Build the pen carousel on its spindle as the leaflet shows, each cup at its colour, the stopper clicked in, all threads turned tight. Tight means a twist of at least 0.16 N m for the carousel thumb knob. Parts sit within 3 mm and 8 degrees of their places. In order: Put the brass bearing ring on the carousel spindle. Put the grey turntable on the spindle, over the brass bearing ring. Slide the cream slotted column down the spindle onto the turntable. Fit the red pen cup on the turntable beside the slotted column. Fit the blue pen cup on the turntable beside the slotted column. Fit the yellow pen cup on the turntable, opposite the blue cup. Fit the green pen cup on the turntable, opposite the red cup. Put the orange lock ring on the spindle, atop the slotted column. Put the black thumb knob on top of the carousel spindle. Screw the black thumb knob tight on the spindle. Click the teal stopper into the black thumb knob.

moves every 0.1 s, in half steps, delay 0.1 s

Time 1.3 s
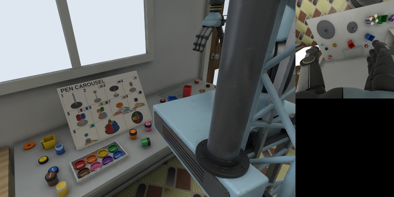C527 R588548505500600500409500458152t500408676i530590678m500590678r470590678e588422404

hold
B495500500
B481500500
B466500500
B458500500
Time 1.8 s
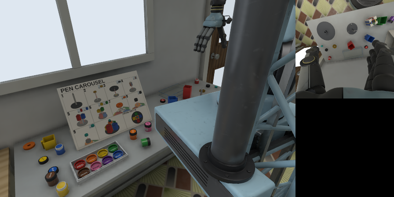C527 R591549498500600499409500458152t500408676i530590678m500590678r470590678e591422397

B460500500
B471500500
hold
hold
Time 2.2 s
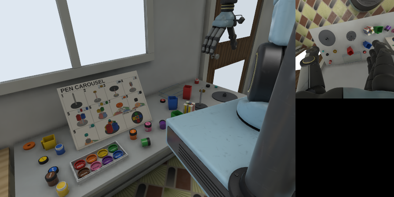C527 R597548486500600500409500458152t500408676i530590678m500590678r470590678e596422386

hold
hold
hold
hold
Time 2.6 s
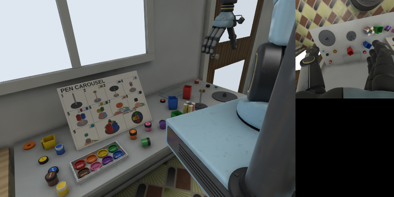C527 R596548487500600500409500458152t500408676i530590678m500590678r470590678e596422386

hold
hold
hold
R500510500e500510500
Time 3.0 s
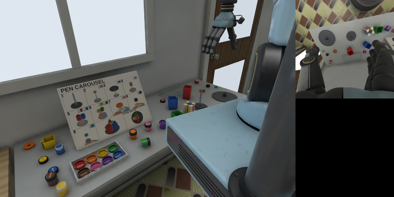C527 R596548487500600500409500458152t500408676i530590678m500590678r470590678e596422386

R500526500e500526500
R500542500e500540502
R500550500e501544504
R500548500e502542502
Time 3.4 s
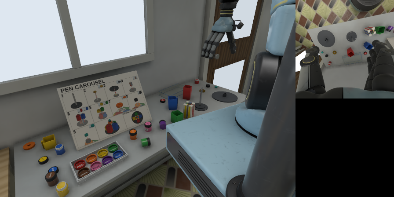C527 R596557487500600500409500458152t500408676i530590678m500590678r470590678e596429387

R500544500e500540500
R500540500e500540500
R498538500e500540498
R500538500e500540498
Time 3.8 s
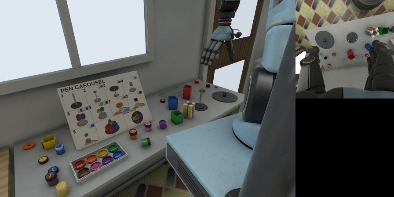C527 R596566487500600500409500458152t500408676i530590678m500590678r470590678e597438387

R500532500e499538496
R500520500e497530493
hold
hold
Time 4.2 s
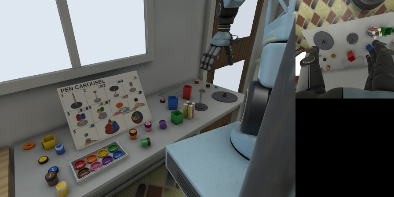C527 R596571487500600500409500458152t500408676i530590678m500590678r470590678e596444386

hold
hold
hold
Ri500502499r500502499
Ri500511495r500511495
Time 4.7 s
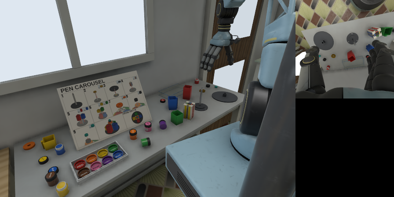C527 R596571487500600500409500458152t500408676i530590678m500590678r470590678e596444386

Ri500517491r500517491
Ri500523487r500523487
Ri500521487r500521487
Ri500519487r500519487
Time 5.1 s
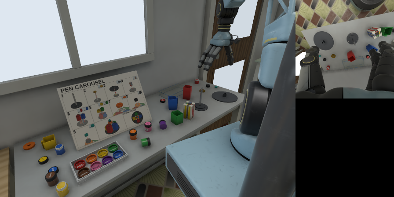C527 R596571487500600500409500458152t500407676i530609668m500590678r470609668e596444386

Ri500512491r500512491
hold
hold
R499502518500506500500t500504500m500497500
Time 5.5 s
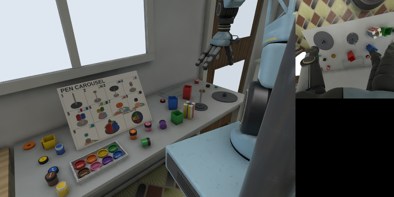C527 R596571487500600500409500458152t500407676i530624658m500590678r470624658e596444386

R500508538500514500500t500507500m500493500
R501534561500526500500t500510500m500490500
R501562575500538500500t500510500m500490500
R499580587500550500500t500510499m500490499
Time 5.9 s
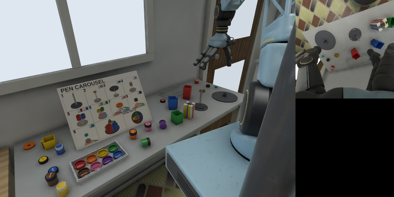C527 R596578499500600499403500476139t500417676i530624658m500580679r470624658e598451399

R501586591502560500500t500508499m500490499
R500588593502566500500t500507500m500489500
R500586595502570498500t500506500m500489500
R500588597502570498500t500507500m500489500
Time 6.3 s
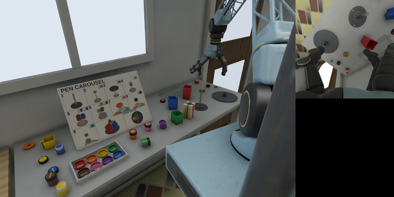C527 R597594516499600499402500518120t500425676i530624658m500569678r470624658e597462415

R498586595502570498500t500507500m500489500
R500586593502566498500t500508500m500488500
R499586589504560501500t500508499m500488500
R499586577504550501500t500509500m500488498
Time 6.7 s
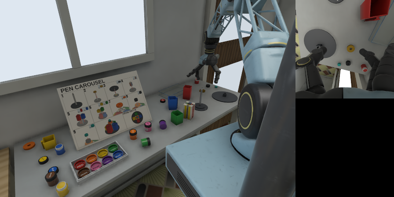C527 R596615539500600499426501568096t500434676i530624658m500553678r470624658e591488439

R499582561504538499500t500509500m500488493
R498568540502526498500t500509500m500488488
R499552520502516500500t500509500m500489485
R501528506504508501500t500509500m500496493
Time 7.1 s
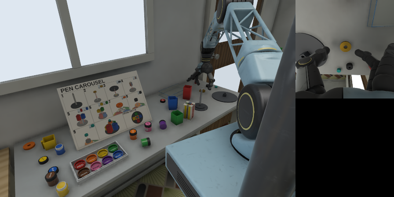C527 R596629548500600499442501581073t500442676i530624658m500539669r470624658e588501448

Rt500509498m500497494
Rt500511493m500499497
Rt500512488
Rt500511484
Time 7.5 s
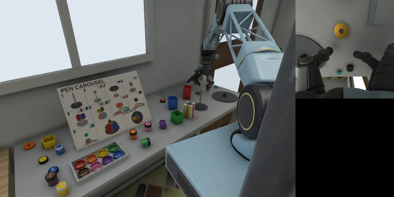C527 R596631548500600500444500583057t500454673i530624658m500534661r470624658e588503449

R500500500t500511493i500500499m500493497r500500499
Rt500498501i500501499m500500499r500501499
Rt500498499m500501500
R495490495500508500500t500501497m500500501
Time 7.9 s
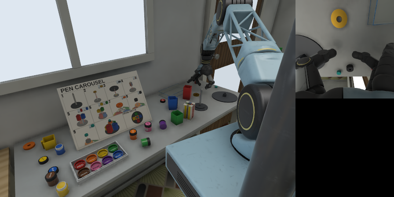C527 R596631548500600500444500583045t500463664i530621660m500531659r470621660e588503449

R490476486500520500500t500507499i500500499m500490497r500500499
R478472472500538500500t500499501i500503497m500501501r500503497
R468484455500556500500t500499498i500504496m500504501r500504496
R459496449498566500500i500505496r500505496
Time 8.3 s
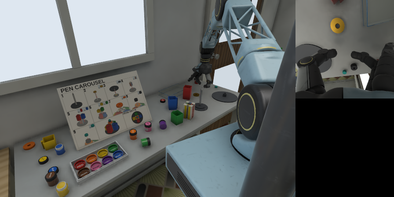C527 R592627543500600501468499595043t500464661i530620661m500531660r470620661e583495445

R452502453498568500500i500505496r500505496
R459512466500554500500
R470522481500534500500
R483522491498516500500
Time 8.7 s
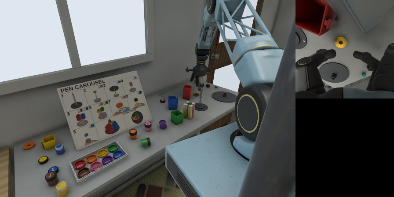C527 R583629535500600501508499600047t500463658i530624658m500534660r470624658e573491442

R494512497498506500500
hold
hold
R498502500
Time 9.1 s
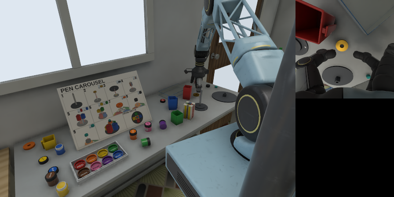C527 R583631534500600500511500599047t500463658i530623658m500534660r470623658e572492443

R493516495500498500500
R490532488
R491540491500498502500
R496536497
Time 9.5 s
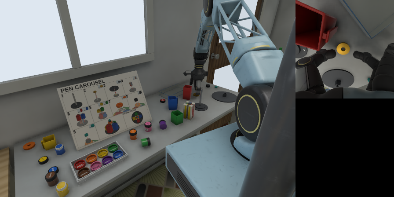C527 R581636533500600500510500600048t500463658i530623658m500534660r470623658e572494444

R502522500
hold
hold
hold
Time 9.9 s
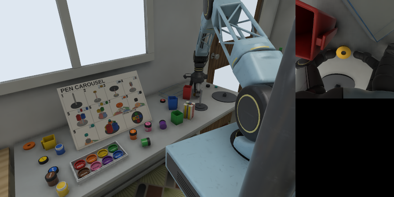C527 R581639533499600500509500600048t500463658i530623658m500534660r470623658e572495445

hold
Rt500503500i500501499m500497500r500501499
Rt500504500m500495500
Rm500495500
Ri500502498m500495500r500502498
Rm500495500
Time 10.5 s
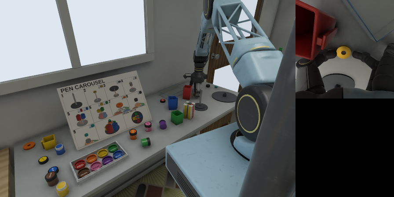C527 R581639533499600500509500600041t500466658i530623659m500531660r470623659e572495445

Rm500495500
Rm500495500
Rt500501499m500499499
Rt500504498i500501499m500496498r500501499
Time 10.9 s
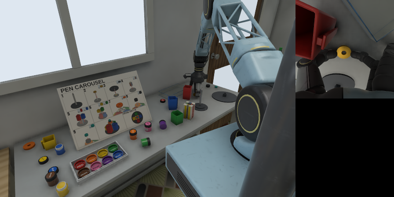C527 R581639533499600500509500600036t500467659i530622659m500526660r470622659e572495445

Ri500498501r500498501
Rt500505499i500497502m500495499r500497502
R500498500i500497502m500495498r500497502
R500494500t500505498i500499501m500494498r500499501
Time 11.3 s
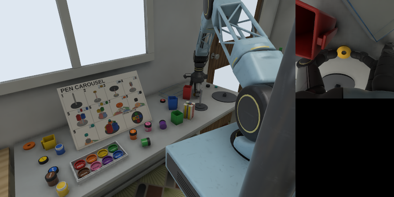C527 R581639533499600500509500600035t500468658i530616664m500526660r470616664e572495445

R500490500t500506498i500499500m500492497r500499500
R500478500i500499500m500491497r500499500
R502464500
R510444501500504500500t500507497i500492505m500490496r500492505
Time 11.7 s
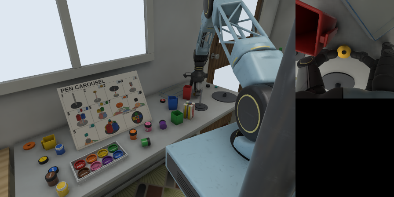C527 R581636533499600500509500600034t500468658i530612667m500526660r470612667e572493443

R524424500500508500500
R529410484500514500500t500508497i500492505m500489495r500492505
R518408458500520500500i500492505r500492505
R498416431500524500500i500493504r500493504
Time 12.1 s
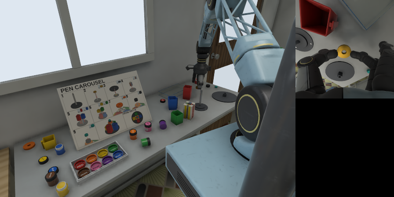C527 R586619531499600500518500598034t500468659i530605671m500526660r470605671e573480435

R483426413500524500500
R474438399498520500500
R472448391498514500500i500497501r500497501
R474462391498508500500
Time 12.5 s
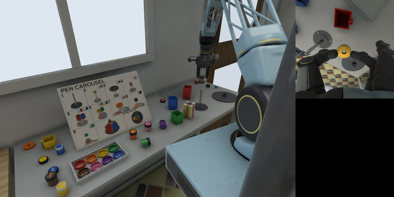C527 R583605514499600501532499595033t500469659i530599675m500526660r470599675e570466422

R478478400
R483496421i500497501r500497501
R490510444
R494514469
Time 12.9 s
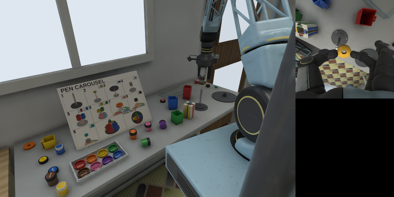C527 R578600493499600502535499594033t500469659i530596676m500526660r470596676e567454407

R498510488
hold
hold
hold
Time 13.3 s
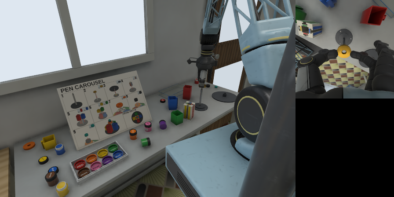C527 R577602489499600501535500594033t500469659i530595676m500526660r470595676e567453406

R500502500
R498506498
R498508498
R500508500
R500510500
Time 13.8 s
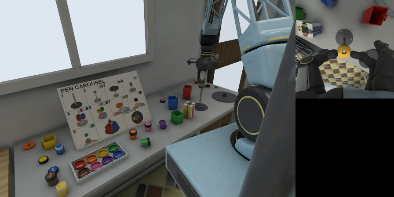C527 R577603489499600500535500594033t500469659i530595676m500526660r470595676e567454406

R500510500
R500508500
R500508500
R500510500
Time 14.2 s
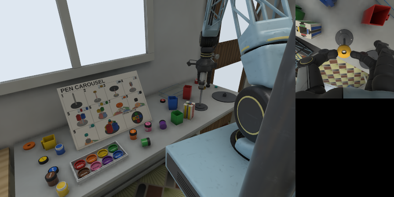C527 R577606489499600500535500594033t500469659i530595676m500526660r470595676e567455408

R500510500
R500508500
R500508500
R500506500
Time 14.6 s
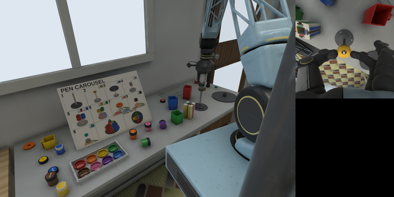C527 R577608489499600500535500594033t500469659i530595676m500526660r470595676e567455409

hold
hold
R500520500
R500544500
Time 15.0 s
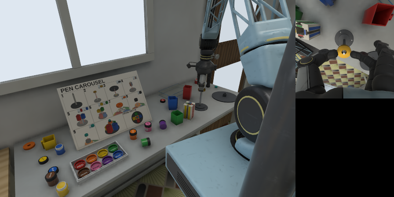C527 R577609489499600500535500594033t500469659i530595676m500526660r470595676e567456409

R500558500
R500560500
R500562498
R500562500
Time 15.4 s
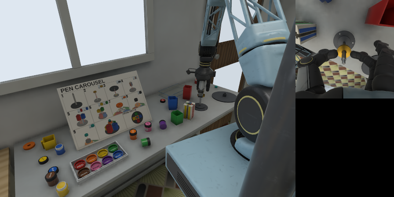C527 R577622489499600500535500594033t500469659i530595676m500526660r470595676e567463419

R500554500
R500542498
R500522498
R500506500
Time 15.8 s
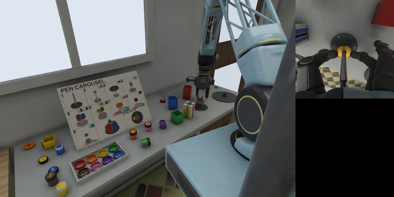C527 R577632489499600500535500594033t500469659i530595676m500526660r470595676e568468424

hold
hold
R500498500t500504498m500494498
R500494500t500499500m500499500
R500490500m500501500
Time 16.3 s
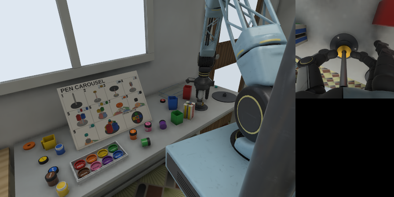C527 R577633489499600500535500594033t500469659i530595676m500526660r470595676e568468424

R500486500
R500474500t500498500i500509496m500504500r500509496
R500460500t500495500i500517491m500507500r500517491
R500446498t500493502i500517491m500509501r500517491
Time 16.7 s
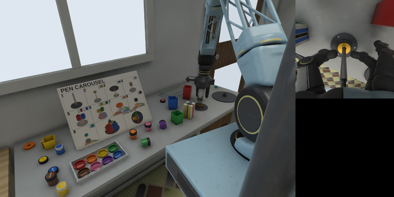C527 R577629489499600501535500594035t500468659i530596676m500527660r470596676e567466422

R500442498t500495501i500516489r500516489
R500448498i500514489r500514489
R500462500i500512491r500512491
R500480500
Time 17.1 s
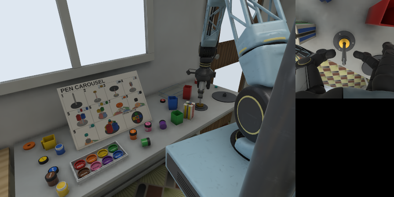C527 R577618489499600501535499594049t500462659i530616664m500535661r470616664e567460415

Ri500504497r500504497
Ri500501499r500501499
hold
hold
Rt500494506m500507506
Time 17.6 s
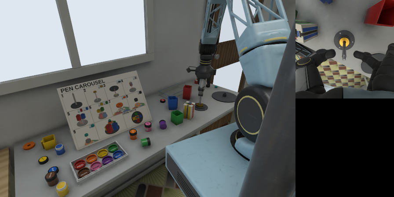C527 R577615489499600500535500594050t500462660i530624658m500535661r470624658e567459413

Rt500479515m500524515
Rt500458518m500537517
Rt500457512m500542511
Rt500468504m500528504
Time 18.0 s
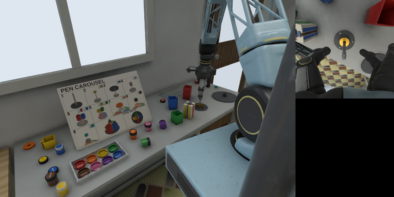C527 R577615489499600500535500594121t500427678i530624657m500572679r470624657e567459413

Rt500483499m500519499
Rt500490498
hold
R502498502t500499499m500498500
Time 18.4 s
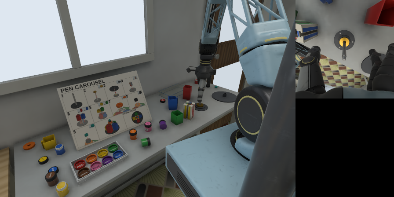C527 R577615489499600500535500594152t500409677i530624657m500590678r470624657e567459413

R513486508t500504499m500494500
R528478518500502500500t500508499m500491500
R550484534500504500500t500509499m500490499
R570498547500506500500t500510500m500489500
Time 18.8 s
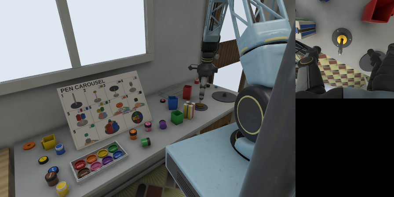C527 R583612493500600500536500593142t500416676i530624657m500581678r470624657e570459414

R585510555500508500500t500510500m500489500
R592514560500510500500t500508500m500489500
R594516562500512500500t500506500m500489500
R596518563500512500500t500506500m500489500
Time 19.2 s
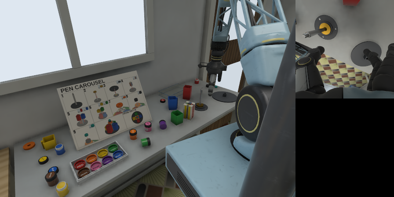C527 R600614504499600500542501591121t500425676i530624657m500569678r470624657e576465421

R594516560502512498500t500507499m500489500
R591516558502510498500t500508499m500488500
R581518552502508498500t500508499m500488500
R568522544502506500500t500509500m500488500
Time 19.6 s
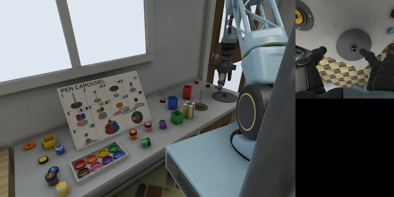C527 R620618517500600499549501587100t500432676i530624657m500556678r470624657e586476431

R546524531t500509500m500488500
R528524518t500510500m500488500
R513514508t500510500m500488500
R504506501500502498500t500510500m500488500
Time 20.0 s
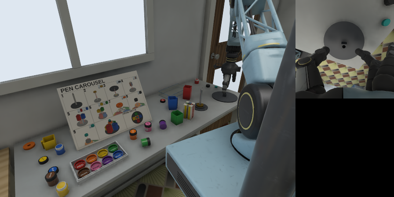C527 R629623523499600500551501586076t500442676i530624657m500542678r470624657e592485437

Rt500509500m500495500
R498498500t500510500m500495500
Rt500511500
Rt500512500
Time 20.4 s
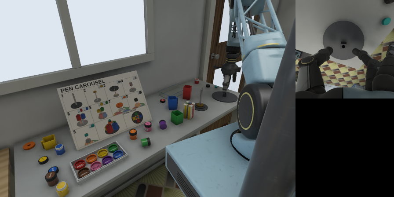C527 R629623523500600500552500586057t500452676i530624657m500533678r470624657e592486438

Rt500512500
Rt500503500m500494499
R500498500t500510497i500495504m500481494r500495504
Rt500502500i500501500m500501500r500501500
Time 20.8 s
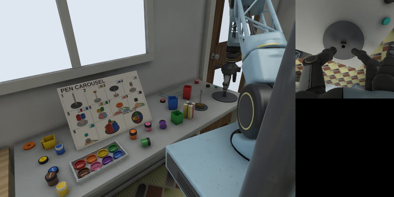C527 R629623523500600500552500586043t500462676i530624657m500529678r470624657e592486438

Rt500503500
Rm500511503
R498512498
R496532497
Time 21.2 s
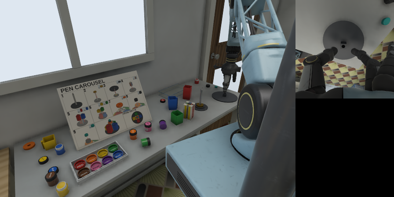C527 R629624523500600500552500586042t500466676i530624657m500531678r470624657e592486438

R496546497500502500500
R498548500
R500534500
R500514500
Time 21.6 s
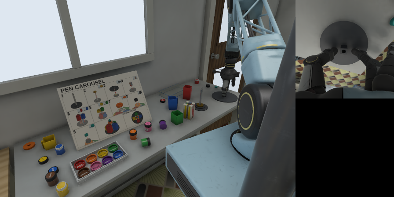C527 R629633523500600500552500585042t500466676i530624657m500531678r470624657e593491441

hold
hold
Rt500503500m500497500
Rt500504500m500495500
Rt500504500
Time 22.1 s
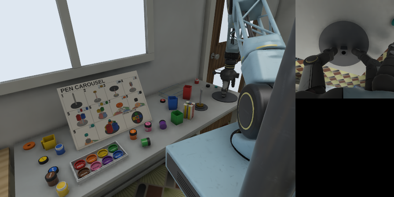C527 R629633523500600500552500585041t500466676i530624657m500531678r470624657e593491441

Rt500504500m500495500
Rt500504500m500495500
Rt500504500m500495500
Rt500504500m500495500
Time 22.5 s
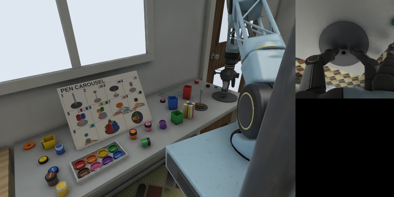C527 R629633523500600500552500585031t500471675i530624657m500525678r470624657e593491441

Rt500504500m500495500
Rt500504500m500495500
Rt500499500m500495500
Rm500495500
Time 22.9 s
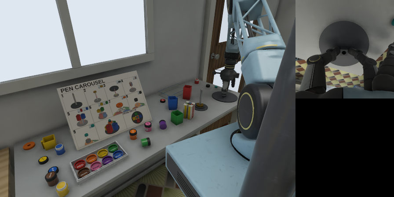C527 R628633523500600500552500585021t500475676i530624657m500519678r470624657e593491441

Rt500503499m500495498
Rt500511497i500495505m500485494r500495505
Rt500519493i500493506m500476488r500493506
R498488498t500519493i500493506m500474487r500493506
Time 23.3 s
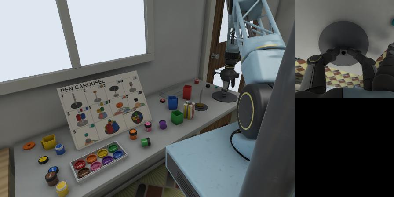C527 R629633523500600500552500585017t500476675i530623658m500516678r470623658e593491441

R498468498t500519493i500490508m500473487r500490508
R489446492500504500500i500493505r500493505
R474428482500508500500i500495503r500495503
R456416469500514500500
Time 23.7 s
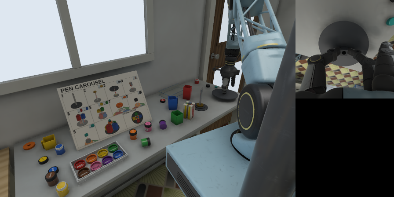C527 R627625522500600500554500584015t500477675i530609669m500516677r470609669e591487439

R441410459500520500500
R432410454500524500500
R426414451500526500500i500504497r500504497
R421420446498526500500
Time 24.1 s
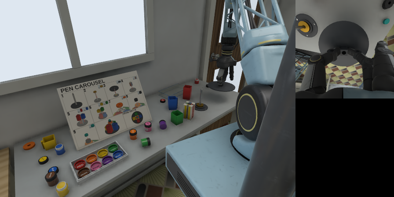C527 R614607513500600501566499575015t500477675i530603673m500516677r470603673e582471427

R415428443498524500500
R410444440498518500500
R402466439498512502500
R404488441498506502500
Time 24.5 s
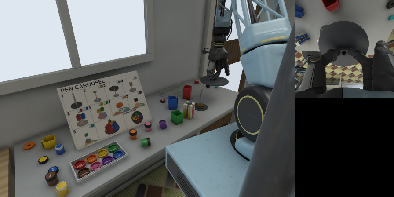C527 R593592499500600501578499563015t500477675i530602674m500516677r470602674e567455408

R413506449
R433518460
R457524474
R478522485
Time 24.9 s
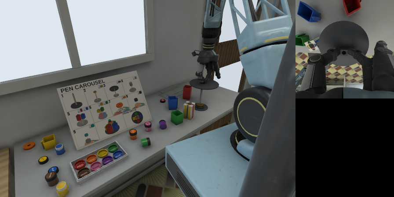C527 R579595490500600501578499562015t500477675i530602674m500516677r470602674e562452402

R491510495
R498502500
hold
hold
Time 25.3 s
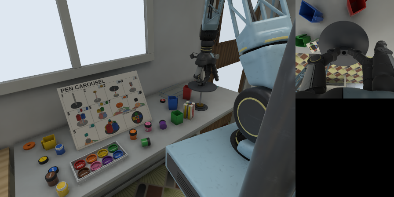C527 R577597489500600501578499562015t500477675i530601674m500516677r470602674e561452403

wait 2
R500502502500502498500
R500506502
R498510502498502498500
R500510500
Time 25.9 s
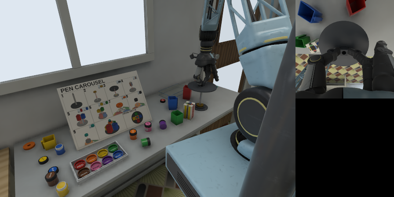C527 R577598489501600501579499561015t500477675i530601674m500516677r470602674e560452403

R500510500
R500508498
R500508500
R500510500
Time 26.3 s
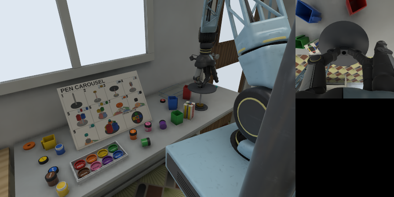C527 R577600489502600500579499561015t500477675i530601674m500516677r470602674e560454405

R500510500
R500510500
R500508500
R500508500
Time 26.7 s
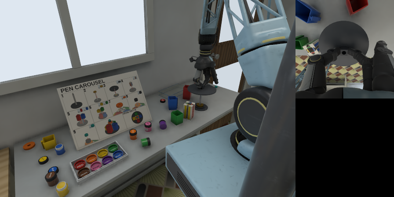C527 R577603489502600500579499561015t500477675i530601674m500516677r470602674e559455407

hold
hold
hold
R500520500
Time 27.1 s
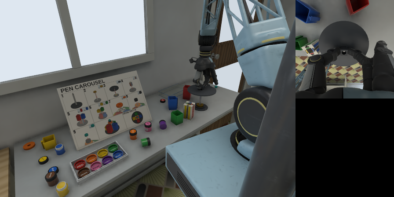C527 R577604489502600500579499561015t500477675i530601674m500516677r470602674e559455407

R500544500
R500560500
R500564500
R500564500
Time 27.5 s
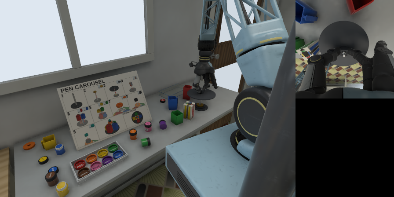C527 R577614489502600500579499561015t500477675i530601674m500516677r470602674e559460414

R500564500
R500556500
R500544500
R498522500
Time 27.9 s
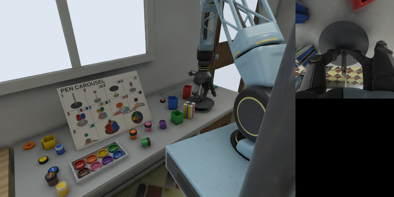C527 R577626489502600499579499561015t500477675i530601674m500516677r470602674e559465420

hold
R500500500
R500500500
Rt500514495i500505497m500479491r500505497
R500498500t500505499i500502499m500493498r500502499
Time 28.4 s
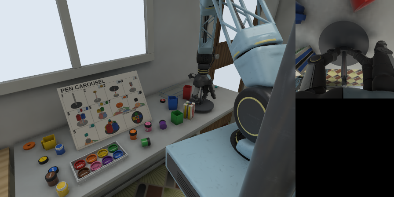C527 R577629489502600500579499561015t500477675i530601674m500516677r470601674e559467422

R500496500t500499500i500501500m500500501r500501500
R500492500i500499500m500501500r500499500
R500486500t500499499
R500470500i500498501m500500499r500498501
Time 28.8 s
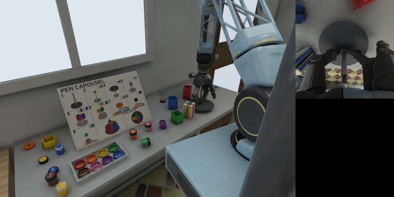C527 R577627489502600500579499561020t500475676i530601674m500518679r470601674e559467421

R500452500t500497500i500501500m500503499r500501500
R500430498500504500500t500493500i500509495m500509499r500509495
R499420492500510500500t500489501i500514491m500513500r500514491
R500432470500526500500t500487501i500518487m500514501r500518487
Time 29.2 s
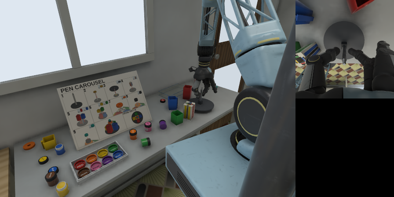C527 R577615489501600500581499559027t500472675i530606672m500523677r470606672e559461415

R495456449500544500500t500487501i500513490m500513501r500513490
R477476436500564500500t500487500i500506495m500513500r500506495
R455486435500578502500t500488500i500505496m500511500r500505496
R441492437500582502500t500492500i500505496m500508500r500505496
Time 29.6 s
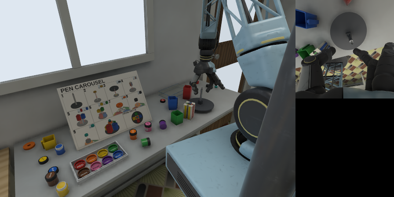C527 R574607478501600501597499524057t500458676i530618663m500539678r470618663e555453403

R436494442500580502500t500496500i500508493r500508493
R436498442500576500500t500499500i500505496r500505496
R437502444500570500500t500501500
R452512457500552502500
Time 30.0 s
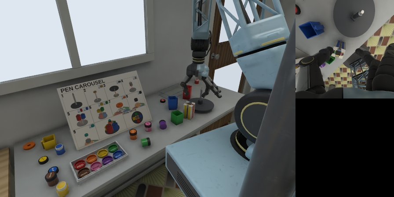C527 R558606463500600501592500460068t500452676i530624658m500544678r470624658e542449389

R472522472498530502500i500501499r500501498
R490518488498512500500i500502498
R496506497r500503497
R500498498500500500500
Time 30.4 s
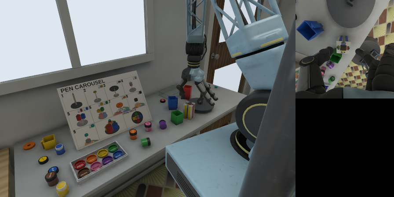C527 R555609460501600501585500447068t500453676i530623659m500544678r470621661e538450389

R500500500i500503497
hold
R496514501498500502500r500505496
R496530501498502502500
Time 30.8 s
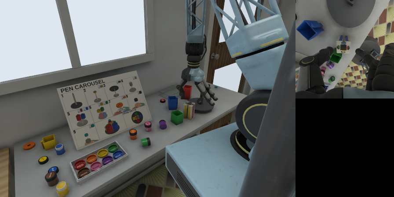C527 R554609460500600501585500447068t500453676i530622659m500544678r470622660e538450389

R498540502r500503497
R498542500
R500538500r500499500
R500530500
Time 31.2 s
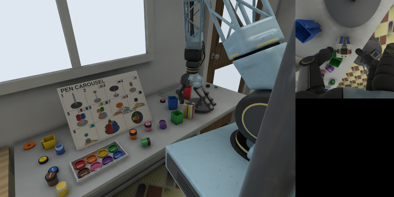C527 R554618460500600499584500446068t500453676i530622659m500544678r470625656e536454395

R500516500
Rr500501500
Rr500500501
Rr500500501
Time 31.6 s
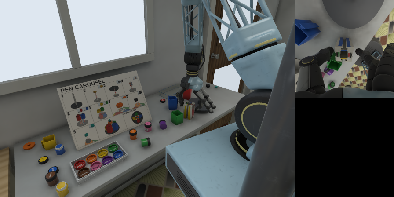C527 R554621460500600500584500446068t500453676i530622659m500544678r470626656e536456398

Rt500502500i500502498m500498500
Rt500505500m500495500
Rt500505500
Rt500505500i500503497m500495500
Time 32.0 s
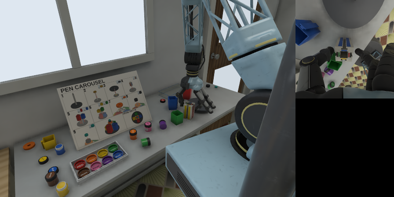C527 R554621460500600500584500446061t500456676i530621660m500541678r470624658e536456398

Rt500505500m500495500
Rt500505500m500495500
Rt500505500m500495500
Rt500505500m500495500
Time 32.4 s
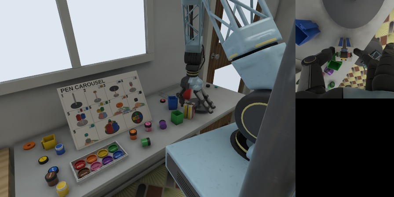C527 R554621460500600500584500446051t500461676i530621661m500536678r470624658e536456398

Rt500506500m500494500
Rt500506500m500494500
Rt500504499m500494499
Rt500511497i500501499m500482495r500498502
Rt500519494i500497502m500471489r500494505
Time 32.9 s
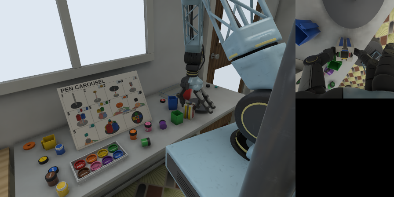C527 R554621460500600500584500446045t500464676i530621661m500533679r470624658e536456398

Rt500521493i500493505m500467487r500491508
R500496500t500523493i500493505m500467487r500491507
R500478500t500522493i500496503r500492506
R503456505500502500500i500499501r500493505
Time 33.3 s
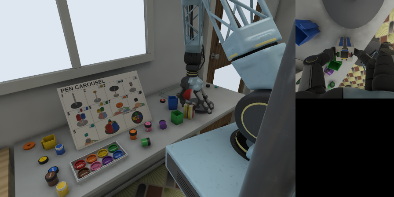C527 R554620460500600500584500446041t500466676i530609670m500531678r470613667e536455397

R514432516500508500500
R526418532500514500500
R540410546500520500500
R548406558500524500500
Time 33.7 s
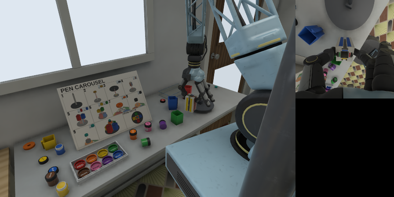C527 R557607463500600500581500442041t500466676i530609670m500531678r470607671e538451390

R553408566500528500500
R557416569500528500500
R557436569500522500500i500499501r500502499
R553458566500516500500
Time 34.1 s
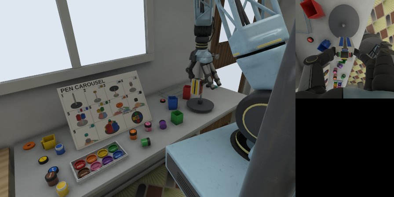C527 R568588477499600500568501427041t500466676i530609670m500531678r470606671e541449389

R541488551500510500500
R528510532500506500500
R512512516
hold
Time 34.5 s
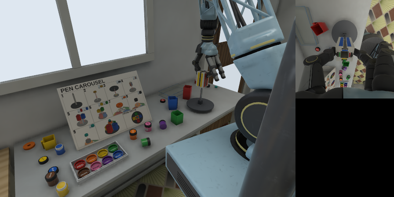C527 R577584488499600500561500421041t500466676i530608671m500531678r470608670e542453397

hold
hold
R500518500500502500500
R500538500498502500500
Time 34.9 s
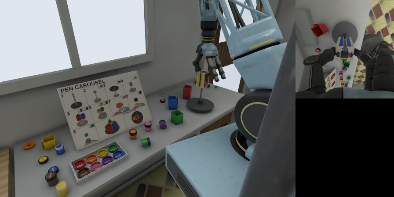C527 R577585489499600500561500421041t500466676i530608671m500531678r470608670e542454399

R500554500
R500562500
R502562498
R500562500
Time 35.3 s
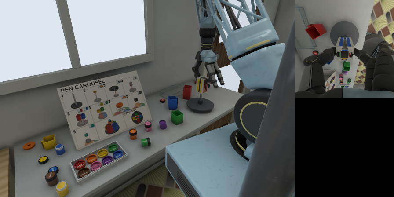C527 R577595489499600499561499420041t500466676i530608671m500531678r470608670e541458404

R500552500
R500538498
R500518498
hold
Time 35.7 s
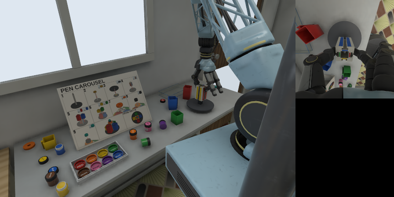C527 R577607489499600499561499420041t500466676i530608671m500531678r470608670e540462410

hold
hold
R500500500
R500504500500500502500
R500506500
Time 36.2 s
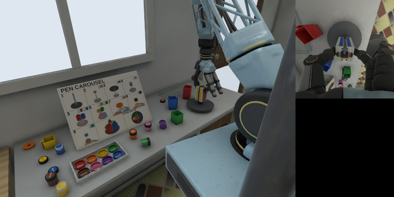C527 R577608489499600499561500420041t500466676i530608671m500531678r470608670e540463411

R500506502
R500508500
R500508500
R500508500
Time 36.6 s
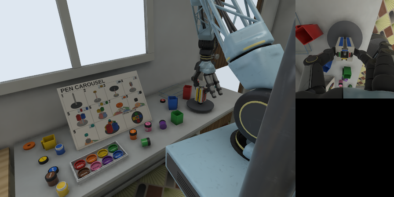C527 R577609489498600499561500420041t500466676i530608671m500531678r470608670e540463412

R500508500
R500508500
R500508500
R500510500
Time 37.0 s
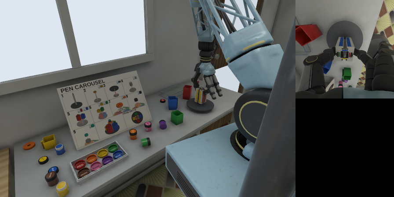C527 R577611489498600499561500420041t500466676i530608671m500531678r470608670e540465413

R500510498
R500508500
R500508500
R500508500
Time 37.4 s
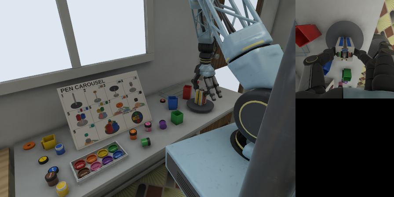C527 R577614489498600499561500420041t500466676i530608671m500531678r470608670e540466414

R500508500
R500506500
hold
hold
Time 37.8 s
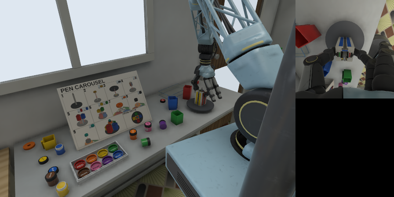C527 R577615489498600499561500420041t500466675i530608671m500531678r470608670e540466415

Rt500516496m500475492
R500500498t500506499m500491498
R500496498t500499500m500500501
R500488500m500501500
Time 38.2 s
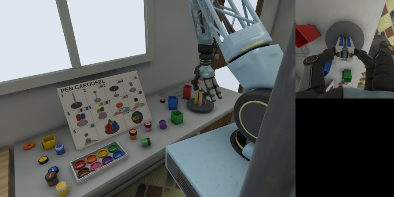C527 R577615489499600499561500420042t500466676i530608671m500531678r470608670e540466415

R500470500t500499500
R500452502500498500500m500500499
R501434508498492502500t500497499m500501499
R499428522497486504500t500493499i500506496m500506499r500505496
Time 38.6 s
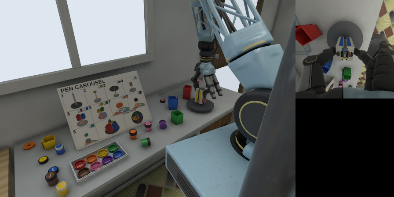C527 R577607489498600499562500421046t500464676i530608671m500534678r470608670e541462410

R490444551495478505500t500490500i500509493m500510500r500509494
R480470580493470507500i500512491m500510500r500509493
R463504600489460508500i500511491r500511491
R455526602489454508500i500509493r500509492
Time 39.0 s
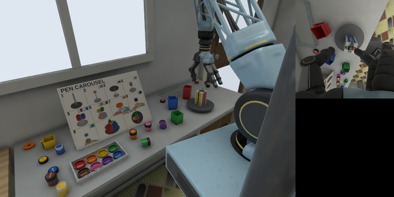C527 R574597502495600494575500434064t500455676i530617663m500543678r470616664e544467418

R452540594491460509500r500507494
R456544576493470507500t500499500i500504497
R470544550495480505500
R482540526
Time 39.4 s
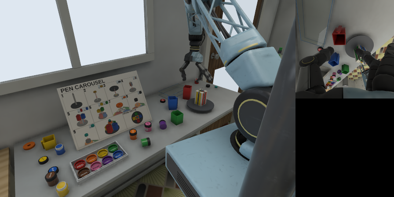C527 R564605520493599484590499457067t500454676i530624658m500544678r470624657e545483433

R493524509502496502500
Ri500501499
R500500500
hold
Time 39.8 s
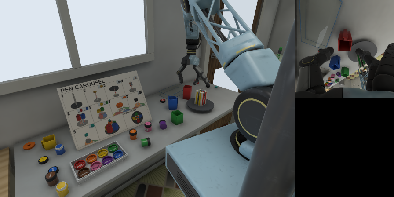C527 R563609522493598484592500460067t500454676i530623658m500544678r470624657e545485434

Ri500502498
hold
R500512498500502500500
R502532498
R504544499500502498500
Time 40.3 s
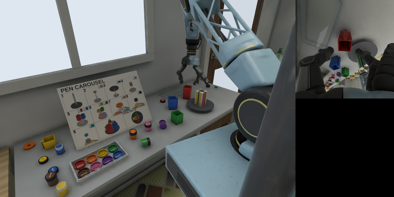C527 R563610522493598484591500459067t500454676i530623659m500544678r470624657e545486434

R502546500
R498532500
R500516500
hold
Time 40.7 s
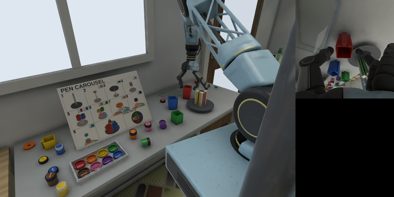C527 R563619522493598484591500459067t500454676i530623659m500544678r470624657e544490437

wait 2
Rt500503500i500502498m500497500
Rt500505500m500495500
hold
Rt500505500m500495500
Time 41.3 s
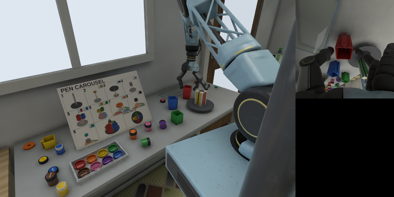C527 R563619522493599484591500458064t500455676i530622659m500542678r470624657e544490437

Rt500505500m500496500
Rt500505500m500496500
Rt500505500m500496500
Rt500505500m500496500
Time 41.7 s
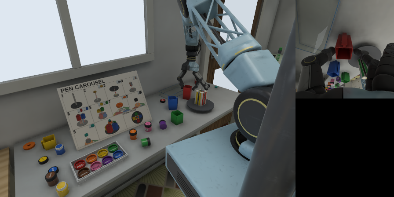C527 R563619522493599484591500458053t500460676i530622660m500538678r470624657e544490437

Rt500505500m500496500
Rt500505500m500496500
Rt500503499m500495499
Rt500509497i500499500m500485496r500494505
Rt500515495i500495504m500475492r500493506
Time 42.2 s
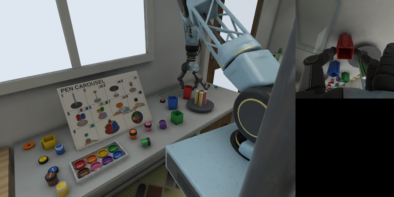C527 R563619522493599484591500458046t500465676i530622660m500535678r470624657e544490437

Rt500517495i500492506m500474492r500492506
R500488500t500517495i500494505m500473492r500492506
R500468500500498500500i500496503r500492506
R502444498500490500500i500498501r500492505
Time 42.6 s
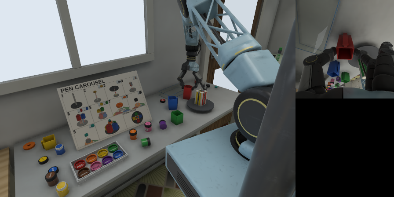C527 R563619522493599484591500458044t500466675i530611668m500533677r470616664e544490437

R505424495500480500500i500498501r500492505
R511406483500470500500i500498501r500492505
R517396468500460500500i500495503r500492505
R523396453498450500500i500495503r500492505
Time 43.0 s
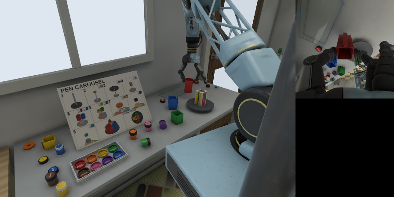C527 R565600519496599484597500475043t500466675i530608670m500533677r470605671e547477428

R531406438498444500500i500495503r500492504e514428435
R540422423498442500500
R548438410498442500500i500497501
R553458403498444500500r500497501
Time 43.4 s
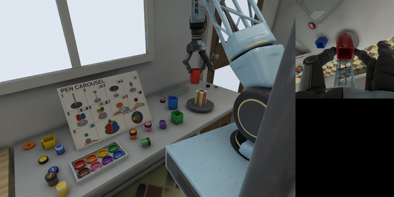C527 R571583507502599484599500511043t500466675i530603673m500533677r470597675e549465417

R554482397498448500500i500497501
R544508405498454500500i500496502
R531534424498464500500i500495502
R519548450498476500500
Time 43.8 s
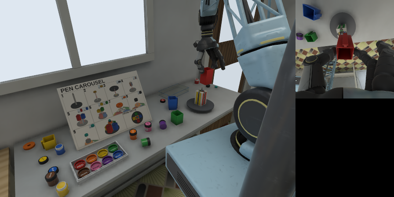C527 R582578486508599486587500549043t500466675i530600674m500533677r470595676e556451399

R510548473498484498500i500496501
R504534488498492498500
hold
R502502500500500500500
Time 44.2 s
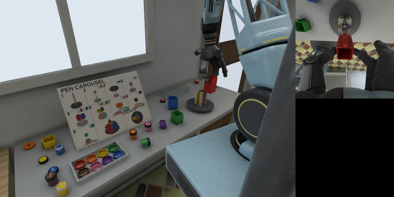C527 R585588479510598486580500560043t500466675i530594676m500533677r470594676e557450399

R502498500
hold
R498500500
R498504500502498500500
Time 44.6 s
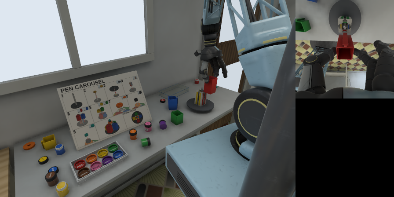C527 R585588479510598486580500560043t500466675i530594676m500533677r470594676e557450399

R496506499
R496506499502500500500
R496508499502500500500
R498508500
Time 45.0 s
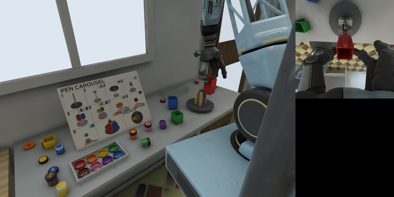C527 R584590479510599488579499561043t500466675i530594676m500533677r470594676e557450399

R500508500
R500508498
R500508498
R500512500
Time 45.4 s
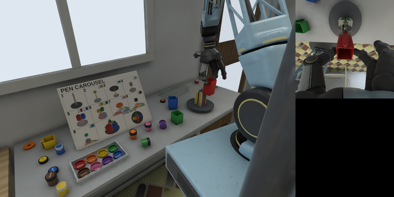C527 R584591479510599488579499561043t500466675i530594676m500533677r470594676e557450399

R500500500
hold
hold
hold
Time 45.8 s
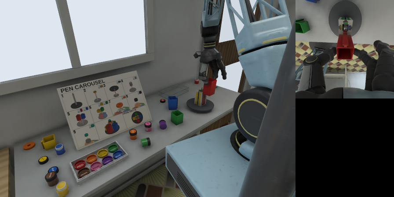C527 R584591479510599488579499561043t500466675i530594676m500533677r470594676e557451399

hold
hold
R500494500
R500488500
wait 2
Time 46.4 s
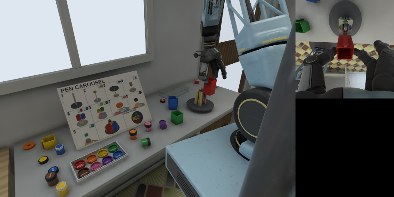C527 R584590479510599488579499561043t500466675i530594676m500533677r470594676e557450399

hold
hold
hold
hold
R498500500500500498500
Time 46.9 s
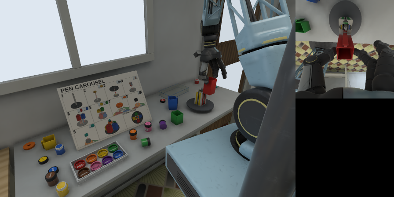C527 R584590479510599488579499561043t500466675i530594676m500533677r470594676e557450399

R498502500
R498506500500500498500
R500508500
R500508500
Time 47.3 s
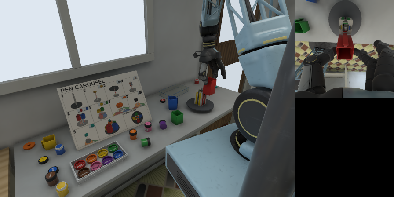C527 R584591479512599488579498561043t500466675i530594676m500533677r470594676e556450399

R500508500
R500508500
R500506500
hold
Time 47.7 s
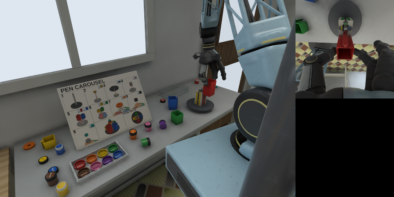C527 R584593479512599488579498561043t500466675i530594676m500533677r470594676e556451400

hold
hold
R500518500
R500536500
R500550502
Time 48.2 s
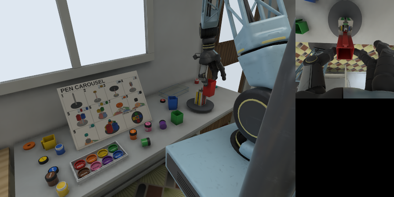C527 R584595479512599488579498561043t500466675i530594676m500533677r470594676e556453402

R500554502
R500556500
R500554500
R500546500
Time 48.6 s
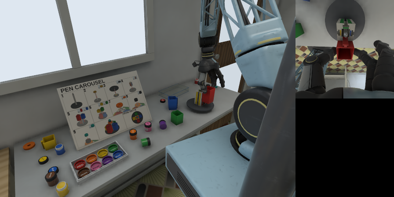C527 R584606479512599488579498561043t500466675i530594676m500533677r470594676e555457408

R500536500
R500520500502500500500
hold
hold
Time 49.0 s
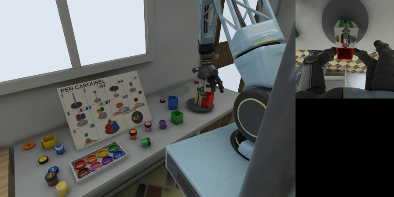C527 R584613479511599488579498561043t500466675i530594676m500533677r470594676e554460412

hold
R500500500t500512497m500479494
R500496500t500504499m500493498
R500492500t500499500m500500501
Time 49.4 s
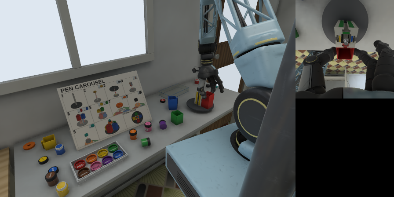C527 R584613479511599489579498561044t500466675i530594676m500533678r470594676e554460412

R500486500m500501500
R500472500t500499500
R498454500500498500500m500500499
R486438502500490500500t500497500i500502499m500502500r500502499
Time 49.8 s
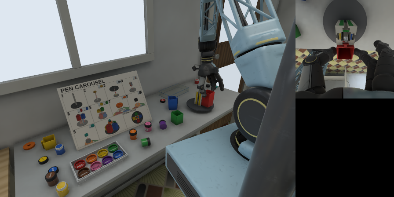C527 R584609479511599489579498561048t500464675i530594676m500536678r470594676e554458410

R467430507498480500500t500492500i500511495m500507500r500511494
R432442512498464500500t500488500i500520489m500511500r500520489
R403466516498450500500t500491500m500508500r500520488
R386498518498438500500i500516490m500504500r500518488
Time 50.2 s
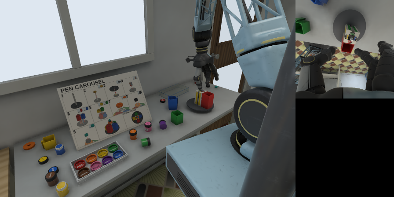C527 R573596481513599491565498576063t500457675i530607670m500543678r470608669e554452401

R384526517498432500500i500512492r500512491
R388544518498432500500i500510492r500508493
R392548517498436500500r500505496
R403546514500446502500i500504496
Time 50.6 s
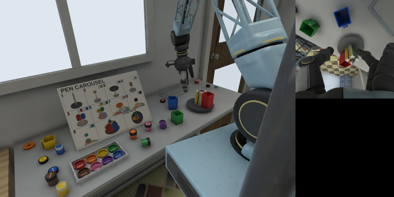C527 R546603486518598498514500599068t500454675i530621660m500545678r470623658e544456403

R417542512500458502500i500505496
R446538510500472500500
R469534506500484500500
R488520502i500501499
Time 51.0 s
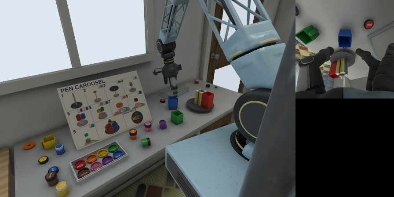C527 R533611488518598501492501600068t500453675i530624657m500545678r470625657e539460407

hold
hold
hold
R498522500502500502500
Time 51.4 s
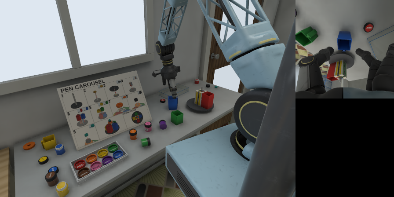C527 R532612488518598501490500600068t500453675i530625657m500545678r470625657e538462408

R496544499
R498552500
R500544500
R500526500
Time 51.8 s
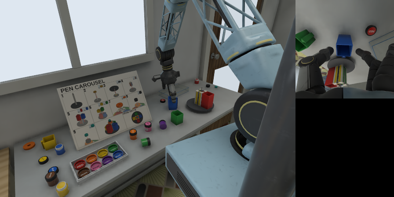C527 R532621488517599502490500600068t500453675i530625657m500545678r470625657e537465412

hold
hold
hold
Rt500502500m500498500
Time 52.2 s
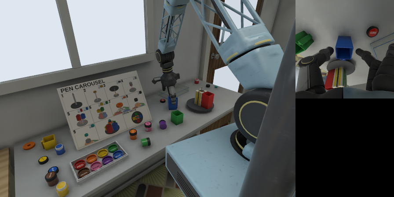C527 R532623488517599502490500600068t500454675i530625657m500545678r470625657e536467413

Rt500505500m500495500
hold
Rt500505500m500495500
Rt500504500m500495500
Rt500504500m500495500
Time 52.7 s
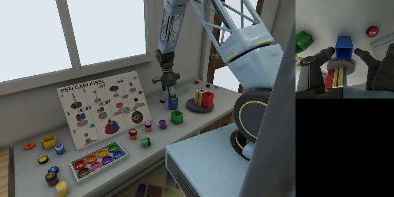C527 R532623488517599502490500600058t500458675i530625657m500540678r470625657e536467413

Rt500504500m500495500
Rt500504500m500495500
Rt500504500m500495500
Rt500504500m500495500
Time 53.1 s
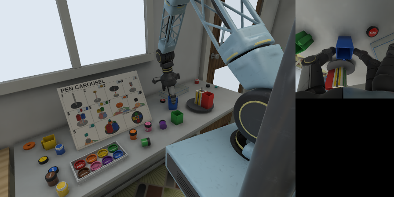C527 R532623488517599502490500600049t500462675i530625657m500534678r470625657e536467413

Rt500500501m500499500
Rt500506499i500497503m500490497r500498502
Rt500512497i500493506m500480494r500494505
Rt500518495i500493506m500474491r500491508
R500496500i500492506m500475492r500491507
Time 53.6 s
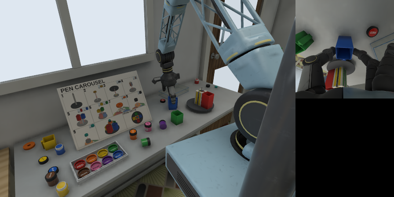C527 R532623488517599502490500600044t500463676i530621660m500531677r470621660e536467413

R500478500500504500500t500518495i500492506m500474492r500492506
R502454500500514500500i500492506r500492506
R512428504500536500500i500492505r500492505
R521412507500556500500i500492505r500492505
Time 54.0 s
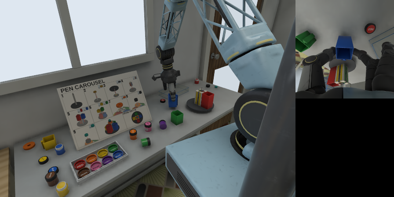C527 R533614488517599500504499600044t500464675i530611668m500531677r470610669e537463409

R535410509500572500500i500492505
R545416513498582500500i500492505r500494504
R550428515498584500500i500492504r500494503
R554438516498584500500
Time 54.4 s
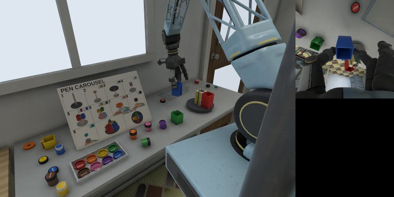C527 R542596491514599491558499581043t500464675i530601674m500531677r470603673e540458405

R558446515500584500500
R562454515500584500500i500496501r500497501
R567460514498584500500r500496502
R569466514498584500500
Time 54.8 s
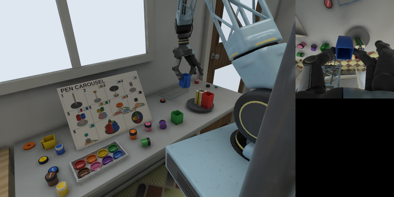C527 R553587493506599485593500538043t500464675i530596675m500531677r470598675e542458405

R573474515500582500500
R579480514500582500500
R585490511500584502500
R588504509500582502500
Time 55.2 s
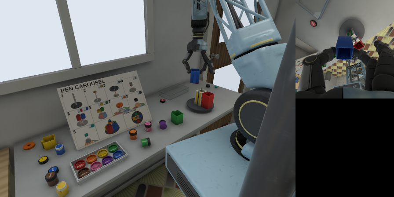C527 R571581496494599484595500467043t500464675i530595676m500531677r470596676e548459409

R586524507500576500500
R578540503500568498500
R553548500500550498500
R525542496500532500500
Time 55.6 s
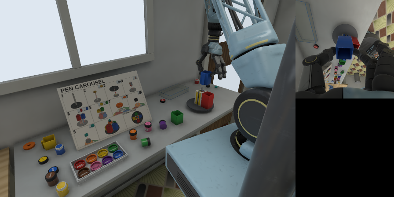C527 R586587498488599488570500428043t500464675i530595676m500531677r470596676e551462414

R507526497500514500500
hold
hold
hold
R500500500
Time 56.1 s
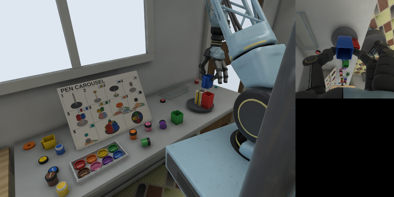C527 R588592497486598489562500422043t500464675i530595676m500531677r470596676e552464417

R502502498502504500500
R503506494502508500500
R503508494502510500500
R503508494502510500500
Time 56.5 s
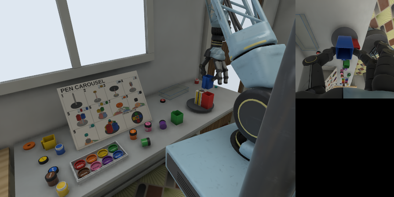C527 R588593497486599491559501419043t500464675i530595676m500531677r470596676e552464416

R502508498
R500508500500502500500
R500508500
R500508500
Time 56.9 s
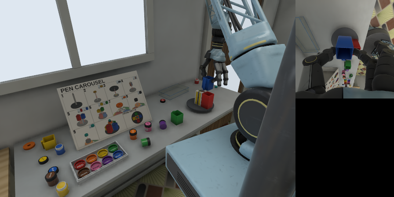C527 R589595496485599492556501417043t500464675i530595676m500531677r470596676e552464417

R500508500
R500508500
hold
R500502498
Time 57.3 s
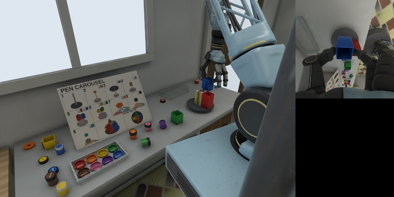C527 R588596496485599492556501417043t500464675i530595676m500531678r470596676e552465417

hold
R500500500
R500502500
R500516502500498500500
R500534502
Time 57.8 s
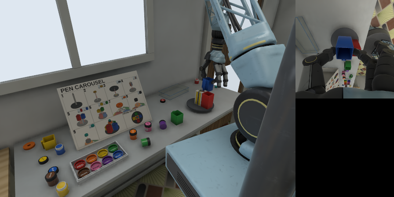C527 R588597496485599492556502417043t500464675i530595676m500531678r470596676e552465418

R500548502500496500500
R498554502502494500500
R498556502502494500500
R499554504500496500500
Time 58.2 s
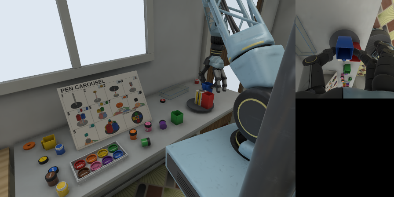C527 R588606496485599491559502419044t500464675i530595676m500531677r470596676e552469422

R500546502500496500500
R498536502
R500518500502498500500
hold
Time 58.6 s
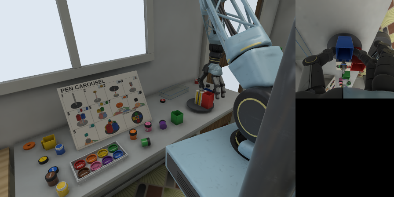C527 R588617497485598491561502421044t500464675i530595676m500531677r470596676e553474427

hold
R500498500t500514497m500481495r500499500
R500496500t500505499m500493499
R500492500t500499500m500500501r500501500
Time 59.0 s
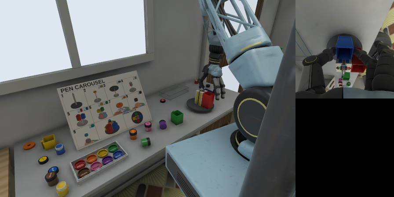C527 R588617497485599491562502421044t500464675i530595676m500531678r470595676e553474427

R500486500m500500499r500501500
R500472500t500499500m500500499
R498454500500498500500t500499500m500500499
R492434497500488498500t500497500i500502499m500503500r500502499
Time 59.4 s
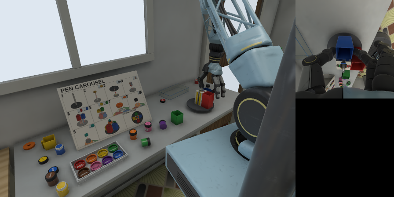C527 R588613497485599491562502421048t500462676i530595676m500534678r470596676e553471424

R483420491500476498500t500493500i500511495m500508500r500510494
R455422473502462498500t500490500i500516491m500512500r500516491
R429434457503450496500t500493500i500521488m500509500r500516490
R409450446503442494500i500519487r500516489
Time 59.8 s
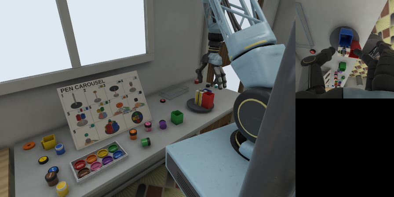C527 R583598494488599490574502433059t500457676i530603672m500540678r470604672e551463416

R402464441505436497500i500514490m500501500r500514490
R400474437505430497500i500508494r500511492
R400478435507426497500i500504496
R400482435506422499500r500503498
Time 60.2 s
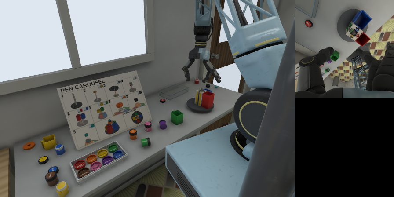C527 R563590482496599491597502475067t500454676i530623659m500544678r470622659e546452397

R406486438506422501500i500502498
R412488441506422503500
R414490441506422503500i500505496
R418492441505422505500i500504496
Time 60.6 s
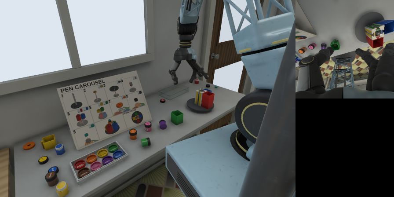C527 R543586468500600496594501534067t500453676i530621660m500544678r470624658e547444382

R420492442505424505500i500502498
R424492442505424507500
R424492442503422507500
R425494447503422508500
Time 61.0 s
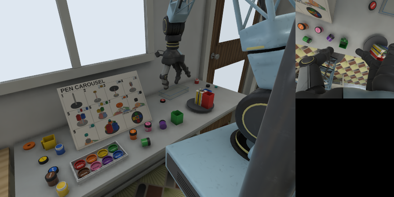C527 R525585455499600500559501581067t500453676i530625657m500544678r470624657e551439372

R427496447501424508500
R429494447501424510500
R429494447499422510500
R429496449497422510500
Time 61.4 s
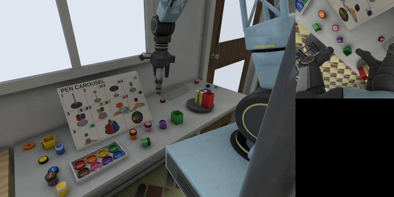C527 R509583443493600500504501600067t500453676i530625657m500544678r470624657e553438367

R428496451497424510500
R432496452497426508500
R438496456495432507500
R461498474495458505500
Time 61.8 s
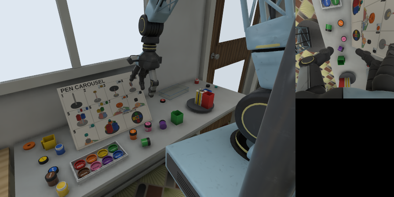C527 R492582431490599492442501581067t500453676i530625657m500544678r470624657e551438367

R487500492
hold
hold
hold
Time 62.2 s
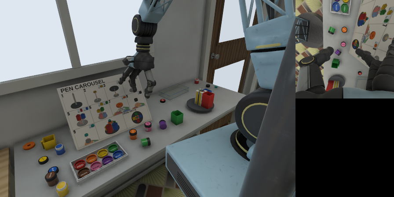C527 R489582429489599489433501574067t500453676i530625657m500544678r470624657e551438368

hold
hold
R502502502
hold
hold
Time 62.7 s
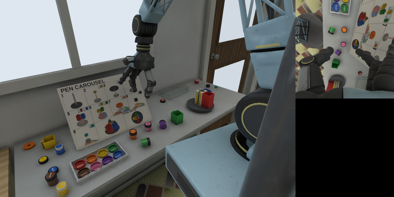C527 R489582429489599489433501574067t500453676i530625657m500544678r470624657e551438368

hold
R482496485500480502500
R464496470497458504500
R445496460495440503500
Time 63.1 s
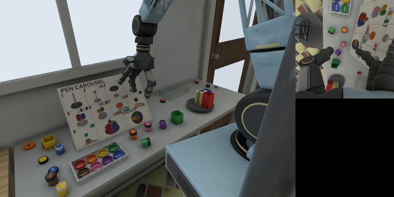C527 R487582428489599488429501570067t500453676i530625657m500544678r470624657e551439368

R432498454493428503500
R424498450492422503500e456518524
R421500448492420503500
R417500447492420501500
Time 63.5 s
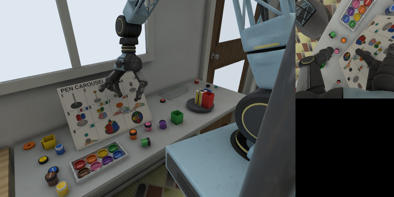C527 R474581418496598480403501526067t500453676i530625657m500544678r470624657e544441372

R416500449492420499500
R414502451490420499500
R413504449490420499500
R408504450492420497500
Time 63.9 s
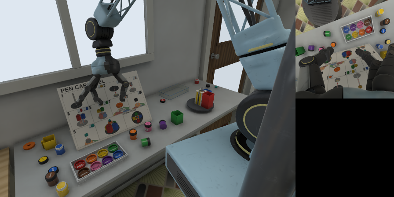C527 R454582405512596475409501458067t500453676i530625657m500544678r470624657e528450380

R404504450495422495500
R400508451495422493500
R396512454495420493500
R388516461495420493500
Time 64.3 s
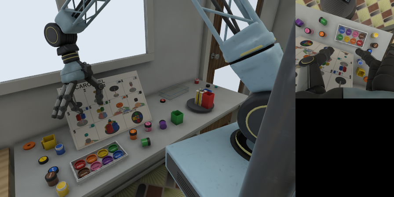C527 R436582396528594482443501418067t500453676i530625657m500544678r470624657e514459383

R386520467497422493500
R384524479501426494500
R386530489501430494500
R396534503503438494500
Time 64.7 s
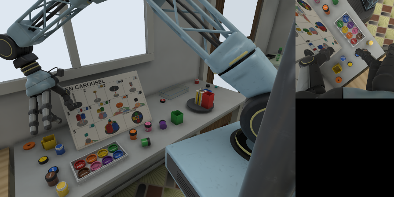C527 R408587389540592502506500400067t500453676i530625657m500544678r470624657e485483381

R405538514503446496500
R407546527502450498500
R409558539504452499500
R427568546504470499500
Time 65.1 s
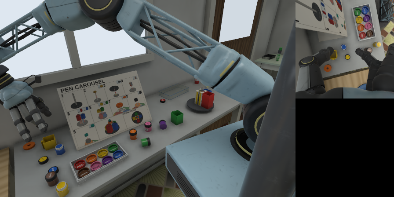C527 R387596393539590518545499411067t500453676i530625657m500544678r470624657e469504376

R451568545504488501500
R476560537
R493546523
R500524512
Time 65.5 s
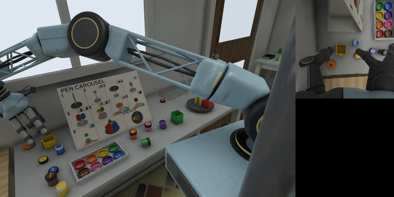C527 R378609400538589523554499416067t500453676i530625657m500544678r470624657e463518376

hold
hold
hold
R503516505
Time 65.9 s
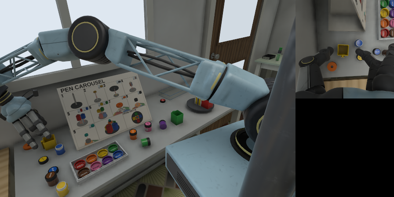C527 R378612402537590524554500416067t500453676i530625657m500544678r470624657e463519376

R505532507
R505544509
R503544507500502502500
R503546505
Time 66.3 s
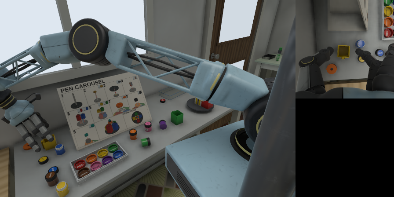C527 R378619403537590524553500415067t500453676i530625657m500544678r470624657e463522378

R502546502
R500542500
R500532500
R502518500
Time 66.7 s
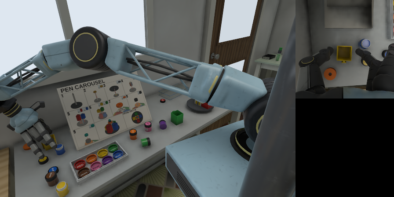C527 R378627404537590523553500415067t500453676i530625657m500544678r470624657e462526378

hold
hold
hold
hold
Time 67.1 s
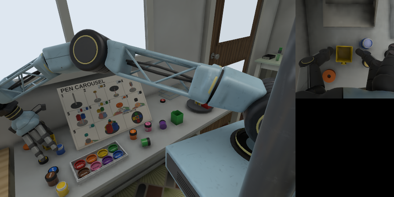C527 R379630404537590523553500415067t500453676i530625657m500544678r470624657e461527378

Rt500503500m500497500
Rt500505500m500495500
hold
Rt500505500m500495500
Rt500505500m500495500
Rt500505500
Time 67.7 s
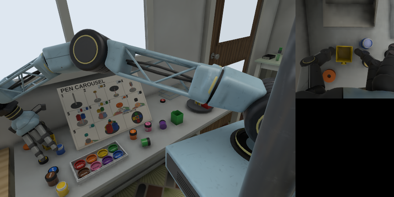C527 R379630404537590523553500415057t500458676i530625657m500539678r470624657e461527378

Rt500505500m500495500
Rt500505500m500495500
Rt500505500m500495500
Rt500501500m500500501
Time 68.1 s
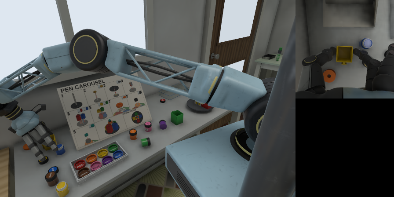C527 R379630404537590523553500415047t500463676i530625657m500534678r470624657e461527378

Rt500505499i500497502m500491498r500498502
Rt500512497i500493506m500480494r500493506
Rt500517495i500493506m500472491
Rt500517495i500492506m500475492r500492506
R500496500t500519495i500492506m500474492r500492506
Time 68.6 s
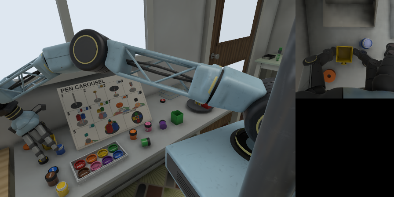C527 R379630404537590523553500415044t500464676i530620661m500532678r470620661e461527378

R500492500t500518495i500492506r500492506
R500486500i500492505r500492505
R500482500i500492505r500492505
R500476500i500492505r500492505
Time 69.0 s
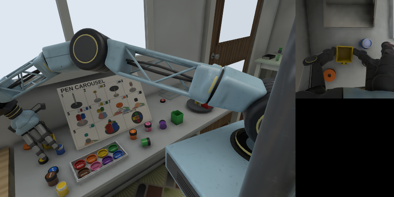C527 R378628404537590523553500415043t500465675i530609669m500532678r470609669e462526378

R502470500i500492505r500492505
R502474500i500492505r500492504
hold
hold
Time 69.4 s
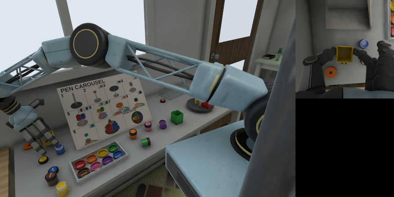C527 R379623404537590523553500415043t500465675i530601674m500532678r470601674e462523378

Ri500499500r500496502
hold
R501486496
R501464492i500498500
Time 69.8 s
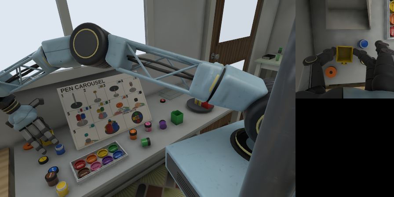C527 R379623404537590523553500415043t500465675i530597675m500532678r470596676e462523378

R515442478
R538434459i500497501
R564432447500504500500
R585436446498512500500
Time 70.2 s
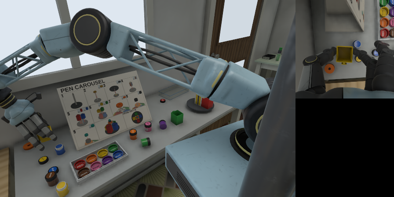C527 R382613399537590524553501415043t500465675i530595676m500532678r470595677e466512377

R592444455498520500500
R590456469498524498500
R590464481498530498500
R596468492498536498500
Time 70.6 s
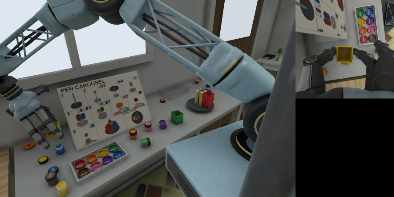C527 R401601389539590519542501409043t500465675i530594676m500532678r470595677e479489378

R609468504498540498500
R617472517498546498500
R621478530498552500500
R621484542498556500500
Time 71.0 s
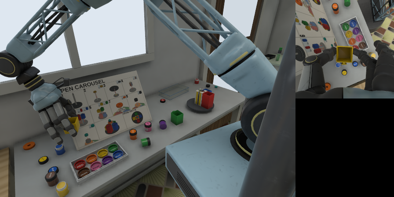C527 R424594389543590508515501401043t500465675i530594676m500532678r470595677e494473381

R620488550496558497500
R615490555496560497500
R614492561498562498500
R616494566500564500500
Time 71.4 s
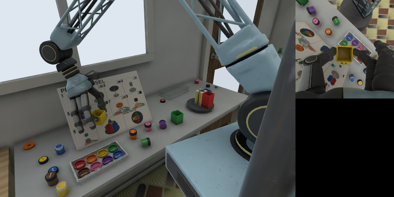C527 R449592398542590488473500404043t500465675i530594676m500532678r470595677e512461386

R613498567498564500500
R611498569498566500500
R609500571498566498500e565476512
R609500571500564498500
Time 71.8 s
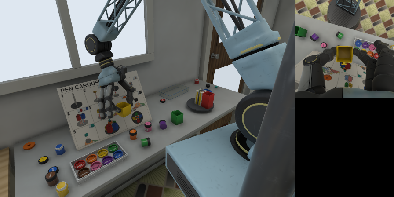C527 R473591412531590470431500428043t500465675i530594676m500532678r470595677e529454390

R609502573500564498500
R608500575500564500500
R608502575500564500500
R607502572500562498500
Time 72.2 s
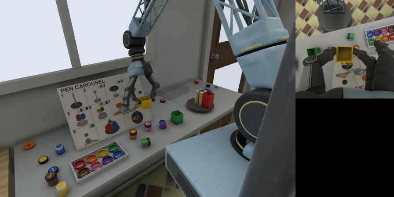C527 R496591428513590458405500469043t500465675i530594676m500532678r470595677e543450393

R604504574500560498500
R604504574500558500500
R607504572500556500500
R605504572502554500500
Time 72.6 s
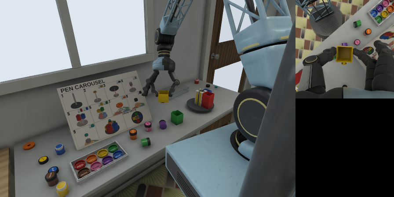C527 R518592444493590456401500515043t500465675i530594676m500532678r470595677e555449397

R602504574502552498500
R602504576500550498500
R602506576500546500500e536516530
R600508575502542500500
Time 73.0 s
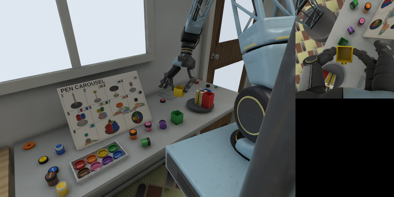C527 R541593460477590462415501553043t500465675i530594676m500532678r470595677e566451403

R593510570502536498500
R584512563500530498500
R567516550500520500500
R545520535502512500500
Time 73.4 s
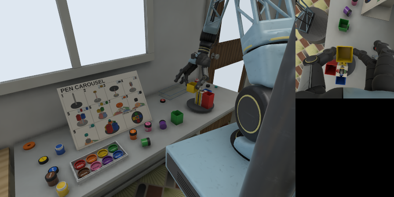C527 R561595476468590470433501574043t500465675i530594676m500532678r470595677e573456410

R526518518
R509510507
hold
hold
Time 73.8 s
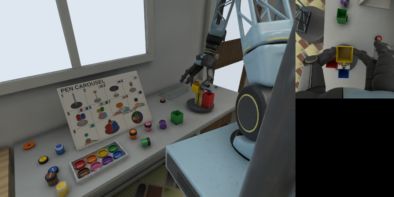C527 R567599481466590473437500578043t500465675i530594676m500532678r470595677e577459415

R498498498500502500500
hold
hold
hold
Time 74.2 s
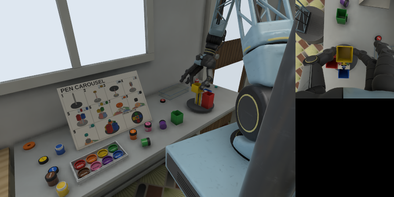C527 R567598481466590473438500578043t500465675i530594676m500532678r470595677e577459414

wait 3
R498502500
R496504497500498498500
R494506497498498498500
R492508497498498498500
R496508497
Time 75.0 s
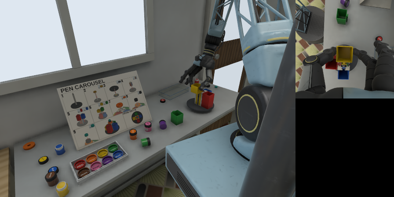C527 R566600480467590472437501578043t500465675i530594676m500532678r470595677e576460415

R498508498500500498500
R500508500
R500508502
R500508500
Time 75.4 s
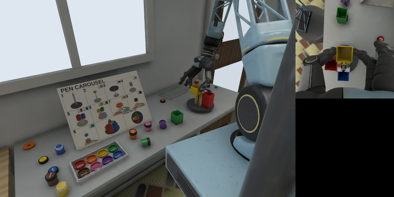C527 R566601480468591472437502578043t500465675i530594676m500532678r470595677e575460416

R500508498
R500508500
R500504500
hold
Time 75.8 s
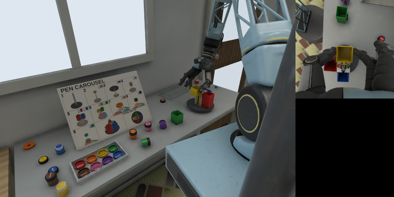C527 R566603480468591472437502578043t500465675i530594676m500532678r470595677e575461416

hold
R500518500507500493500t500515496m500477493
R498536498513500484500t500513497m500480494
R495546495520500473500t500511497m500482495
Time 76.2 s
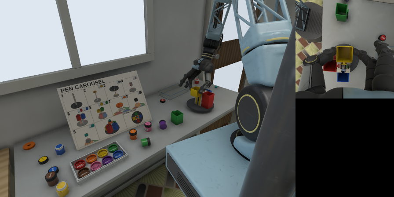C527 R566606480471592475437502578044t500465675i530594676m500532678r470595677e575461416

R493548495530502464500t500510498m500484496
R493550495532500460500m500485496
R495548495530500464500t500509498m500486496
R496546499518500476500
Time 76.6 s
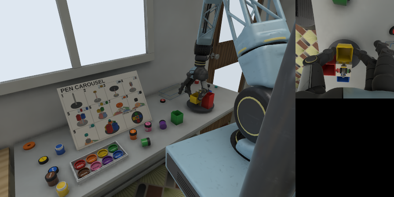C527 R565618480498600496438502578044t500464676i530594676m500532678r470595677e559458411

R498538500507500491500m500487497
R502522500t500508499
R502506500
hold
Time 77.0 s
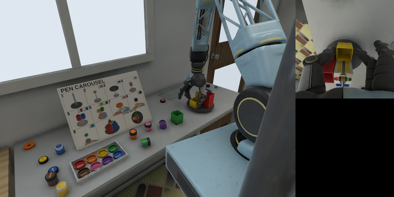C527 R565623480501600499438502579045t500464676i530594676m500532678r470595677e556460413

Rm500488497
Rt500509498
hold
Rt500506499m500491498
R498498500t500502500m500497500
R498496500t500499500m500501500
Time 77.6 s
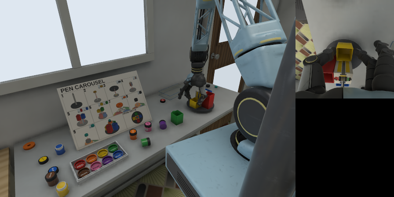C527 R565623480502600499438501579045t500464676i530594676m500532678r470595677e556460413

R500492500
R500486500t500499500
R500472500t500499500m500501500
R498460498t500497500m500503500
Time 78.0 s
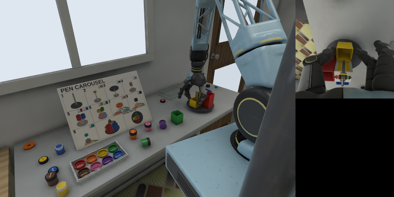C527 R565622480502600499438502579048t500463676i530594676m500534678r470595677e556459412

R493450493t500493500i500510495m500507500r500510495
R482450483t500491500i500517491m500510500r500517491
R460468458500504500500i500517491m500508500r500521487
R441486437500510500500i500516490r500519487
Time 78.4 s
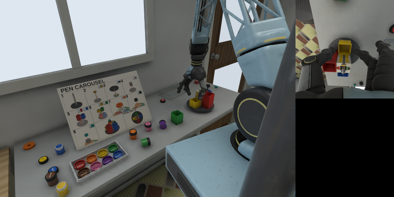C527 R562611477502600500438501579062t500456676i530606671m500542678r470606671e555452402

R439496436500536500500i500515489
R449500448500562500500r500509493
R459502460500574500500i500508494r500505496
R467502465500578502500
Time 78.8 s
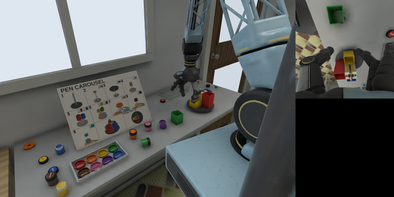C527 R551610466502600500461501592067t500454676i530621660m500544678r470621660e549449394

R470502467500578502500
R472504468500576500500r500501499
R470504467500576500500i500501499
R471506465500576500500
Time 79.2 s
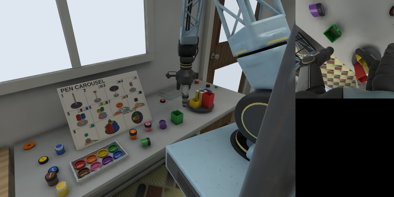C527 R545611458501600500518500598067t500453676i530623658m500545678r470624657e541449389

R473510464502576500500
R471516461502574500500i500502498e455506475
R476522470500562500500e455512487
R483526479500546500500e466514499
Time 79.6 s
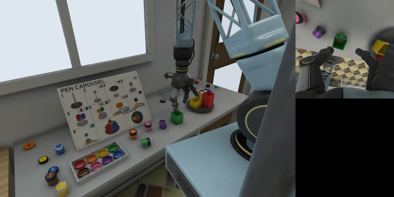C527 R538613449501600500573499568067t500453676i530623659m500545678r470624657e529450383

R493518491500524500500e483510504
R499506496i500503497e496504501
hold
hold
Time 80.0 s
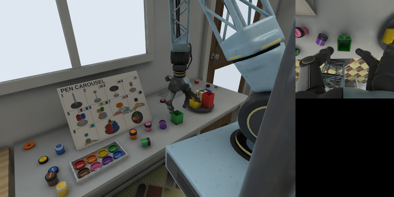C527 R536617447501600500583499556067t500453676i530623659m500545678r470624657e527452383

R500522500500500502500
R500544500500502502500
R502550502500502502500
R502542500
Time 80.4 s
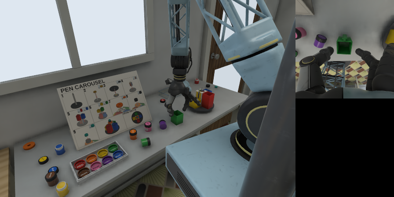C527 R536623447500600500583500555067t500453676i530622659m500545678r470625657e526454387

R502524498
hold
hold
hold
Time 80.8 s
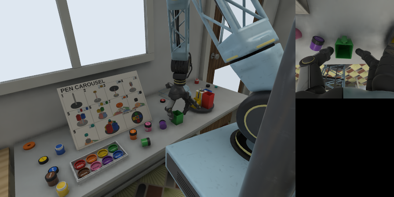C527 R536627447500600500583500555068t500453676i530622659m500545678r470625657e526457392

Rt500502500i500502498m500498500
Rt500505500m500495500
hold
Rt500505500i500503497m500495500
Rt500506500m500495500
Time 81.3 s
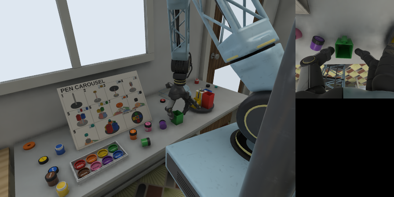C527 R536627447499600500583500555061t500456676i530621660m500541678r470625657e526457392

Rt500506500m500495500
Rt500506500m500495500
Rt500506500m500495500
Rt500506500m500495500
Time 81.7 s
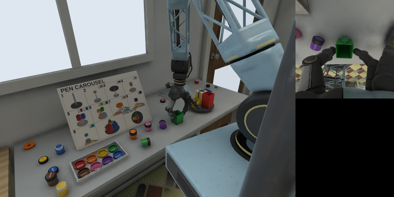C527 R536627447499600500583500555050t500462676i530621660m500536678r470625657e526457392

Rt500502499m500499499
Rt500507498i500502498m500489497r500497502
Rt500513496i500498501m500479494r500494505
R500496500500498500500t500518494i500495504m500472491r500493506
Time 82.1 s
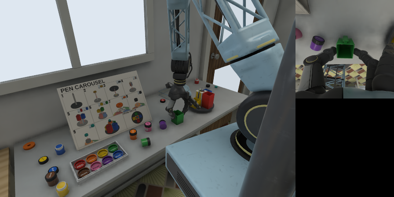C527 R536627447500600500583500555045t500465676i530620661m500534678r470623659e526457392

R500478500500494500500i500493505r500492506
R502458502500484500500t500518495i500495504r500492506
R506438513500462500500i500497502m500473491r500492506
R510430528500438500500i500499500r500492505
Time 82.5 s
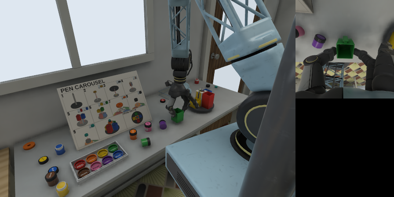C527 R536622447499600500580500560043t500466675i530610669m500533678r470615665e528454389

R516434541500424500500r500492505
R519446547500420500500i500501499r500492505e541482498
R519458547500420498500r500492505
R517464547500420498500r500492504
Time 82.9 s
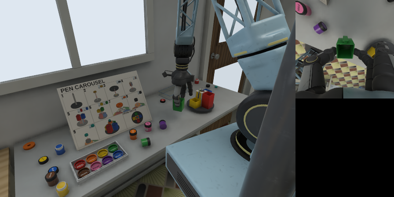C527 R539609455499600500538500592043t500466675i530603673m500533678r470606671e538448385

R519468547500418500500
R521470550500418500500
R519474547500420500500r500496502
R520474545500420500500
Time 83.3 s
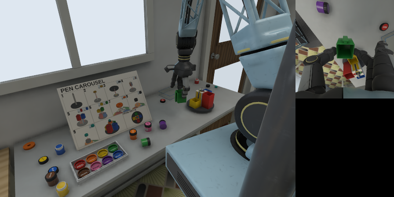C527 R544601467500600500470500595043t500466675i530603673m500533678r470598675e548447389

R522476546500420500500
R522478546500420500500
R523480548500420500500
R525480548500420500500
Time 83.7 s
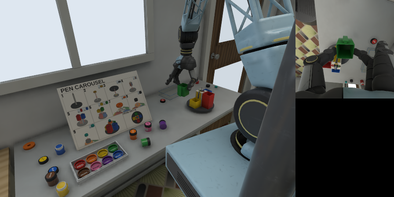C527 R548596476500600499426500567043t500466675i530603673m500533678r470595677e554447392

R527480548502420500500
R529482549502418500500e531510525
R535486550500418500500e530514529
R541492552500420500500
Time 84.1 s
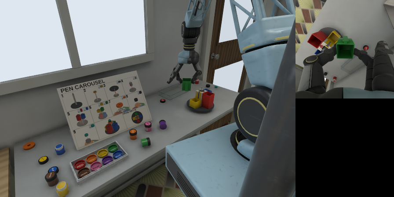C527 R554592488500600500400500504043t500466675i530603673m500533678r470594677e563450399

R551500552500422500500
R556508549502426500500
R545520535502442500500
R529526520500462500500
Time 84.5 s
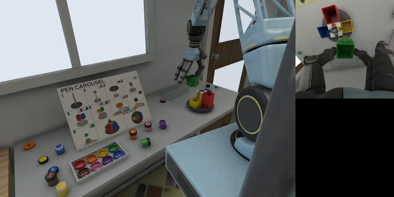C527 R564592497500600500411500454043t500466675i530603673m500533678r470594677e570453405

R513518508500482500500
hold
hold
hold
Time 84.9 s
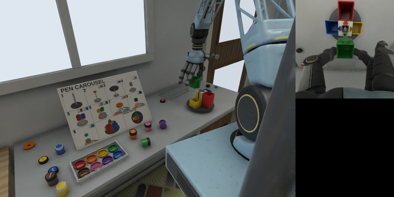C527 R568596500500600499421500439043t500466675i530603673m500533678r470594677e574455409

R500502500
R502504500
R502506498498500500500
R502508498496500499500
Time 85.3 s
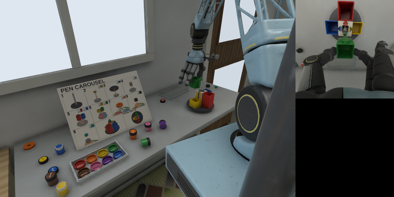C527 R568596500500600500420500439043t500466675i530603673m500533678r470594677e574455409

R502508500
R502508500
R502510500
R500510500
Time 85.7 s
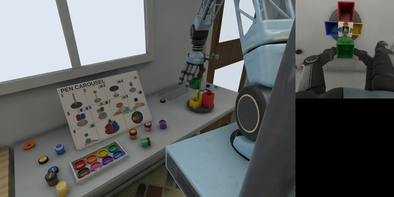C527 R568598500500600498420499439043t500466675i530603673m500533678r470594677e574457411

R500508500
R500506500
R500506500
hold
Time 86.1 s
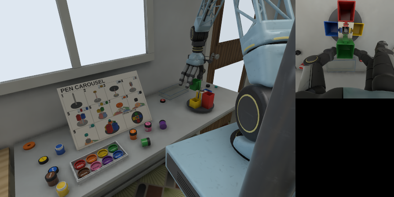C527 R568600500500600498420499439043t500466675i530603673m500533678r470594677e574457412

R500502500
hold
hold
R500516500
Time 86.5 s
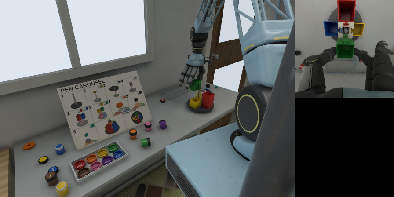C527 R568600500500600498420499439043t500466675i530603673m500533678r470594677e574458412

R500534498498500498500
R500550500
R498554500
R500554498
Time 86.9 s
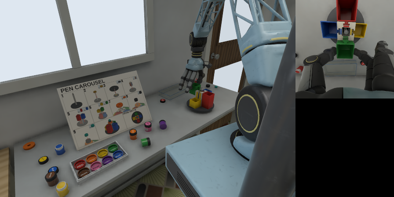C527 R568610500501600497420499439043t500466675i530603673m500533678r470594677e573462418

R500554498
R500546498500502500500
R500536498e491518519
R500518500
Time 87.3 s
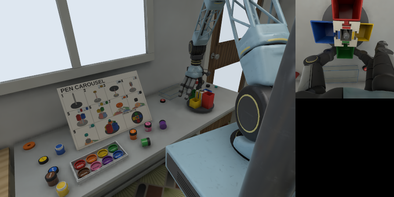C527 R569620500501600497420499440043t500466675i530603673m500533678r470594677e572467423

hold
hold
hold
Rt500515496m500478494
Rt500507501m500483498r500505497
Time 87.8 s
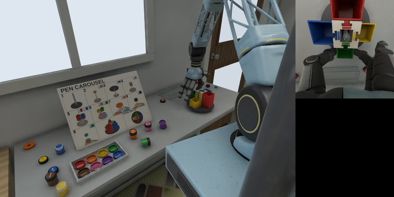C527 R568621500501600497420499440043t500466675i530603673m500533678r470594677e572467423

Rt500483507i500514491m500508505r500515492
Rt500457505i500518486m500534505r500521487
Rt500446499i500518486m500554500r500521486
Rt500455495i500510492m500548496r500516489
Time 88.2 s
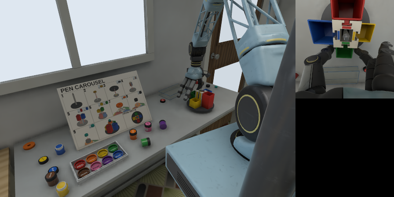C527 R568621500501600497420499440103t500434682i530615665m500561684r470613666e572467423

Rt500475494m500529494r500510492
Rt500489496r500506495
Rt500494498i500505496r500502498
R500496498t500498499i500507494m500499500
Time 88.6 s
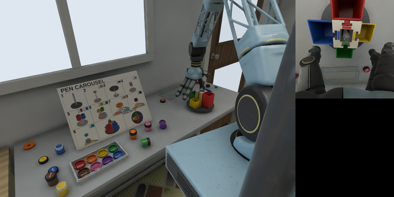C527 R568621500501600497420499440152t500410677i530618663m500590678r470620661e572467423

R494476497t500503499m500495500
R483454493t500508500m500492500
R456440483t500510499m500490499
R432436470t500510499m500490499
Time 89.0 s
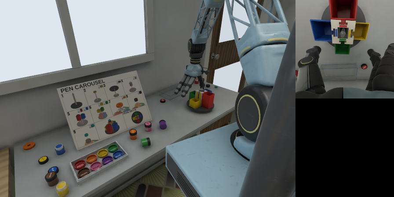C527 R564612498501600497420499440142t500416677i530624657m500581679r470622660e570462418

R411442459502500502500t500509499m500490499
R400454449t500507500m500490500
R395466444502500502500t500506500m500489500
R393474442504500503500t500506500m500489500
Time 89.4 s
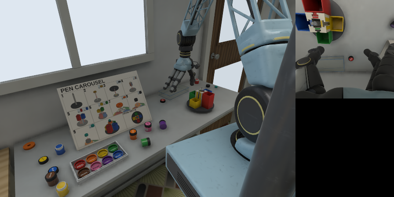C527 R546603489500600499420499440122t500424676i530625657m500570678r470622660e565455409

R400478441504500503500t500507499m500488500
R405482442503498505500t500508499m500488500e464478456
R409488442503500505500t500508499m500488500e466482459
R408488440503500505500t500508500m500488500
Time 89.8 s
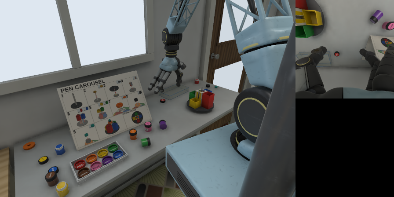C527 R525598477498600502420500440100t500432676i530625657m500556678r470622660e557450398

R408490436503500505500t500509500m500488494
R407490434503500505500t500510500m500488489
R404494427504500503500t500510500m500491488
R402494425505498505500t500510500
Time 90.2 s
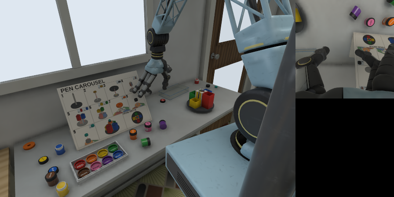C527 R504596462496600505420500440075t500442676i530625657m500540670r470622659e551446389

R402496421505498505500t500509499m500497494
R402494421505500505500t500510494
R402496421505500505500t500511488
R402498421505500505500t500511486
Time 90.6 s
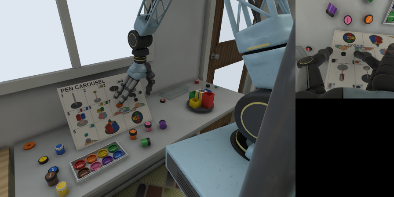C527 R483595445493599510420500440059t500453673i530625657m500536663r470622659e544444380

R404500421505500505500t500510496i500499501m500492497r500501499
R403502419505500505500t500498501i500500499m500500499r500503497e457502459
R405502419505500505500t500499498m500501500e453504461
R402502421505500505500t500500495r500504496e453506463
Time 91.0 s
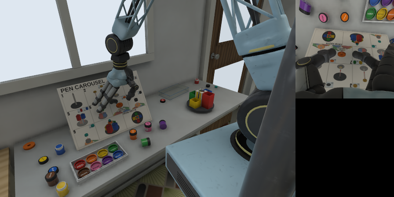C527 R459595426490598515420501441049t500461665i530622660m500534661r470621660e533444369

R402504425503498505500i500505496r500505496e450510466
R402506425503498505500i500505496
R400508425503500505500r500503497
R398508426505500505500
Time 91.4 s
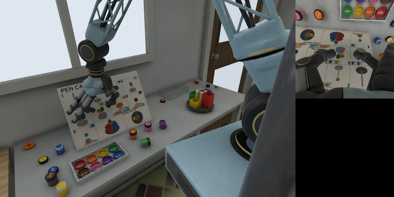C527 R440596411487598517420500440049t500462660i530623658m500535662r470625657e524446364

R397510432
R394514434503500505500
R391516442
R390518448502498502500
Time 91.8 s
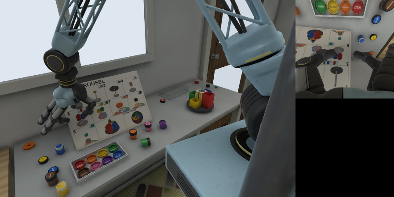C527 R418599396485597520420500441049t500462660i530625657m500535662r470625657e510452357

R393520458
R397522469
R414522481
R433520490e453542493
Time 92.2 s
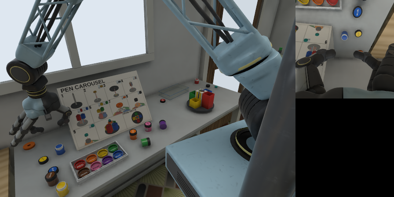C527 R395604388485597521420501440049t500462660i530625657m500535662r470625657e495463354

R448514496
R456512500
R457516506
R450518507
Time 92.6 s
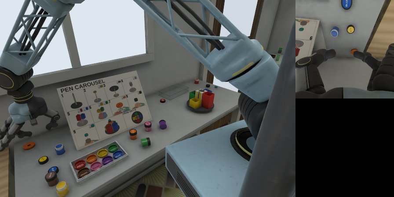C527 R382608387485597521420500440049t500462660i530625657m500535662r470625657e484473354

R438526511
R424534519
R414546532
R411554542
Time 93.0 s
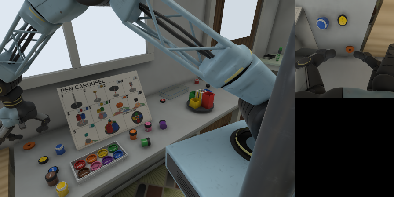C527 R366615391485597520420501440049t500462660i530625657m500535662r470625657e473488357

R423560545
R437560543
R459554534
R476544523
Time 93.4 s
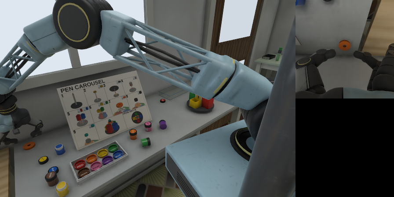C527 R353626399486597520420501440049t500462660i530625657m500535662r470625657e465505362

R492524511
R498506502
hold
hold
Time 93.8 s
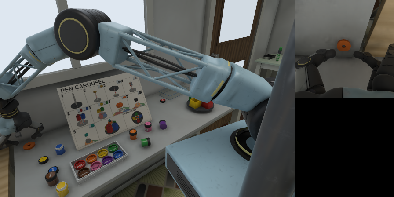C527 R351631401485597520420500440049t500462660i530625657m500535662r470625657e462512364

R501518504
R501534508
R501542508502502500500
R499532504
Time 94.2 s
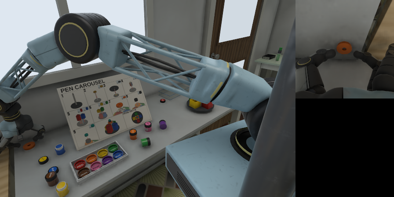C527 R351637403485597521420500441049t500462660i530625657m500535662r470625657e461516365

R500518498
hold
hold
hold
Rt500502498m500499498
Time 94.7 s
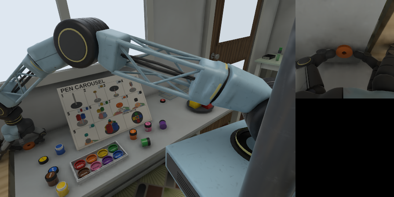C527 R351639402485596521419500441049t500462660i530625656m500535662r470625657e460517364

Rt500505498m500495498
hold
hold
Rt500497501m500499500
Rt500499501i500498501m500496499r500498502
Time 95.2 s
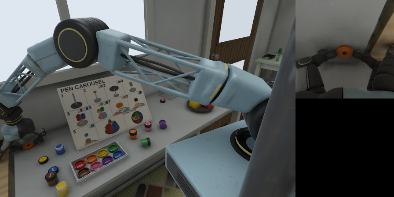C527 R351639402485596521419500441043t500465658i530625657m500532660r470625657e460517364

Rt500501500i500496504m500495498r500493506
Rt500502499i500493506m500495498
R502496502t500502498i500493506m500496499r500492506
R502492502t500502498i500493506r500493505
R502488500t500504498i500493506m500495499r500493505
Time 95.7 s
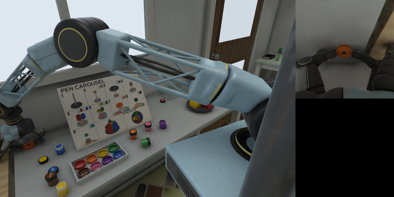C527 R351639402484596521419500441041t500465658i530622660m500529659r470618662e460517364

R505474497500500500500t500505499i500493505m500494499r500493505
R509456491t500505499m500493499r500493505
R531442478500504500500t500505499i500496503m500493498r500492505
R554438465500508500500t500503499i500493505m500495498r500492505
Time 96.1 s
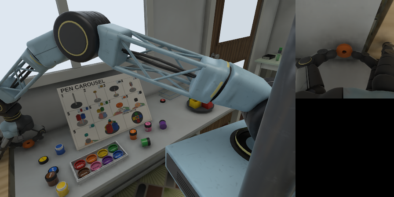C527 R352633402484596521419500441039t500466658i530613666m500529660r470610668e462512364

R577438459500510500500t500504499i500493505m500494498
R593442461500512498500t500505499i500496503m500493497r500494503
R602448465498512498500t500505498i500498501m500492496r500495502
R605454471498514498500t500506498m500491496r500495502
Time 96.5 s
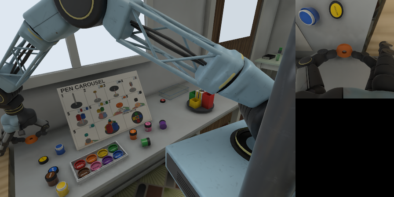C527 R367621394485596523416499446039t500466658i530607671m500529660r470602673e472490357

R604460481498514498500i500499500m500490496r500496502e558420464
R597466488500514498500t500507498i500497501m500489496r500497502e553432469
R600470496500516498500i500495503r500497501e556438478
R608472506498518498500i500494503r500498501e559440484
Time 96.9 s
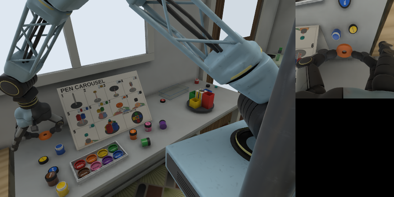C527 R391611389487596524410499456039t500466658i530605672m500529660r470597676e488468348

R615472513498518498500t500507497i500494503
R616476519501518496500
R615480527500518498500i500496501
R612482533500520498500
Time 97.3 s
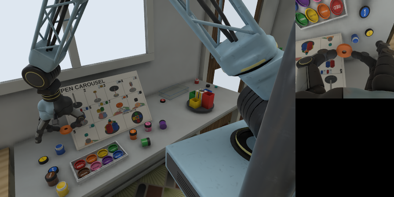C527 R416606392491596525405499468039t500466659i530598675m500529660r470595676e502456346

R612482539498520498500i500497501
R611484541498520498500
R612486547500522498500t500506497m500491496r500499500
R614488549500522498500m500490495
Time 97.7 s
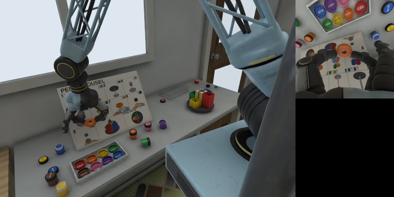C527 R437602399494597525402499480039t500466659i530595676m500529660r470595676e512450348

R612490551500522498500t500507497m500489495
R611490555500524498500t500506498m500491496
R611492557500524498500t500507497m500490496
R609492558500522498500t500506497m500491496e539486512
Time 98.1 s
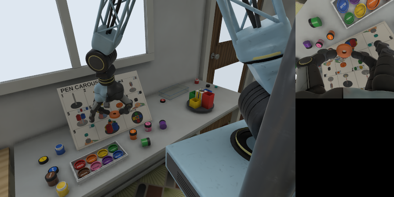C527 R462600411498596526400499497039t500466659i530595676m500529660r470594676e523444350

R608494560500522498500t500505498m500492497e534488513
R608494562500522498500t500506497m500491496e534490517
R608494564500522498500m500490496e531492521
R606494564500522498500t500507497m500489495e529494522
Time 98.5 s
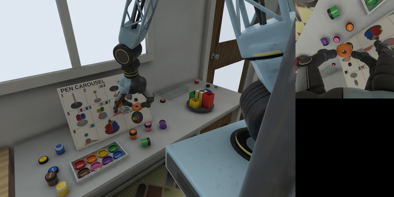C527 R486599424503597526401499514039t500466659i530595676m500529660r470594676e532441353

R604496566500522498500e525496526
R605498568500520498500e522498528
R605498570500520498500e520500531
R603496570500520498500e517502535
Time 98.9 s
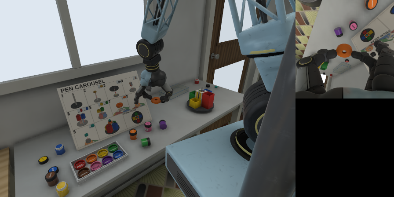C527 R512598440508597524405500531039t500466658i530595676m500529660r470594676e540440361

R601498571500520500500e515504537
R601500571502518500500e512506540
R600500573502518498500
R600500573500518498500
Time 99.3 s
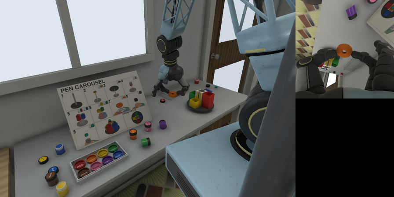C527 R531598454510597523410499543039t500466658i530595676m500529660r470594676e543440368

R600502575500516498500
R598502577502514498500
R596504577502514500500
R596506577500514500500
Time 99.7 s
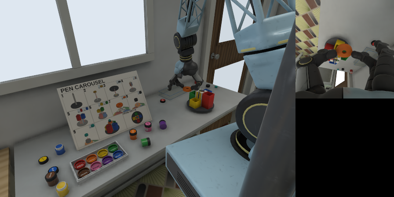C527 R553598470514597522416500554039t500466658i530595676m500529660r470594676e546443380

R589510570500510498500
R574512561502508498500
R556516547502506500500
R538520532502504500500
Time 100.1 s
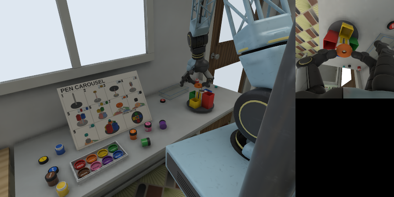C527 R571600485516597520421500561039t500466658i530595676m500529660r470594676e552448393

R520514517
hold
hold
hold
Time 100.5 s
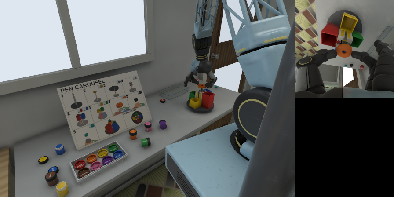C527 R577603490516597520422500562039t500466658i530595676m500529660r470594676e553451399

hold
R500500498496500501500
R501502494490500503500
R501506496
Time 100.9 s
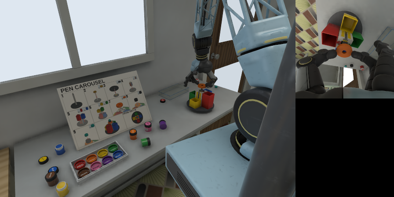C527 R577603489515597518422501562039t500466658i530595676m500529660r470594676e554451399

R498510498
R498510498
R500510500
R502510500
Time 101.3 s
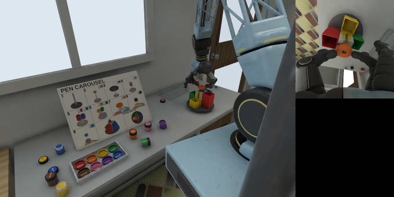C527 R577605489515598516422502562039t500466658i530595676m500529660r470594676e554452401

R500510500
R500510498
R500510500
R500510500
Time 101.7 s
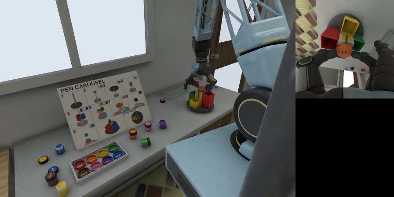C527 R577607489515598516422502562039t500466658i530595676m500529660r470594676e554453403

R500510500
R500510500
R500510500
hold
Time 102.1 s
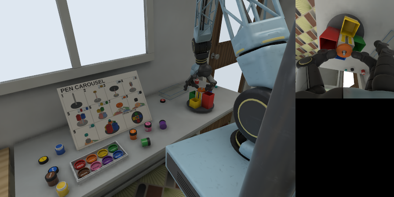C527 R577610489515598516422502562039t500466658i530595676m500529660r470594676e554454404

hold
R500500500t500505498m500491496
R500498500t500502499m500496499
R500492500t500499500m500501500
R500486500
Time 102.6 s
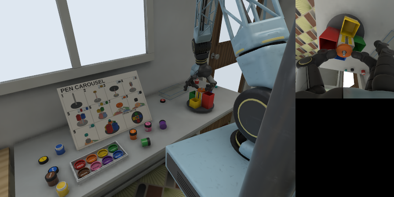C527 R577609489515598516422502562039t500466658i530595676m500529660r470594676e554454404

R500472500t500499500m500502500
R503460507t500497500i500509496m500504500r500509496e501486478
R514468530498494500500t500497500i500519490m500505500r500519490e510498499
R526488556498486502500i500520488r500520489e522514530
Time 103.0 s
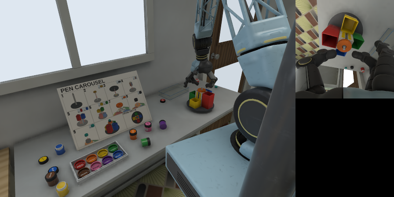C527 R577603490515598516421502562043t500464658i530599674m500531660r470598675e554452401

R537510578498474502500t500499500i500516489r500518488e533528551
R541520589500466502500i500513490r500514490e547536564
R544526589500460502500i500510492r500510492
R543530589500456502500
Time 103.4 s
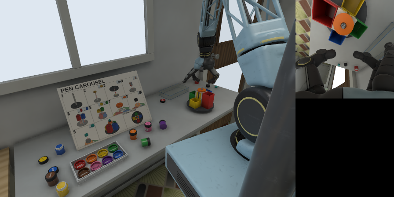C527 R585605507510598517410502544048t500463658i530620661m500534660r470620661e561457410

R543530589502452502500r500503497
R543532591502448502500
R545532596500446502500i500501499
R548534600500444502500
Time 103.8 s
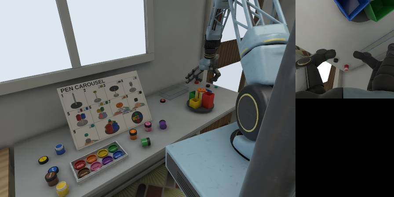C527 R595613530502598518400501503048t500463658i530624657m500534660r470624657e582472428

R549534604502442502500
R548534600502446502500
R543534593500452502500
R540532587500458502500
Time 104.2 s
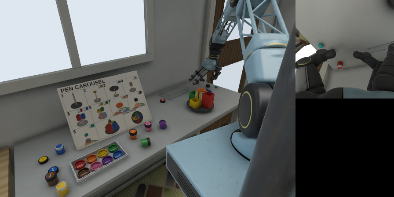C527 R604619549494599516406500467048t500463658i530625657m500534660r470624657e596487438

R537534580502468500500
R532534573502474500500
R520534556502484500500
R513532536502492500500
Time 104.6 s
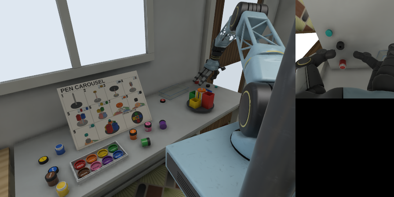C527 R612627566490599513416498445048t500463658i530625657m500534660r470624657e606516451

R506518517
R501506506
R498500502502500498500
R498498500
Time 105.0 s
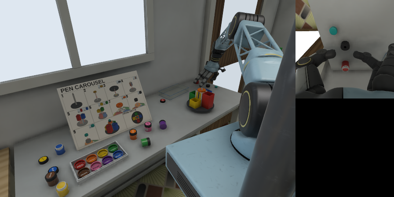C527 R613630569490599513417499444048t500463658i530625657m500534660r470624657e606521452

R498502500t500501500m500499500
R499518496m500498499
R497536495502500498500t500507498i500496504m500489496r500496504
R498542498t500502500i500501500m500498500r500501500
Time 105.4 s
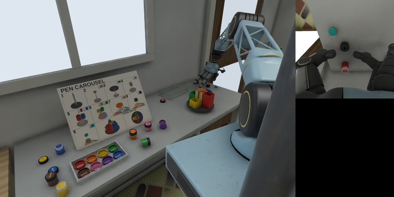C527 R612634568490599514417500444044t500464658i530624657m500532659r470624657e606521452

R498536498t500504498i500498502m500493498r500498502
R500522498t500500501i500501499m500504502r500501499
Rr500501499
Rt500499501i500503497r500504497
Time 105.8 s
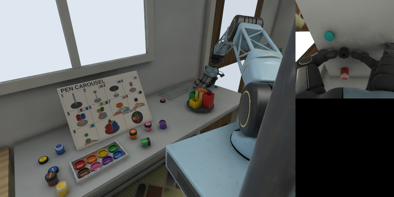C527 R612639568491598515417501444038t500467657i530622660m500529659r470622660e606523453

hold
Rt500503500m500498500r500502498
R500500500t500507500m500495500
Ri500503497
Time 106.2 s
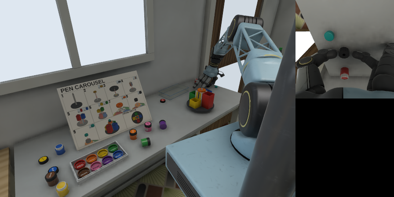C527 R612639568491598515417501444040t500467658i530622660m500531660r470625657e606523453

Rm500495500
Rt500503500m500495500
Rm500495500
Rt500499499m500500501
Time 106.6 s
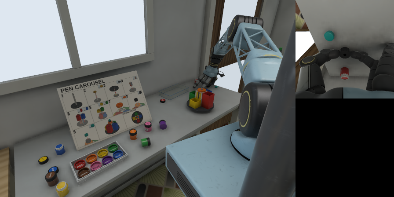C527 R612639568491598515417501444029t500473658i530621660m500525660r470625657e606523453

Rt500501498i500502498m500495498r500497502
Rt500506496i500499501m500488494r500493506
Rt500509495i500495504m500483491r500493506
Ri500492506m500485493r500492506
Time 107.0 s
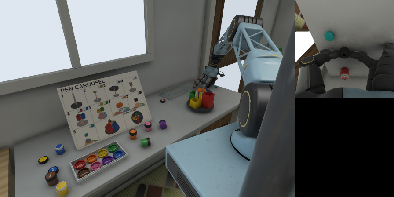C527 R612639568491598515417501444026t500473657i530620661m500522659r470621660e606523453

R500498500t500510496i500491507m500484493r500492506
R500498500r500492506
R500494500i500492506r500492505
R500488500i500492506r500492505
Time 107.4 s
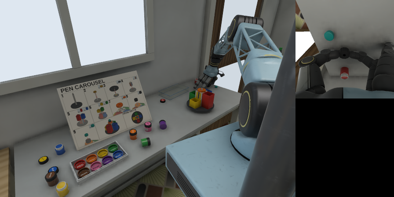C527 R612638568490598514417500444025t500474657i530616665m500522659r470612667e606523453

R500470498r500492505e491476495
R497454492t500510496r500492505
R490436472500502500500r500492505
R483426451500504500500
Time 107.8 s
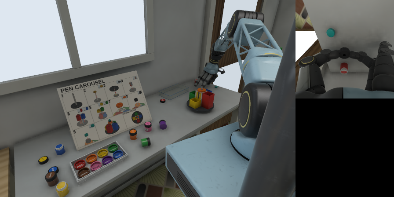C527 R611629566491598515417501444025t500474657i530608670m500522659r470601674e605514450

R474426431500506500500e508388447
R464432418498508500500e525392437
R460438411498510502500e536400431
R457440407498510502500e521404428
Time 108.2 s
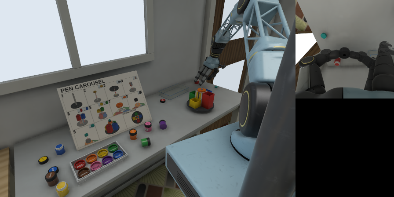C527 R604614549492598516414501450024t500474657i530608670m500522659r470598676e609490437

R452442400498510502500e493402426
R449446395498512502500e475402426
R449450391498512500500e469408425
R450460387498512500500e465418422
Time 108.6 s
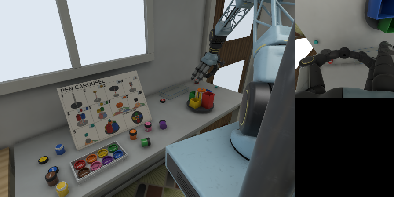C527 R594603526493598517410501457024t500474657i530608670m500522659r470598676e604468420

R448470385498512502500e463426424
R446480385496510501500
R448492389496508501500
R452504400498508502500
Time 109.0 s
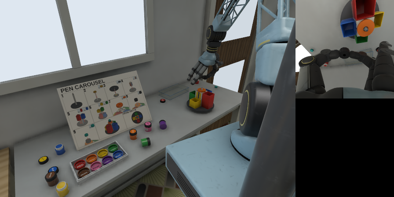C527 R583598502494598517407501464024t500474657i530608670m500522659r470598676e596453404

R463514422
R473522448498502500500
R486520472
R494510489
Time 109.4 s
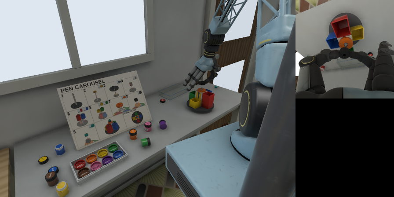C527 R577602489495598517406501467024t500474657i530608670m500522659r470598676e592449398

R498502498498500502500
hold
hold
R502502498
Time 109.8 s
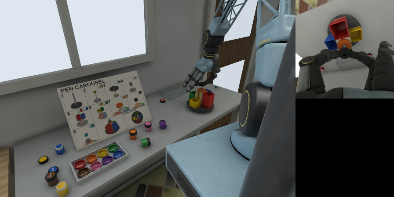C527 R576602489494598516406500467024t500474657i530608670m500522659r470598676e592450399

R502506498498500500500
R502508498
R500510498
R500510498
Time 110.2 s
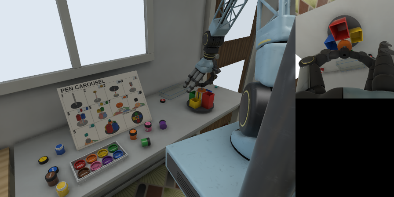C527 R577604488494599515406499467024t500474657i530608670m500522659r470598676e593450400

R500510500
R500510500
R500510500
R500500500
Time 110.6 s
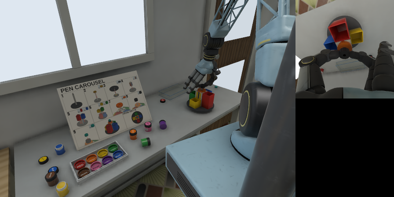C527 R577605488494599516406500467024t500474656i530608670m500522659r470598676e593451401

hold
hold
hold
hold
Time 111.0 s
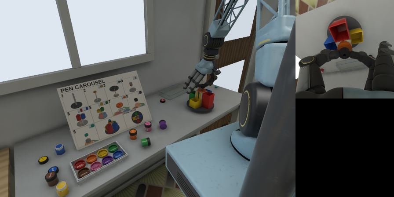C527 R577605488494599515406499467024t500474657i530608670m500522659r470598676e593451401

hold
R500500500500496500500t500508497m500486493
R500500500498486500500t500503499m500494497
R500502502489452494500t500499500m500499500
R500506502482418487500m500501500
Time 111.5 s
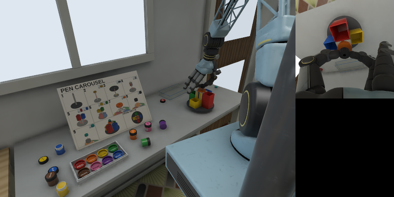C527 R577605488493599515407499462025t500474657i530608670m500522659r470598676e594451401

R499506504484402486500t500499500
R498504502488398486500t500499500m500501500
R500500502495400491500t500498500m500501500
R500500502498406498500t500494500i500504497m500506500r500506497
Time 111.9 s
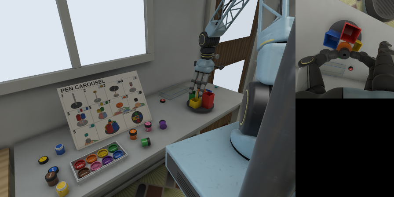C527 R577606488499600501452500412029t500472657i530608670m500524660r470598676e600457407

R502500500500440500500t500493501i500508494m500507500r500515491
Rt500496501i500510492m500505500r500519487
R498500500500498500500t500499501i500509493r500517488
Rr500512491
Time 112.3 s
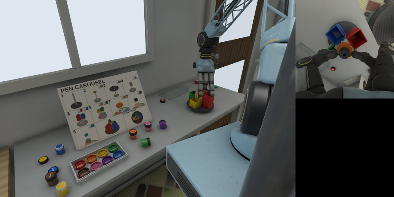C527 R577606488500600500496500400040t500466658i530613667m500530660r470612667e606459408

Rt500497500i500512490m500499500r500510492
R500500500500504500500t500501500m500495500
R500500500500508500500t500504500
R500500500500514500500t500506500i500504496m500495500
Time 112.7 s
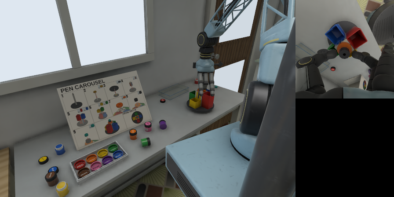C527 R577606488500600499495499400040t500466658i530621661m500529660r470624658e606459408

R500498500500522500500t500506500m500495500
R498498500500538500500m500495500
R498500500500554500500t500503500m500495500
R500500500500574500500t500498500m500499500
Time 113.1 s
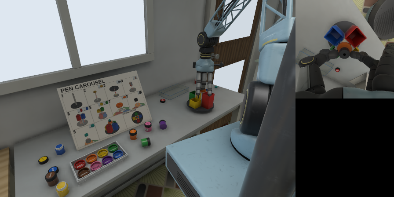C527 R577606489500600499477499403029t500472658i530621660m500524660r470625657e604458408

R500500502500590500500t500502498i500502498m500494497r500499501
R500500502500598500500t500507496i500499501m500487493r500495504
R500500502500598500500t500511495i500495504m500481490r500491508
R502500502500598500500i500493505
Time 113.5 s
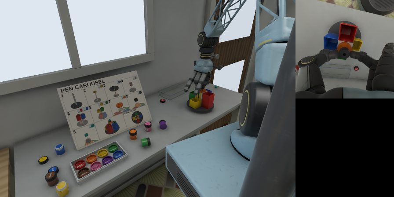C527 R577606488499600500418499443026t500473657i530619662m500522659r470622660e593456408

R501498504500600500500t500511496i500492506m500481491r500492506
R504498503500600500500i500492506r500492506
R504498503498600500500i500492505r500492506
R504498503498600500500i500495503r500492505
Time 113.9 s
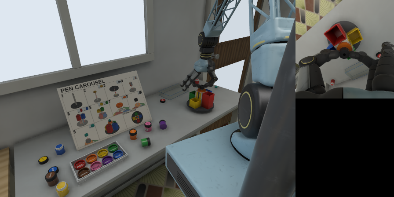C527 R577606489499600500401499515025t500474657i530611668m500522660r470612667e584454408

R504500503500598500500
R504500503500598500500i500496502r500498501
R504500501498600500500i500495503r500496502
R504500501498600500500i500494503r500495503
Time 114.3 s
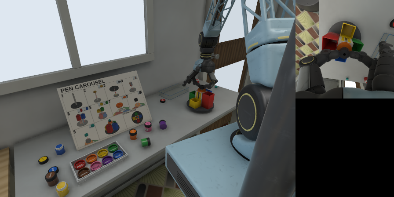C527 R577606489499600500438499579025t500474657i530605672m500522660r470606671e576454408

R504500501500598500500
R504500501500598500500
R504500499500600500500i500497501r500498501
R504500499500600500500i500496502
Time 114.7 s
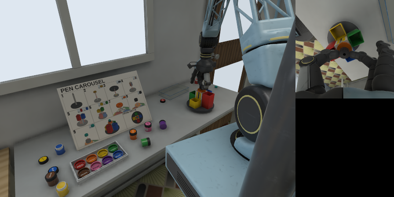C527 R577606489499600500499500600024t500474657i530600674m500522660r470601674e569454408

R504500499498600500500
R504500499498600500500i500497501r500499500
R505500497500600500500
R503500496500598500500
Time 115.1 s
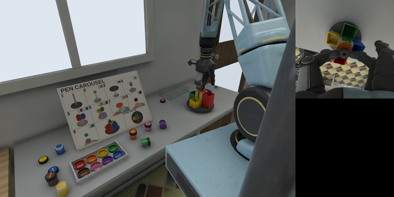C527 R577606489500600500575500566024t500473657i530595676m500522660r470599675e558456408

R503500496500598500500r500497501e447512502
R501500496500600500500
R501500496500598500500
R500500498498596500500r500498501
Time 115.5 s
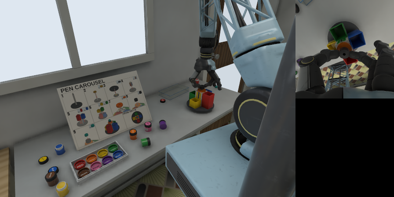C527 R577606489500600500600500507025t500473657i530595676m500522660r470597676e549458408

R498500498498594500500
R498500498500594500500
R498500498500596500500
R498500500498596500500
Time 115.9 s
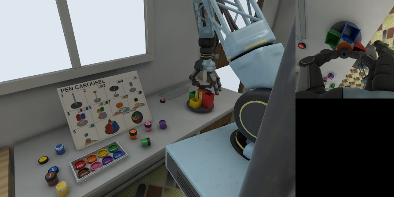C527 R577606488500600500579500439024t500473657i530595676m500521660r470595676e540462409

R498500500498594500500
R498500500500566498500
R500498500500526498500
R500500500500504500500
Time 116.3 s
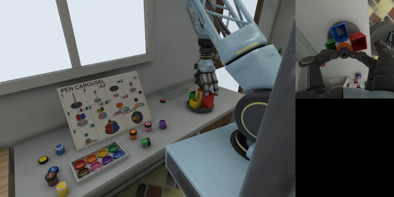C527 R577606488500600500527500404025t500473657i530595676m500521660r470595676e530466410

hold
Rt500510496m500483492
R500498500500496500500t500504498m500492497
R500496500500492500500t500499500m500499500
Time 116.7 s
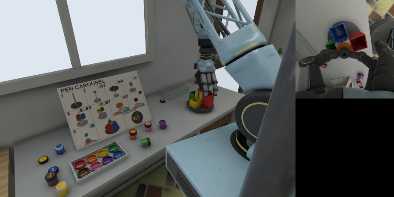C527 R577606488500600500525500403025t500473657i530595676m500522660r470595676e530466410

R500498500500464500500m500500499
R500500502500428500500t500499500m500500499
R500500502500408500500m500500499
R502500502500402500500t500498500m500501500
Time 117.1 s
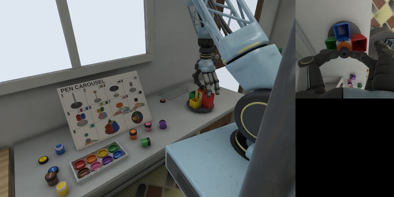C527 R577606488500600500558500419028t500472658i530595676m500524660r470595676e537463409

R500500500500402500500t500494500i500505497m500506500r500505497
R502500500500402500500t500493500i500516492m500508500r500517491
R500500500500404500500t500495500i500517491m500508499r500520489
R500498502500404500500t500499500i500520487m500503499r500519488
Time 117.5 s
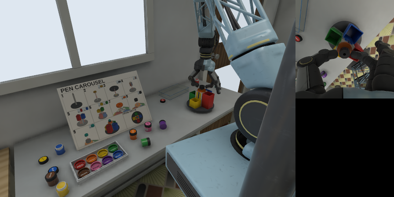C527 R577606488500600499596500471037t500468658i530600674m500528660r470600674e545460409

R500498500500402500500i500515489r500512491
R500498500500402500500i500512491m500499500r500509492
R500500500500404500500i500507494r500509492
R500500502500404500500r500509492
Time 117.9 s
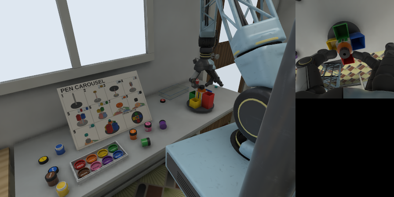C527 R577606489501600500590500543041t500467657i530621660m500532659r470617664e554457408

R500500500500402502500r500506494
R500500500500402502500r500503497
R500500500500404500500r500505496
R500498500500404500500r500503497
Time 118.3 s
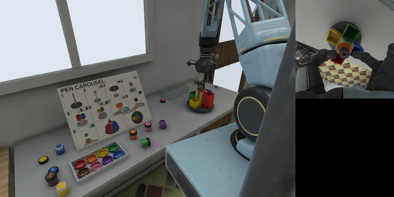C527 R577606489500600500537500593041t500467657i530624657m500531660r470620661e564455408

R500498500500404500500
R500500500500404500500r500505496
R498500500498404500500r500505496
R498500500498402500500
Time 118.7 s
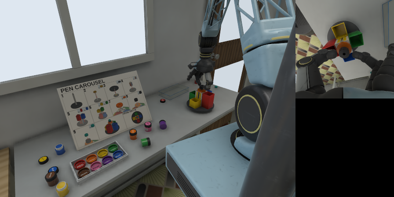C527 R577606489500600500465500594041t500467657i530624657m500531660r470620661e572454408

R500500500500402500500
R500500498500404502500
R500500498500404502500
R502500498500404500500
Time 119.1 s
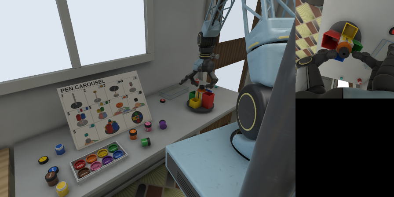C527 R576606489500600500411500546041t500467657i530624657m500531660r470625657e581454408

R500500498500404500500
R500500500500402500500
R500500500500402500500
R500500500500404500500
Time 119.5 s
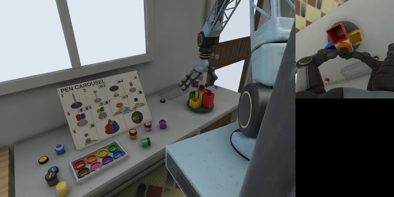C527 R577606489500600500406500465041t500467657i530624657m500531660r470625657e592455408

R500500498500404500500
R500502500500404500500
R502500500500404500500
R500500500498402500500
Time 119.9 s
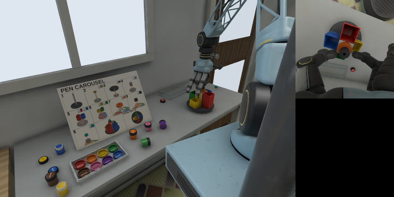C527 R577606489500600500454500411041t500467657i530624657m500531660r470625657e601457408

R500500498500424500500
R500500500500464500500
hold
R500500500
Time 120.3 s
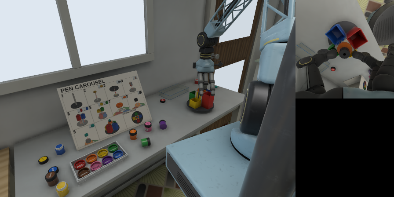C527 R577606489501600500497500400041t500467657i530624657m500531660r470625657e606459408

hold
hold
R500500500500504500500t500502500m500499500
R500500500500510500500t500505500m500496500
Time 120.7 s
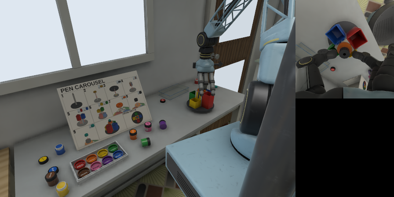C527 R577606489501600500496500400041t500467657i530624657m500531660r470625657e606459408

R500500500500516500500
R500498500500522500500t500504500m500496500
R500498500500538500500t500503500m500496500
R498500500500556500500t500503500m500496500
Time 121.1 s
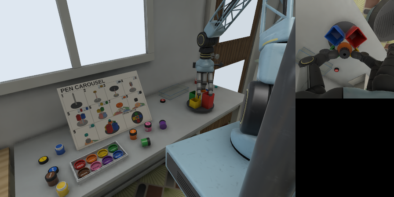C527 R577606489500600500477500403031t500472658i530624657m500527659r470625657e603458408

R498502500500576500500m500496500
R500500500500590500500t500498500m500496500
R500500500500598500500t500501499i500500501m500496499r500499501
R500500500500600500500t500506497i500495504m500490495r500496504
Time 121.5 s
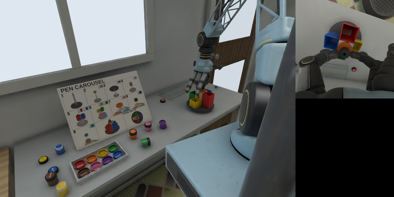C527 R577606489500600500423500437029t500472658i530624657m500524660r470625657e595456408

R500500502500600500500t500511495i500493506m500484491r500493506
R502500502500598500500t500511495i500492506m500483491r500492507
R502498500500598500500t500511496i500492506m500482492r500492506
R500498500500600500500i500492506r500492506
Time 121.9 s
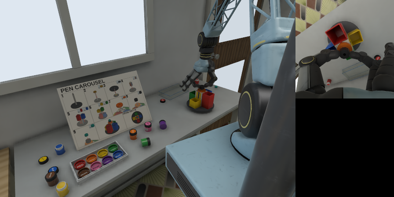C527 R577606489500600500400500497025t500474657i530617663m500523659r470618663e589455408

R500498500498600500500i500492505r500492506
R500498500498598502500i500492505r500492505
R502500500500598500500i500492505m500482491r500493505e456498500
R502500500500600500500i500492505r500496502
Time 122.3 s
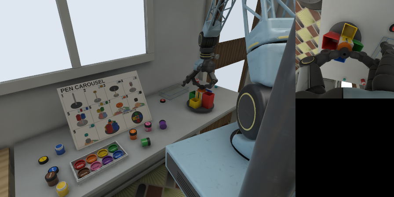C527 R577606489499600499425500567025t500474657i530608669m500523659r470608670e580454408

R500500500500600500500i500492505r500496502
R502500500500598500500i500491504r500500499
R500498500500598500500
R500500498500600500500i500495502
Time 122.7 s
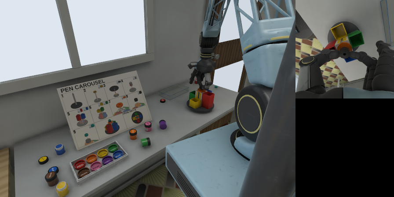C527 R577606489499600500491500600025t500474657i530598675m500523659r470600675e571454408

R500500498500598500500
R500500500500596500500
R500500498500596500500
R500500498500594500500
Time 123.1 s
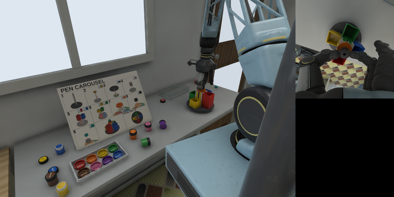C527 R577606489499600501561500579025t500474657i530595676m500523659r470601674e562455408

R500500498500594500500
R500500500500596500500
R500500500498596500500
R500498500498594500500
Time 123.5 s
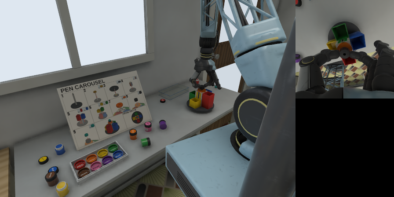C527 R577606489499600501598501519025t500474657i530595676m500523659r470601674e553457408

R498500500500594500500
R498500498500596498500
R498500500500596500500
R498500500500594500500
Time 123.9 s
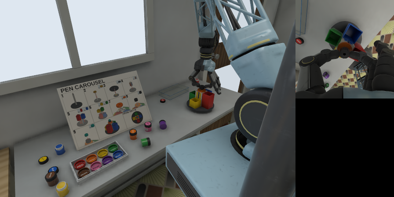C527 R577606489500600501586501449025t500474657i530595676m500523659r470601674e543460409

R500498500500594500500
R498500500498594500500
R498500500498574500500
R498500500500536498500
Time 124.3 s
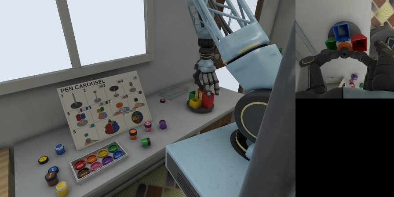C527 R577606488500600500533500406025t500474657i530595676m500523659r470601674e533465410

R500498500500508498500
hold
hold
R498498500500494500500t500505498m500490496r500504498
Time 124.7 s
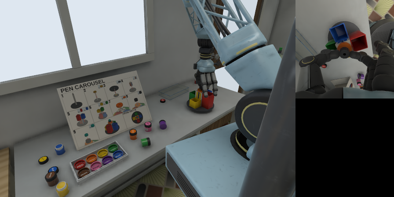C527 R577606488500600501524500403025t500474657i530595676m500523659r470601674e530466410

R498498500500486500500t500500501m500499500r500501500
R500498500498454500500t500499500m500501500
R500500500498420500500
R502502502500404500500t500499499m500500499
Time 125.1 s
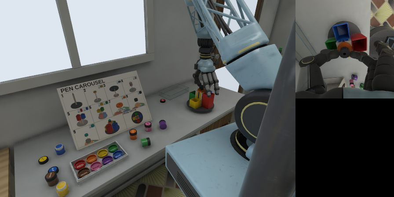C527 R577606488500600500547500412028t500473658i530595676m500524660r470601675e533465409

R502500500500400500500t500498499i500502499m500501499r500503498
R500498500500402500500t500494500i500507497m500505500r500507496
R500500500500402502500t500493501i500516492m500507500r500513492
R500500502500402502500t500495500i500517490r500518488
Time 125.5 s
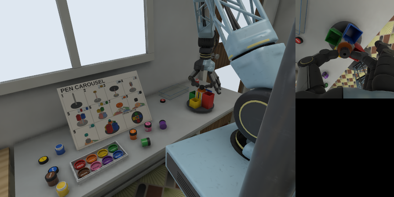C527 R577606489500600500594500467034t500470657i530599674m500527660r470602674e543460409

R500500502500402500500t500498500i500516490m500502500r500512491
R500498500500404500500i500515489r500514489
R500500500500404500500i500512491r500511491
R502500500500402500500e536492499
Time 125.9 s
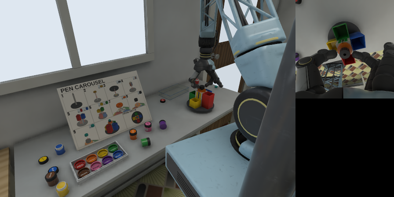C527 R577606489500600500592500539041t500467657i530619662m500531660r470615665e553457409

R500500500500402502500i500504497r500507493
R498498500500404502500r500504496
R502500500500404500500t500501500r500504497
R500500500500404500500i500501499r500503497
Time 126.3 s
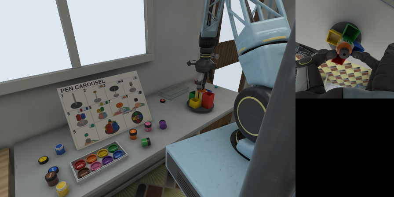C527 R577606489500600500532500595040t500467657i530623658m500531660r470621660e564455408

R498500500500402500500r500504496
R500500500500402500500r500502498
R500500498500404500500r500501499
R500500498500404502500
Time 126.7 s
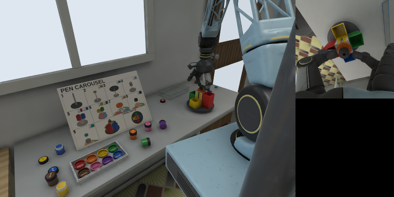C527 R577606489500600500468500595040t500467657i530623659m500531660r470625657e571455408

R500500500500404502500
R500500500500404500500
R498500500500402500500
R500500498500402500500
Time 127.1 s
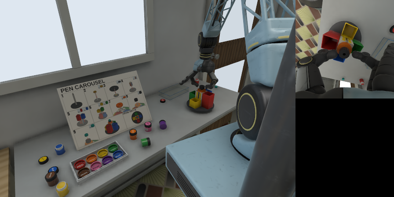C527 R577606489500600500413500549040t500467657i530623659m500531660r470625657e579454408

R502500498500404500500
R500500498500404502500
R498500500500404502500
R500500500500404500500
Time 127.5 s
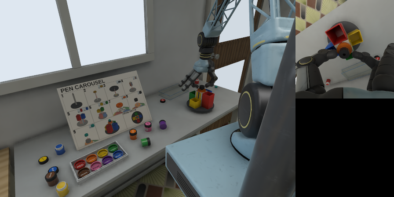C527 R577606489500600500405500469040t500467657i530623659m500531660r470625657e591455408

R500500500500402500500
R500500498500402500500
R502500500500404502500
R500500500500404502500
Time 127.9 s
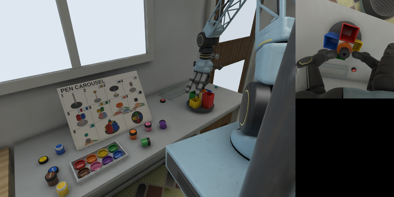C527 R577606488500600500444500417040t500467657i530623659m500531660r470625657e597457408

R500500500500406500500
R500500498500436500500
R500500500500476500500
R500500500500496500500
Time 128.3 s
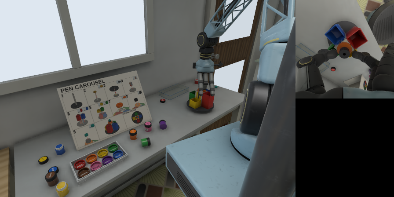C527 R577606488500600499497499400040t500467657i530623659m500531660r470625657e606459408

hold
Rt500501500m500499500
R500500500500504500500t500505500m500496500
R500500500500508500500m500495500
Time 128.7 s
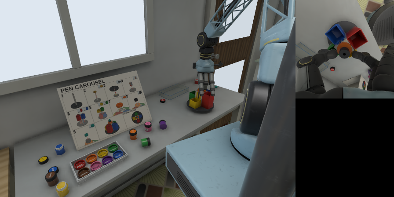C527 R577606488500600499497499400039t500468657i530623659m500530660r470625657e606459408

R500500500500514500500m500495500
R500500500500522500500t500503500m500495500
R500500500500536500500t500498500m500495500
R500498500500552500500m500495500
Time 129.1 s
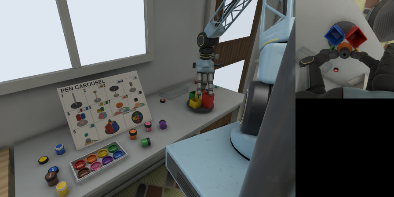C527 R577606489500600499483499401029t500472658i530623659m500525660r470625657e605459408

R500498500500572500500t500502499i500501499m500495498r500498502
R498500502500588500500t500507497i500497502m500489494r500494505
R499500504500596500500t500512495i500493506m500482490r500493506
R499498504500600500500i500491507m500483491r500492506
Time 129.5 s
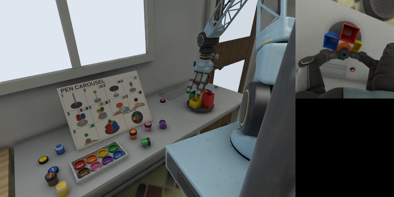C527 R577606488499600499432499427026t500473657i530620661m500522659r470621660e598457408

R500498502500600500500t500511496i500493505m500481491r500492506
R502498502500600500500i500494504r500492506
R501498504500600500500i500493504r500492505
R502498502500600500500i500493505r500492505
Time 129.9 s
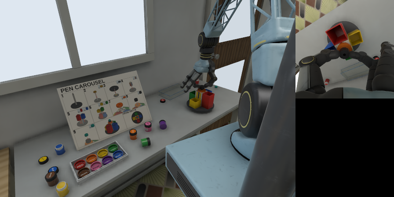C527 R577606489499600500400499503025t500474657i530610669m500522659r470611667e587455408

R502498502500600500500i500492505r500492505
R504498503500598500500r500492505
R504498503500596500500i500499500r500492505
R504498503500596500500i500499500r500492504
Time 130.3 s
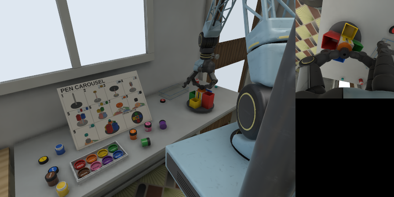C527 R577606489499600501423499563025t500474657i530602674m500522660r470603672e581454408

R504500501500596500500
R504500501500596500500i500496502
R504498501500594500500i500496502r500497501
R504498499500594500500
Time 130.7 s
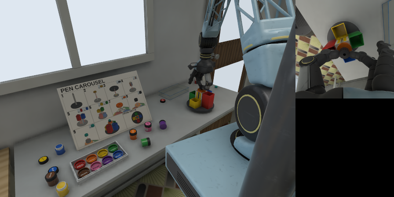C527 R577606489500600501484499599025t500474657i530601674m500522660r470596676e572454408

R504500499500596502500
R504500499500596502500i500497501
R504498499500596500500
R503500496500596500500e449508501
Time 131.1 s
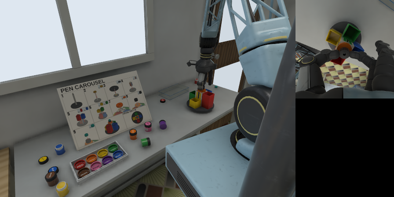C527 R577606489500600501561500579025t500474657i530597676m500522660r470594676e561455408

R503500496500596500500i500498501
R503500496498596500500
R501500496498594500500
R501500496500594500500
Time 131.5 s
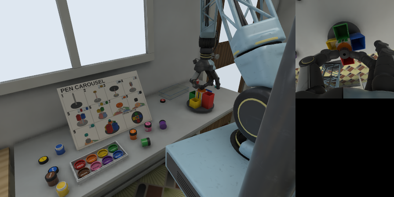C527 R577607489500600500596500528025t500474657i530595676m500522660r470594676e553457409

R501498496500596500500
R501498496500596500500
R498500498500596500500
R498500498500594500500
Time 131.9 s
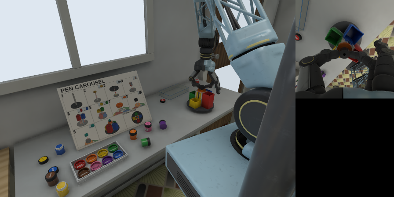C527 R577607489500600500590500457025t500474657i530595677m500522660r470594676e544460409

R498500498498594500500
R498500498498596500500
R498500500500588500500
R498498500500554498500
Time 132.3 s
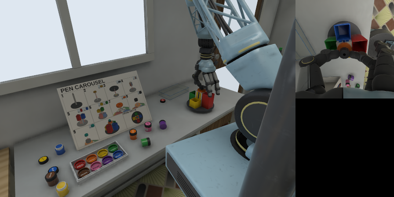C527 R577607488499600500533500405025t500474657i530595677m500522660r470594676e531466410

R498498500498520498500
hold
R498498500500498500500
hold
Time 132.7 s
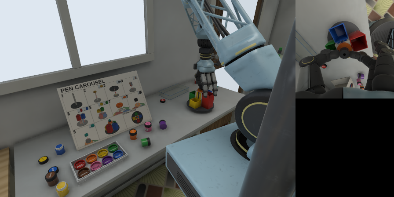C527 R577607488500600499524499403025t500474657i530595677m500522660r470594676e529467410

Rt500508496m500486493
R498498500500494500500t500503499m500495498
R498498500500484500500t500499500m500499500
R498498500500454500500m500501500
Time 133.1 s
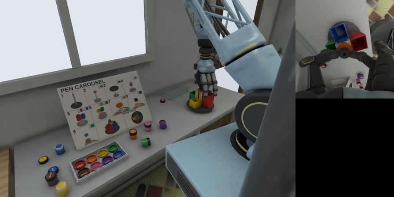C527 R577606488500600500528500404026t500473658i530595677m500523661r470594676e530466410

R498500500500422500500t500499500
R502500500502406500500t500499499m500500499
R502500500500402500500t500497500m500502499
R502500502500402500500t500493500i500510495m500507499r500510495
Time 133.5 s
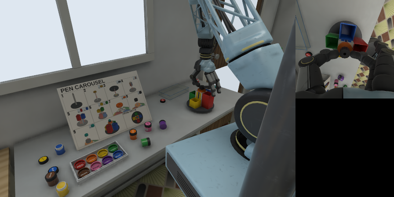C527 R577606488500600500581500441030t500472657i530595677m500525660r470594676e540462409

R500500502500402500500t500493500i500517491m500507499r500519489
R500498500500402500500t500496500i500523486m500505500r500520489
R500498500500404500500t500499500i500519487m500501500r500519487
R500500500500404500500r500512491
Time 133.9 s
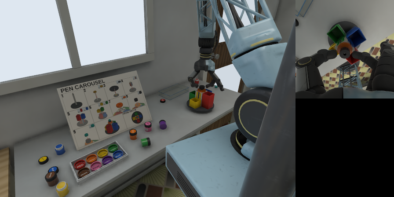C527 R577606489500600500600500502041t500466657i530613666m500531660r470613666e548459409

R500500500500402500500t500501501i500508493r500509493
R500500500500402500500
R500498502500404502500r500503497
R500498500500404502500i500502498
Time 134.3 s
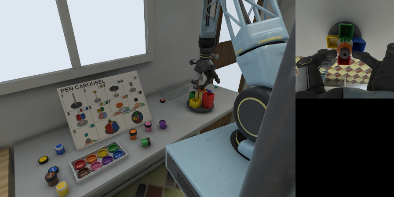C527 R577606489500600500566500575040t500467658i530623658m500531660r470624657e560456409

R500500500500404500500
R500500500502402500500r500505496
R498500500500402500500r500505496
R500500498500404500500
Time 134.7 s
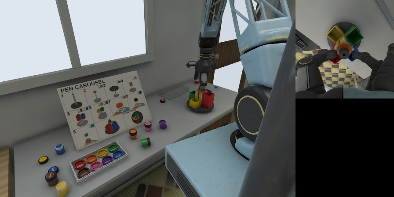C527 R577606489500600500507500600040t500467658i530624657m500531660r470621660e567455408

R498500500500404500500
R500500500500404500500
R500500500500402500500
R500500500500402500500
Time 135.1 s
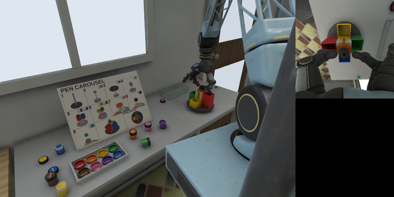C527 R576606489500600500438500578040t500467658i530625657m500531660r470625657e575454408

R500500498500404500500
R500500498500404500500
R500500500500404500500
R500500500500404500500
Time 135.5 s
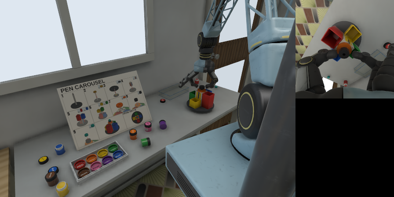C527 R576606489500600500401500516040t500467658i530625657m500531660r470625657e584454408

R500500498500402500500e536504499
R500500498500402500500
R500500500500404500500
R502500500500404500500
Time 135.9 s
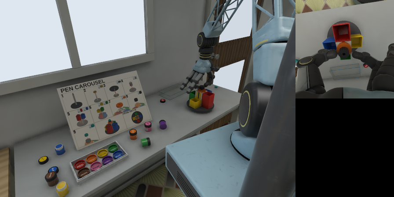C527 R576606489500600500422500438040t500467658i530625657m500531660r470625657e594456408

R502500500500402500500
R500500498500402500500
R500500498500404500500
R500500500500434500500
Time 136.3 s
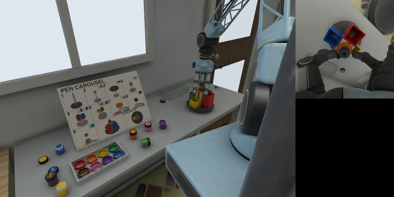C527 R577606488500600500476500403040t500467658i530625657m500531660r470625657e602457408

R500500500500472502500
hold
R502500500500502500500
hold
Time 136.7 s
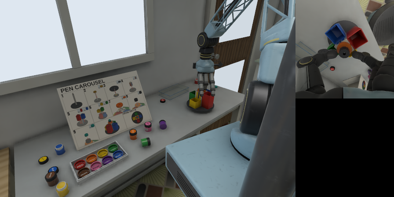C527 R577606488499600500497500400040t500467658i530625657m500531660r470625657e606459408

Rt500501500
R500500500500504500500t500505500m500496501
R500500500500506500500
R500500500500512500500t500505500m500495500
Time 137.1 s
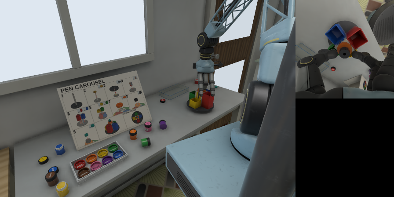C527 R577606489500600500495500400037t500469658i530625657m500529660r470625657e606459408

R500498500500520500500m500495500
R498498500500534500500t500503500m500495500
R498500500500550500500t500498500m500495500
R500500500500568500500t500501499i500499501m500495498r500499501
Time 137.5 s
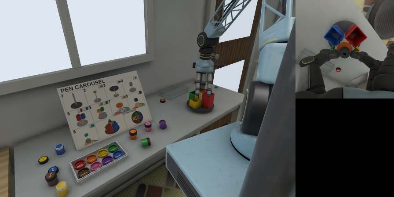C527 R577606489500600500475500403029t500472659i530625657m500525661r470625657e604458408

R500500500500584500500t500506496i500494505m500489494r500496504
R500500502500592500500t500511494i500493506m500483490r500492506
R500500502500596500500i500492506m500483491r500492507
R500498502500596500500t500512495i500492506m500482491r500492506
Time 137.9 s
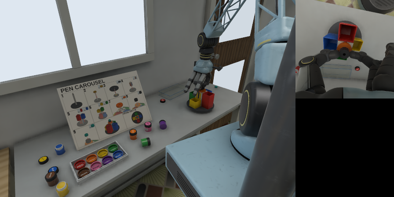C527 R577607489500600500422500437025t500473657i530619661m500522659r470619662e596456408

R500496502500594498500t500511496i500492506r500492506
R500498502500594498500i500492505r500492506
R502498502500596500500i500492505r500492505
R502498502500596500500i500492505r500492505
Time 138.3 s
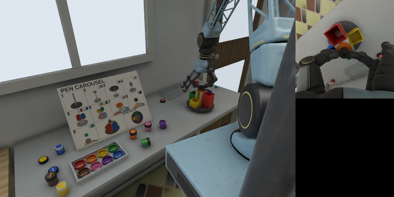C527 R577607489501600501400501505024t500474657i530610668m500522659r470611668e587455408

R502498502500596500500i500492505m500481491r500495503
R502498502500594500500i500492505r500494503
R502498502500594500500i500491504
R502498500500596500500
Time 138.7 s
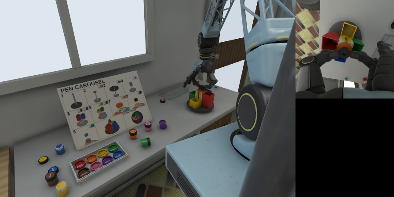C527 R577607489501600500435500576024t500474657i530599674m500522660r470602673e576454408

R502498500500598500500i500495502r500496502
R502498500500600500500r500496502
R502498500500600500500
R502498498500600500500
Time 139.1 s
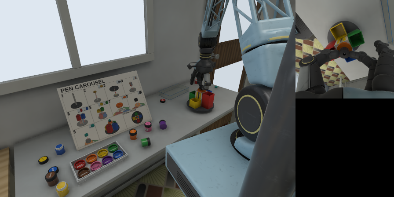C527 R577607489501600500495500600024t500474658i530595676m500522660r470598675e570455408

R502498498500600500500r500497501
R500498498500598500500
R500498498500598500500
R500500498500600498500e449510501
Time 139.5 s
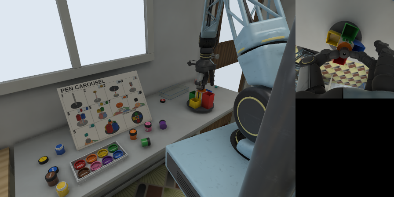C527 R577607489500600499565500576024t500474658i530595676m500522660r470595676e561456409

R500498498500600498500
R500498498500600500500
R498500498500600500500
R498498498500598500500
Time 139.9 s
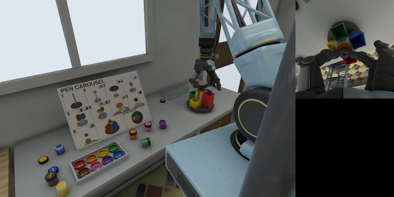C527 R577607489500600499600500501024t500474658i530595676m500522660r470595676e549459409

R498498498500598500500
R498500500500598498500
R498498500500596498500
R498498500500594500500
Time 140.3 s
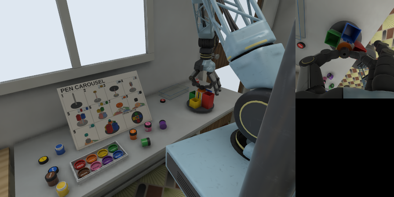C527 R577607488500600499580500440024t500474658i530595676m500522660r470595676e541462410

R498500500500594500500e445526502
R498498500500586498500
R498498502500552498500
hold
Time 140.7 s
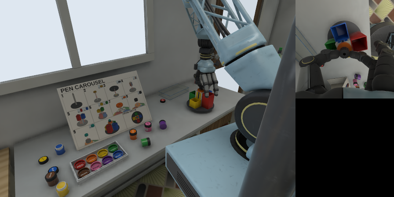C527 R577607488500600500525500403024t500474658i530595676m500522660r470595676e529467410

hold
R498498500500498500500m500482490
R498498500500494500500t500505498m500491496
R498496500500484500500t500499500m500499500
R498498500500454500500m500501500
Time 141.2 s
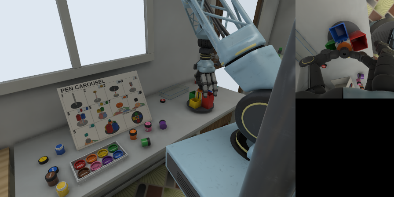C527 R577607488500600500525500403025t500474658i530595676m500522660r470595676e529467410

R500500500500422500500
R502500502500406500500t500499500m500500499
R502500502500402500500t500498500m500500499
R500500500500402500500t500494500i500504498m500505499r500504498
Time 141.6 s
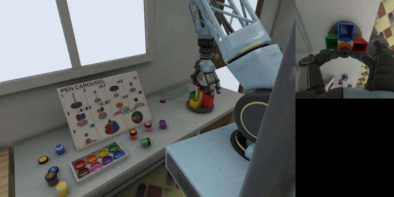C527 R577607488500600500568500427028t500473658i530595676m500525661r470595676e537463410

R500500500500402500500t500492500i500515492m500507499r500516491
R502500502500402500500t500495500i500517491m500507499r500517491
R502500502500402500500t500498500i500521487m500503500r500516490
R500500500500404500500i500517488r500515490
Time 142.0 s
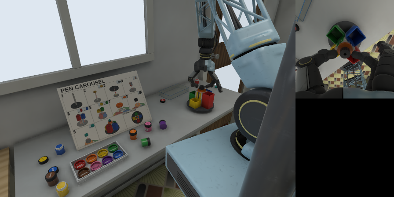C527 R577607489500600500600500493040t500467658i530606670m500531660r470606670e547459409

R500498500500404500500t500501500i500512491m500499500r500513490
R500500500500402500500i500507494
R500500500500402500500m500499500r500504496
R500500500500404502500r500504496
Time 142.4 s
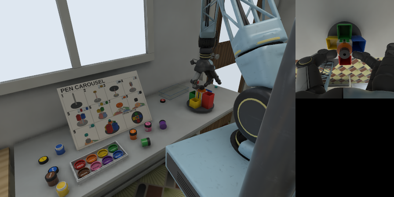C527 R577607489501600500572500569041t500467657i530623658m500531660r470621660e559456409

R500498500500404502500i500501499
R500500500500404500500
R500500500500404500500
R498500500500402500500
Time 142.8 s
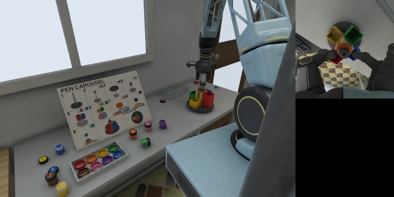C527 R577607489500600500516500599040t500467657i530624657m500531660r470621660e566455408

R500500500500402500500
R500500498500404500500
R500500498500404502500
R500500500500402502500
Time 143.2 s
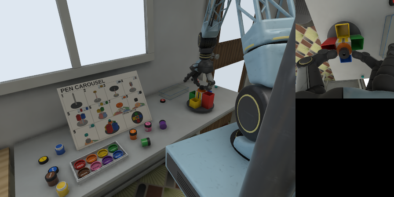C527 R576607489500600500438500578040t500467657i530624657m500531660r470621660e577454408

R500500500500402500500
R498500500500404500500
R500500498500404500500
R502500498500404500500
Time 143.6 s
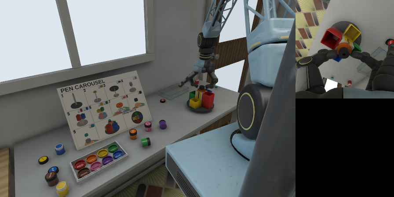C527 R576607489500600500403500525040t500467657i530624657m500531660r470621660e583455408

R500500498500404500500
R498500500500402500500
R500500500500402500500
R502500500500404500500
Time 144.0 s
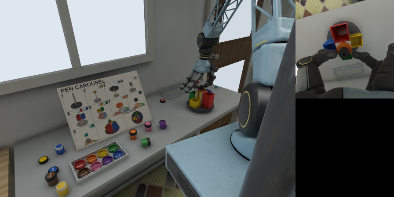C527 R576607489500600500417500445040t500467657i530624657m500531660r470621660e595456408

R502500498500404500500
R500500498500404500500
R500500500500404500500
R500500500500432502500
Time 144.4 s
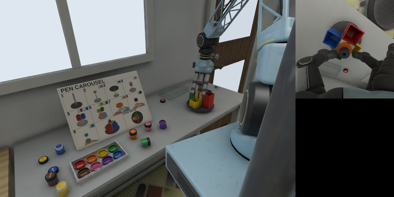C527 R577607488500600500475500403040t500467657i530624657m500531660r470621660e604459408

R500500500500472502500
hold
hold
R500500500500506500500t500501500r500503497
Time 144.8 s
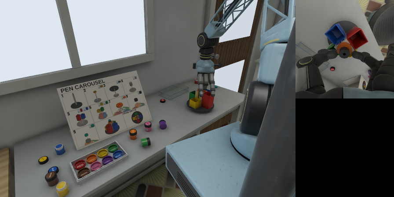C527 R577607488500600500497500400040t500467657i530624657m500531660r470621660e606459408

R500500500500510500500t500504500m500496500
R500500500500514500500t500505500m500495500
R500500500500522500500
R500500500500538500500t500504500m500495500
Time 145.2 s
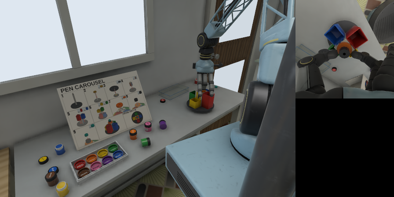C527 R577607488500600500488500401033t500470657i530624657m500527660r470620661e605459408

R498498502500556500500m500495500
R500498502500576498500t500498500m500495500
R500500500500592498500t500499500m500499500
R500500502500598500500t500503498i500497503m500492496r500502498
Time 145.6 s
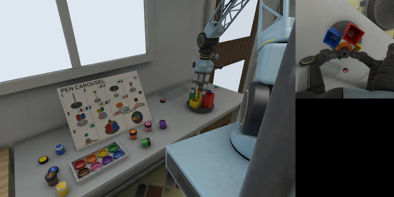C527 R577607489500600500451500413028t500472658i530624657m500524660r470620661e600457408

R502500502500600500500t500509496i500493506m500486493r500498501
R502500502500600500500t500512495m500482491r500495504
R502498502500600500500i500492506r500494505
R502498502500598500500t500511495i500492506m500482491r500495503
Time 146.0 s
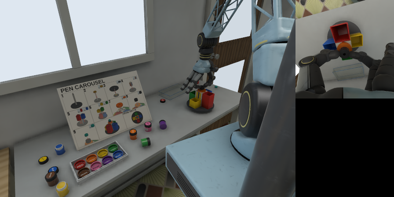C527 R576607489500600500405500470025t500473657i530619662m500522659r470615665e590456408

R502498502500598500500i500492506r500496502
R502498500500600500500i500492505r500497502
R502498500500600498500t500511496i500492505m500481491r500493504
R502498500500598498500i500492505r500492505e449500501
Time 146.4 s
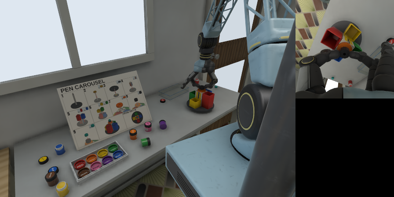C527 R577607489500600500410500543024t500474657i530610668m500522659r470609669e582455408

R502498500500598500500i500492505r500494503
R502500500500600500500i500492504r500495502
R502500500500600500500
R502500500500600500500t500511495r500495502
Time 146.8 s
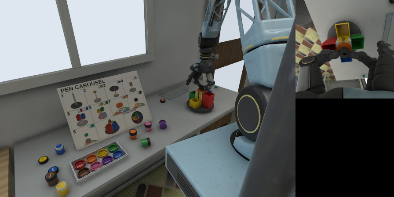C527 R577607489501600500464501593024t500474657i530601674m500522660r470601673e572455409

R502500498500600500500i500496501r500494502
R502500498500598500500
R500500498500598500500
R500500498500600500500
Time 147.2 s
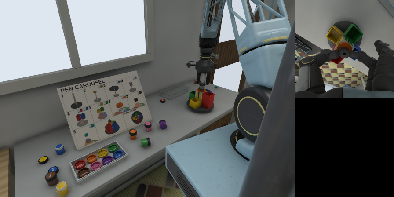C527 R577607489500600499538501593024t500474657i530595676m500522660r470595676e563456409

R500500498500600498500
R500500498500598498500
R500500498500598500500
R500500498502600500500
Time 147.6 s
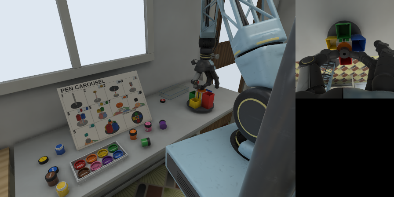C527 R577607489500600499591500542024t500474657i530594676m500522660r470594676e554458409

R498500500500600498500
R498500500500600500500
R498500500500598500500
R498500498500598500500
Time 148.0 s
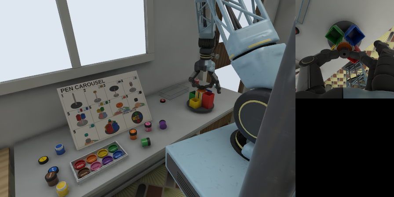C527 R577607489500600500595500468024t500474657i530594676m500522660r470594676e544460409

R503500505500464500500
hold
R504500501500440500500
hold
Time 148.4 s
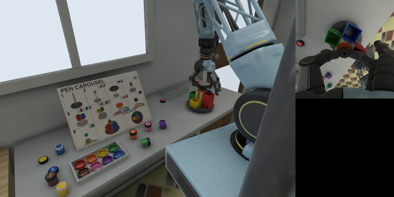C527 R577607488499600499591501460024t500474657i530594676m500522660r470594676e543461409

hold
R500502502500520500500m500480489
R500502502500544500500
R500500502500554500500
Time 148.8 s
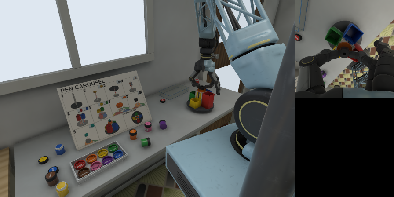C527 R577607488499600500591501459024t500474657i530594676m500522660r470594676e543461409

R500500502500554500500
R500502502500554500500
R500502502500556500500
R498502500498558500500
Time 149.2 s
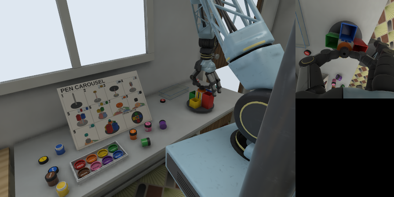C527 R577607488499600501568501427024t500474657i530594676m500522660r470594676e538463409

R496502499498558500500
R494502499498556500500
R492502499498552498500
R496504499500534498500
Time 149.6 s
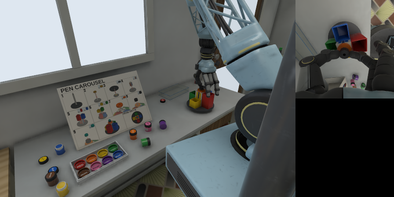C527 R577606488499600501528501404024t500474657i530594676m500522660r470594676e531466410

hold
hold
R496502501498502500500t500508497m500484492
R496500499t500503499m500494498
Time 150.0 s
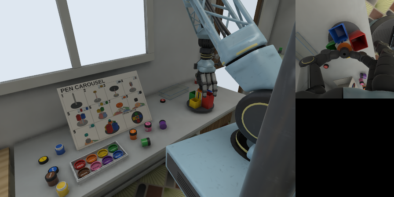C527 R577606488500600502519502402024t500474657i530594676m500522660r470594676e530466410

R496496499t500499500m500499500
R496490501m500501500
R496474501t500498500
R503460507t500498500m500501499
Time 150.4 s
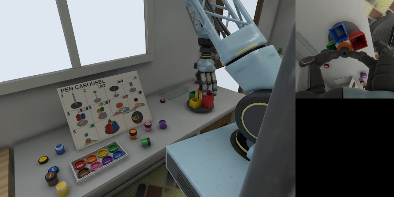C527 R577605489499600501518501402026t500474657i530594676m500523661r470594676e530466409

R522466531500496500500t500496500i500510495m500504499r500510495
R540484560498490500500t500493501i500516491m500507500r500516492
R558508585498484500500t500495501i500522488r500522488
R569524597500480500500i500516490r500516490
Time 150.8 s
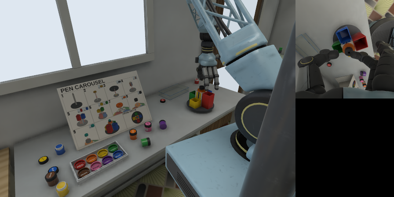C527 R581599495500600500521500402032t500471657i530602672m500526660r470602672e532467411

R574534602500476500500i500512492m500502500r500513490
R572540604500472500500i500507494r500509492
R570544603502472500500i500509492r500507494e562580584
R570546601502474500500r500504497e565584578
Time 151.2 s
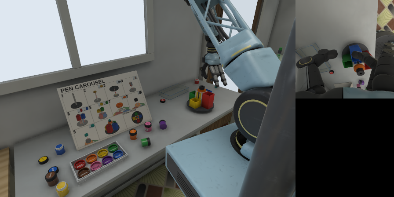C527 R596605517500600498538498408039t500467658i530618663m500530660r470620660e544481431

R570548601502476500500i500505496e572590573
R568550599502480500500i500505496r500501499
R565548592i500503497
R562546588504496501500i500501499
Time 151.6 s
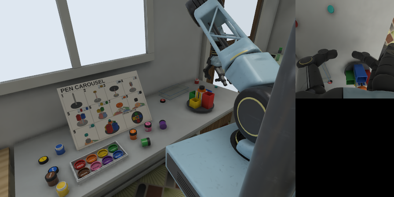C527 R611615539501600498554498416039t500467658i530624658m500530660r470624657e559502447

R555544581i500501499
R548544572
R538542558
R528540543
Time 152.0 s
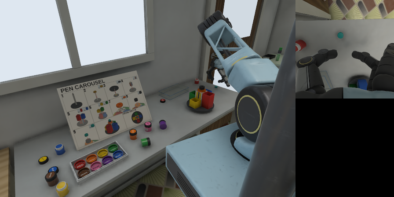C527 R624626558501600498555498417039t500467658i530623658m500530660r470624657e580529458

R517532525
R506516511
hold
hold
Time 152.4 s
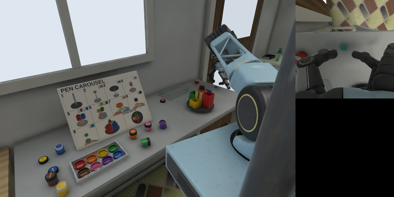C527 R627631562500600499555499417039t500467658i530623658m500530660r470624657e584535459

hold
R502516500502498500500t500504500m500497500
R504532503t500506500m500495500
R502538502502498500500t500505500i500501499
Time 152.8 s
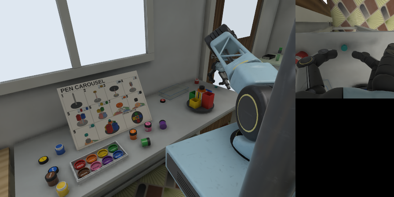C527 R627632562500600500556500417039t500468658i530623658m500530660r470624657e584535459

R500532500t500501499m500497499r500500501
R498516500t500506497i500499501m500489495r500498502
Rt500501500i500502498m500499500r500500501
Rt500501500i500502498m500496499r500498501
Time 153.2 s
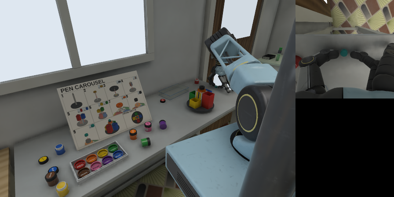C527 R628639563500600500556500417028t500472657i530622659m500524659r470626656e585539460

Rt500499502i500503497m500504503r500504496
Rm500500502r500503497
Rt500503501m500497502
Rt500506500
Rm500495500
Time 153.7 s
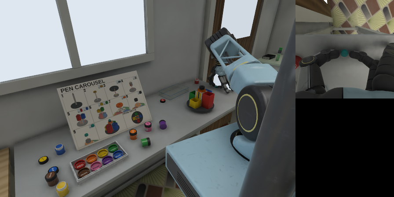C527 R628639563500600500556500417025t500474658i530622660m500522660r470621661e585539460

Rt500505500m500494500
Rm500498500
Rt500500499i500502498m500496498r500503497
Rt500503497i500498501m500492495r500499500
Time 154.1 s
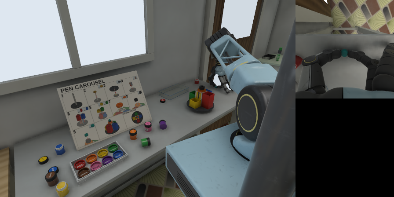C527 R628639563500600501556500417016t500479659i530622660m500518661r470621661e585538460

Rt500505496i500494505m500488493r500496504
R500498498i500492506m500490494r500494505
R500496498t500507497i500494505m500489495r500494504
R500492500i500496503r500494504
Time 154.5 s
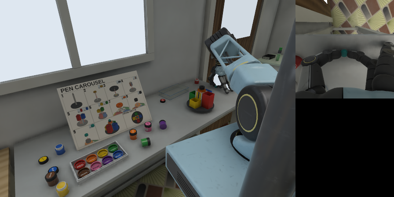C527 R628639563500600500556500417014t500479657i530614666m500516659r470616665e584538460

R500486500i500498501r500495504
R498472498i500498501r500493504
R494456489500498500500
R480448469500492500500i500496502
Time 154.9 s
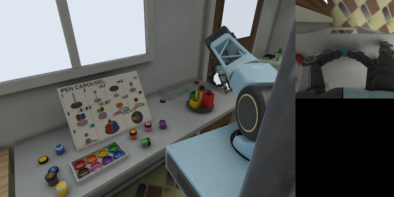C527 R627635563500600501556500417014t500479658i530609670m500516660r470609670e584536459

R467448451500484500500i500495503r500495503
R455450435498476500500i500494503r500494503e429400471
R451454424498472500500i500495503e429398463
R445454417498466500500
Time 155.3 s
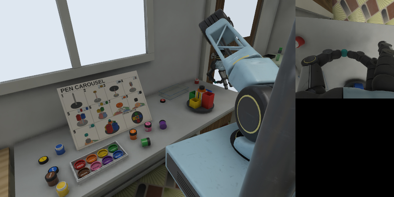C527 R620623551500600501567501426014t500479658i530603673m500516660r470600674e569511452

R439452408498460500500i500496502r500497501
R436452402498454500500
R434452399498450500500i500498501r500497501
R434454399496450499500i500498500
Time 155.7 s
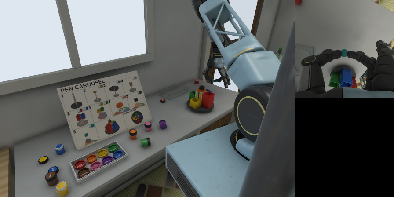C527 R609615533499600501584501446014t500479658i530599675m500516660r470597676e560492442

R434454401496450499500
R434456401498452500500
R432458401498456500500i500498501
R431462405498462500500
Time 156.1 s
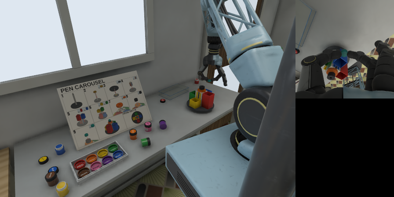C527 R592604509499600501599501485014t500479658i530597675m500516660r470595676e553466420

R436470414498470500500
R448482428496478499500
R461496448496486499500
R476506468498494500500
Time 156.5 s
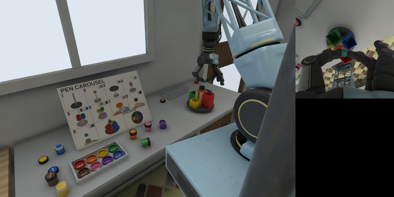C527 R581599493500600501600500504014t500479658i530595676m500516660r470595676e551457408

R490506486
hold
hold
hold
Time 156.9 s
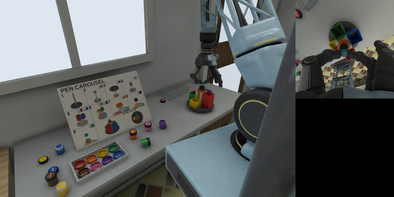C527 R578600489500600500600500507014t500479658i530595676m500516660r470595676e550455405

R500500500498500500500
R498506502496500501500
R498510502494500501500
R500510502
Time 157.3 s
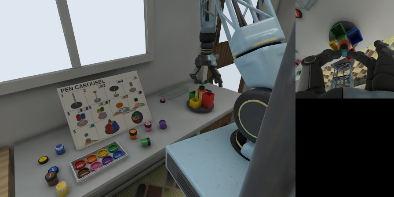C527 R577601489499600498600501507014t500479658i530595676m500516660r470595676e549457407

R500508502496500499500
R500508502
R500508502
R500506500
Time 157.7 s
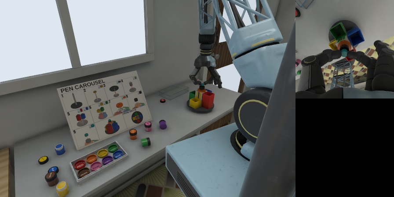C527 R577603489500600495600500507014t500479658i530595676m500516660r470595676e549459409

R500506498
R500504500
hold
hold
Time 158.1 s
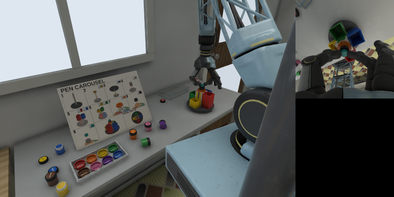C527 R577603489500600496600501507014t500479657i530595676m500516660r470595676e549459409

Rt500508496m500488494
R500504500t500512493i500503499m500480489r500502499
R500508500t500516491i500502499m500476485
R500510500i500500499m500475485r500501500
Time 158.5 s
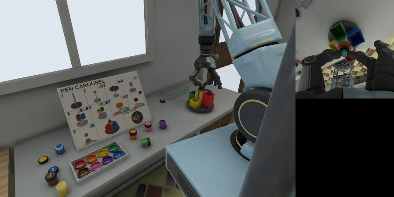C527 R577604489500600496600501507014t500479657i530596676m500517660r470595676e549459409

R500514500i500498500r500499500
R500520500m500474485
R500524500m500474484r500498501
R500526500
R500528500
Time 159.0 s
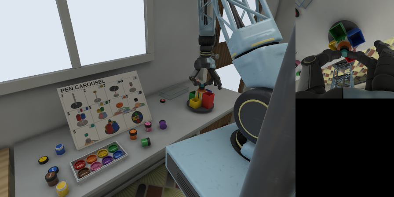C527 R577604489500600496600501507014t500479656i530595676m500517659r470595676e549459410

R500528502
R500528502
hold
R500502502
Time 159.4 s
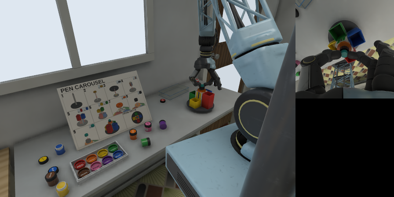C527 R577605489500600496600501507015t500479656i530595676m500517658r470594676e549459410

hold
hold
hold
hold
hold
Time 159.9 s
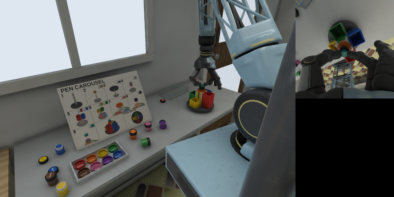C527 R577604489500600496600501507014t500479657i530595676m500517659r470594676e549459410

R500500500t500515493i500500501m500476486
R500496500t500513494m500478488
Rt500512494m500480489
Rt500511495m500482490
Rt500510495
Rm500484491
Rt500507496m500488493
R500496500t500502499m500496498
R500494500t500499500m500500501
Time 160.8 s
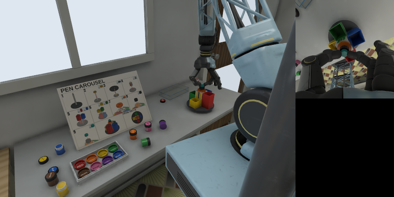C527 R577604489500600496600501507014t500479658i530595677m500516660r470594676e549459409

R500490502m500501500
R500486500t500499500
R500474500t500498500m500501499
R502458498t500496500i500514493m500505500r500514493
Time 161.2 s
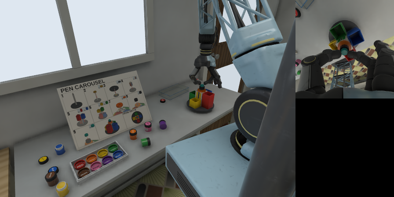C527 R577601489500600496600501507015t500478658i530595677m500517660r470594676e549458408

R501434494t500493500i500517491m500508500r500517491
R499418490t500490501i500517490m500511500r500517490
R498414484t500489500i500512491m500512500r500515489
R499420482t500488504i500510492m500512502r500514489
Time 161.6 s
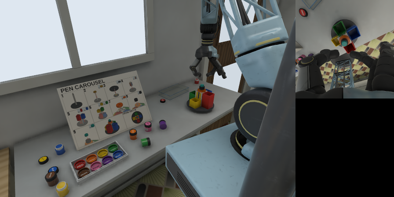C527 R577584487500600496600500507035t500470658i530613667m500528660r470613666e551450397

R501446482t500488509i500511491m500512507r500511491
R500474486t500488513i500509493m500512512
R499492494t500490514m500511514r500503497
Rt500494509r500502499
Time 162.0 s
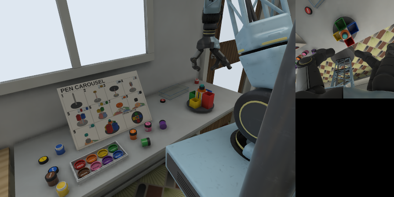C527 R577576484500600496600500507064t500455670i530624657m500543672r470623658e553447391

Rt500498504
Rt500498501
Rt500501499
Rt500501499
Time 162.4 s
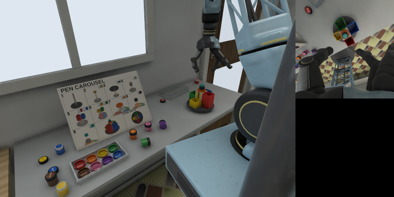C527 R577576484500600496600500507071t500452675i530625657m500546677r470625657e553447391

hold
Rt500501500
Rt500499500
Rt500499500
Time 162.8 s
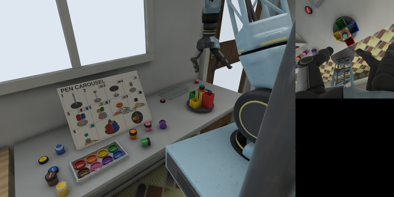C527 R577576484500600496600500507070t500453674i530625657m500546677r470624657e552447391

hold
hold
hold
hold
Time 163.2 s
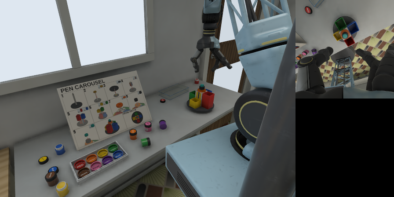C527 R577576484500600496600500507070t500452674i530625657m500546677r470624657e552447391

hold
hold
hold
hold
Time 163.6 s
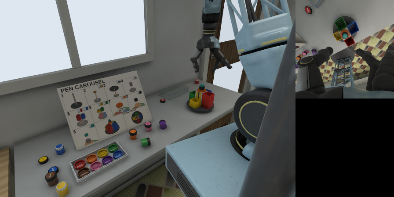C527 R577576484500600496600500507070t500452674i530625657m500546677r470624657e552447391

done
